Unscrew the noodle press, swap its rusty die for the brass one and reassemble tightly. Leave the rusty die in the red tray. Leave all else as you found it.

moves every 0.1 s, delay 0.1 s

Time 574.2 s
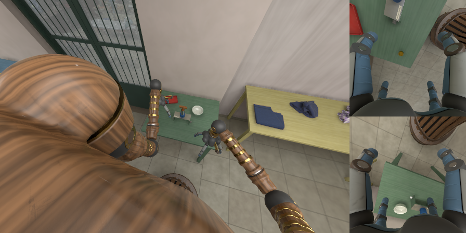C557 R564721329500600500420500561196t500390679i609500679m500609679r391500679e613655237 L467709402500600500579500439195t500610679i610500679m500390679r390500679e463673304

R500500499 L500499499
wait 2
Le507500500
R500499498
Le507500500
hold
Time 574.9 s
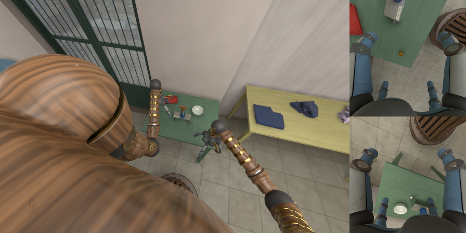C557 R564721329500600500420500561196t500390679i609500679m500609679r391500679e613655237 L468709402500600500579500439195t500610679i610500679m500390679r390500679e465672304

Le508499500
hold
Le508499500
hold
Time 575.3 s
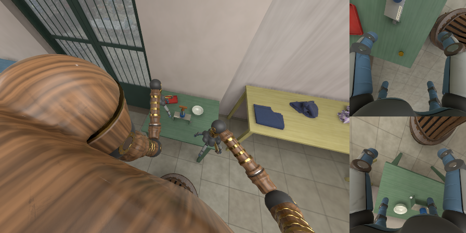C557 R564721329500600500420500561196t500390679i609500679m500609679r391500679e613655237 L468709402500600500579500439195t500610679i610500679m500390679r390500679e467672304

Le508500500
Le510499500
hold
Le509499501
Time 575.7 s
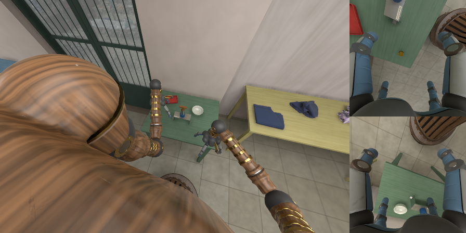C557 R564721329500600500420500561196t500390679i609500679m500609679r391500679e613655237 L467709402500600500579500439195t500610679i610500679m500390679r390500679e471672304

Le511499501
Le511499501
Le510498500
Le511498500
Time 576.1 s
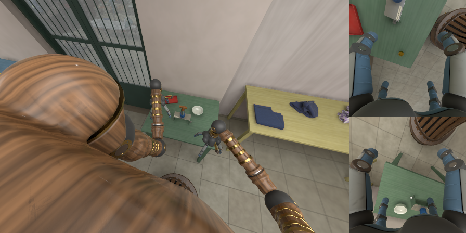C557 R564721329500600500420500561196t500390679i609500679m500609679r391500679e613655237 L467709402500600500579500439195t500610679i610500679m500390679r390500679e474672304

Le512498501
Le513498501
Le514497501
Le515497501
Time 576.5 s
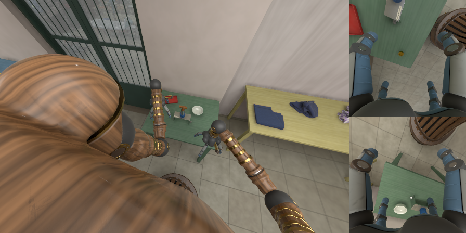C557 R564721329500600500420500561196t500390679i609500679m500609679r391500679e613655237 L467709402500600500579500439195t500610679i610500679m500390679r390500679e479671304

Le516497502
Le517496502
Le518495502
Le519494502
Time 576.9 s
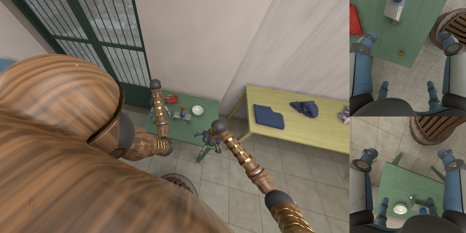C557 R564721329500600500420500561196t500390679i609500679m500609679r391500679e613655237 L467709402500600500579500439195t500610679i610500679m500390679r390500679e486669305

Le520494503
Le521493503
Le522492504
L500499498e522490504
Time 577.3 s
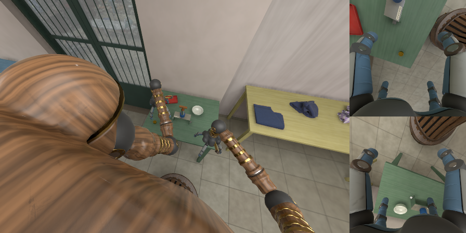C557 R564721329500600500420500561196t500390679i609500679m500609679r391500679e613655237 L467709402500600500579500439195t500610679i610500679m500390679r390500679e494667306

Le523490505
Le523489506
Le523488506
Le524486507
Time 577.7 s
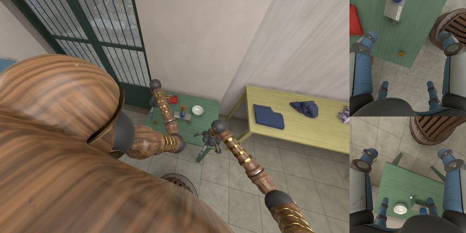C557 R564721329500600500420500561196t500390679i609500679m500609679r391500679e613655237 L467709402500600500579500439195t500610679i610500679m500390679r390500679e503663308

Le524485508
Le523484508
Le523484509
Le523483509
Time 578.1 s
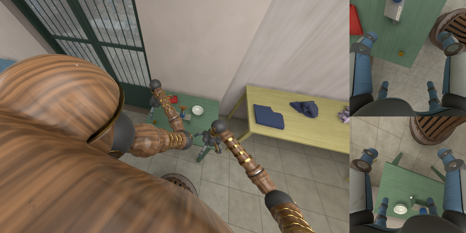C557 R564721329500600500420500561196t500390679i609500679m500609679r391500679e613655237 L467709402500600500579500439195t500610679i610500679m500390679r390500679e513656311

L500500499e522482510
Le521480510
Le520479511
Le520479511
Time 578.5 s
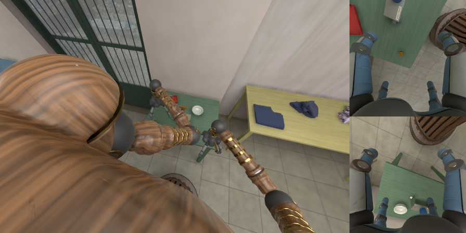C557 R564721329500600500420500561196t500390679i609500679m500609679r391500679e613655237 L467709402501600500579499439195t500610679i610500679m500390679r390500679e523648315

Le519478512
Le518477513
Le517476513
Le516476513
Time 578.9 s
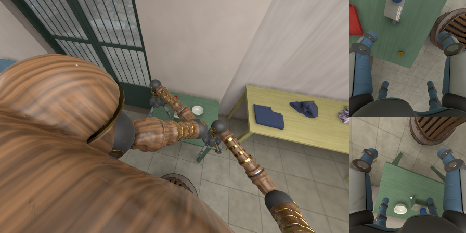C557 R564721329500600500420500561196t500390679i609500679m500609679r391500679e613655237 L467709402500600500579500439195t500610679i610500679m500390679r390500679e531639320

Le515475514
Le514475514
Le512474515
Le511473515
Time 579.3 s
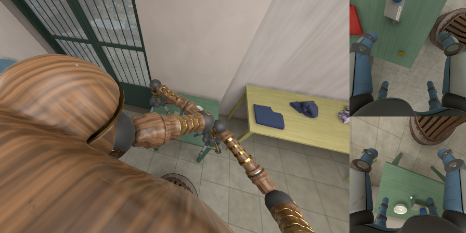C557 R564721329500600500420500561196t500390679i609500679m500609679r391500679e613655237 L467709402500600500579500439195t500610679i610500679m500390679r390500679e538628326

R500498498500501500500t500504500i496500500m500496500r504500500 L500498499e509476513
R503492497500505500500t500509500i491500500m500491500r509500500 L500496499e505485508
R508482494500509500500t500512500i488500500m500488500r512500500 L500493499
R515470490500512500500t500510500i489500500m500489500r511500500 L500489499
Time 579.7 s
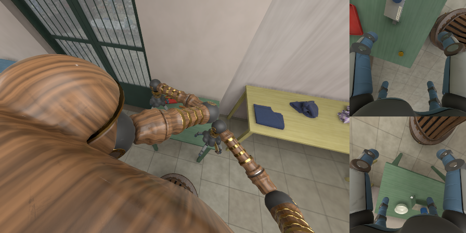C557 R564719328500600500423500563191t500395679i605500679m500605679r395500679e612655236 L467708402500600500579500439195t500610679i610500679m500390679r390500679e541619332

R520461487500515500500t500507500i489500500m500489500r511500500e512496490 L500484499
R523456486500516500500t500505500i489500500m500489500r511500500e527483496 L500478500
R524454486500516500500t500505500i489500500m500489500r511500500e540470501 L500474500
R524454487499516500500t500506500i489500500m500489500r511500500e546462504 L500471501
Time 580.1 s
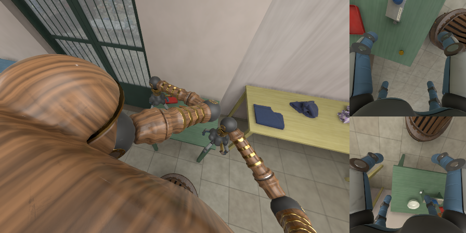C557 R572703324500600501438499578165t500406679i591500679m500591679r409500679e619652232 L467702402500600500579500439195t500610679i610500679m500390679r390500679e543616332

R524454486499516500500t500507500i489500500m500489500r511500500e546457504 L499469501
R524454486499516500500t500508500i489500500m500489500r511500500e545452502 L499469501
R523454485499516500500t500509500i489500500m500489500r511500500e544447500 L499469500
R523454485499516501500t500509500i489500500m500489500r511500500e542443498 L499469500e506478508
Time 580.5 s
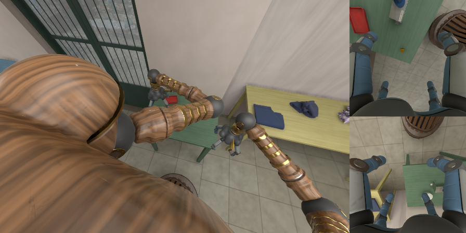C557 R583683318500600501459499591144t500414679i578500679m500578679r422500679e638635232 L467689403500600500579500439195t500610679i610500679m500390679r390500679e545610334

R523454486499516501500t500509500i488500500m500488500r512500500e540439496 L499470500e506475509
R524454486499516501500t500509500i488500500m500488500r512500500e537433494 L499471501e504480507
R524455486499516501500t500509500i488500500m500488500r512500500e531436490 L498474501e502487505
R524456486499516500500t500511500i488500500m500488500r512500500e521455486 L498479500e502490503
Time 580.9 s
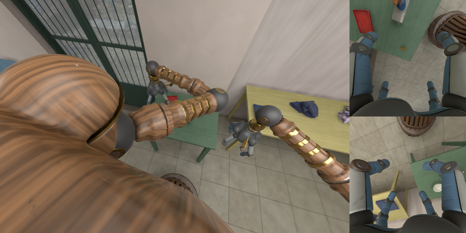C557 R593664312500600501483499598120t500425679i564500679m500564679r436500679e655609230 L467675404500600500579500439195t500610679i610500679m500390679r390500679e547601337

R521461487499515500500t500512500i487500500m500487500r513500500e513472485 L499485500
R515473490499512501500t500512500i487500500m500487500r513500500e511473487 L499490500
R510485493500508500500t500512500i487500500m500487500r513500500e508472493 L499494500
R505494497500504500500t500513500i487500500m500487500r513500500e504483497
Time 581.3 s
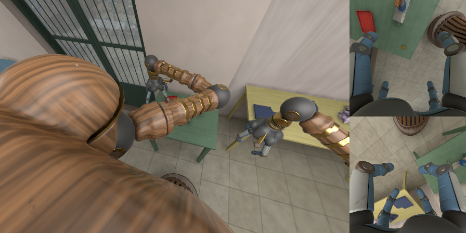C557 R602649308500600500503500600095t500437679i552500679m500552679r448500679e662593224 L467669404500600500579500439195t500610679i610500679m500390679r390500679e547598339

R500498499t500513499i494500499m500494499r506500499
Rt500513499i494500499m500494499r506500499
Rt500512500
Rt500504498i490500497m500490497r510500497
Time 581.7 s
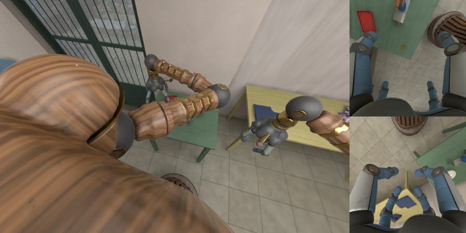C557 R604646307500600500508500600065t500455679i539500679m500539679r461500679e663588222 L467668404500600500579500439195t500610679i610500679m500390679r390500679e547597339

Rt500499500i500500501m500500501r500500501
Rt500502501i500500501m500500501r500500501 L499499499
Rt500512497i488500495m500488495r512500495
Rt500500501i501500500m500501500r499500500 L498499499
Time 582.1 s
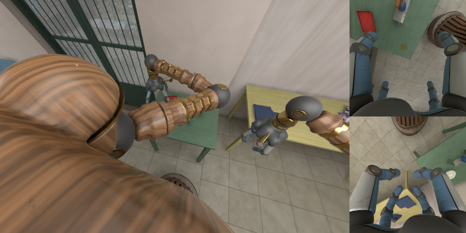C557 R604646307500600500508500600056t500459678i534500678m500534678r466500678e663588222 L467668404500600500579500439195t500610679i610500679m500390679r390500679e547597339

R498499498t500500501
Rt500497502
hold
hold
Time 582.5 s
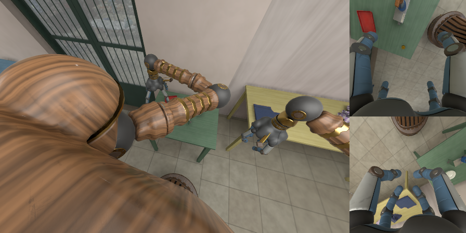C557 R603646306500600500508500600053t500463679i535500678m500535678r465500678e663588222 L467668404500600500579500439195t500610679i610500679m500390679r390500679e547597339

B501501501
B504503506
B510507515
L498501501 B516512525
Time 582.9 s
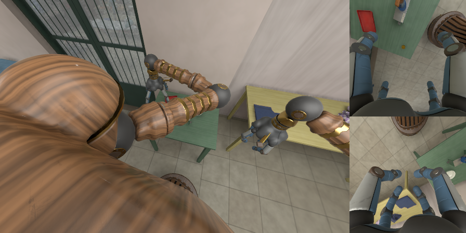C557 R603646307500600500508500600053t500464679i536500678m500536678r464500678e663588223 L467667404500600500579500439195t500610679i610500679m500390679r390500679e547597340

B522517534
B528521542
B532525549
B535528554
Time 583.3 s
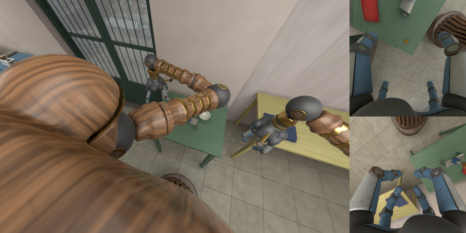C557 R604646307499600500508500600053t500464679i536500678m500536678r464500678e663589223 L467667405500600500579500439195t500610679i610500679m500390679r390500679e547597340

B537530558
B538531561
B539532563
B539531562
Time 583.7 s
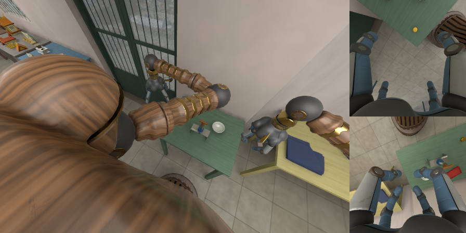C557 R603646306499600500508500600053t500464679i536500678m500536678r464500678e663588222 L466667404500600500579500439195t500610679i610500679m500390679r390500679e547597339

B538530560
B536529557
B533527553
B529523546
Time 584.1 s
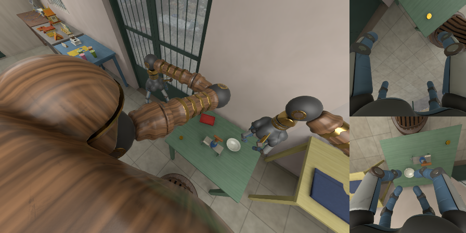C557 R603646306500600500508500600053t500464679i536500678m500536678r464500678e663588221 L466668404500600500579500439195t500610679i610500679m500390679r390500679e547597338

B524519539
B519515531
B514510521
B508505511
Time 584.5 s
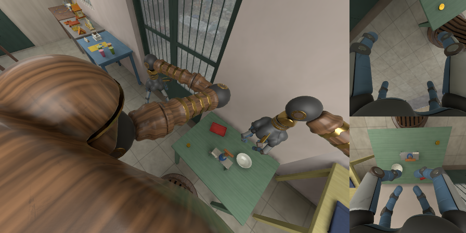C558 R603646306500600500508500600053t500464679i536500678m500536678r464500678e664588224 L466668403500600499579500439195t500610679i610500679m500390679r390500679e546597339

R501500497
hold
hold
hold
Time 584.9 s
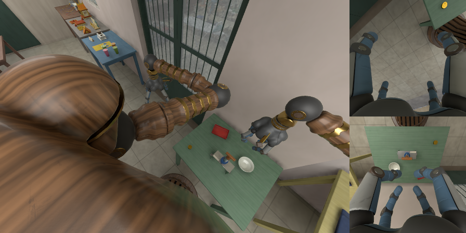C557 R603646306500600500508500600053t500464679i536500678m500536678r464500678e663588222 L466667404500600500579500439195t500610679i610500679m500390679r390500679e547597339

hold
hold
hold
hold
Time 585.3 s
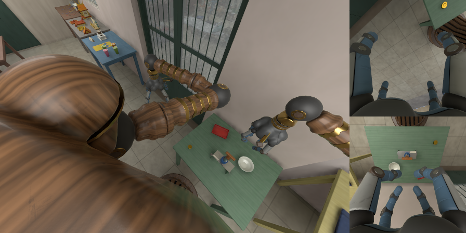C557 R604646306500600500508500600053t500464679i536500678m500536678r464500678e663588222 L467668404500600500579500439195t500610679i610500679m500390679r390500679e547597339

hold
R499500499 L499500499
R499504499e500504501 L499504499e500504500
R499509500e500509501 L499509500e500509500
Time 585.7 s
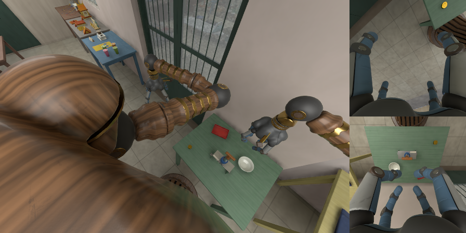C557 R604646306500600500508500600053t500464679i536500678m500536678r464500678e663588222 L467668404500600500579500439195t500610679i610500679m500390679r390500679e547597339

R499513500e500514501 L499514500e500514500
R499517499e500518501 L499517499e500518500
R499521499e500522500 L499521499e500522500
R499525499e499525500 L499525499e499524499
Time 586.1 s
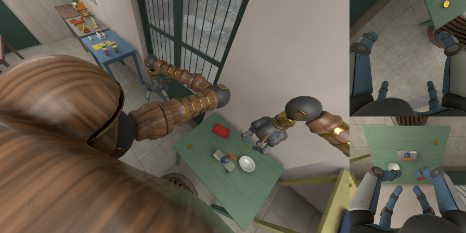C557 R604647306500600500508500600053t500464679i536500678m500536678r464500678e663589222 L467668404500600500579500439195t500610679i610500679m500390679r390500679e547597339

R498524499e499523500 L499524499e499523499
R498521499e500520501 L499521499e500520500
R499519499e500520501 L499520499e500520500
R499519499e500521501 L499520499e500521500
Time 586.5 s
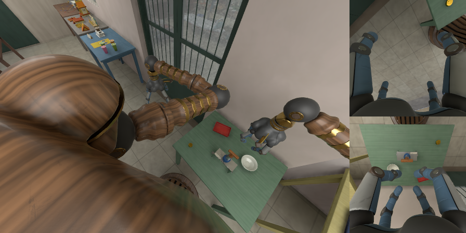C557 R603648306500600500508500600053t500464679i536500678m500536678r464500678e663591222 L467669404500600500579500439195t500610679i610500679m500390679r390500679e547599339

R499520499e500521501 L499520500e500521500
R499521499e500521501 L499521499e500521500
R499521499e500522501 L499521499e500521500
R499522499e500522501 L499522499e500522500
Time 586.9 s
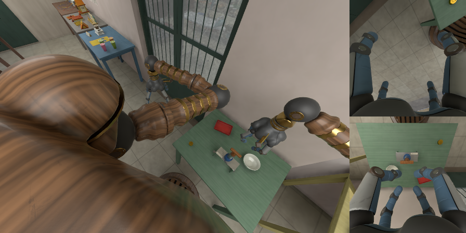C557 R604648306500600500508500600053t500464679i536500678m500536678r464500678e663589222 L467669404500600500579500439195t500610679i610500679m500390679r390500679e547598339

R499522499e500522501 L499522499e499523500
R499520499e500521501 L499520500e500521500
R499519499e500521501 L499519500e500520500
R499520499e500521501 L499520499e500521500
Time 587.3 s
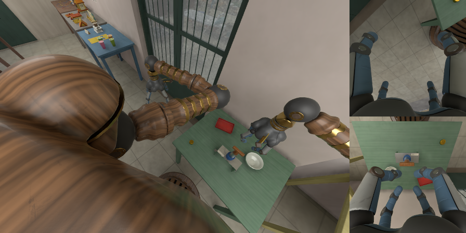C557 R604648306500600500508500600053t500464679i536500678m500536678r464500678e663589222 L467669404500600500579500439195t500610679i610500679m500390679r390500679e547598339

R499522499e500522501 L499522499e500523500
R499522500e500523501 L499523499e500523500
R499521500e500523501 L499522499e500522500
R498522499e500523501 L499522499e500522500
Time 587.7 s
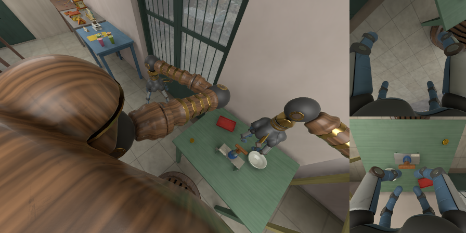C557 R604648307500600500508500600053t500464679i536500678m500536678r464500678e663589222 L467669404500600500579500439195t500610679i610500679m500390679r390500679e547598339

R498521499e500522501 L499521500e500522500
R499521499e500522501 L499521500e500522500
R499519499e500521501 L499519499e500521500
R499516499e500518501 L499516499e500519501
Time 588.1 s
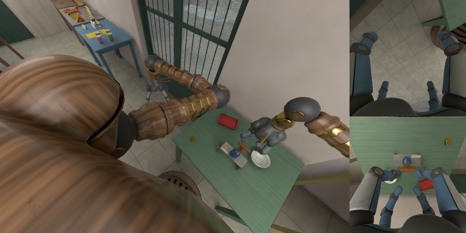C557 R603648307500600500508500600053t500464679i536500678m500536678r464500678e663589222 L467669404500600500579500439195t500610679i610500679m500390679r390500679e547598339

R499511499e500513501 L499511499e500514501
R499506499e500508501 L499507499e500508501
R499502500
hold
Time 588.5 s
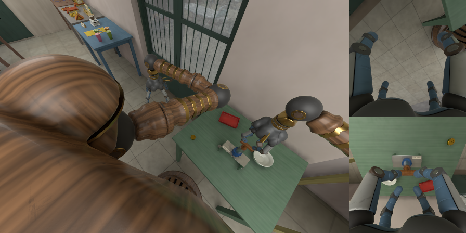C557 R603646306500600500508500600053t500464679i536500678m500536678r464500678e663588222 L467667404500600500579500439195t500610679i610500679m500390679r390500679e547597339

hold
hold
hold
R500506498
R501514496
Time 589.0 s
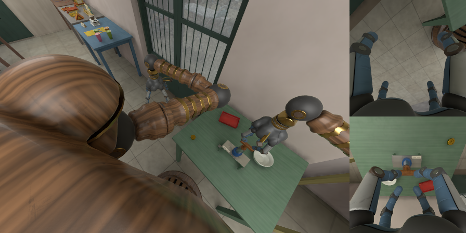C557 R603646307500600500508500600053t500464679i536500678m500536678r464500678e663588222 L467667404500600500579500439195t500610679i610500679m500390679r390500679e547597339

R501521496
R501525498
R500525499
R499521499
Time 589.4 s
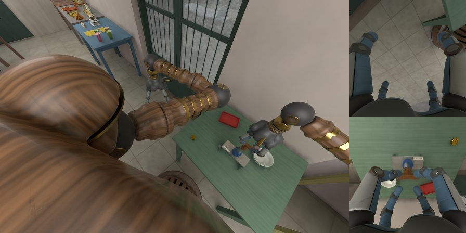C557 R604653306500600500508500600053t500464679i536500678m500536678r464500678e663593220 L467667404500600500579500439195t500610679i610500679m500390679r390500679e547597339

R499514499
R499509499e499501501
R499505499
R499502500
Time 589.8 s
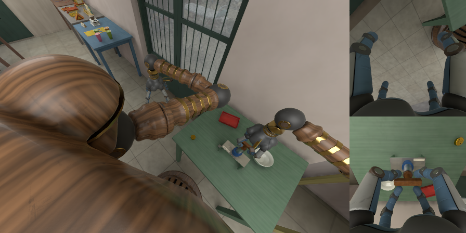C557 R604662306500600500508500600053t500464679i536500678m500536678r464500678e662597219 L467667404500600500579500439195t500610679i610500679m500390679r390500679e547597339

hold
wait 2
Rt500505500i496500501m500496501r504500501
hold
Rt500505500i495500500m500495500r505500500
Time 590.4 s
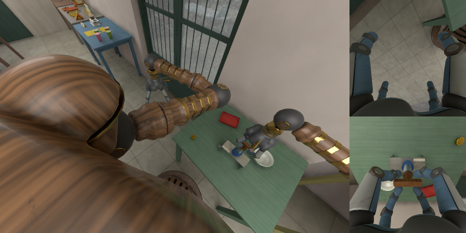C557 R604662306500600500508500600052t500465679i536500679m500536679r464500679e662597219 L467667404500600500579500439195t500610679i610500679m500390679r390500679e547597339

Rt500505500i494500500m500494500r506500500
Rt500505500i494500500m500494500r506500500
Rt500505500i494500500m500494500r506500500
Rt500505500i494500500m500494500r506500500
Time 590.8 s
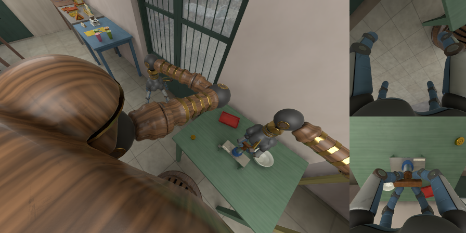C557 R604662306500600500508500600038t500472679i529500679m500529679r471500679e662597219 L467667404500600500579500439195t500610679i610500679m500390679r390500679e547597339

Rt500505500i494500500m500494500r506500500
Rt500501499i494500499m500498499r502500499
Rt500505497i492500495m500491495r509500495
Rt500510494i485500491m501484491r516499491
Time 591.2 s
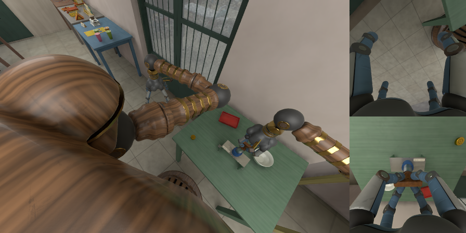C557 R604662306500600500508500600031t500475680i525500680m500525680r475500680e662597219 L467667404500600500579500439195t500610679i610500679m500390679r390500679e548597339

Rt500515492i480501488m501479488r522499488
R499494499m502481490r520498490
R499484499i482503491
R499474499t500512494i483504491m503483491r518495490
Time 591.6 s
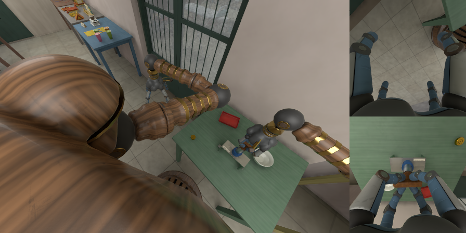C557 R604662306500600500508500600024t500478678i521498677m498522677r478502678e662596219 L467667404500600500579500439195t500610679i610500679m500390679r390500679e547597339

R499465499i483505491
R499459500r518494490e505476507
R499458500e507460508
R495462500499502500500e507457509
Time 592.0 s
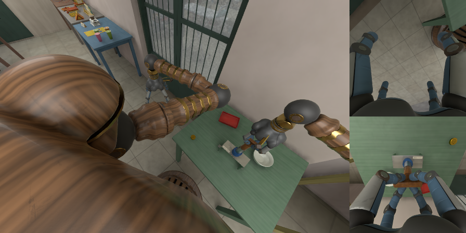C557 R604647306500600500508500600024t500478678i521498678m498522677r478502678e664589221 L467668404500600500579500439195t500610679i610500679m500390679r390500679e547597339

R487469500500505500500e501470515
R475483501500509500500i483506491m504483491r518493490e498488520
R463498501500512500500e494502528
R457512502500514500500i483507491m505483491r518492490e491510533
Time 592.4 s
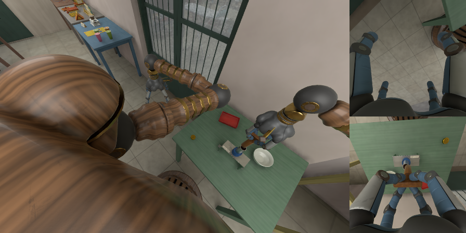C557 R601635306500600500513499599024t500478678i521498677m498521677r478502678e665576227 L467668404500600500579500439195t500610679i610500679m500390679r390500679e547597339

R456523502500514500500e489517533
R459530501500514500500e487522531
R464534501500514500500i483507491r518491490e486525527
R468537500500514501500e486529520
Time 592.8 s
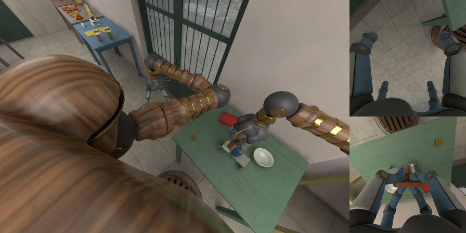C557 R581644307501600500536500593024t500478678i521498678m498522677r478502678e660582241 L467668404500600500579500439195t500610679i610500679m500390679r390500679e548597339

R471540500500514501500e486530516
R475543500501514500500i484508491m506484491r518490490e487532511
R480544500501515500500e486534506
R484545500501515500500e487533501
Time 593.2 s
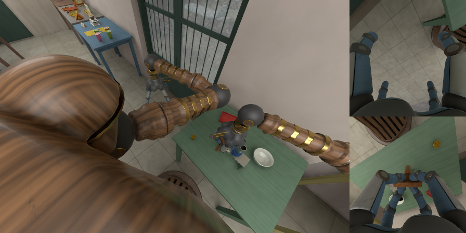C557 R569659307500600499554500584025t500477678i521498678m498521677r478502678e653595250 L467668404500600500579500439195t500610679i610500679m500390679r390500679e548597339

R487547499501514500500e488532497
R491546499501512501500i484509490m507484491r518489489e489530494
R495541499501510501500e491525492
R498532499501507500500
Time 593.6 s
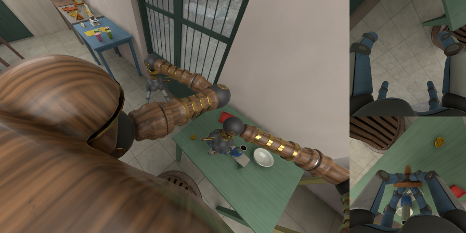C557 R563680307501600499571500571025t500477678i521498678m498522677r478502678e648609249 L467668404500600500579500439195t500610679i610500679m500390679r390500679e548597339

R499523499
R499514499t499513493i484510491m508484491r518488489
R500506499
hold
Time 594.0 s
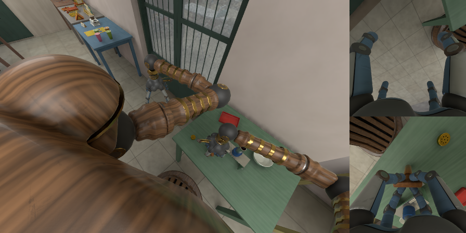C557 R562694308500600500576500564024t500478678i521498677m498521677r478502678e646615247 L467668404500600500579500439195t500610679i610500679m500390679r390500679e548597339

Rt499513493m510485492
hold
Rt499513493i485511492m511486492r517488490
hold
R499500499t500507497i492504497m504493497r509496496
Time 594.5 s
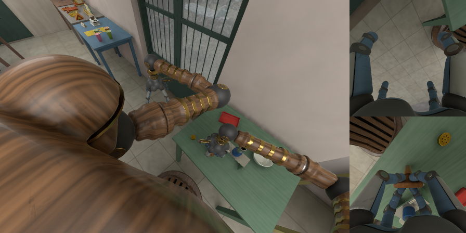C557 R562694308500600500576500565023t500478678i521498677m497521677r479502677e646616247 L467668404500600500579500439195t500610679i610500679m500390679r390500679e548597339

Rt500499500i499500500m500499500r500499500
Ri501500500m500501500r499499500
R499500499500501500500t500498500i502501500m500502500r499499500
Rt500498500i503501500m501502500r498499500
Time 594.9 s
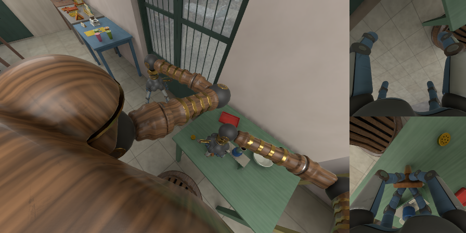C557 R562694308500600500576500564026t500476678i522497677m496522677r477503678e646616247 L467668404500600500579500439195t500610679i610500679m500390679r390500679e548597339

Rt500497500i503501500m501503500r498499500
R500498499t500490500i511502500m503511500r489498500
R500493499500499500500t500484500i517503501m503516501r481497500
R500484499t500483500i519502501m502519501r481498500
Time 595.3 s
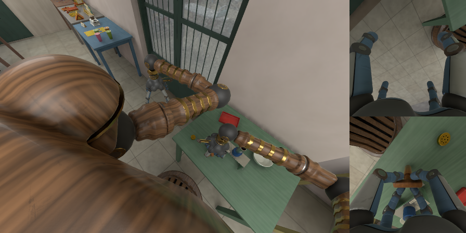C557 R562693308500600500577500564034t500472678i526498677m497525677r474502678e646616247 L467668404500600500579500439195t500610679i610500679m500390679r390500679e548597339

R499476499m501514502r487499501
R504468499500502500500t500495501i507500501m501508501e507485503
R514461499500506500500e512481496
R526460499500512500500e515482486
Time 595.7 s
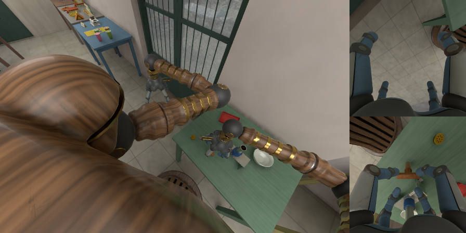C557 R564681308500600501578499563069t500455679i544500679m500544679r456500679e648611248 L467668404500600500579500439195t500610679i610500679m500390679r390500679e548597339

R536465497499517500500e516485476
R543472496499519500500e517488469
R547478496500519500500e516489465
R549484497500519500500e514491464
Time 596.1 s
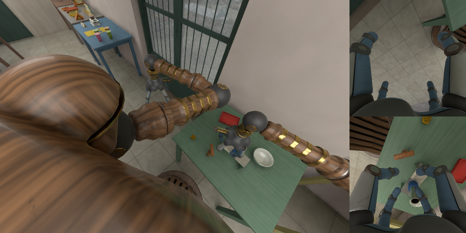C557 R580667307500600500591500541070t500455679i544500679m500544679r455500679e655604238 L467668404500600500579500439195t500610679i610500679m500390679r390500679e548597339

R551489497500519499500
R545499497499519499500
R534510497500519500500
R520522498500520500500
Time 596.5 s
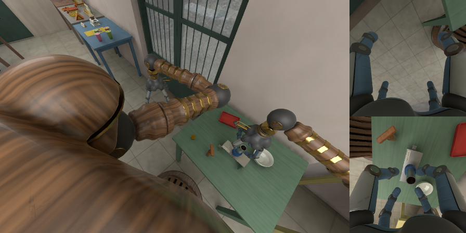C557 R601664306500600500599500513070t500455679i544500679m500544679r455500679e659602222 L467667404500600500579500439195t500610679i610500679m500390679r390500679e547597339

R508532499500520499500e492520491
R500538500500519499500e490523495
R499541499500519499500e488526494
R498539499500517499500e488526493
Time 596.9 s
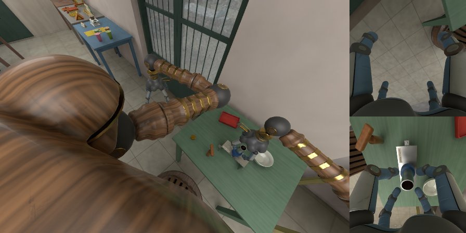C557 R604676306499600500599500487070t500455679i544500679m500544679r455500679e656611216 L467668404500600500579500439195t500610679i610500679m500390679r390500679e547597339

R499533499501513499500e489521494
R499526499501508499500e492515495
R499519499
R499512499500506500500
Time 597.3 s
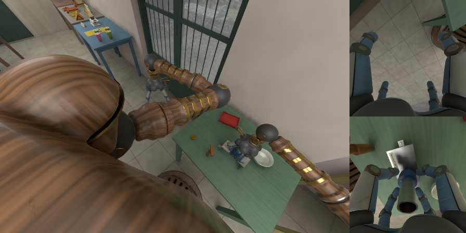C557 R604693306500600500594500466070t500455679i544500679m500544679r455500679e652621213 L467668404500600500579500439195t500610679i610500679m500390679r390500679e547597339

R500504500500515500500
R499500500501527500500e489517495
R498499499501540500500
R498500499500539499500
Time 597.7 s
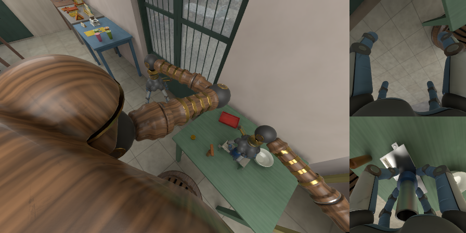C557 R604695306500600500579500439070t500455679i544500679m500544679r455500679e648626211 L467668404500600500579500439195t500610679i610500679m500390679r390500679e547597339

R499500499500527499500e481525497
R499500500500517499500e473532496
R499500500500511500500e471531497
R499500499500506500500e480519499
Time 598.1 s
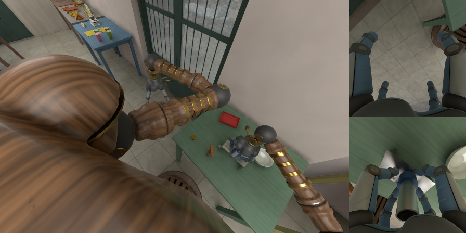C557 R604695306500600500550500413070t500455679i544500679m500544679r455500679e638640208 L467668404500600500579500439195t500610679i610500679m500390679r390500679e547597339

hold
R499500499500500499500
hold
hold
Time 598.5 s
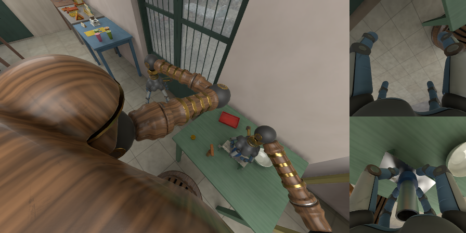C557 R604695306500600500547500412070t500455679i544500679m500544679r455500679e633645208 L467668404500600500579500439195t500610679i610500679m500390679r390500679e548597339

Rt500502500i499500500m500499500r501500500
R499499500500499500500t500508500i493500500m500493500r506500500
Rt500512500i488500500m500489500r512500500
Rt500506497i491500497m500491497r509500497
Rt500502500i499500500m500499500r501500500
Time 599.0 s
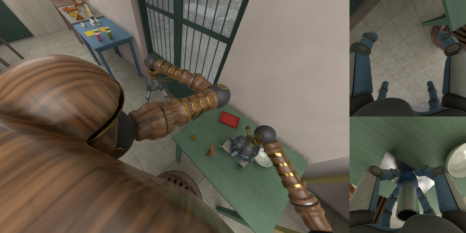C557 R604695306500600500548500412058t500462679i539500679m500539679r460500679e633645208 L467668404500600500579500439195t500610679i610500679m500390679r390500679e548597339

R499499499500498500500t500501500i499500500m500499500r501500500
R499499499500490500500t500511497i486500495m500486495r514500495
R500499499500480500500t500520491i472500487m500473487r527500487
R499500499500465500500t500525487i466500481m501467482r533500482
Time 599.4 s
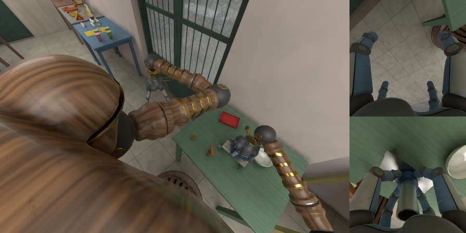C557 R604695306500600500553500415051t500465679i535500678m500535678r465500678e634644208 L467668404500600500579500439195t500610679i610500679m500390679r390500679e548597339

R499499499500453500500i468498483r532502483e528469506
R499499499500448500500t500523488i469497483m504469483
R499499499500446500500r532502483e528463509
R500498499500446501500
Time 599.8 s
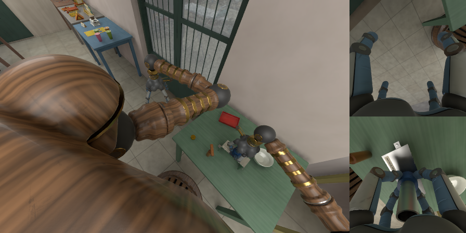C557 R604695306501600500593499463047t500467678i533501678m499534677r466500677e644632210 L467668404500600500579500439195t500610679i610500679m500390679r390500679e548597339

R500498499500447501500e522463511
R500498499500447500500
R500499499500447500500
R500498499499448500500e515466514
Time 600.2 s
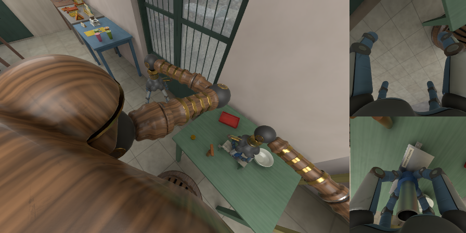C557 R604695306500600500590499543047t500467678i533500678m500534677r467500677e654616215 L467668404500600500579500439195t500610679i610500679m500390679r390500679e547597339

R500498499499448500500
R499499500500448500500e511467515
R499498500500449500500
R499498499500450500500
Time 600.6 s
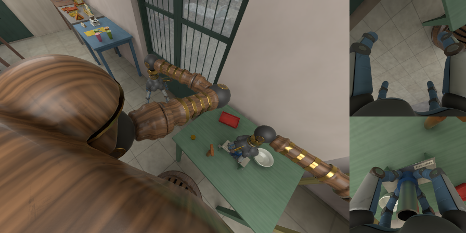C557 R604695306500600500541500591047t500467678i534500678m500534677r467500677e660602220 L467668404500600500579500439195t500610679i610500679m500390679r390500679e547597339

R499498499499450500500e506472515
R499498500499450500500
R499498499500450500500e503472517
R499498499500450500500
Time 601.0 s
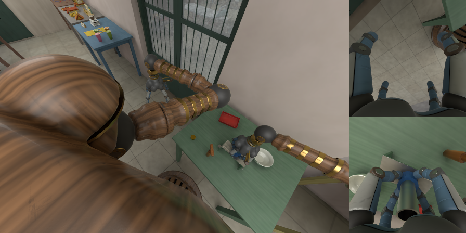C557 R604695306500600500458500591047t500467678i534500678m500534677r467500677e662590227 L467668404500600500579500439195t500610679i610500679m500390679r390500679e547597339

R499498499500450500500
R499498499500450500500e500474516
R499498499500450500500
R499498499500449500500
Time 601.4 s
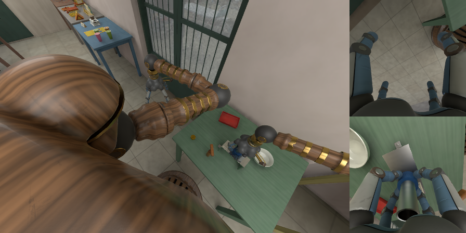C557 R604694306500600500407500536047t500467678i534500678m500534677r467500677e663578233 L467667404500600500579500439195t500610679i610500679m500390679r390500679e547597339

R499498499500449500500e497477516
R499498499500450499500
R499498499500450499500
R499498499500450500500e496480515
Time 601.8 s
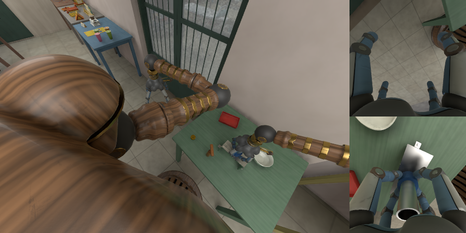C557 R604695306500600500408500461047t500467678i534500678m500534677r467500677e662569239 L467668404500600500579500439195t500610679i610500679m500390679r390500679e547597339

R499498499500450500500
R500498499500450500500e494478515
R500498499500450500500
R499498499500450500500
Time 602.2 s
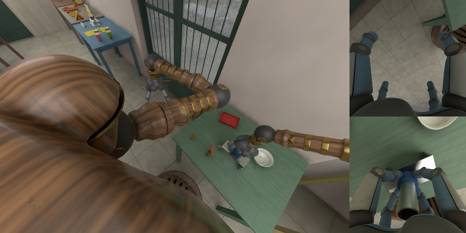C557 R604694306500600500461500408047t500467678i534500678m500534677r467500677e660560246 L467668404500600500579500439195t500610679i610500679m500390679r390500679e547597339

R500498499500450500500i468498482e493483513
R500498499500452500500
R500498499500462500500
R500498499500474500500r530500483
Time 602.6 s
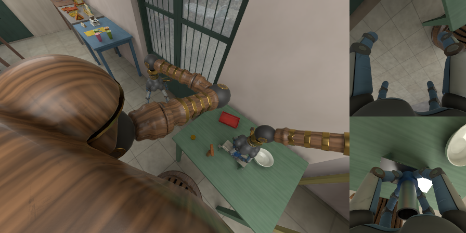C557 R604694306500600500535500406047t500467678i534500678m500534677r467501677e657552251 L467668404500600500579500439195t500610679i610500679m500390679r390500679e547597339

R500498499500486500500e496494506
R500498499500495500500
R500499499500499500500
hold
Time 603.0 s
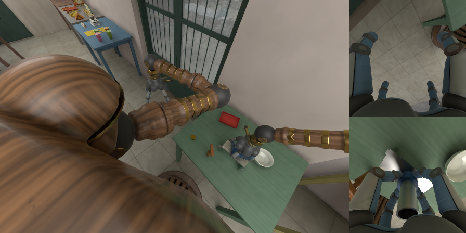C557 R604694305500600500557500418047t500467678i534500678m500534677r467500677e655549254 L467668404500600500579500439195t500610679i610500679m500390679r390500679e547597339

hold
Rt500512495i483499493m500484493r516500493
Rt500501500i499500500m500499500r501500500
Rt500499500i501500500m500501500r499500500
R499499499500501500500t500499500i501500500m500501500r499500500
Rt500499499i501500499m500502499r499500499
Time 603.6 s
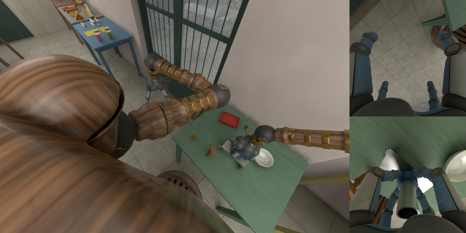C557 R604694306500600500558500418051t500465679i535499679m500535678r465500678e656549253 L467668404500600500579500439195t500610679i610500679m500390679r390500679e548597339

R499500499500502500500t500498499i502500499m500502499r498500499
R499499499500510500500t500492500i508500500m500508500r491500500
R499499500500520500500t500491500i509501500
R499500500500533500500t500494500i507501501m500506501r494500501
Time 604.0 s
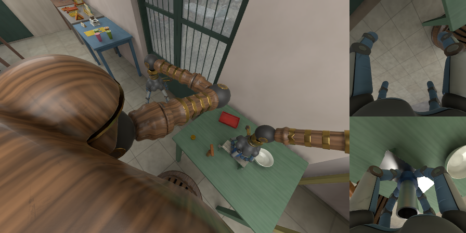C557 R604694305500600500552500414057t500462678i538499678m500538677r462500677e656550253 L467668404500600500579500439195t500610679i610500679m500390679r390500679e547597339

R500500499500544500500t500498500m500503501e506513490
R500500499500549500500r499500501
R499500499500550499500
R499500499500551499500
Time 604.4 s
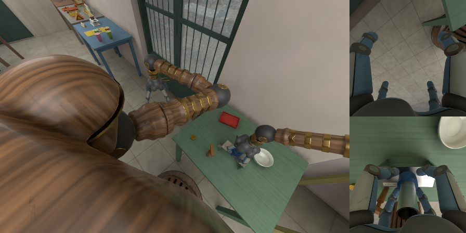C557 R604694306500600500483499401069t500455678i545500679m500544679r455500679e659556248 L467668404500600500579500439195t500610679i610500679m500390679r390500679e547597339

R499499499501550500500e505519487
R499500499501550500500
R499500499500550500500e504519488
R499500500500550500500
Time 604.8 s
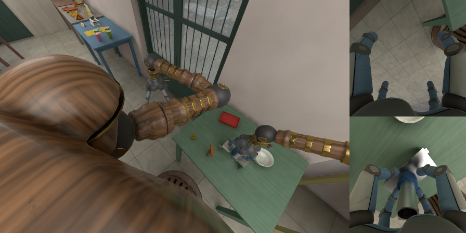C557 R604694305500600500419500441069t500455678i545500679m500544679r455500679e661564242 L467667404500600500579500439195t500610679i610500679m500390679r390500679e547597339

R499500500500550499500
R499500499500550499500e502522488
R499499499500550500500
R499500499500550500500e501522487
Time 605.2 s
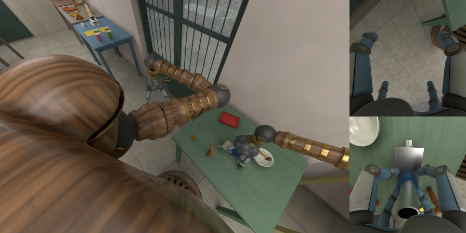C557 R604694306500600500401500514069t500455678i545500679m500544679r455500679e663574236 L467668404500600500579500439195t500610679i610500679m500390679r390500679e547597339

R499500500501550500500
R499500500500550499500
R499500499500550500500e498524488
R499500499500550500500
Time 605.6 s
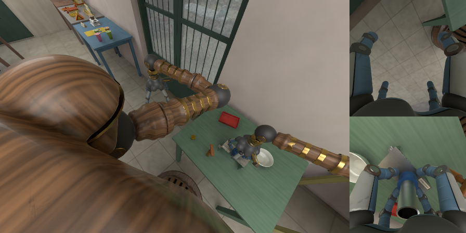C557 R604694306500600499438500579069t500455678i545500679m500544679r455500679e663585229 L467668404500600500579500439195t500610679i610500679m500390679r390500679e547597339

R499499499500550500500
R499500499500550499500e495527488
R499500499500549499500
R499500500500550500500
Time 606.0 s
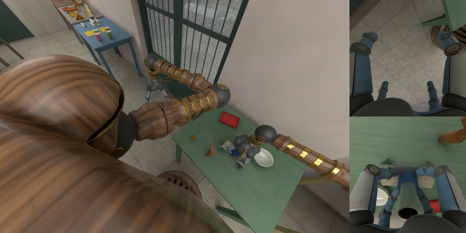C557 R604694306500600500501500600069t500455678i545500679m500544679r455500679e661596223 L467668404500600500579500439195t500610679i610500679m500390679r390500679e547597339

R499500500501551500500e491529488
R499500499500552499500
R499499499500552499500
R499500500500552500500e485532489
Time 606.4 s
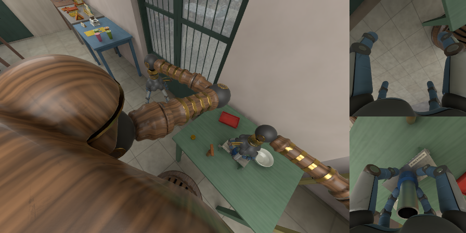C557 R604694306500600499578500563069t500455678i545500679m500544679r455500679e657609218 L467667404500600500579500439195t500610679i610500679m500390679r390500679e547597339

R499500500500553499500
R499500499500553499500e482532491
R499500499500552499500
R499500499500552499500e477533492
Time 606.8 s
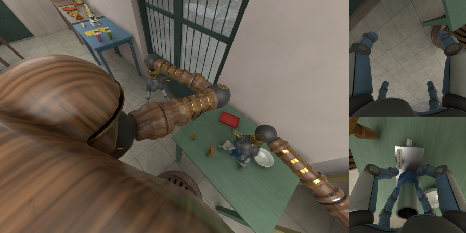C557 R605694306500600500599500487069t500455678i545500679m500544679r455500679e650624212 L467668404500600500579500439195t500610679i610500679m500390679r390500679e548597339

R499500500501552499500
R499500500501550499500e474532494
R498500499500539499500
R499500499500526499500
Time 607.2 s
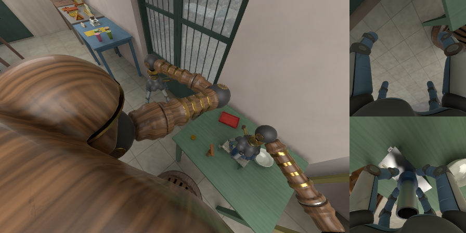C557 R604694306500600500563500422069t500455678i545500679m500544679r455500679e639639209 L467668404500600500579500439195t500610679i610500679m500390679r390500679e548597339

R499500499500514500500
R499499500500505500500e493507501
R499500500500501499500
R499500499
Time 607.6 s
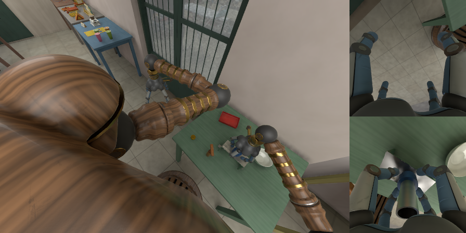C557 R604694306500600500547500412069t500455678i545500679m500544679r455500679e633644208 L467668404500600500579500439195t500610679i610500679m500390679r390500679e548597339

hold
hold
Rt500502500i498500500m500498500r503500500
Rt500507500i492500500m500492500r508500500
R499500500500499500500t500511500i488500500m500489500r512500500
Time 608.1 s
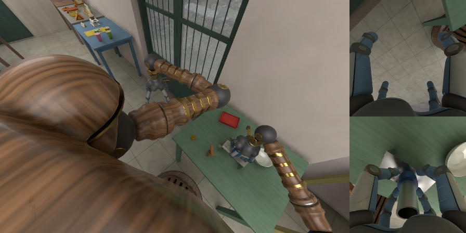C557 R604694306500600500547500412068t500456678i544500679m500544679r456500679e633645208 L467668404500600500579500439195t500610679i610500679m500390679r390500679e548597339

Rt500501500i497500499m500497499r503500499
Rt500505498i492500497m500492497r509500497
R500499499500498500500t500503500i497500500m500496500r503500500
R500499499500490500500t500503499i496500499m500496499r504500499
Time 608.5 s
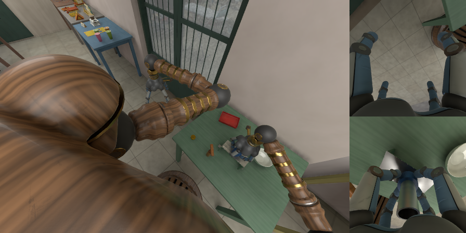C557 R604694306500600500549500413053t500463678i536500677m500536678r465500678e633645208 L467668404500600500579500439195t500610679i610500679m500390679r390500679e548597339

R499499499500480500500t500505498i491500497m500491497r510500496
R499500499500466500500t500510495i485500493m501485493r516501492e522477504
R500499500500453500500r515501494
R500499499500448501500t500509497e528465508
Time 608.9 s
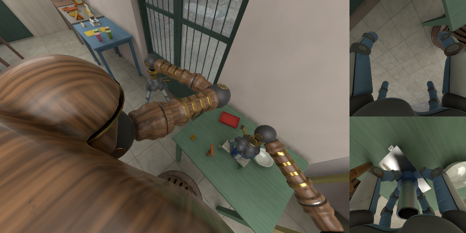C557 R604694306501600500573500431050t500465677i535501678m500534678r466500678e639639209 L467668404500600500579500439195t500610679i610500679m500390679r390500679e548597339

R499498499500448501500
R499498499500447501500t500508497i486499494e524463510
R499498499500447501500
R499498500500447500500e519465512
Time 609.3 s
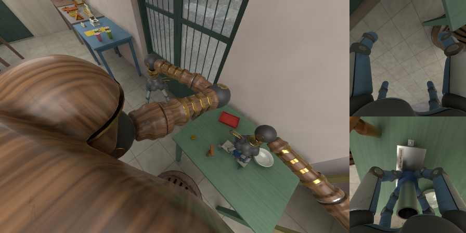C557 R604694306500600500600500504049t500466678i534501677m500534678r466500678e650624212 L467667404500600500579500439195t500610679i610500679m500390679r390500679e547597339

R499498499500448500500
R499498499500448501500e514467513
R499498499500447501500
R499498499500448500500e511468514
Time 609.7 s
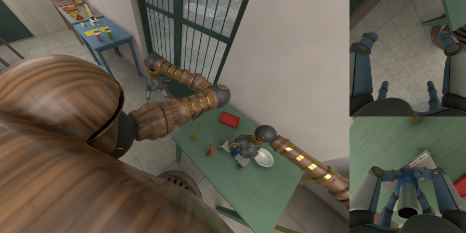C557 R604694306500600500559500581049t500466678i534500678m500534678r466500678e657609217 L467668404500600500579500439195t500610679i610500679m500390679r390500679e547597339

R499498499500450500500
R499498499500450500500
R499498499500450500500e506471514
R499498499499450501500
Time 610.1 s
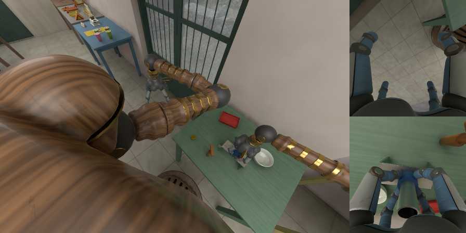C557 R604694306500600500495500600049t500466678i534500677m500534678r466500678e661596223 L467667404500600500579500439195t500610679i610500679m500390679r390500679e547597339

R499498499499450501500
R499498499500450500500e503473514
R499498499500449500500
R499498499500449500500
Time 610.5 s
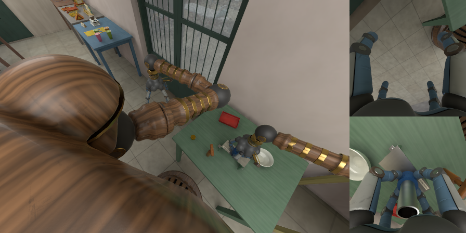C557 R604694306500600500421500561049t500466678i534500677m500534678r466500678e663584229 L467668404500600500579500439195t500610679i610500679m500390679r390500679e547597339

R499498499500450500500e500475514
R500498499500450500500r515502493
R500498499500450500500
R500498499499450500500e497478515
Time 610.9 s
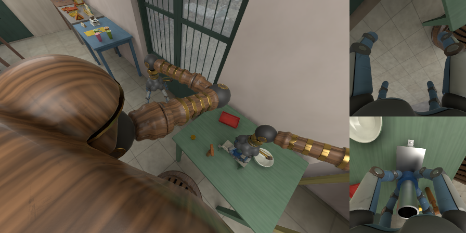C557 R604693306500600500401500488049t500466678i534500677m500534678r466500678e663573235 L467667404500600500579500439195t500610679i610500679m500390679r390500679e547597339

R500498499499450500500
R500498499500450500500e496479514
R500497499500450500500
R500497499500450500500
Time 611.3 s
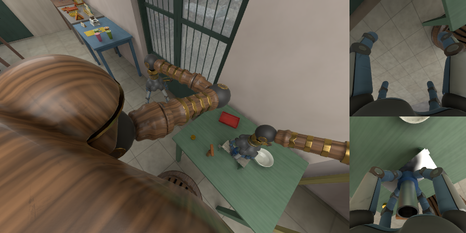C557 R604693305500600500437500423049t500466678i534500677m500534678r466500678e661564241 L467668404500600500579500439195t500610679i610500679m500390679r390500679e547597339

R500498499500451500500e494480514
R500497499500452500500
R500497499500452500500
R500497500500453500500
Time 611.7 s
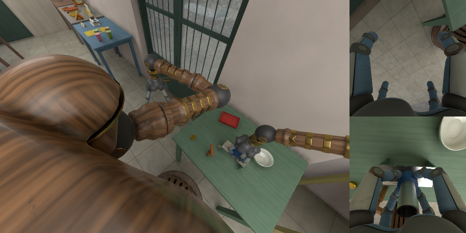C557 R604693305500600500497500400049t500465678i534500678m500534678r466500678e659556247 L467668404500600500579500439195t500610679i610500679m500390679r390500679e547597339

R500497500500462500500e493485512
R500498499500473500500
R500497500500484500500
R500497500500493500500
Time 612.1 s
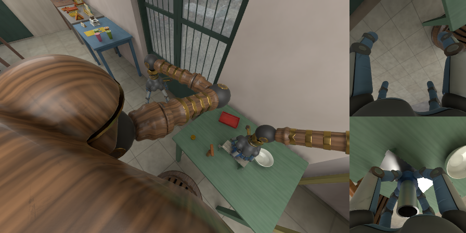C557 R604693305500600500554500416049t500465678i534500678m500534678r466500678e657551251 L467668404500600500579500439195t500610679i610500679m500390679r390500679e548597339

R499498499500498500500
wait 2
Rt500505498i491500497m500492497r509501497
Rt500501500i498500500m500499500r502500500
Rt500499500i501500500m500501500r499500500
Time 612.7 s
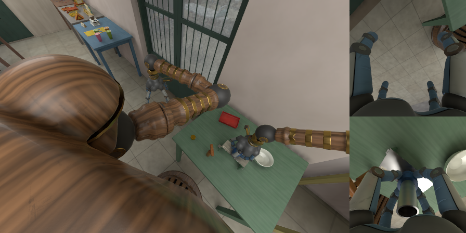C557 R604693305500600500558500418049t500465678i535500678m500534678r466500678e656550252 L467668404500600500579500439195t500610679i610500679m500390679r390500679e547597339

R500498500500502500500t500498500i501500500m500501500r499500500
R500499500500510500500t500498499i502500499m500502499r498500499
R499499499500520500500t500498499i502500499m500502499r498500499
R499499499500533499500t500494500i507500500m500507500r493499499
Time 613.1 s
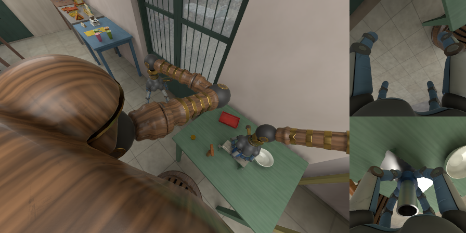C557 R604693306500600500548500412054t500463678i537500678m500537678r463501678e657551251 L467668404500600500579500439195t500610679i610500679m500390679r390500679e548597339

R499500499500543499500t500494501i507500501m500508501r492499500e505513492
R499500499500547500500t500495501m500506501r494500501
R499500499500548500500t500497501i503500501r497500501
R500500499500548500500e505516489
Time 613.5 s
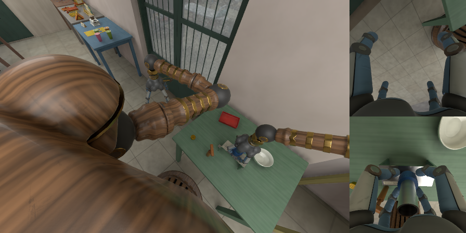C557 R604693306500600500486500401067t500457678i543500678m500544678r456500678e659556247 L467668404500600500579500439195t500610679i610500679m500390679r390500679e548597339

R500500499500549499500
R499500499500550499500i501500500
R498500500500550500500
R499500499500550500500e504519487
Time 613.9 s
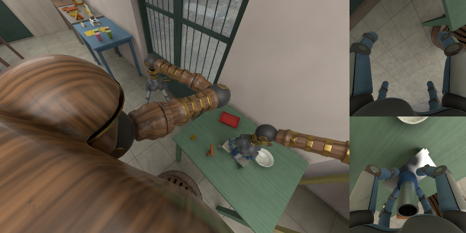C557 R604693305500600499422500438069t500456679i544500679m500544678r456500679e662564241 L467667404500600500579500439195t500610679i610500679m500390679r390500679e548597339

R499500499500550499500
R499500499500550499500
R499500500501550500500e501524487
R500500500500550500500
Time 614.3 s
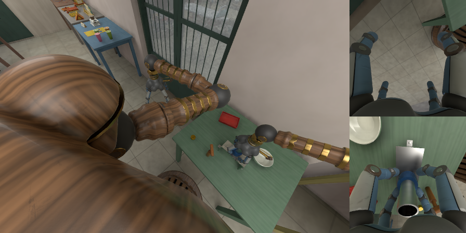C557 R604693305500600500400500510069t500456679i545500679m500544678r456500679e663574235 L467668404500600500579500439195t500610679i610500679m500390679r390500679e547597339

R499500499500550500500
R499500499500550499500e499524488
R499500499500550499500
R499499500500550500500e497525488
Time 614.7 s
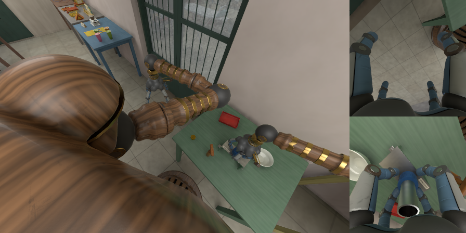C557 R604693306500600500435500576069t500456679i545500679m500544678r456500679e663584229 L467668404500600500579500439195t500610679i610500679m500390679r390500679e547597339

R499500500500550500500
R499500499500550499500e495526489
R499500499500550499500
R499500500501550500500e493526488
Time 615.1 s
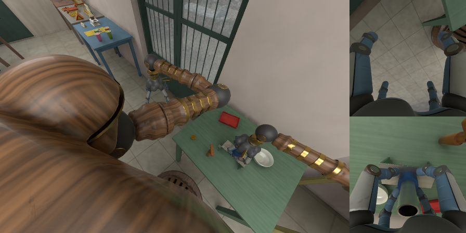C557 R604693306500600499497501600069t500456679i545500679m500544678r456500679e661595223 L467668404500600500579500439195t500610679i610500679m500390679r390500679e547597339

R499500500501551500500
R499500499500551499500
R499500499500552499500e487532490
R499500499500552500500
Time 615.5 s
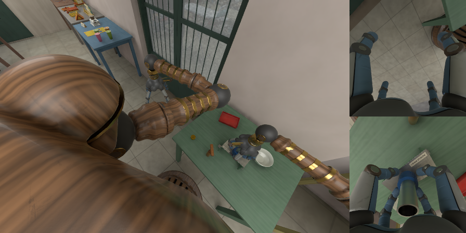C557 R604693306500600500575500566069t500456679i545500679m500544678r456500679e658608218 L467668404500600500579500439195t500610679i610500679m500390679r390500679e547597339

R499500499500552500500e484532490
R499500500500553499500
R499500500500553499500e480532493
R499500499500552499500
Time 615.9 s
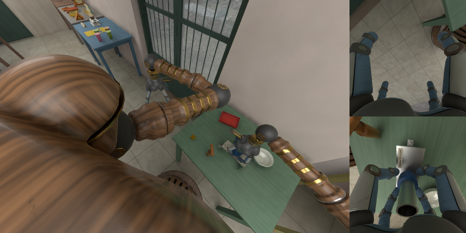C557 R604693306500600500600500502069t500456679i545500679m500544678r456500679e650623213 L467668404500600500579500439195t500610679i610500679m500390679r390500679e547597339

R499500499500552499500e476533494
R499500499500552499500
R499500500500542499500e477526497
R498500500500528499500
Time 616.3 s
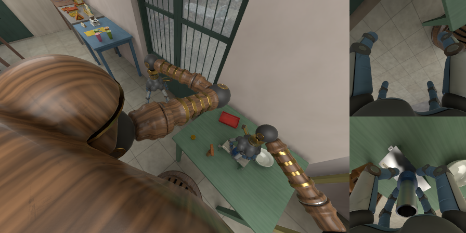C557 R605693306499600500571500429069t500456679i545500679m500544678r456500679e639638209 L467668404500600500579500439195t500610679i610500679m500390679r390500679e548597339

R499499499500515499500
R499500499500507500500e491510500
hold
hold
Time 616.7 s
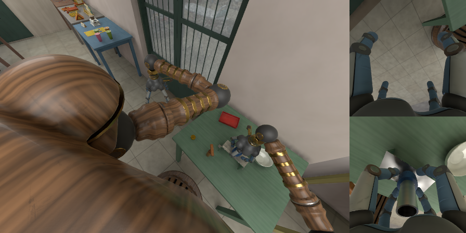C557 R604693306499600500547500412069t500456679i545500679m500544678r456500679e634644208 L467668404500600500579500439195t500610679i610500679m500390679r390500679e548597339

hold
hold
Rt500504500i496500500m500496500r504500500
Rt500510500i490500500m500491500r510500500
R499499500500499499500t500503500i498500500m500499500r501500500
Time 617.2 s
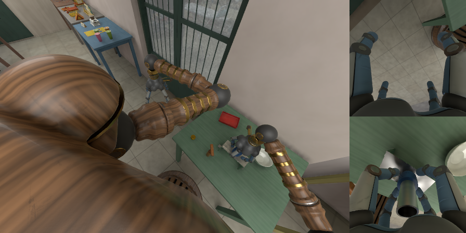C557 R604693306500600500547500412065t500458679i543500679m500543679r457500679e633645208 L467668404500600500579500439195t500610679i610500679m500390679r390500679e548597339

Rt500504498i494500498m500494498r506500498
Rt500502500i498500500m500498500r502500500
R500500499500498500500t500504500i496500500m500496500r504500500
R500500499500490500500m500498501r503500501
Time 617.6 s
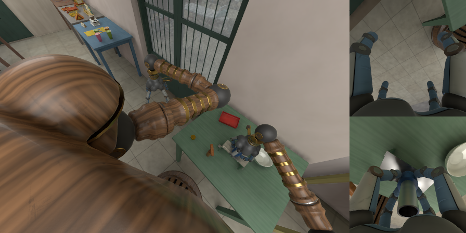C557 R604693306500600499548499413054t500463678i537500678m500537678r463500678e634644209 L467668404500600500579500439195t500610679i610500679m500390679r390500679e548597339

R499500499500480500500t500499500i496500500m500496500r504500500
R499499499500466500500t500502499i497500499m500498499r503500499e520478502
R500499499500453501500t500506497i492500496m500492496r508501496
R500499499500448501500t500511496i486499494m500486494r514501494e529465507
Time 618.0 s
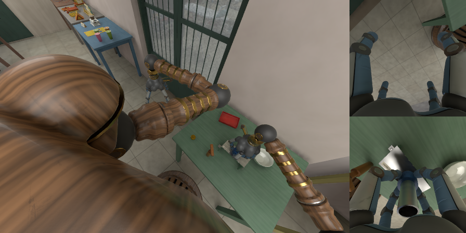C557 R604693306501600500579499438052t500464678i535500679m500535678r464499679e639639209 L467668404500600500579500439195t500610679i610500679m500390679r390500679e548597339

R499499499500447500500t500511496i485500494m500486494r515501493
R499498499500447500500e524464510
R499498499500447501500
R500499499500448501500e519464511
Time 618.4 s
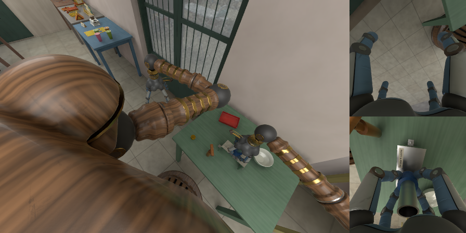C557 R604693306501600500599499515049t500466678i534501678m500534677r466500678e650624213 L467667404500600500579500439195t500610679i610500679m500390679r390500679e548597339

R500499500500448500500
R499498500500447500500
R499498499499448501500e512468513
R500499499499449500500
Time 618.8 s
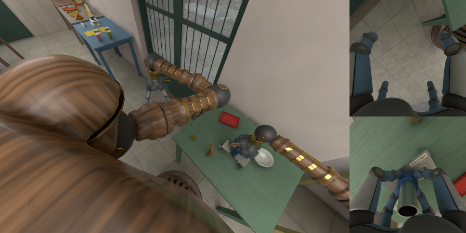C557 R604693306501600500566499575049t500466678i534501678m500534677r466500678e657609217 L467668404500600500579500439195t500610679i610500679m500390679r390500679e547597339

R500499499500449500500e509469514
R499499499500450500500
R499498500500450500500
R499498499499450500500e505472514
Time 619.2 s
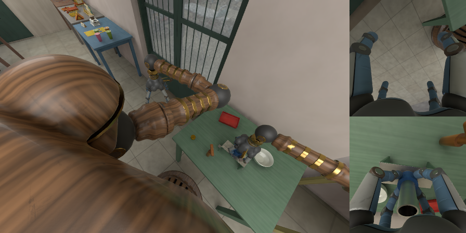C557 R604693306501600500494500600049t500466678i534501678m500534677r466500678e662595223 L467668404500600500579500439195t500610679i610500679m500390679r390500679e548597339

R499498499499450500500
R500499500500450500500e502474515
R500499500500450500500
R499499499500450500500e500475515
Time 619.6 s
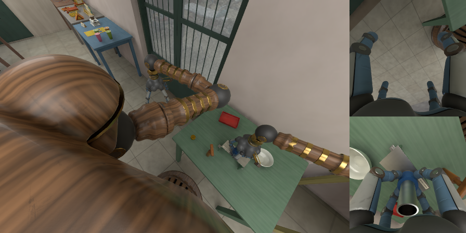C557 R604693306501600500420500560049t500466678i534501678m500534677r466500678e663584229 L467668404500600500579500439195t500610679i610500679m500390679r390500679e547597339

R499499499499450500500
R499498499499450500500
R500499499500450500500e498476514
R499499499500450500500
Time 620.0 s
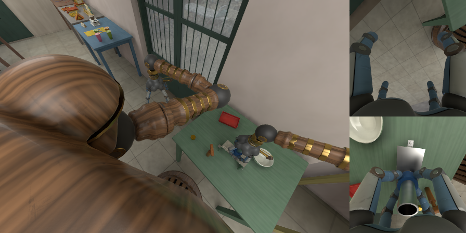C557 R604693306500600500401500488049t500466678i534501678m500534677r466500678e663573235 L467668404500600500579500439195t500610679i610500679m500390679r390500679e547597339

R499499499500450500500i486500494r513500495
R499498500500450500500
R500498500500450500500e495480514
R499499499499450500500
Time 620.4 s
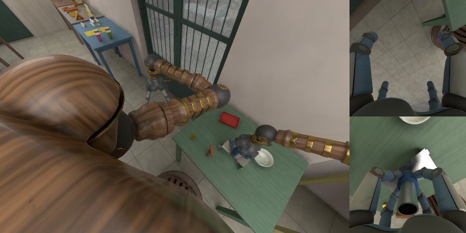C557 R604693306500600500437501423049t500466678i534501678m500534677r466500678e662564241 L467668404500600500579500439195t500610679i610500679m500390679r390500679e547597339

R499499499499450500500
R499499499500450500500e494481513
R500499499500451500500
R499499499500453500500
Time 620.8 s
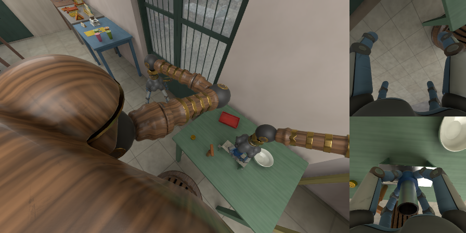C557 R604692305500600500508500400049t500466678i534501678m500534677r466500678e659555247 L467668404500600500579500439195t500610679i610500679m500390679r390500679e547597339

R500498500500463500500
R500499499500474500500e495491508
R499499500500486500500
R499499499500494500500
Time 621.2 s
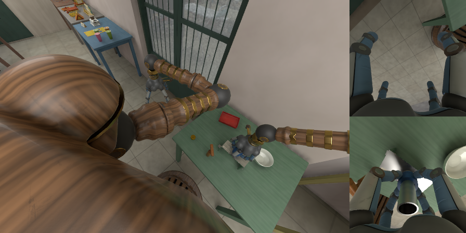C557 R604692306501600500555500417049t500466678i534501678m500534677r466500678e656550252 L467668404500600500579500439195t500610679i610500679m500390679r390500679e547597339

hold
hold
hold
Rt500506498i492500497m500493498r507500497
R499500499t500501500i499500500m500499500r501500500
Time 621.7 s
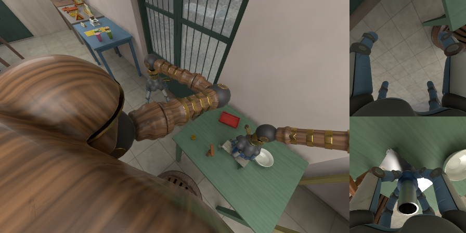C557 R604692306500600500558500418049t500466678i534501678m500534677r466500678e656549252 L467668404500600500579500439195t500610679i610500679m500390679r390500679e547597339

Rt500499500i501500500m500501500r499500500
Rt500498500i502500500m500501500r499500500
Rt500498499i502500499m500502499r498500499
Rt500498500i502500500m500502500r498500500
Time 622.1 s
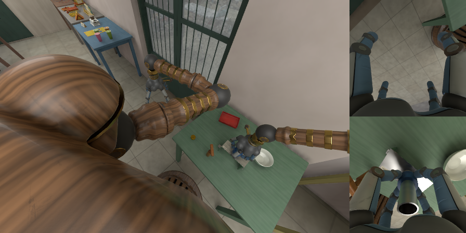C557 R604692305500600500558500418053t500464679i536501679m500536678r464500678e656549252 L467668404500600500579500439195t500610679i610500679m500390679r390500679e547597339

Rt500494500i506500500m500506500r494500500
Ri506499501m500506501r494500501
Rt500495501
Rt500498500i503499500r497500500
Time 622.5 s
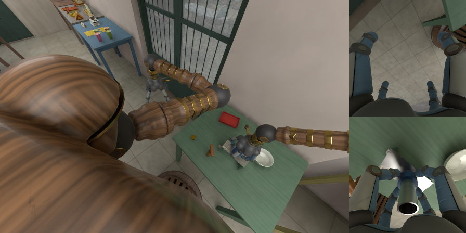C557 R604692305500600500558500418064t500458678i541500679m500541678r459500679e656549252 L467668404500600500579500439195t500610679i610500679m500390679r390500679e547597339

Rm500502500
R499500500t500499500i501500500
R499501500
hold
R500497499500501500500
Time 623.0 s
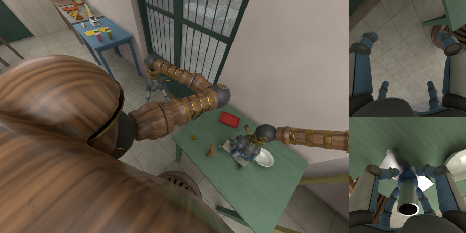C557 R604692306500600500558500418068t500456679i544500679m500544678r457500678e656549252 L467668404500600500579500439195t500610679i610500679m500390679r390500679e547597339

R500491499500503500500
R499482499500506500500
R499473499500508500500
R499472499500509500500
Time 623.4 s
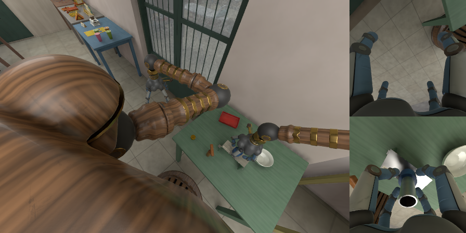C557 R604687306500600500552500415068t500456679i544500679m500544678r457500678e656547251 L467668404500600500579500439195t500610679i610500679m500390679r390500679e547597339

R499480499500507500500e499485495
R499489499500505500500e499491498
R500494500e499496500
hold
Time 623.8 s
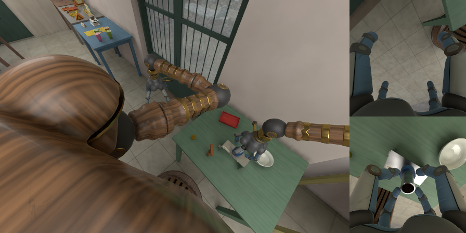C557 R604679306500600500544500410068t500456679i544500679m500544678r457500678e656540248 L467667404500600500579500439195t500610679i610500679m500390679r390500679e548597339

hold
hold
Rt500505500i495500500m500496500r504500500
hold
Rt500505500i495500500
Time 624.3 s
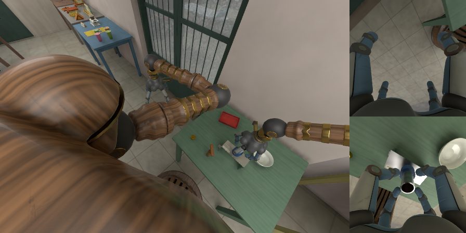C557 R604679306500600500544500410064t500459679i542500679m500542678r458500678e656539248 L467668404500600500579500439195t500610679i610500679m500390679r390500679e547597339

Rt500505500i495500500m500496500r504500500
Rt500505500i495500500m500496500r504500500
Rt500505500i495500500m500496500r504500500
Rt500505500i495500500m500496500r504500500
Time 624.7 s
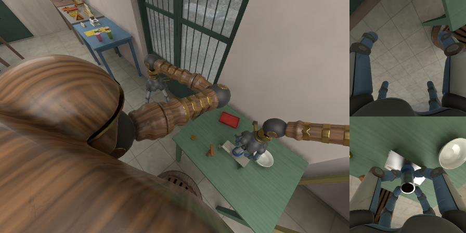C557 R604679306500600500544500410055t500464679i537500679m500538678r462500678e656539248 L467668404500600500579500439195t500610679i610500679m500390679r390500679e547597339

Rt500505500i495500500m500496500r504500500
Rt500505500i495500500m500496500r504500500
Rt500505500i495500500m500496500r504500500
Rt500505500i495500500m500496500r504500500
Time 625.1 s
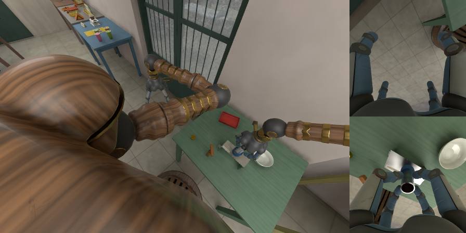C557 R604679306500600500544500410043t500471679i530500679m500533679r467500678e656539248 L467668404500600500579500439195t500610679i610500679m500390679r390500679e547597339

Rt500505500i495500500m500496500r504500500
Rt500500499i495500500m500496500r504500500
Rt500499499i494500499m500496500r504500500
Ri500500499m500496500r504500500
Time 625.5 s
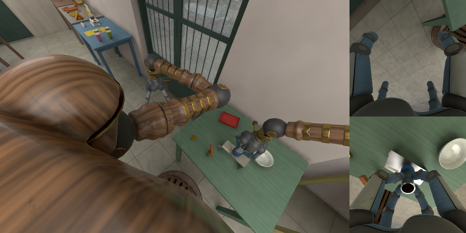C557 R604679306500600500544500410036t500474679i526500680m500529679r471500679e656539248 L467668404500600500579500439195t500610679i610500679m500390679r390500679e547597339

Rm500495500r501500500
Rt500501500i495500498m500497499r503501499
Rt500508497i485500494m500488494r512501494
Rt500513493i477500489m500481489r520501489
Rt500513493m500481489r520501489
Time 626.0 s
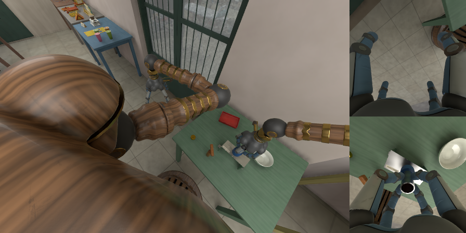C557 R604679305500600500544500410032t500474678i524500679m500526678r473499678e656539248 L467668404500600500579500439195t500610679i610500679m500390679r390500679e547597339

R499496499
R498489499e501497495
R498481499t500513493i476500487m501479489r522500488e506501486
R499475499i477500488m501480490r521501489e505497485
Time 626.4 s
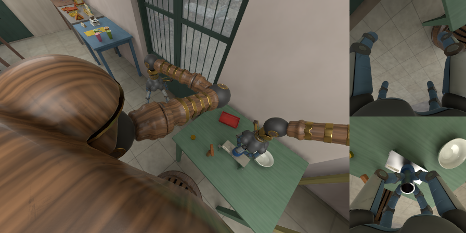C557 R604677305500600500544500410031t500475678i524500679m500525678r474499678e656539247 L467668404500600500579500439195t500610679i610500679m500390679r390500679e547597339

R502468503500502500500i475501486m500479488r522500488
R506459511500506500500t500516491i473501484m500477486r525500486
R513470520500512500500t500518490i471500482m500474484r528500484
R522494531500516500500e499506507
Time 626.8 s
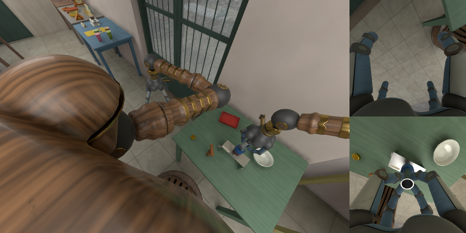C557 R606664309500600500538500407030t500475678i523500679m500525678r474500678e658534241 L467668404500600500579500439195t500610679i610500679m500390679r390500679e548597339

R527511538500518500500m500475485e499519516
R527525539500519500500e498528522
R523531535500519500500e497533524
R521532531501519499500e496531522
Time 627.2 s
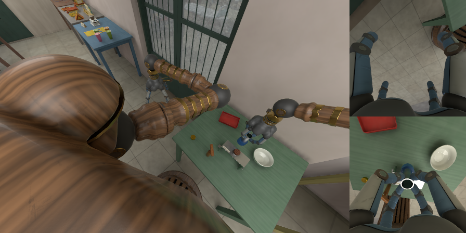C557 R618671325499600499511499401030t500475678i523499679m500524678r474500678e657541246 L467668404500600500579500439195t500610679i610500679m500390679r390500679e547597338

R519533527501520499500e495532521
R516538523501520499500e494536521
R512542517501519499500e494535517
R507543510501519499500e494533515
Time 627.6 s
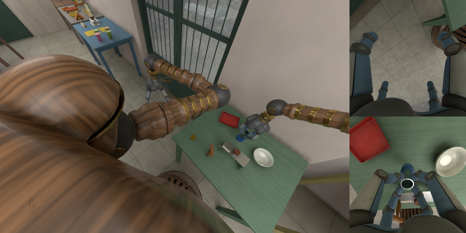C557 R625685336499600499484499401030t500475678i523499679m500524678r474500678e655555256 L467668404500600500579500439195t500610679i610500679m500390679r390500679e547597339

R503540505501517499500e494531511
R501534501502514499500
R499528499501509499500e498530500
R498520498501504499500e499528498
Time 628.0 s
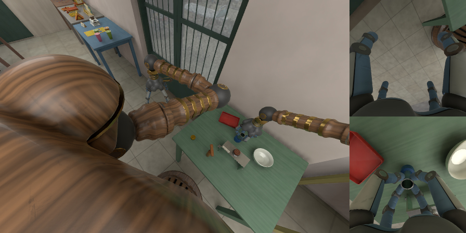C557 R627705339500600499458499409030t500475678i523499679m500524678r474500678e653569260 L467668404500600500579500439195t500610679i610500679m500390679r390500679e547597338

R499513498e500520496
R499514498e498515501
hold
hold
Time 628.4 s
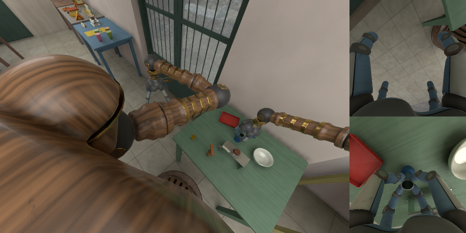C557 R628706340500600500456501410030t500476677i523500678m500525677r474501678e654575259 L467668404500600500579500439195t500610679i610500679m500390679r390500679e548598339

hold
hold
R499507497
R499502498 L500499500
R499501499
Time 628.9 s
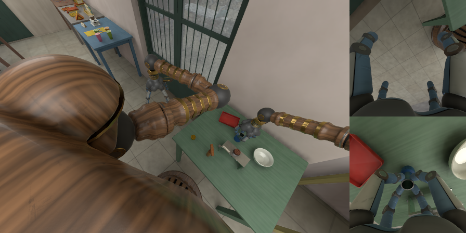C557 R628706340500600500456500410030t500476677i523500678m500525677r474500678e654575259 L467668404500600500579500439195t500610679i610500679m500390679r390500679e548597339

R499501499
R499501498
hold
hold
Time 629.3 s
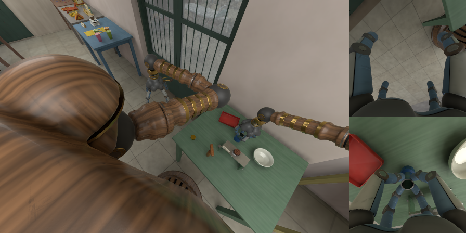C557 R627705340500600500456500410030t500476677i523500678m500525677r474501678e653574259 L467668404500600500579500439195t500610679i610500679m500390679r390500679e547597339

R499502499t500513494i478500488m500480490r521500489
Rt500504498i492500497m500493497r508500497
Rt500499500i501500500m500501500r499500500
R500502498500499500500t500499500r499500500
Rt500498500i501500500m500501500r498500500
R499501498t500498500i502500500m500502500r498500500
R499497498t500494500i507500500m500506500r495500500
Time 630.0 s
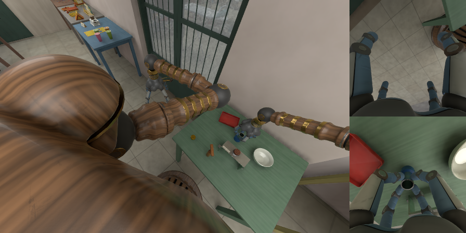C557 R627706340500600500457500410034t500473678i525500679m500527678r471501679e653575259 L467668404500600500579500439195t500610679i610500679m500390679r390500679e547597339

R499491498500500500500t500490501i514500500m500510501r491500500
R500481499500501500500i511500500m500508501r493500500
R499473498t500495501i507500500e503481497
R493469490e504475495 Le500500500
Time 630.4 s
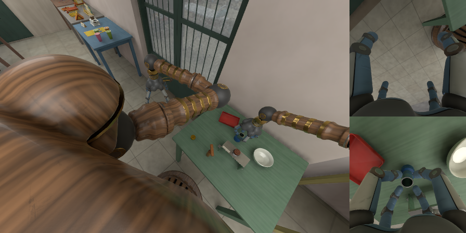C557 R627701340500600500456500410051t500464678i536500679m500535679r464501678e654572257 L467668404500600500579500439195t500610679i610500679m500390679r390500679e547597339

R487467482
R481470473
R476475466e507477483
R474481461e505478485
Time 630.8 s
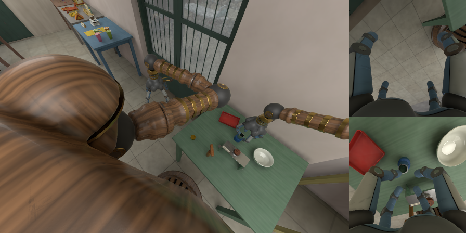C557 R622688333500600501456501410054t500463679i538500679m500537679r463501679e657560252 L467668404500600500579500439195t500610679i610500679m500390679r390500679e547597339

R473485460e505482485
R472490459e505488485
R472496460e504493488
R477507468
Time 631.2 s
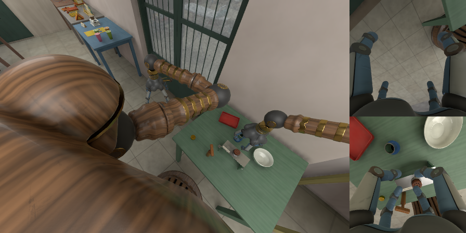C557 R611681316501600501456501410054t500463679i538500679m500537679r463501679e660551245 L467668404500600500579500439195t500610679i610500679m500390679r390500679e547597339

R485516478
R492523488
R497525496
R499520499
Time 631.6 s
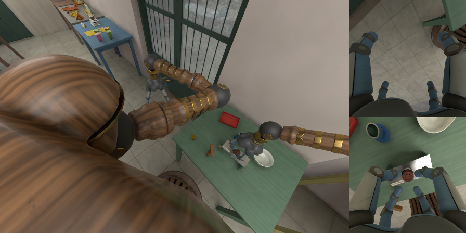C557 R604686306500600500456500410054t500463679i538500679m500537679r463501679e661555243 L467668404500600500579500439195t500610679i610500679m500390679r390500679e548597339

R499513499
R499506499
hold
R500500500
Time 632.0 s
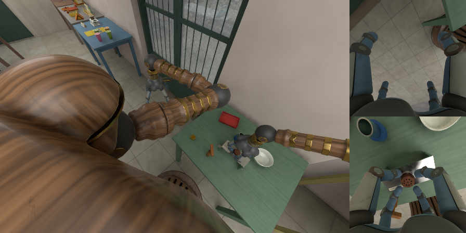C557 R604693305500600500456500410054t500463679i538500679m500537679r463501679e661561244 L467668404500600500579500439195t500610679i610500679m500390679r390500679e547597339

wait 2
R499500499
Rt500503500i497500500m500497500r502499500
Rt500505500i495500500m500495500r504499500
Rt500505500
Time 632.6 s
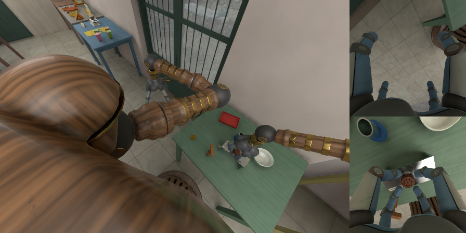C557 R604694306500600500456500410054t500463679i538500679m500537679r463501679e661561244 L467668404500600500579500439195t500610679i610500679m500390679r390500679e547597339

Rt500505500i495500500m500495500r504500500
Rt500505500i495500500m500495500r504500500
Rt500505500i495500500m500495500r504500500
Rt500505500i495500500m500495500r504500500
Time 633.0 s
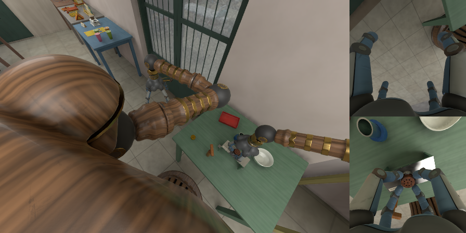C557 R604694306500600500456500410041t500470679i531500679m500531679r468500679e661561244 L467668404500600500579500439195t500610679i610500679m500390679r390500679e547597339

Rt500501500i495500500m500498500r505500500
Ri500500499m500500499
Rt500499499i500500499r502500500
Rt500509496i489500495m500488495r509500496
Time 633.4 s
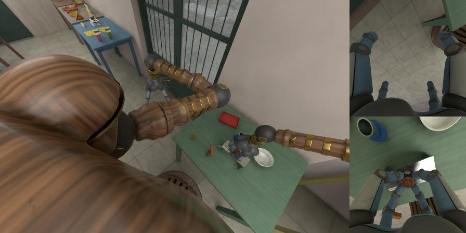C557 R604694306500600500456500410038t500472679i528500680m500529680r472500679e661561244 L467668404500600500579500439195t500610679i610500679m500390679r390500679e547597339

Rt500515493i479500490m500479490r517500491
R499498499i479500490m500479490r518500490
R499490499
R500482502i481499491r517501491e499484501
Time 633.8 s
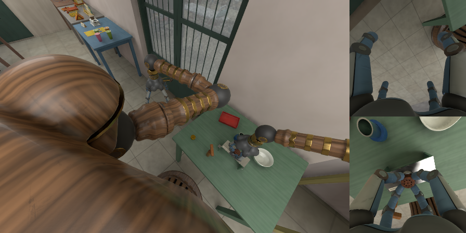C557 R604693305500600500456500410034t500474678i527501678m499527678r473499678e660561244 L467668404500600500579500439195t500610679i610500679m500390679r390500679e547597339

R502482512500503500500m501480491
R504486525500507500500
R507495539500512500500t500515493i479499489m501478489r519501490
R509502549500514500500t500517492i476499487m501475487r522501488e489512527
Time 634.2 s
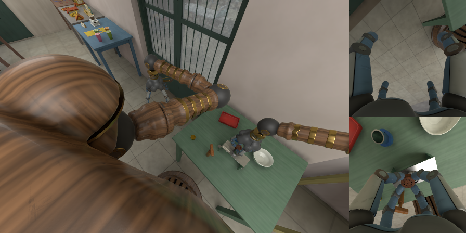C557 R606687313500600500450500414034t500474678i527500679m499527679r473499678e660557246 L467668404500600500579500439195t500610679i610500679m500390679r390500679e548597339

R510508552500515500500t500518491i474499486m501473485r524501487e487517530
R510510553500516499500e485520531
R510512552501516499500e483524531
R509514551501515499500e481526531
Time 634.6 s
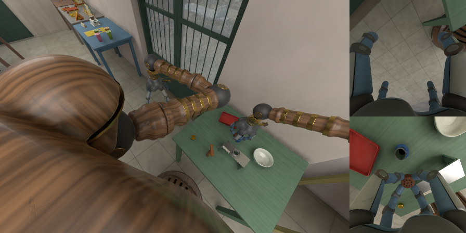C557 R610690337500600499431499428033t500474678i527500678m499527679r474500678e654563258 L467668404500600500579500439195t500610679i610500679m500390679r390500679e547597339

R510514551501515499500e478524532
R510516551501515499500e475525532
R510516551501515499500e471527534
R510517550501515499500e467528534
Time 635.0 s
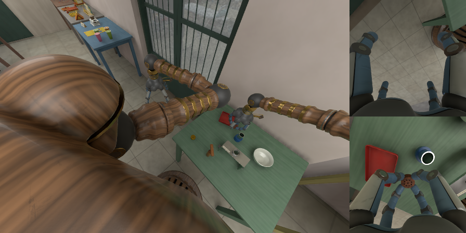C557 R615697359500600499416499446033t500474678i527500678m499527679r474500678e644574272 L467668404500600500579500439195t500610679i610500679m500390679r390500679e547597339

R510518547502515499500e465529532
R509518543502514499500e462529530
R507516532502512499500e467525524
R504513519502509499500e476518516
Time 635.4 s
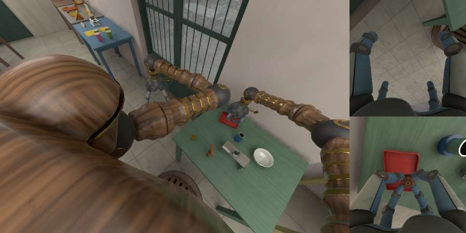C557 R619705377499600498407499463033t500474678i527500678m499527679r474499678e629586286 L467668404500600500579500439195t500610679i610500679m500390679r390500679e547597338

R502507509501506499500
R501502503
Rm502472485r523502487
R500499499501500499500
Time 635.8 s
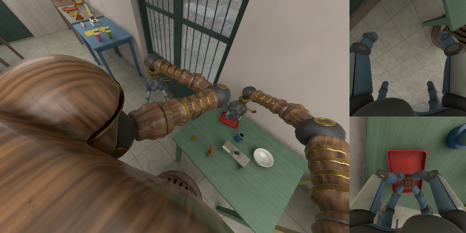C557 R620708384499600499404499472033t500474678i527500678m499527679r474500678e622591290 L467668404500600500579500439195t500610679i610500679m500390679r390500679e548597338

R500499498501500499500
hold
R500499499
hold
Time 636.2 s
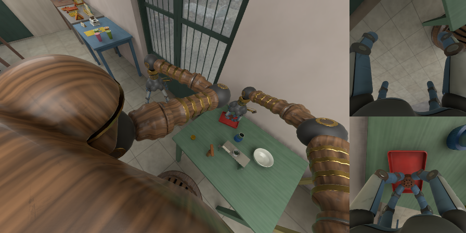C557 R620709383500600500404500472033t500474679i527500679m499527679r474500678e622591290 L467668404500600500579500439195t500610679i610500679m500390679r390500679e547597339

hold
R500504498
R500511498
R499516499
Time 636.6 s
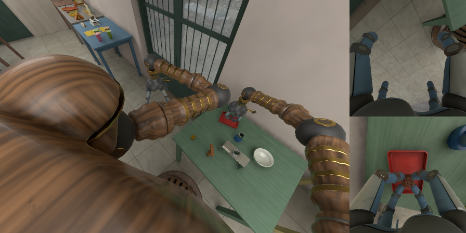C557 R620709383500600500404500472033t500474679i527500679m499527679r474500678e622592290 L467668404500600500579500439195t500610679i610500679m500390679r390500679e548597339

R499518499
R500515498
R500511498
R500505499
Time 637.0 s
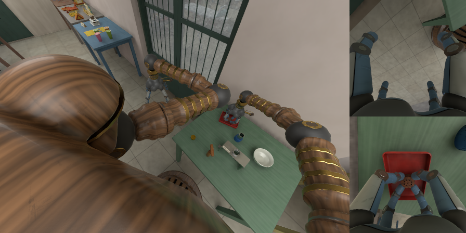C557 R620718383500600499404500472033t500474679i527500679m499527679r474500678e618598291 L467668404500600500579500439195t500610679i610500679m500390679r390500679e548597338

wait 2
R499500499t500511494i484499492m501483491r514501493
Rt500502499i497500499m500497499r503500499
R499500499500499500500t500499500i501500500m500501500r499500500
Rt500499500i501500500m500501500r499500500
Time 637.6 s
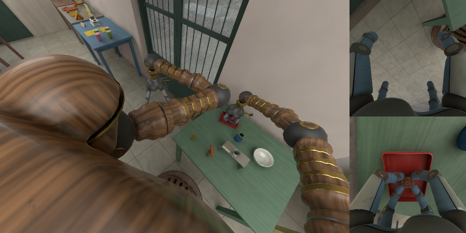C557 R620718384500600500404500472035t500473679i528500679m499528679r473499678e617599291 L467668404500600500579500439195t500610679i610500679m500390679r390500679e548597339

Rt500498500i502500500m500502500r498500500
R500500498t500498500m500502500r498500500
R500496498t500495500i505500500m500505500r494500500
R500490498500501500500
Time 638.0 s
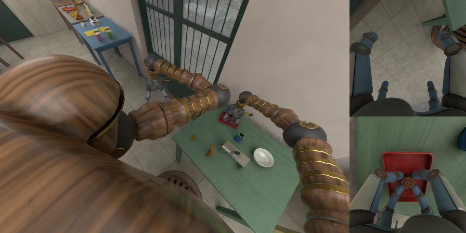C557 R620718383500600500404500471040t500470679i530500679m499530679r470499679e617599291 L467668404500600500579500439195t500610679i610500679m500390679r390500679e548597339

R500481499i503500500m501503500r497501500e506486500
R498475498
R488475494
R476480487
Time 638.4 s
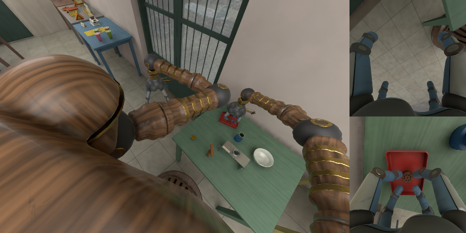C557 R620712383501600500404500472047t500467679i533500679m500533679r466500678e621593290 L467668404500600500579500439195t500610679i610500679m500390679r390500679e547597339

R464486481e513482495
R456490477e510483496
R452494475e506488498
R451497475e501491501
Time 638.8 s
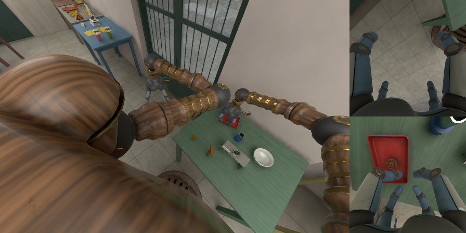C557 R603704375501600500404501472047t500467679i533500679m500534679r467500678e628584288 L467667404500600500579500439195t500610679i610500679m500390679r390500679e547597339

R451499475e498494503
R451500476e496495504
R451501475e494497505
R451502475e492499506
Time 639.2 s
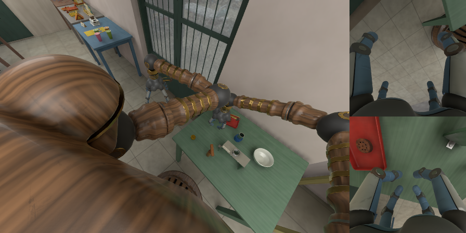C557 R581704364501600500404501472047t500467679i533500679m500534679r467500678e628579288 L467667404500600500579500439195t500610679i610500679m500390679r390500679e548597339

R451503475e489500509
R451503475e487502510
R452503476e486503510
R452505476e483507511
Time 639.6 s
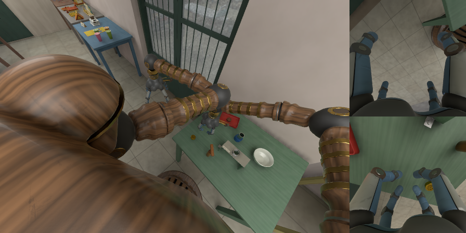C557 R560706354500600500404500472047t500467679i533500679m500534679r467500678e624579292 L467668404500600500579500439195t500610679i610500679m500390679r390500679e548597339

R453508475e481509512
R457508477e485517507
R469508483e492525500
R481507490e495520498
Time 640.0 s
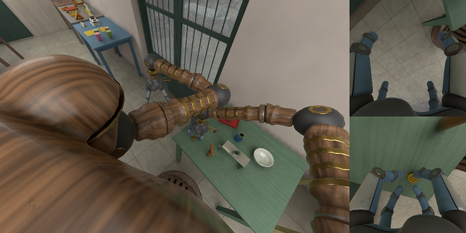C557 R541709344500600500404500472047t500467679i533500679m500534679r467500678e616583297 L467668404500600500579500439195t500610679i610500679m500390679r390500679e548597339

R492504495
R497501498
hold
hold
hold
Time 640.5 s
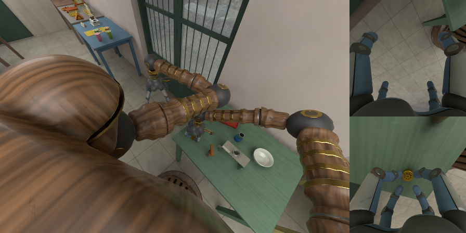C557 R537711342500600499404500472047t500467679i533500679m500534679r467500678e614588297 L467668404500600500579500439195t500610679i610500679m500390679r390500679e548597339

hold
hold
R501500498
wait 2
R500499499
hold
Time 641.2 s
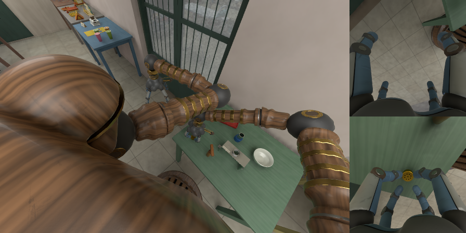C557 R537711342500600499404500472047t500467679i533500679m500534679r467500678e615588296 L467668404500600500579500439195t500610679i610500679m500390679r390500679e548597339

R500500499t500497500i503500500m500503500r497500501
R500505499t500496500i504500500m500504500r496500501
R501510499
R501514498r498500500
R500515498501500500500
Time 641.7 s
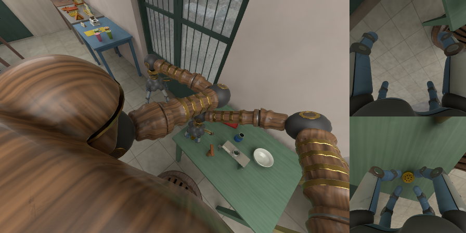C557 R538714342500600499404500472055t500463679i537500679m500537679r463500679e614590296 L467668404500600500579500439195t500610679i610500679m500390679r390500679e548597339

R500512499
R500508499
hold
R500501499
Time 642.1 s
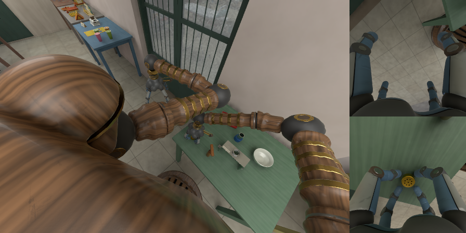C557 R538719342500600500404500472055t500463679i537500679m500537679r463500679e613594296 L467668404500600500579500439195t500610679i610500679m500390679r390500679e548597339

hold
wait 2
Rt500505500i494500500m500494500r506500500 L495497498500499500500
L487493498500497500500
Rt500505500 L476488497500494500500
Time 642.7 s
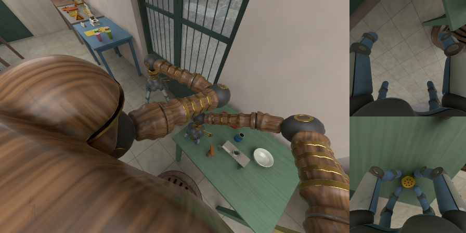C557 R538719342500600500404500472054t500463679i537500679m500537679r464500679e613594296 L466668404500600500580500440195t500610679i610500679m500390679r390500679e547597339

Rt500505500i494500500m500494500r506500500 L466484496500492500500
Rt500505500i494500500m500494500r506500500 L458481496500491500500
Rt500505500i494500500m500494500r506500500 L454479496500490500500
Rt500505500i494500500m500494500r506500500 L456480495500490500500e475489531
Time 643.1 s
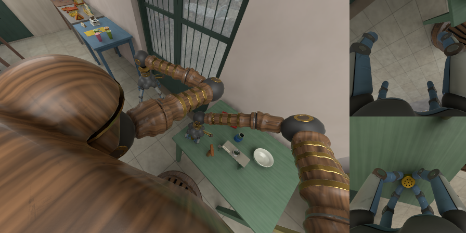C557 R538719342500600500404500472040t500471679i529500679m500530680r471500679e613594296 L452661403500600500586500449195t500610679i610500679m500390679r390500679e541595349

Rt500501500i497500499m500497499r503500499 L462482495500491500500
Rt500507496i487500494m500487494r512500494 L473486497500494501500
Rt500514492i478500487m500478487r522500487 L484491498500496501500
Rt500519490i472500484m500472484r528500484 L494496498
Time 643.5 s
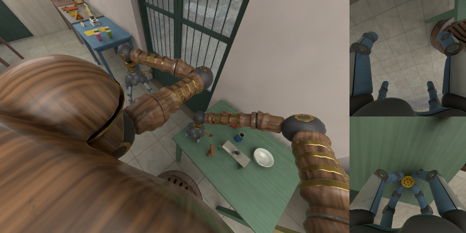C557 R538718342500600500404500472036t500472679i528500680m500527680r473500680e614594296 L436653402500600500592499460195t500610679i610500679m500390679r390500679e531591360

R500498498t500517490m500474484r527500484
R500490498m500474485e502492501 L500499498
R501479499t500517491r526501485e505485501
R502464498e510476500
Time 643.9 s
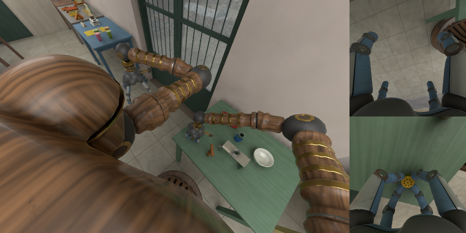C557 R538718342500600500404500472033t500474678i526500679m500526679r474500679e614593296 L434652401500600500592500462195t500610679i610500679m500390679r390500679e529590361

R505452496e515470498
R510447493e520466494
R516448490e524465489
R523453486e528467483
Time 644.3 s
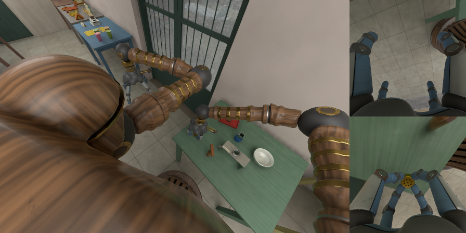C557 R540698341500600501404501472033t500474678i526500679m500526679r474500679e620580295 L434653401500600499592500462195t500610679i610500679m500390679r390500679e529590361

R530459482e532468477
R537466478e533473472
R542473476e536476466
R546482474e535480462
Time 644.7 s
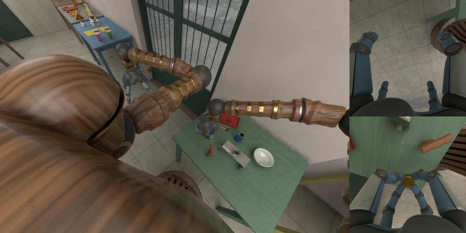C557 R553680334500600501404500472033t500474678i526500679m500526679r474500679e634566285 L434652401500600499592500462195t500610679i610500679m500390679r390500679e529590361

R547489472e534484459
R548495472499500500500e530486459
R548500473e527488459
R547506473e525494458
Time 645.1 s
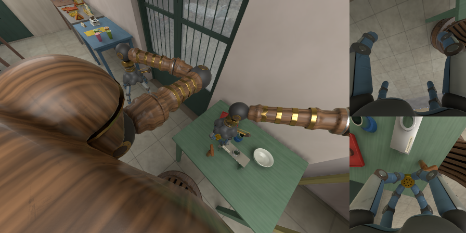C557 R570675324500600501404500472033t500474678i526500679m500526679r474500679e648558267 L434653402500600499592500462195t500610679i610500679m500390679r390500679e529590361

R546510472e523498457
R545515473m501475485e519502460
R543519475e515503465
R534523481e511506474
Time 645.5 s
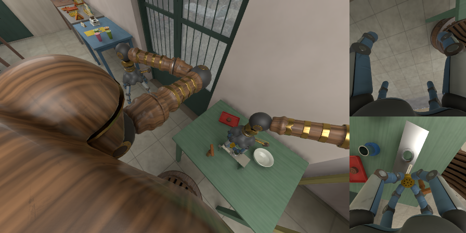C557 R594679311500600500404500472033t500474678i526500679m500526679r474500679e659557249 L434652402500600500592500462195t500610679i610500679m500390679r390500679e529590362

R523523486
R511515493
R502506498
R499501500
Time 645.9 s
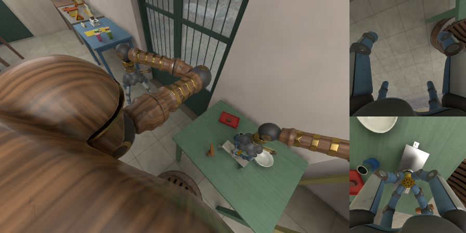C557 R605689305499600500404499472033t500474678i526500679m500526679r474500679e662561240 L434653402500600500592500462195t500610679i610500679m500390679r390500679e529591362

hold
R499499499
hold
hold
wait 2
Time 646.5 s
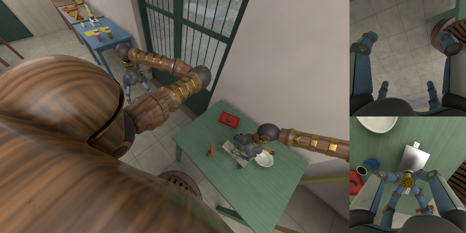C557 R605689305500600500404500472033t500474678i526500679m500526679r474500679e662561241 L434653402500600500592500462195t500610679i610500679m500390679r390500679e529591362

R498499499
hold
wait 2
R500504500
R500508500
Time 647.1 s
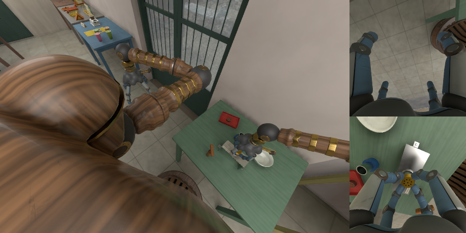C557 R604689305500600500404500472033t500474678i526500679m500526679r474500679e662561241 L434653402500600500592500462195t500610679i610500679m500390679r390500679e529591362

R500509499
R500508499
R499505499
R499502499
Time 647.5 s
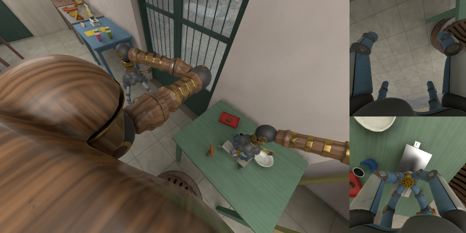C557 R604694306500600500404500472033t500474678i526500679m500526679r474500679e662564241 L434653402500600500592500462195t500610679i610500679m500390679r390500679e529591362

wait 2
Rt500509496i486500493m501487494r514501493
Rt500501500i499500500m500499500r501500500
Rt500499500i501500500m500501500r499500500
R500501499500499500500t500498500i501500500m500501500r499500500
Rt500498499i502500499m500501499r498500499
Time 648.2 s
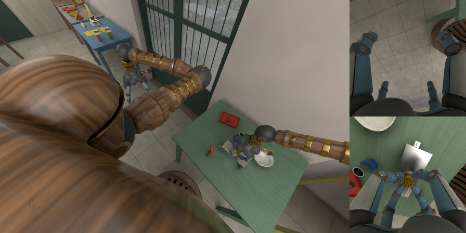C557 R604694306500600500404500472035t500473679i528500679m500527679r473500679e662565242 L434653402500600500592500462195t500610679i610500679m500390679r390500679e529591362

R500499499t500497499i502500499m500502499r498500499
R500488499t500491500i509500500m500509500r490500500
R501476500500501500500t500493501i508500500r491500500
R506474508i506500500m500506500r494500500e500480499
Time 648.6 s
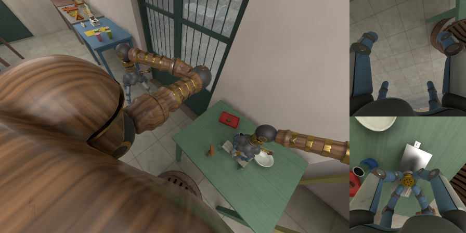C557 R604692306500600500404500471043t500468678i531500679m500531678r470500678e662563241 L434653402500600500592500462195t500610679i610500679m500390679r390500679e529591361

R511480518m500502500r498500500e499484503
R519491530e497496509
R526502539e495506515
R528510542e493513520
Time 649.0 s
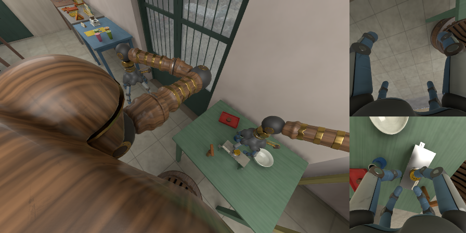C557 R610684314500600500404500472054t500463679i537500679m500536679r463500679e661557242 L434653402500600500592500462195t500610679i610500679m500390679r390500679e529591362

R528514542e492518521 Le500500500
R526517540e491521521 Le500499500
R523519535e491522519
R516517524e492518516
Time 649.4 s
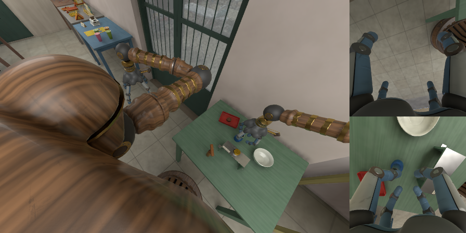C557 R620688330499600499404499472054t500463679i537500679m500536679r463500679e658564251 L434652402500600500592500462195t500610679i610500679m500390679r390500679e529590361

R509513513
R504507505
hold
hold
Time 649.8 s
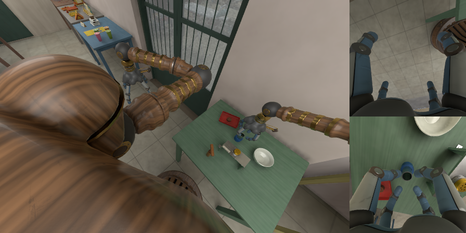C557 R627694340500600499404499472054t500463679i537500679m500536679r463500679e655569256 L434652401500600500592500462195t500610679i610500679m500390679r390500679e529590361

hold
R500500499
hold
hold
hold
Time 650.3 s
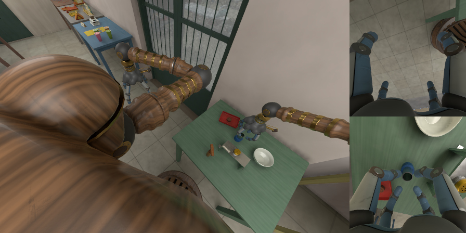C557 R627695340500600500404500472054t500463679i537500679m500536679r463500679e655569256 L434652401500600500592500462195t500610679i610500679m500390679r390500679e529590362

R500509499
R500519500
R499526500
R500527500e494519506
R499521499e495513505
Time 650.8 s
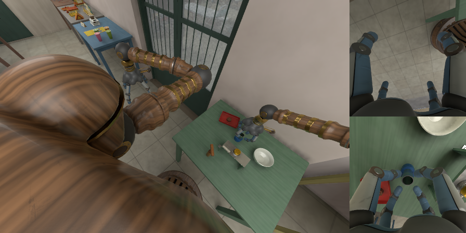C557 R627702340500600500404500472054t500463679i537500679m500536679r463500679e654575257 L434652402500600500592500462195t500610679i610500679m500390679r390500679e529590362

R499513498e497510502
R500506499e498506502
R500502499
hold
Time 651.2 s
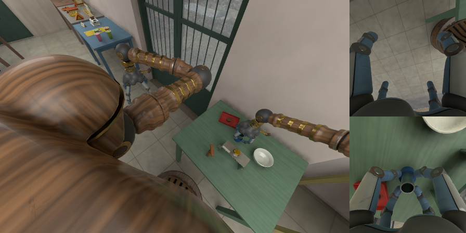C557 R627709340500600500404500472054t500463679i537500679m500536679r463500679e653580258 L434653401500600500592500462195t500610679i610500679m500390679r390500679e529590361

hold
R500499499
hold
Rt500503500i498500500m500498500r502500500
Rt500505500i495500500m500495500r504500500
Rt500505500r504500500
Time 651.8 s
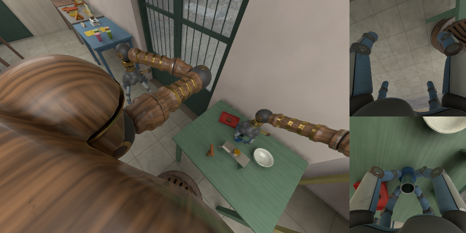C557 R627710340500600500404500472053t500464679i537500679m500536679r464500679e653580258 L434653401500600500592500462195t500610679i610500679m500390679r390500679e529590361

Rt500505500i495500500m500495500r504500500
Rt500505500i495500500m500495500r505500500
Rt500505500i495500500m500495500
Rt500505500i495500500m500495500r505500500
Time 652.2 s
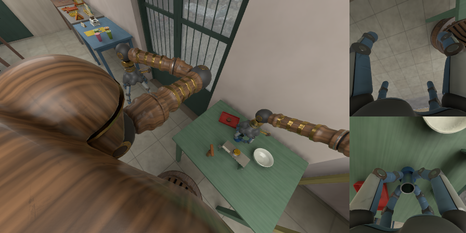C557 R627710340500600500404500472041t500470679i531500679m500531679r468500679e653580258 L434653401500600500592500462195t500610679i610500679m500390679r390500679e529590361

Rt500505500i495500500m500495500r505500500
Rt500500499i495500500m500495500r505500500
Ri495500500m500500499r502500500
Rt500509496i490500495m500489494r510500495
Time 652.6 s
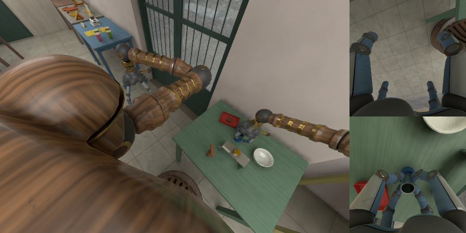C557 R627710340500600500404500472034t500474680i527500679m500527680r473500679e653580258 L434653401500600500592500462195t500610679i610500679m500390679r390500679e529590361

Rt500517492i480500488m500479488r520500488
R500499500t500522489i472500482m500471483r529500483
R500493499
R500485499r527499484
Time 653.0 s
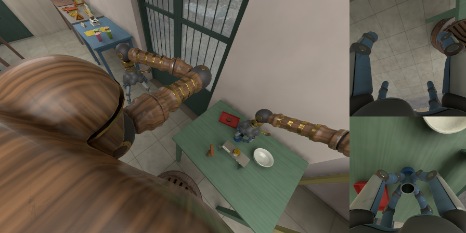C557 R627710340500600500404500472030t500476678i524500678m500526678r474500678e653580258 L434653401500600500592500462195t500610679i610500679m500390679r390500679e529590361

R500476499
R499468499e505480495
R497461497500496500500e505474495
R495456493500491500500e506470492
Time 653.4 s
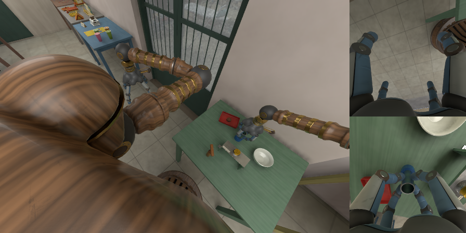C557 R627699340500600500404500471030t500476678i524500678m500525678r475500678e655574256 L434652401500600500592500462195t500610679i610500679m500390679r390500679e529590361

R491453486500486501500e507467487 Le501501499
R487454479500482501500e507466484
R483457473500480500500e506468483
R479463468499480500500e506473481
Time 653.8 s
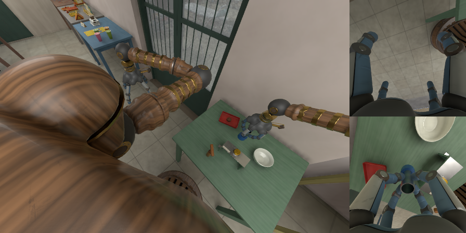C557 R623679333500600501413501450030t500476678i524500678m500525678r475500678e658558250 L434652401500600500592500462195t500610679i610500679m500390679r390500679e529590361

R477469465499481500500e505475481
R475475462499481501500e503477482
R473482459499481501500e503481482
R473489460500482501500e502488485
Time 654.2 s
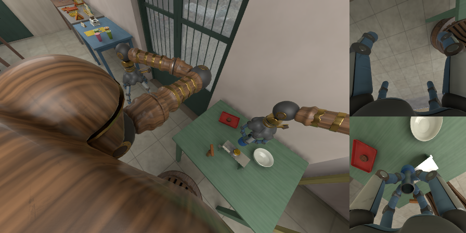C557 R612667318500600501432501427030t500476678i524500678m500525678r475500678e660546241 L434652401500600500592500462195t500610679i610500679m500390679r390500679e529590362

R479501468500485501500e502498491
R486511479499488501500e501507499
R493511490499493500500e501508502
R498506497e500505503
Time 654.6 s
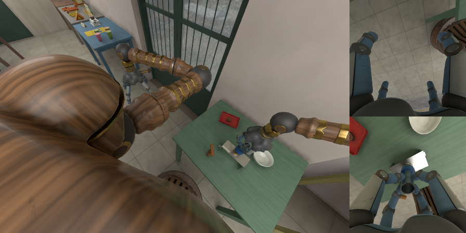C557 R605669306500600500449500414030t500476678i524500678m500525678r475500678e661544237 L434652402500600500592500462195t500610679i610500679m500390679r390500679e529590362

Re500502501
hold
hold
hold
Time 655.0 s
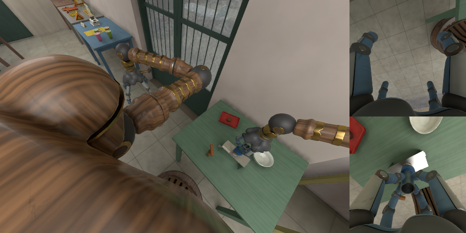C557 R604670305500600500449500414030t500476678i524500678m500525678r475500678e661545237 L434652402500600500592500462195t500610679i610500679m500390679r390500679e529590362

Rr527500484
hold
R499502500
R500506500
R500509500
R500509499
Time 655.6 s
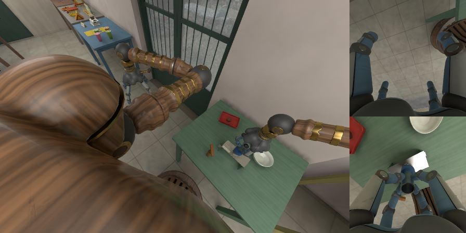C557 R605672306500600500449500414030t500476678i524500678m500525678r475500678e662547237 L434652402500600500592500462195t500610679i610500679m500390679r390500679e529590362

R499510499e500506504
R499510499
R499508499
R499506499
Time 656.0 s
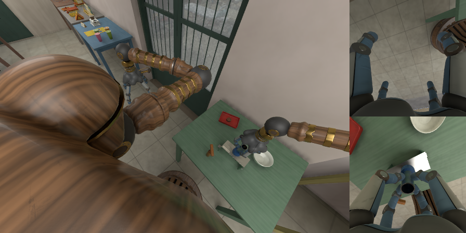C557 R605677306500600500449500414030t500476678i524500678m500525678r475500678e662551239 L434653402500600500592500462195t500610679i610500679m500390679r390500679e529591362

R499503499
R500501499
hold
Rt500519490i473498483m501472484
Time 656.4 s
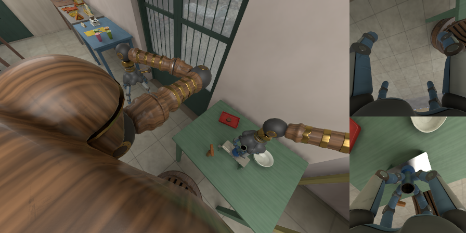C557 R605679306500600500449500414030t500476678i524500678m500525678r475500678e662552239 L434653402500600500592500462195t500610679i610500679m500390679r390500679e529591362

R499499499
hold
R499500499t500515492i478499487m500477487r523500487
Rt500506497i491500496m500491496r509500496
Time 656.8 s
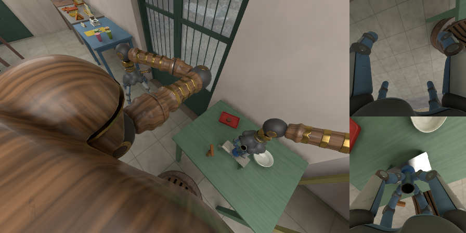C557 R605680306500600500449500414030t500476678i524500678m500525678r475500678e662553239 L434653402500600500592500462195t500610679i610500679m500390679r390500679e529591362

R500500499t500499500i501500500m500501500r499500500
Rt500499500i501500500m500501500r499500500
R500500499500499500500t500498500i501500500m500502500r498500500
Rt500498500i502500500m500502500r498500500
R499501499500499500500t500495500i505500500m500505500r495500500
R499506499500496500500t500489500i512500500m500511500r489500500
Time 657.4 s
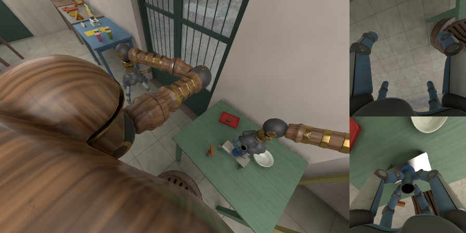C557 R605680306500600500450500413037t500473679i527500679m500529679r471500679e662552239 L434653402500600500592500462195t500610679i610500679m500390679r390500679e529591362

R498511499500493500500t500485500i516500500m500515500r485500500
R498520499500488500500t500487500i514500500m500513500
R499528499500483500500e498515510
R499525499500484500500e498513509
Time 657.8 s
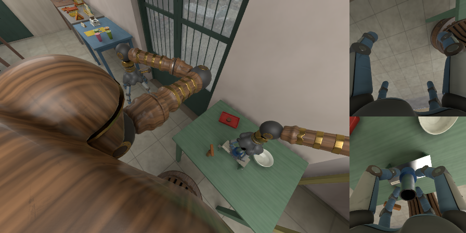C557 R604687306500600500463500407066t500457679i542500679m500543679r458500679e661556241 L434653402500600500592500462195t500610679i610500679m500390679r390500679e529591362

R499516499501487500500e498509506
R499508499501483500500r499500500e498499506
R500502498500475500500
R500499499500465500500
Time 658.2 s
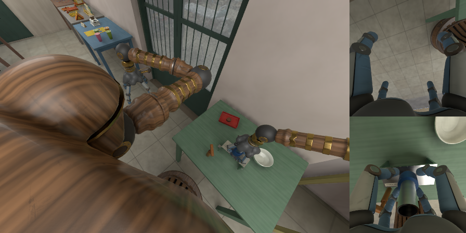C557 R604693306500600500484500401070t500456679i545500679m500545679r456500679e660559245 L434653402500600500592500462195t500610679i610500679m500390679r390500679e529591362

R500499499500457500500
R499500499501459500500e494487511
R499500500501468500500
R500499499500481500500
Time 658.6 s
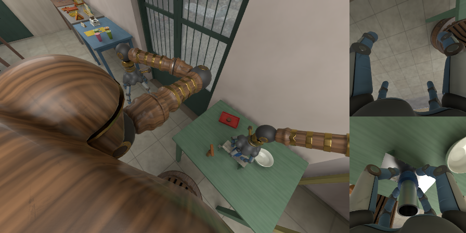C557 R604693306500600500546501411070t500456679i545500679m500545679r455500679e658553249 L434653402500600500592500462195t500610679i610500679m500390679r390500679e529590362

R500499499500491500500
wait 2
Rt500501500i499500500m500499500r501500500
Rt500507500i494500500m500494500r506500500
R499499499500501500500t500512500i488500500m500488500r512500500
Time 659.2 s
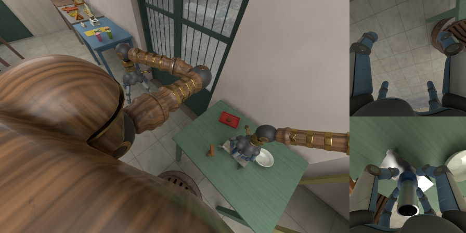C557 R604693306500600500557501418069t500456679i545500679m500545679r455500679e657552250 L434652402500600500592500462195t500610679i610500679m500390679r390500679e529590362

Rt500501500i498500500m500498500r502500500
Rt500504498i492500497m500492497r508500497
R500500499500502500500t500503500i497500500m500497500r503500500
R500500499500510500500t500503499i497500499m500497499r503500499
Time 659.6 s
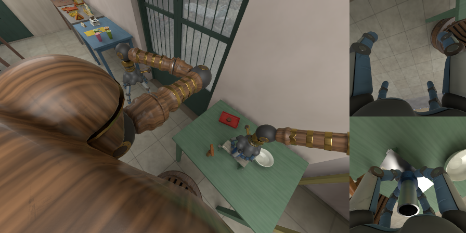C557 R604693306500600500557500418056t500462678i538500678m500538678r462500678e657552250 L434652402500600500592500462195t500610679i610500679m500390679r390500679e529590362

R499500499500520500500t500505499i492500498m500492498r507500498
R499501499500532500500t500509496i486500494m500486494r514499494e503511495
R500501499500543500500i485501494m499485494r514499494
R500500499500548500500
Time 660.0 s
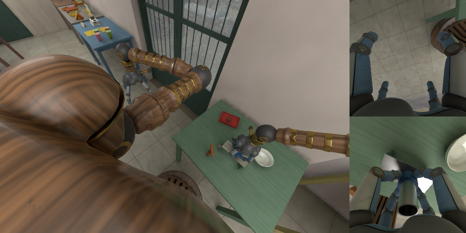C557 R604693306500600500537500407050t500465678i535500678m501535678r465501678e659554248 L434652402500600500592500462195t500610679i610500679m500390679r390500679e529590362

R499500499500550500500
R499500499500550500500e505520488
R499500499500550500500
R499500499500550499500e503519490
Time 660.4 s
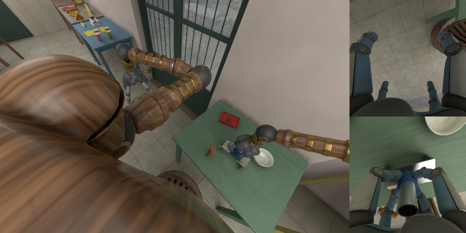C557 R604693306500600500457500410049t500466678i534499678m500534678r466500677e661563242 L434652402500600500592500462195t500610679i610500679m500390679r390500679e529590362

R499500499500550499500
R499500499500550500500
R499500499500550500500e502523487
R499500499500550500500
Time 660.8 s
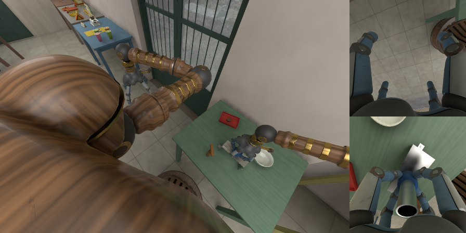C557 R604693305500600500410500456049t500466678i534499678m500534678r466500677e663572236 L434653402500600500592500462195t500610679i610500679m500390679r390500679e529591362

R499500500500550500500e501521488
R499500499500550500500
R499500499500550500500
R499500499500551500500e498525487
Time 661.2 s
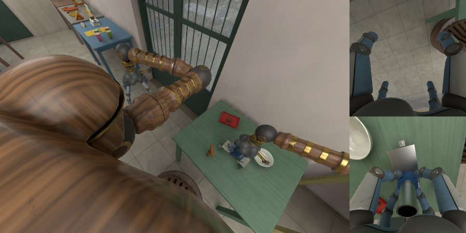C557 R604693306500600500408500539049t500466678i534499678m500534678r466500677e663582230 L434653402500600500592500462195t500610679i610500679m500390679r390500679e529590362

R499500499500551500500
R499500500500550500500
R499500499500550500500e494527489
R499500499500550500500
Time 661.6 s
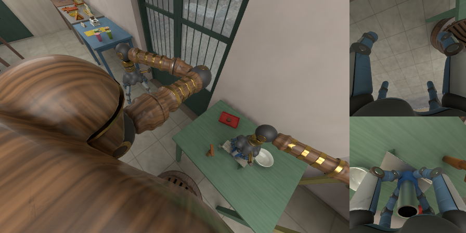C557 R604693306500600500453500588049t500466678i534499678m500534678r466500677e662594224 L434652402500600500592500462195t500610679i610500679m500390679r390500679e529590362

R499500499500550500500
R499500500500550499500e491528489
R499500499500551499500
R499500499500552500500e487532488
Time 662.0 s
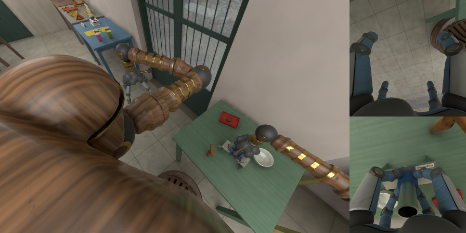C557 R604693306500600500536501593049t500466678i534499678m500534678r466500677e658606219 L434653402500600500592500462195t500610679i610500679m500390679r390500679e529590362

R499500499500553500500
R499500499500553499500e484532490
R499500499500552499500
R499500499500552500500e479533491 L499500499
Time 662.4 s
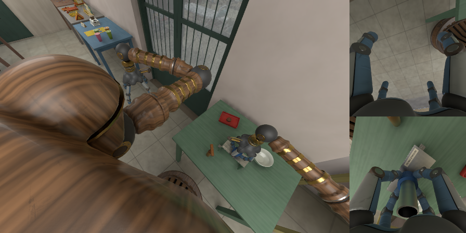C557 R604693306500600500592501539049t500466678i534500678m500534678r466500677e652620213 L434652402500600500592500462195t500610679i610500679m500390679r390500679e529590362

R499500499500553500500
R499500499500553499500e475533494
R499500499500552499500
R499500499500551499500e471532497
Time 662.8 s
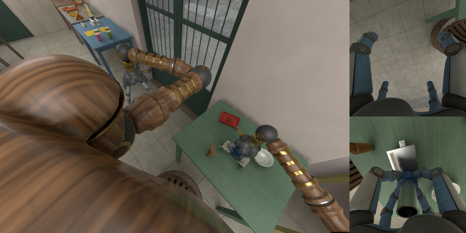C557 R604694306499600500595501470049t500466678i534499678m500534678r466500677e642636209 L434653402500600500592500462195t500610679i610500679m500390679r390500679e529591362

R499500499500541499500
R499500499500527499500
R499500500500514500500
R499500499500506500500
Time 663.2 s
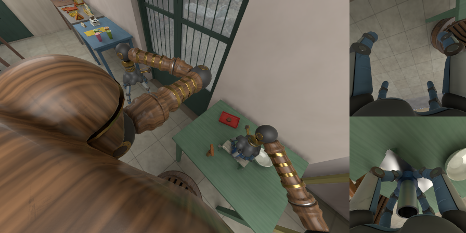C557 R604693306500600500552500415049t500466678i534499678m500534678r466500677e631647208 L434653402500600500592500462195t500610679i610500679m500390679r390500679e529590362

Re502498502
hold
hold
Rt500505498i492501497m500493497r507500497
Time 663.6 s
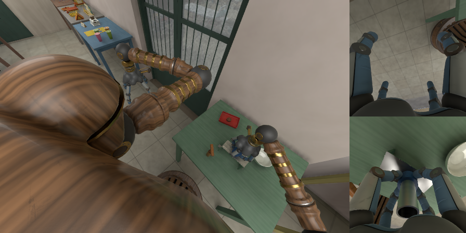C557 R604693306500600500547500412049t500466678i534500678m500534678r466500677e630648208 L434653402500600500592500462195t500610679i610500679m500390679r390500679e529590362

Rt500501500i499500500m500499500r501500500
Rt500499500i501500500m500501500r499500500
R499500499500498500500t500498500i501500500m500501500r498500500
R500500499500490500500t500498500i502500500m500502500r498500500
R500500499500479500500t500497500i502500500m500502500r497500500
R500500500500465500500t500493500i507499500m500507500r493500500e524476504
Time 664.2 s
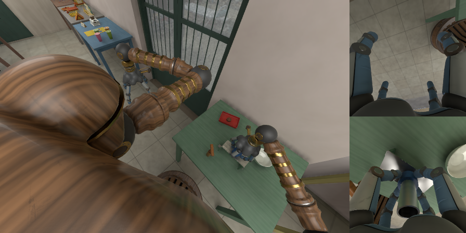C557 R604693306500600500553500415053t500464678i537500678m500536678r464500678e631646208 L434653402500600500592500462195t500610679i610500679m500390679r390500679e529590362

R499500500500453500500t500493500i507500500m500507500r493500500
R500499499500448500500r494500501e530465506
R500499499500448501500m500503501
R500499499500448501500e526464508
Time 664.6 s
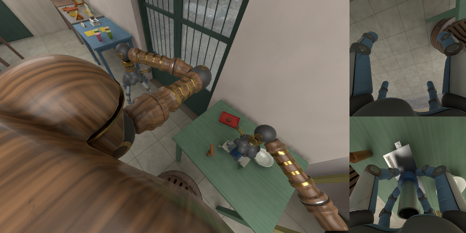C557 R604694306501600500594499465067t500456678i543500678m500543678r457500678e643634210 L434653402500600500592500462195t500610679i610500679m500390679r390500679e529591362

R500499499500447501500
R500499499500447501500e521465510
R499500499500448501500
R500499499500448501500e516467511
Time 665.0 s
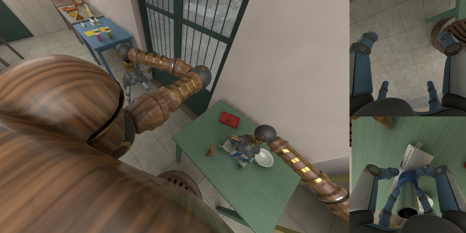C557 R604694306500600500590500543069t500456678i544500678m500544679r456500679e653619214 L434653402500600500592500462195t500610679i610500679m500390679r390500679e529591362

R500499499500448501500
R500499499500449500500e512469512
R499499500500449500500
R499499500500450501500e509470513
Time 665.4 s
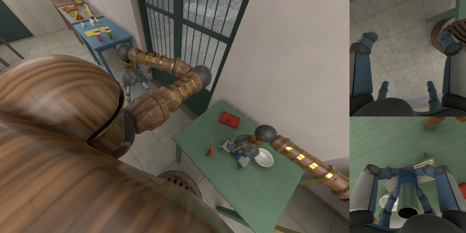C557 R604694306500600500533500595069t500456678i544500678m500544679r456500679e659605219 L434653402500600500592500462195t500610679i610500679m500390679r390500679e529591362

R499500499500450501500
R500499499500450500500
R500499499500450500500e505472514
R500499500500450501500
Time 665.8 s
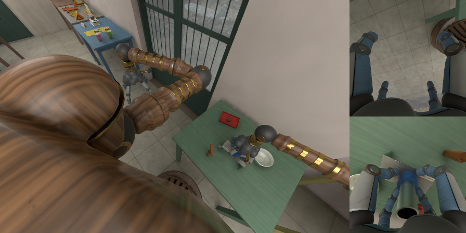C557 R604694306500600500457500590069t500456678i544500678m500544679r456500679e662593225 L434653402500600500592500462195t500610679i610500679m500390679r390500679e529591362

R499499499500450501500e502475514
R499500499500450500500
R500499499501450500500e500476514
R500499499500450500500
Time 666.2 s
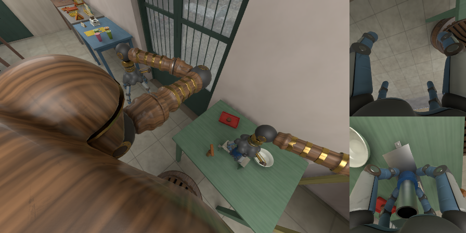C557 R604694306500600500410500544069t500456678i544500678m500544679r456500679e663581231 L434653402500600500592500462195t500610679i610500679m500390679r390500679e529590362

R500499499500450500500
R499500500500451500500e498477515
R499500499500451500500
R500499499500450500500
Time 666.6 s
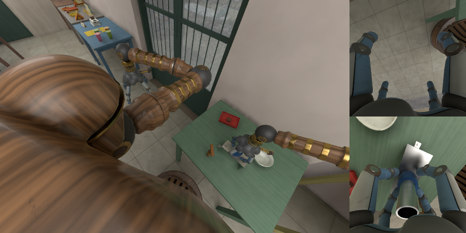C557 R604694306500600500408500461069t500456678i544500678m500544679r456500679e663571238 L434653402500600500592500462195t500610679i610500679m500390679r390500679e529590362

R500499499500450500500e496481514
R499499499500450500500
R499500499500450500500e494482515
R500500499500450501500
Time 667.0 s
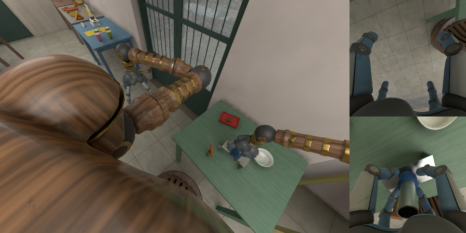C557 R604694306500600500461500408069t500456678i544500678m500544679r456500679e661562244 L434653402500600500592500462195t500610679i610500679m500390679r390500679e529591362

R500499500500450501500e493482514
R500499499500452500500
R499499499500462500500
R500500499500475500500
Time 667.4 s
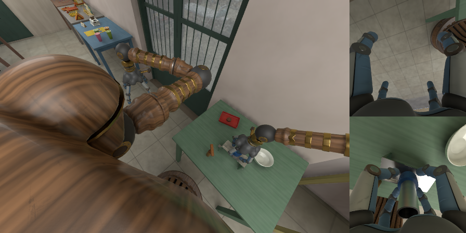C557 R604693306500600500535500406069t500456678i544500678m500544679r456500679e658554250 L434652402500600500592500462195t500610679i610500679m500390679r390500679e529590362

R499500499500487500500
R500499499500494500500
R500499499
hold
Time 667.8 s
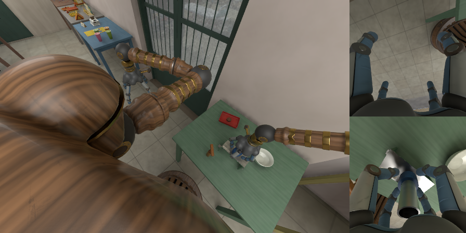C557 R604693306500600500558500418069t500456678i544500678m500544679r456500679e657552251 L434652402500600500592500462195t500610679i610500679m500390679r390500679e529590362

hold
Rt500505500i495500500m500494500r505500500
Rt500510500i490500500m500488500r511500500
R499500499500501500500t500511500i489500500r511500500
Rt500502499i496500499m500494498r505500498
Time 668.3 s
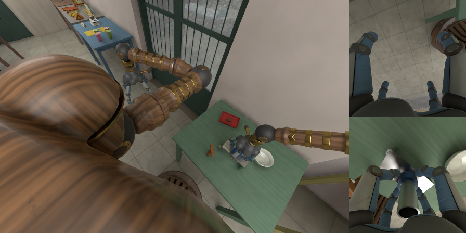C557 R604693306500600500557500418056t500462678i539500679m500538679r462500679e657552251 L434652402500600500592500462195t500610679i610500679m500390679r390500679e529590362

Rt500505497i491500496m500490495r509500496
R500500499501502500500t500508495i486500493m500484492r514500493
R500499499501510500500t500509496r514500494e501502498
R499499499500520500500t500508497
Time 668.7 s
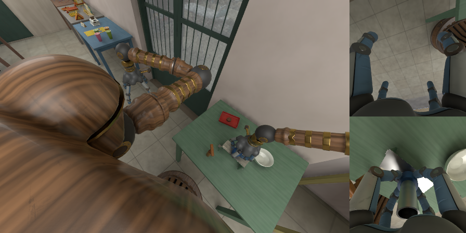C557 R604694305500600500556500417050t500465677i535500677m500535678r465500678e657552251 L434652402500600500592500462195t500610679i610500679m500390679r390500679e529590362

R499499500500533500500m499486494
R499499500500545500500e506515489
R500499499500550500500i487501495
R499499499500550500500e506518487
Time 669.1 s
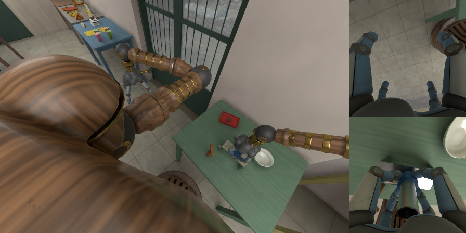C557 R604694306500600500511500401050t500465677i535499677m501534678r466500677e659557247 L434652402500600500592500462195t500610679i610500679m500390679r390500679e529590362

R499499499500550500500
R499499499500550500500e504519488
R499499499500550500500
R499499499500550500500
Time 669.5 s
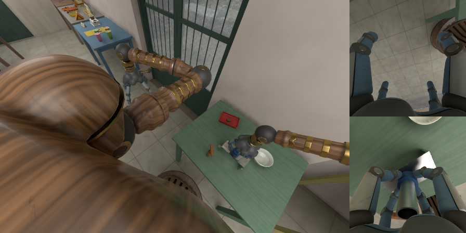C557 R604695305499600500432500427050t500465677i535499677m501534678r466500677e662566241 L434653402500600500592500462195t500610679i610500679m500390679r390500679e529591362

R499499499500550500500e502520489
R499499499500550500500
R499499499500550500500
R499499499500550500500e500523488
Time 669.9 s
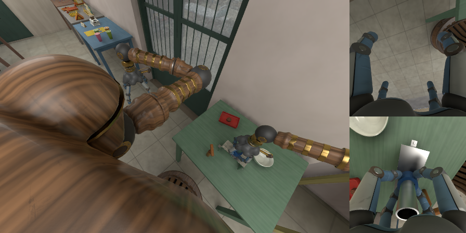C557 R604694305500600500400500494050t500465677i535499677m501534678r466500677e663574235 L434653402500600500592500462195t500610679i610500679m500390679r390500679e529590362

R499499499500550500500i487502495m498486494r513499495
R499499499500551500500
R499499499500551500500e498525487
R499499499500550500500
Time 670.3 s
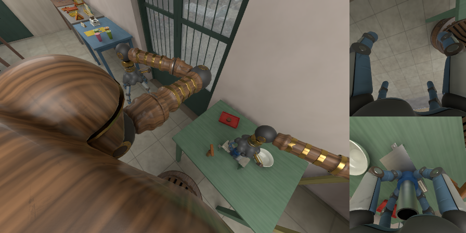C557 R604694306500600500425500566050t500465677i535500678m500534678r465499678e663585228 L434653402500600500592500462195t500610679i610500679m500390679r390500679e529590362

R499499499500550500500
R500499499500550500500e495525488
R499499499500550500500
R499499499500551500500
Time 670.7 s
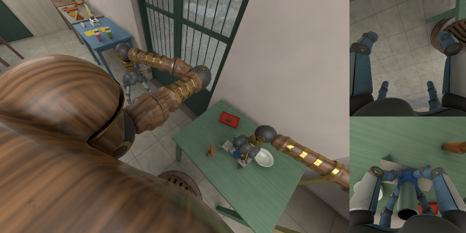C557 R604694306500600500491500600050t500465677i534500678m500534678r465499678e661597223 L434652402500600500592500462195t500610679i610500679m500390679r390500679e529590362

R499499499500552500500e490531487
R499499499500553500500
R499499499500553500500m500486494r514501494e486532489
R499499499500552499500
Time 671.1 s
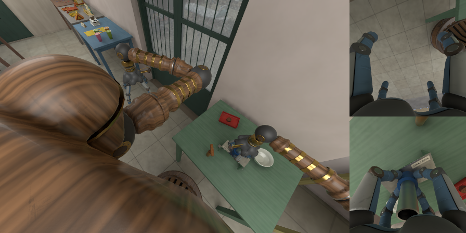C557 R604694306499600500565501576050t500465677i534500678m500534678r465499678e657610217 L434653402500600500592500462195t500610679i610500679m500390679r390500679e529590362

R499499499500552499500e483532490
R499499499500553500500
R499499499500553500500e479533491
R499499499500553499500
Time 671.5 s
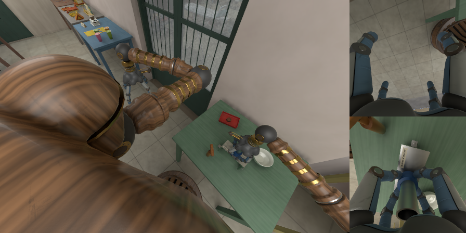C557 R604695306499600500600501505050t500465677i535500678m500534678r466500678e649625212 L434653402500600500592500462195t500610679i610500679m500390679r390500679e529591362

R499499500500552499500e474533494
R499499500500552499500
R499499499500550499500e472531497
R499499499500538499500
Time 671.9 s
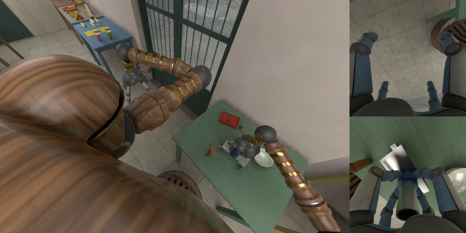C557 R604695306499600500574500432050t500465677i535500678m500534678r466500678e637641208 L434653402500600500592500462195t500610679i610500679m500390679r390500679e529591362

R499499500500524499500
R499499499500513500500
R499499499500505500500
hold
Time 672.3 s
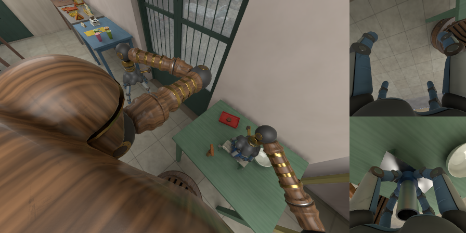C557 R604694306499600500547500412050t500465677i535500678m500534678r466500678e629648207 L434652402500600500592500462195t500610679i610500679m500390679r390500679e529590362

hold
Rt500505498i491502496m499490496r510499496
Rt500502499i497500499m500497499r503500499
Rt500499500i501500500m500501500r499500500
R499499499500498500500t500499500i501500500m500501500r498500500
R500499499500490500500t500498500i502500500m500502500r498500500e509491501
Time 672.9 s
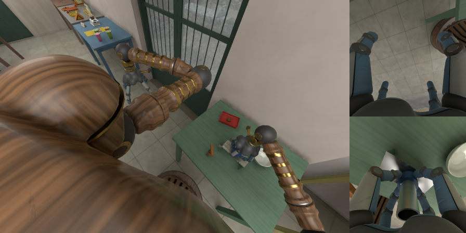C557 R604694306500600500548500412052t500464677i536500678m500536678r464500678e629648208 L434652402500600500592500462195t500610679i610500679m500390679r390500679e529590362

R500500499500479500500t500498500i502500500m500502500r498500500
R500500500500465500500t500494500i506499500m500507500r494500500e525476503
R499500500500454500500t500494500i506500500r493500500
R500499499500449500500t500495501i506500501r494500501e530466506
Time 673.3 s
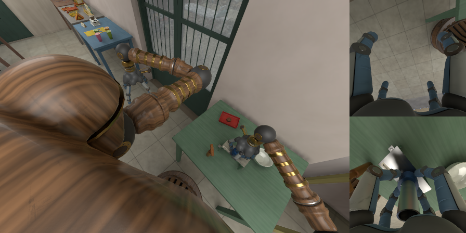C557 R604695306500600500579500438061t500460678i540500678m500540678r461500678e636642208 L434653402500600500592500462195t500610679i610500679m500390679r390500679e529591362

R500499499500448501500t500497501m500503500
R500499499500447501500r498500501e526464508
R500499499500448501500
R500499499500448501500e521465510
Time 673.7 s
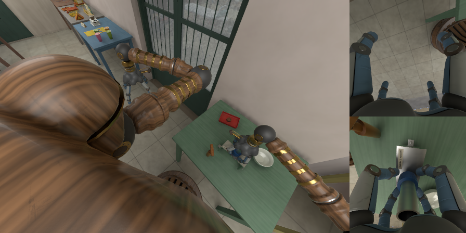C557 R604695306501600500599500514069t500456678i544500679m500544679r456500679e648627212 L434653402500600500592500462195t500610679i610500679m500390679r390500679e529591362

R499500499500450501500
R500499499500461501500
R500499499500474501500e508483506
R500500499500487500500
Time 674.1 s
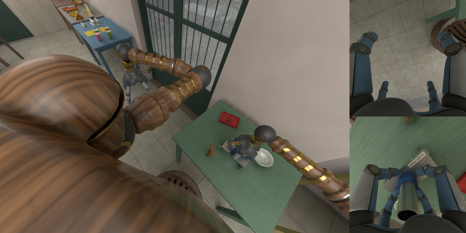C557 R604695306500600500573500568069t500456679i544500679m500544679r456500679e655614216 L434653402500600500592500462195t500610679i610500679m500390679r390500679e529591362

R500499499501495500500t500499500
R499499499
R499500499500500500500
hold
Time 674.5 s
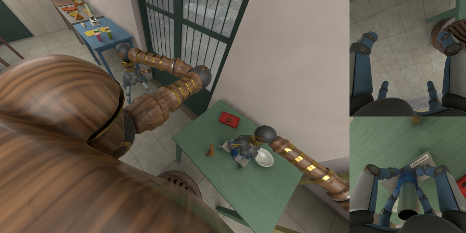C557 R604695306500600500563500577070t500455679i544500679m500544679r456500679e657611216 L434653402500600500592500462195t500610679i610500679m500390679r390500679e529591362

hold
Rt500502500i497500500m500498500r503500500
R500499499t500508500i491500500m500492500r509500500
Rt500511500i489500500m500489500r511500500
R500499499500501500500t500501500i498500499m500499500r502500499
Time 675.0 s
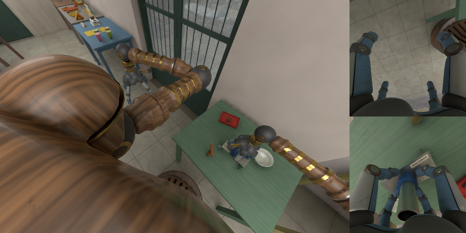C557 R604695306500600500564500577066t500458679i542500679m500543679r458500679e657611217 L434653402500600500592500462195t500610679i610500679m500390679r390500679e529591362

Rt500504499i492500497m500493498r508500497
R499500500500502500500t500503500i499500500m500496500r501500500
R499500500500509500500t500504499i495500499m500495499r505500499
R499500499500519500500t500506498i490501497m500491497r510500497
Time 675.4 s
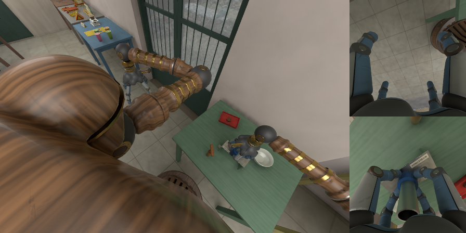C557 R604695306500600500565500576052t500464678i535500678m500536678r464500678e656612216 L434653402500600500592500462195t500610679i610500679m500390679r390500679e529591362

R499500499500533500500t500510495i484501493m500485493r517500493e491520493
R499500499500544500500
R499500499500549499500t500508496m499486494r515499493
R499500499500550499500e480532491
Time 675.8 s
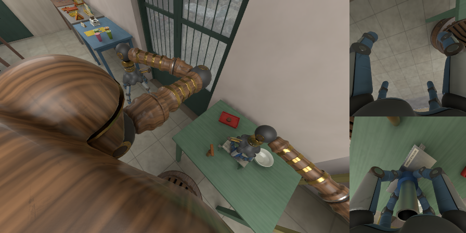C557 R604695306499600500592501539049t500466678i534499678m502534678r466501678e652620213 L434652402500600500592500462195t500610679i610500679m500390679r390500679e529590362

R499500500500550500500i485503493m496487494r514497494
R500500500500549500500i485505493m494487494r514495494e477530494
R500500499500539499500t500508497i487512494m488487494r514487494
R499499498500526499500i488517495m485488495r514480494
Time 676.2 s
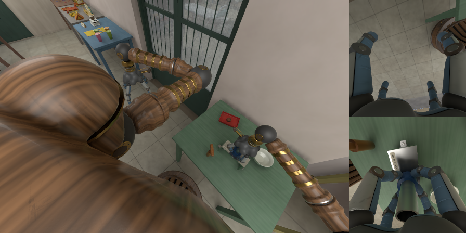C557 R605695306499600500594501467047t500466677i532491677m509533677r467511677e643634209 L434653402500600500592500462195t500610679i610500679m500390679r390500679e529591362

R498499498500515499500i489516496m483490496
R497499499500508500500
hold
R498500499
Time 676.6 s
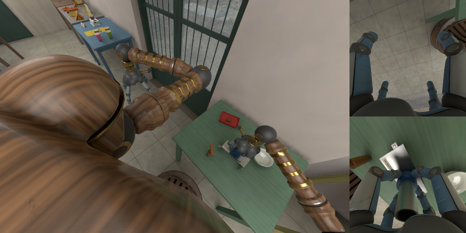C557 R605695306499600500584500445049t500464678i533494677m504533677r467511677e639639208 L434653402500600500592500462195t500610679i610500679m500390679r390500679e529591362

hold
hold
R498500499500510500500t500517492i478516488m487479490r524478487
R498500499500516500500t500525486i466516479m487468481r536478478e492509500
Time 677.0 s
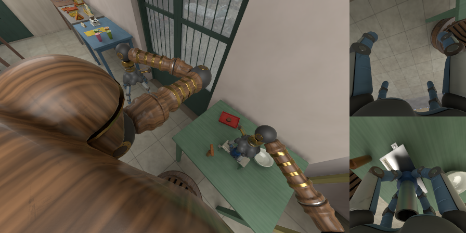C557 R605695306500600500583500444049t500465678i533495677m504533677r466509677e639639208 L434653402500600500592500462195t500610679i610500679m500390679r390500679e529591362

R497500499500513500500t500526486m487468481r537476477
R497499500500508500500t501527485i466511480m484469482r536475477
R498499500i466512480r535473478
Rt501527485i466513480m482470482r535471477
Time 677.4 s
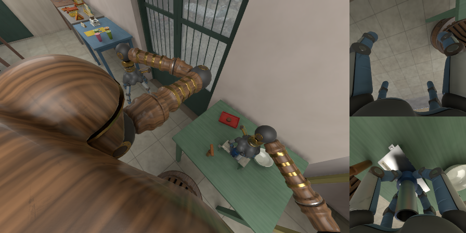C557 R605695306500600500576500435047t500465678i533499677m507531676r468510677e637641208 L434653402500600500592500462195t500610679i610500679m500390679r390500679e529591362

Rt501526486i467514480m481470482
hold
Rt501520491i473507486m488475487r529478484
Rt500507497i491504496m496492497r510495496
Rt500501500i499500500m500499500r501500500
hold
R498500500500503500500
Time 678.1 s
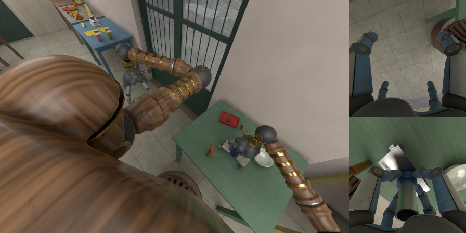C557 R605695306500600500576500435048t500464678i534498677m508532677r468511677e637641208 L434653402500600500592500462195t500610679i610500679m500390679r390500679e529591362

hold
R498499499500500500500
R498494499500496500500t500502499m497497499r502496499
R498486499500492500500i496502499m496496499r503495499
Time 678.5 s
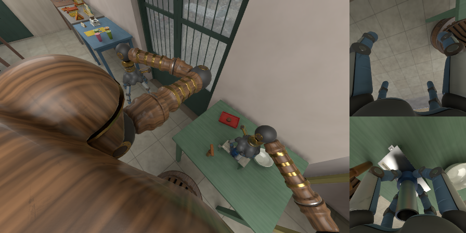C557 R605695306500600500574500433050t500464678i534498678m509533677r467513677e637641208 L434653402500600500592500462195t500610679i610500679m500390679r390500679e529591362

R499474499500487500500t500503499m496495498
R499465500500482500500t500503499i494501498m497494498r505497499e521475511
R499461500500481500500m499494498r504499499e532459514
R500462499500481500500t500500501i502500500m498503501r497497501e537447514
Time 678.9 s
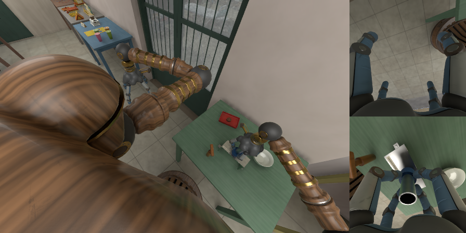C557 R604685306500600500585500448045t500466678i532500677m505530676r469508677e642635211 L434653402500600500592500462195t500610679i610500679m500390679r390500679e529591362

R500462499500480500500t500498501i505500501m497506502r495495502e533445514
R499464499500480501500i505500502r494495502e527447513
R491471500500481501500i503500501m497504501r496495501e520454516
R481481500500481501500t500499500i502500501m498503501e510470519
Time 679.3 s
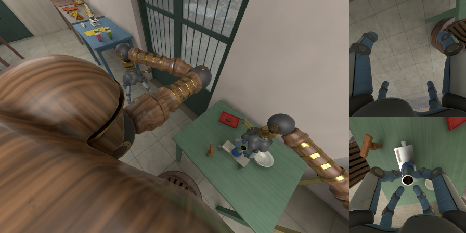C557 R604669306500600500597500475049t500465678i534500678m503533677r466504678e656612217 L434653402500600500592500462195t500610679i610500679m500390679r390500679e529591362

R468493501500481500500e501488525
R459502502500481500500
R454509502499481500500r500499500
R454514502500481500500
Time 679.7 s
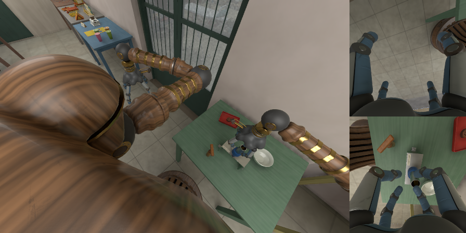C557 R591664306500600500600500504052t500464678i536500679m501536678r464501678e658605227 L434652402500600500592500462195t500610679i610500679m500390679r390500679e529590362

R456519502500481501500e487507531
R458521502500481501500
R462524501500481501500
R468525501501481501500
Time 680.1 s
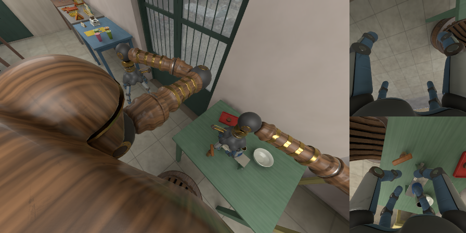C557 R575671308500600500596500529052t500464678i536500679m501536678r464500678e652608242 L434653402500600500592500462195t500610679i610500679m500390679r390500679e529591362

R479521500501484500500
R490515499500488500500
R497508499500489501500e501495503
R500502499501489501500
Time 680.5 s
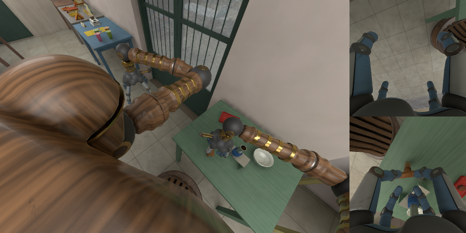C557 R563682308501600500584500555052t500464678i536500679m501536678r464500678e647611249 L434653402500600500592500462195t500610679i610500679m500390679r390500679e529591361

R500499499501493500500
R500499499500497500500
hold
hold
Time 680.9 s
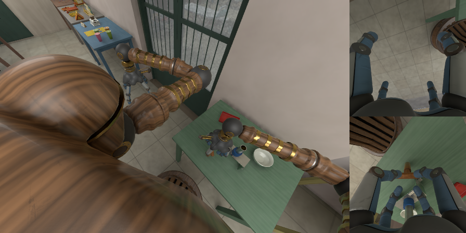C557 R562682308500600500577500564052t500464678i536500679m501536678r464500678e648609250 L434653402500600500592500462195t500610679i610500679m500390679r390500679e529591362

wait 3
R500500498
hold
hold
R500500499
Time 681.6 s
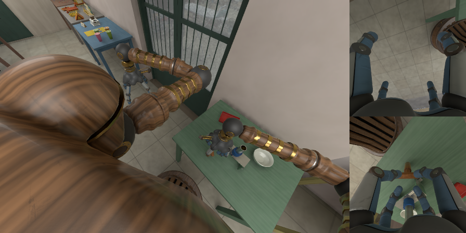C557 R563682308500600500577500564052t500464678i536500679m501536678r464500678e648609249 L434653402500600500592500462195t500610679i610500679m500390679r390500679e529591362

hold
R500501499
R500506498
R500512498
R500517499
R499519499
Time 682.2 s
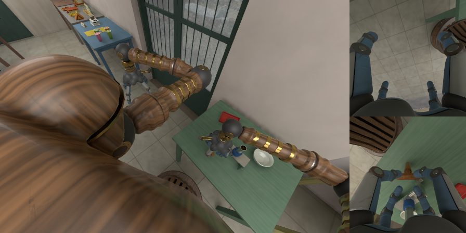C557 R563685308500600500577500564052t500464678i536500679m501536678r464500678e648610249 L434653402500600500592500462195t500610679i610500679m500390679r390500679e529591362

R499516499e499504499
R500510499e500501500
R500505499
hold
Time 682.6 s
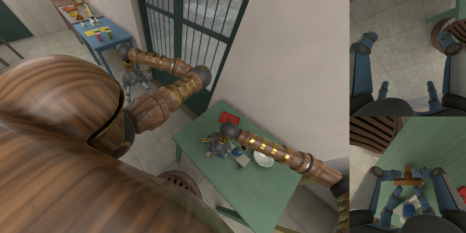C557 R563692308500600500577500564052t500464678i536500679m501536678r464500678e647612248 L434653402500600500592500462195t500610679i610500679m500390679r390500679e529590362

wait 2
Rt500504500i495500500m499496500r504500500
R500500499
Rt500504500
Rt500504500i495500500m500496500r504500500
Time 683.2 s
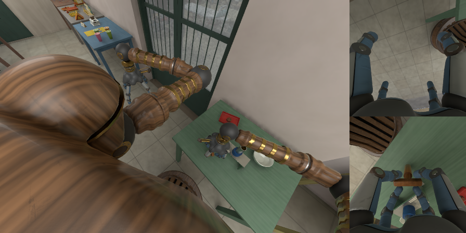C557 R563692308500600500577500564047t500467678i533500679m500534678r466500678e647613248 L434653402500600500592500462195t500610679i610500679m500390679r390500679e529590362

Rt500504500i495500500m500496500r504500500
Rt500504500i495500500m500496500
Rt500504500i495500500m500496500r504500500
Rt500504500i495500500m500496500r504500500
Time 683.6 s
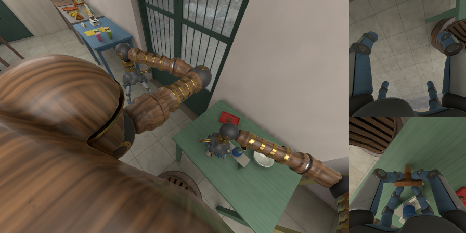C557 R563692308500600500577500564038t500472678i528500679m500529678r471500678e647613248 L434653402500600500592500462195t500610679i610500679m500390679r390500679e529590362

Rt500504500i495500500m500496500r504500500
Rt500504500i494500499m500496500r504500500
Rt500501499i496500498m500497499r503500499
Rt500506497i489500494m501489495r511500495
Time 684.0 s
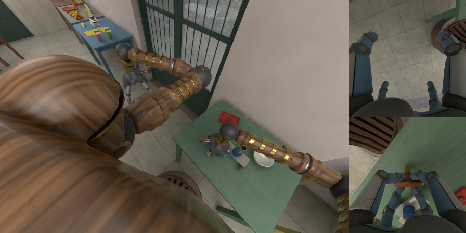C557 R563692308500600500577500564031t500476679i524500680m500527679r473500679e647613248 L434653402500600500592500462195t500610679i610500679m500390679r390500679e529590362

Rt500511494i482501490m501482490r518499490
Rt500513493i481501489m501481489r519499489
R500495499i482503490m502483491
R500488499m503485492r516497491
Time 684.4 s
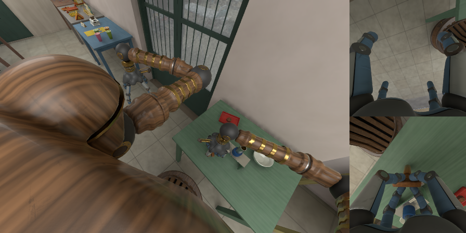C557 R563692308500600500577500564026t500478678i521498678m498523677r477502677e647613248 L434653402500600500592500462195t500610679i610500679m500390679r390500679e529590362

R500477499500498500500i483504491r515496492
R501465498500495500500r515495492
R503456498500491500500e509473507
R505452499500488500500e511466508
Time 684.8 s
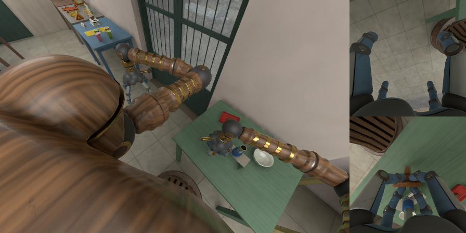C557 R563683308500600500574500567025t500478677i520498677m498522677r477502677e648609249 L434653402500600500592500462195t500610679i610500679m500390679r390500679e529590362

R509451499500486500500i483505491m504485492r515494492
R512452498499485500500
R517453498499485500500
R522455498500486500500e513467489
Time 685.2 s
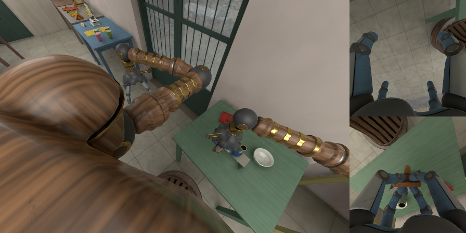C557 R566664308500600501562500579025t500478677i520498677m498522677r477502677e654594250 L434653402500600500592500462195t500610679i610500679m500390679r390500679e529590362

R528459497500486500500i483506490m505485492r515493492e515468481
R533463496499486500500e515471476
R538469497499486500500e514476472
R542476497500486500500i483507491m506485492r515492492e512481468
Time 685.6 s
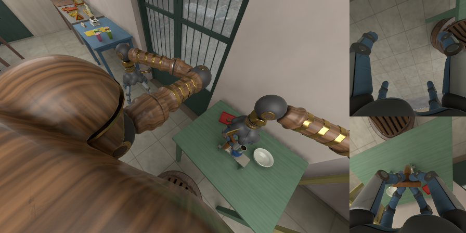C557 R578643307500600500540500591025t500478677i520498677m498522677r477502677e660581242 L434653402500600500592500462195t500610679i610500679m500390679r390500679e529591362

R544484497500486499500
R545492496500486499500
R537499497500487500500
R523505498500490500500i483508490r515491492
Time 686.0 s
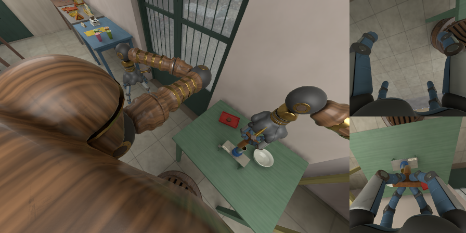C557 R598636306500600500519500598025t500478677i520498678m498522677r477502677e665575227 L434653402500600500592500462195t500610679i610500679m500390679r390500679e529590362

R511506499500494499500
R503503499500497499500
R500501499m507485493r515490492
R499500499500500499500
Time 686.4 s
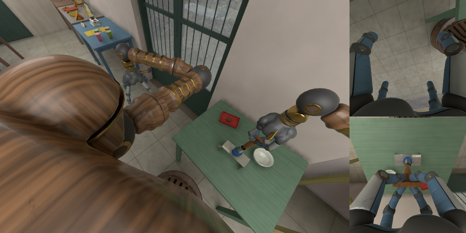C557 R605638306499600500509500600025t500478677i520498677m498522677r477501677e666576222 L434652402500600500592500462195t500610679i610500679m500390679r390500679e529590362

hold
Ri483509491m508485492
hold
Rr516489492
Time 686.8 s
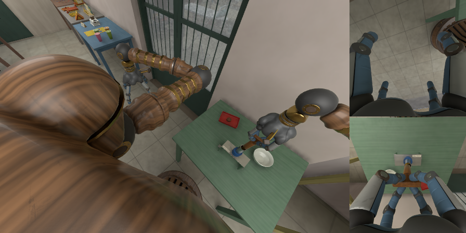C557 R605638306500600500509500600025t500478677i520499678m498523677r477501677e666576222 L434652402500600500592500462195t500610679i610500679m500390679r390500679e529590362

hold
hold
hold
R498503500i483509490m509485492r516488491
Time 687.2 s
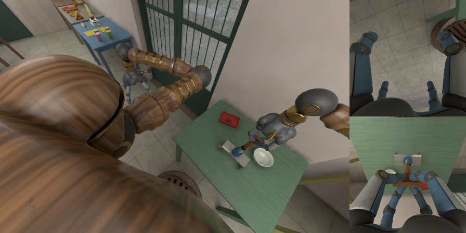C557 R605638306500600500509500600025t500478677i520499678m498523677r477501677e666576222 L434653402500600500592500462195t500610679i610500679m500390679r390500679e529590362

R497508501
R497511500
R498511499
R499510499
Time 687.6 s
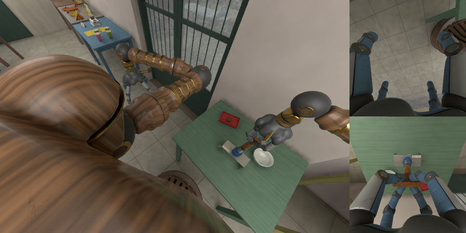C557 R604642306500600500509500600025t500478677i520499678m498523677r477501677e665578223 L434653402500600500592500462195t500610679i610500679m500390679r390500679e529590362

R500508499i483510490m510485492e500502499
R499505499
hold
R499500499
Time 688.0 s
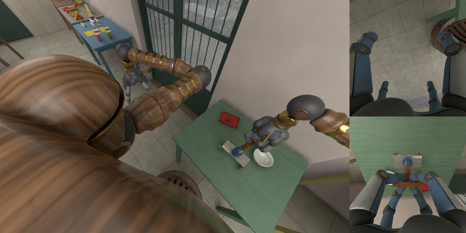C557 R604645306500600500509500600025t500478677i520499678m498523677r477501677e665579222 L434653402500600500592500462195t500610679i610500679m500390679r390500679e529591362

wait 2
R499507500t499512494i483511490m511485492
R499515500
R499523500
R499527499
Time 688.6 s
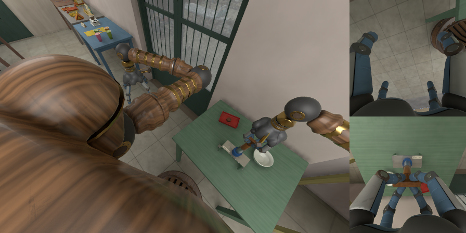C557 R604648306500600500509500600025t500478677i520499678m498523677r477501677e665581222 L434653402500600500592500462195t500610679i610500679m500390679r390500679e529591362

R499527499
R499523499t499512493m512485491r515488491e498511498
R499516499e499507498
R500510499e499505499
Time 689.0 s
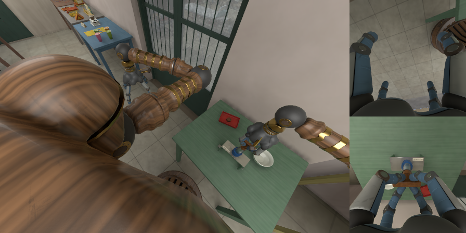C557 R604660306500600500509500600025t500478677i521499678m498523677r477501677e664588222 L434653402500600500592500462195t500610679i610500679m500390679r390500679e529591362

R500505499e500502499
R499502499
hold
hold
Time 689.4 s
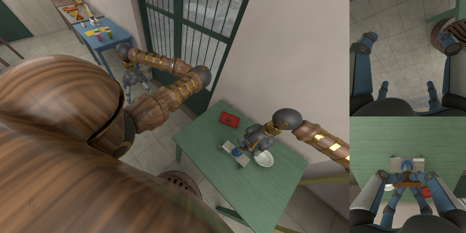C557 R604663306500600500509500600025t500478677i521499678m499523677r477501677e664589221 L434653402500600500592500462195t500610679i610500679m500390679r390500679e529591362

hold
Rt500506497i491504495m504492496r508496496
Rt500500501i499500500m500499500r501500500
R500501499500499500500t500499500i501500500m500501500r499500500
Rt500498500i502501500m501502500r498499500
Rt500498500i502501500m501502500r498499500
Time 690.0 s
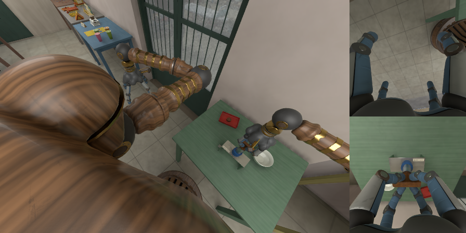C557 R604663306500600500508500600027t500477678i521498678m497524678r476502678e664589222 L434653402500600500592500462195t500610679i610500679m500390679r390500679e529591362

R499500499t500497500i503501500m501503500r497499500
R499495499t500490500i513502500m502510500r490498500
R499489499500501500500t500482500i522502500m502517501r482498501
R500480499t500481501i522501501m502519501r480499501
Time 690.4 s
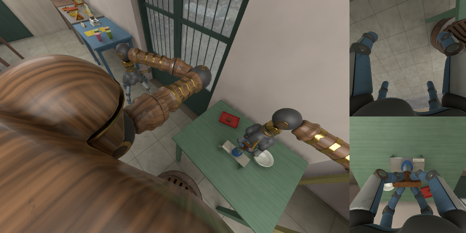C557 R604663306500600500508500600032t500474678i524498678m498526677r474502677e664588222 L434653402500600500592500462195t500610679i610500679m500390679r390500679e529591362

R501473498i514501501r487499501
R506469490
R512469480
R520474469e506483463
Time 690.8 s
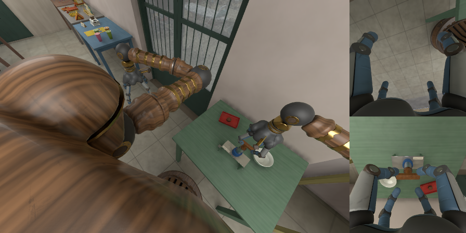C557 R605651305500600500509500600072t500454679i546500679m500545678r455500678e665583220 L434653402500600500592500462195t500610679i610500679m500390679r390500679e529590361

R525480462e505485451
R528485459e502488445
R528489458e498492444
R528493460e495495444
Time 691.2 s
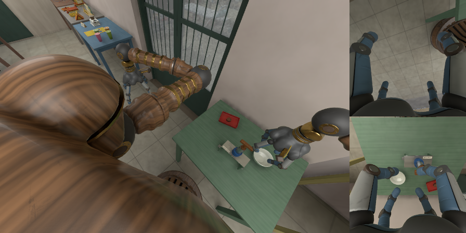C557 R615642290500600501509499600073t500454679i546500679m500546678r454500678e667577199 L434653402500600500592500462195t500610679i610500679m500390679r390500679e529590362

R525497463e492498450
R518502473e493500465
R510505484e496501479
R504504493e499500491
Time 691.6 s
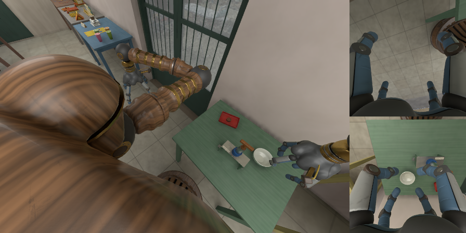C557 R626641275500600501509499600073t500454679i546500679m500546678r454500678e664576178 L434653402500600500592500462195t500610679i610500679m500390679r390500679e529591362

hold
R499500499
R499500499500500500500
hold
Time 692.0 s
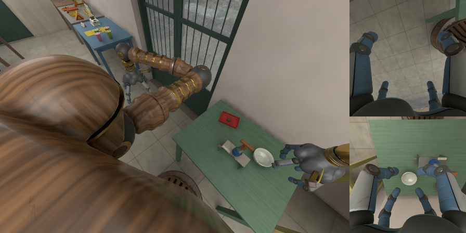C557 R628641273500600500509500600073t500454679i546500679m500546678r454500678e663576175 L434652402500600500592500462195t500610679i610500679m500390679r390500679e529590362

hold
hold
hold
hold
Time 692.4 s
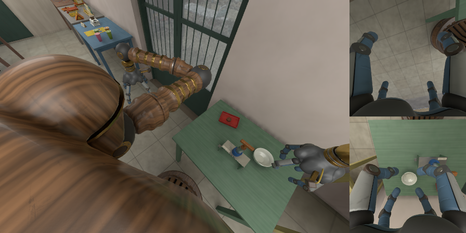C557 R628642273500600500509500600073t500454679i546500679m500546678r454500678e663576175 L434652402500600500592500462195t500610679i610500679m500390679r390500679e529590362

hold
hold
hold
hold
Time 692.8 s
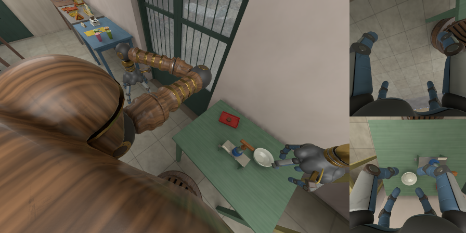C557 R628642273500600500509500600073t500454679i546500679m500546678r454500678e663576175 L434652402500600500592500462195t500610679i610500679m500390679r390500679e529590362

hold
hold
hold
hold
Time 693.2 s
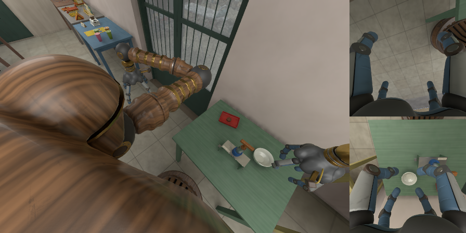C557 R628642273500600500509500600073t500454679i546500679m500546678r454500678e663576175 L434652402500600500592500462195t500610679i610500679m500390679r390500679e529590362

done
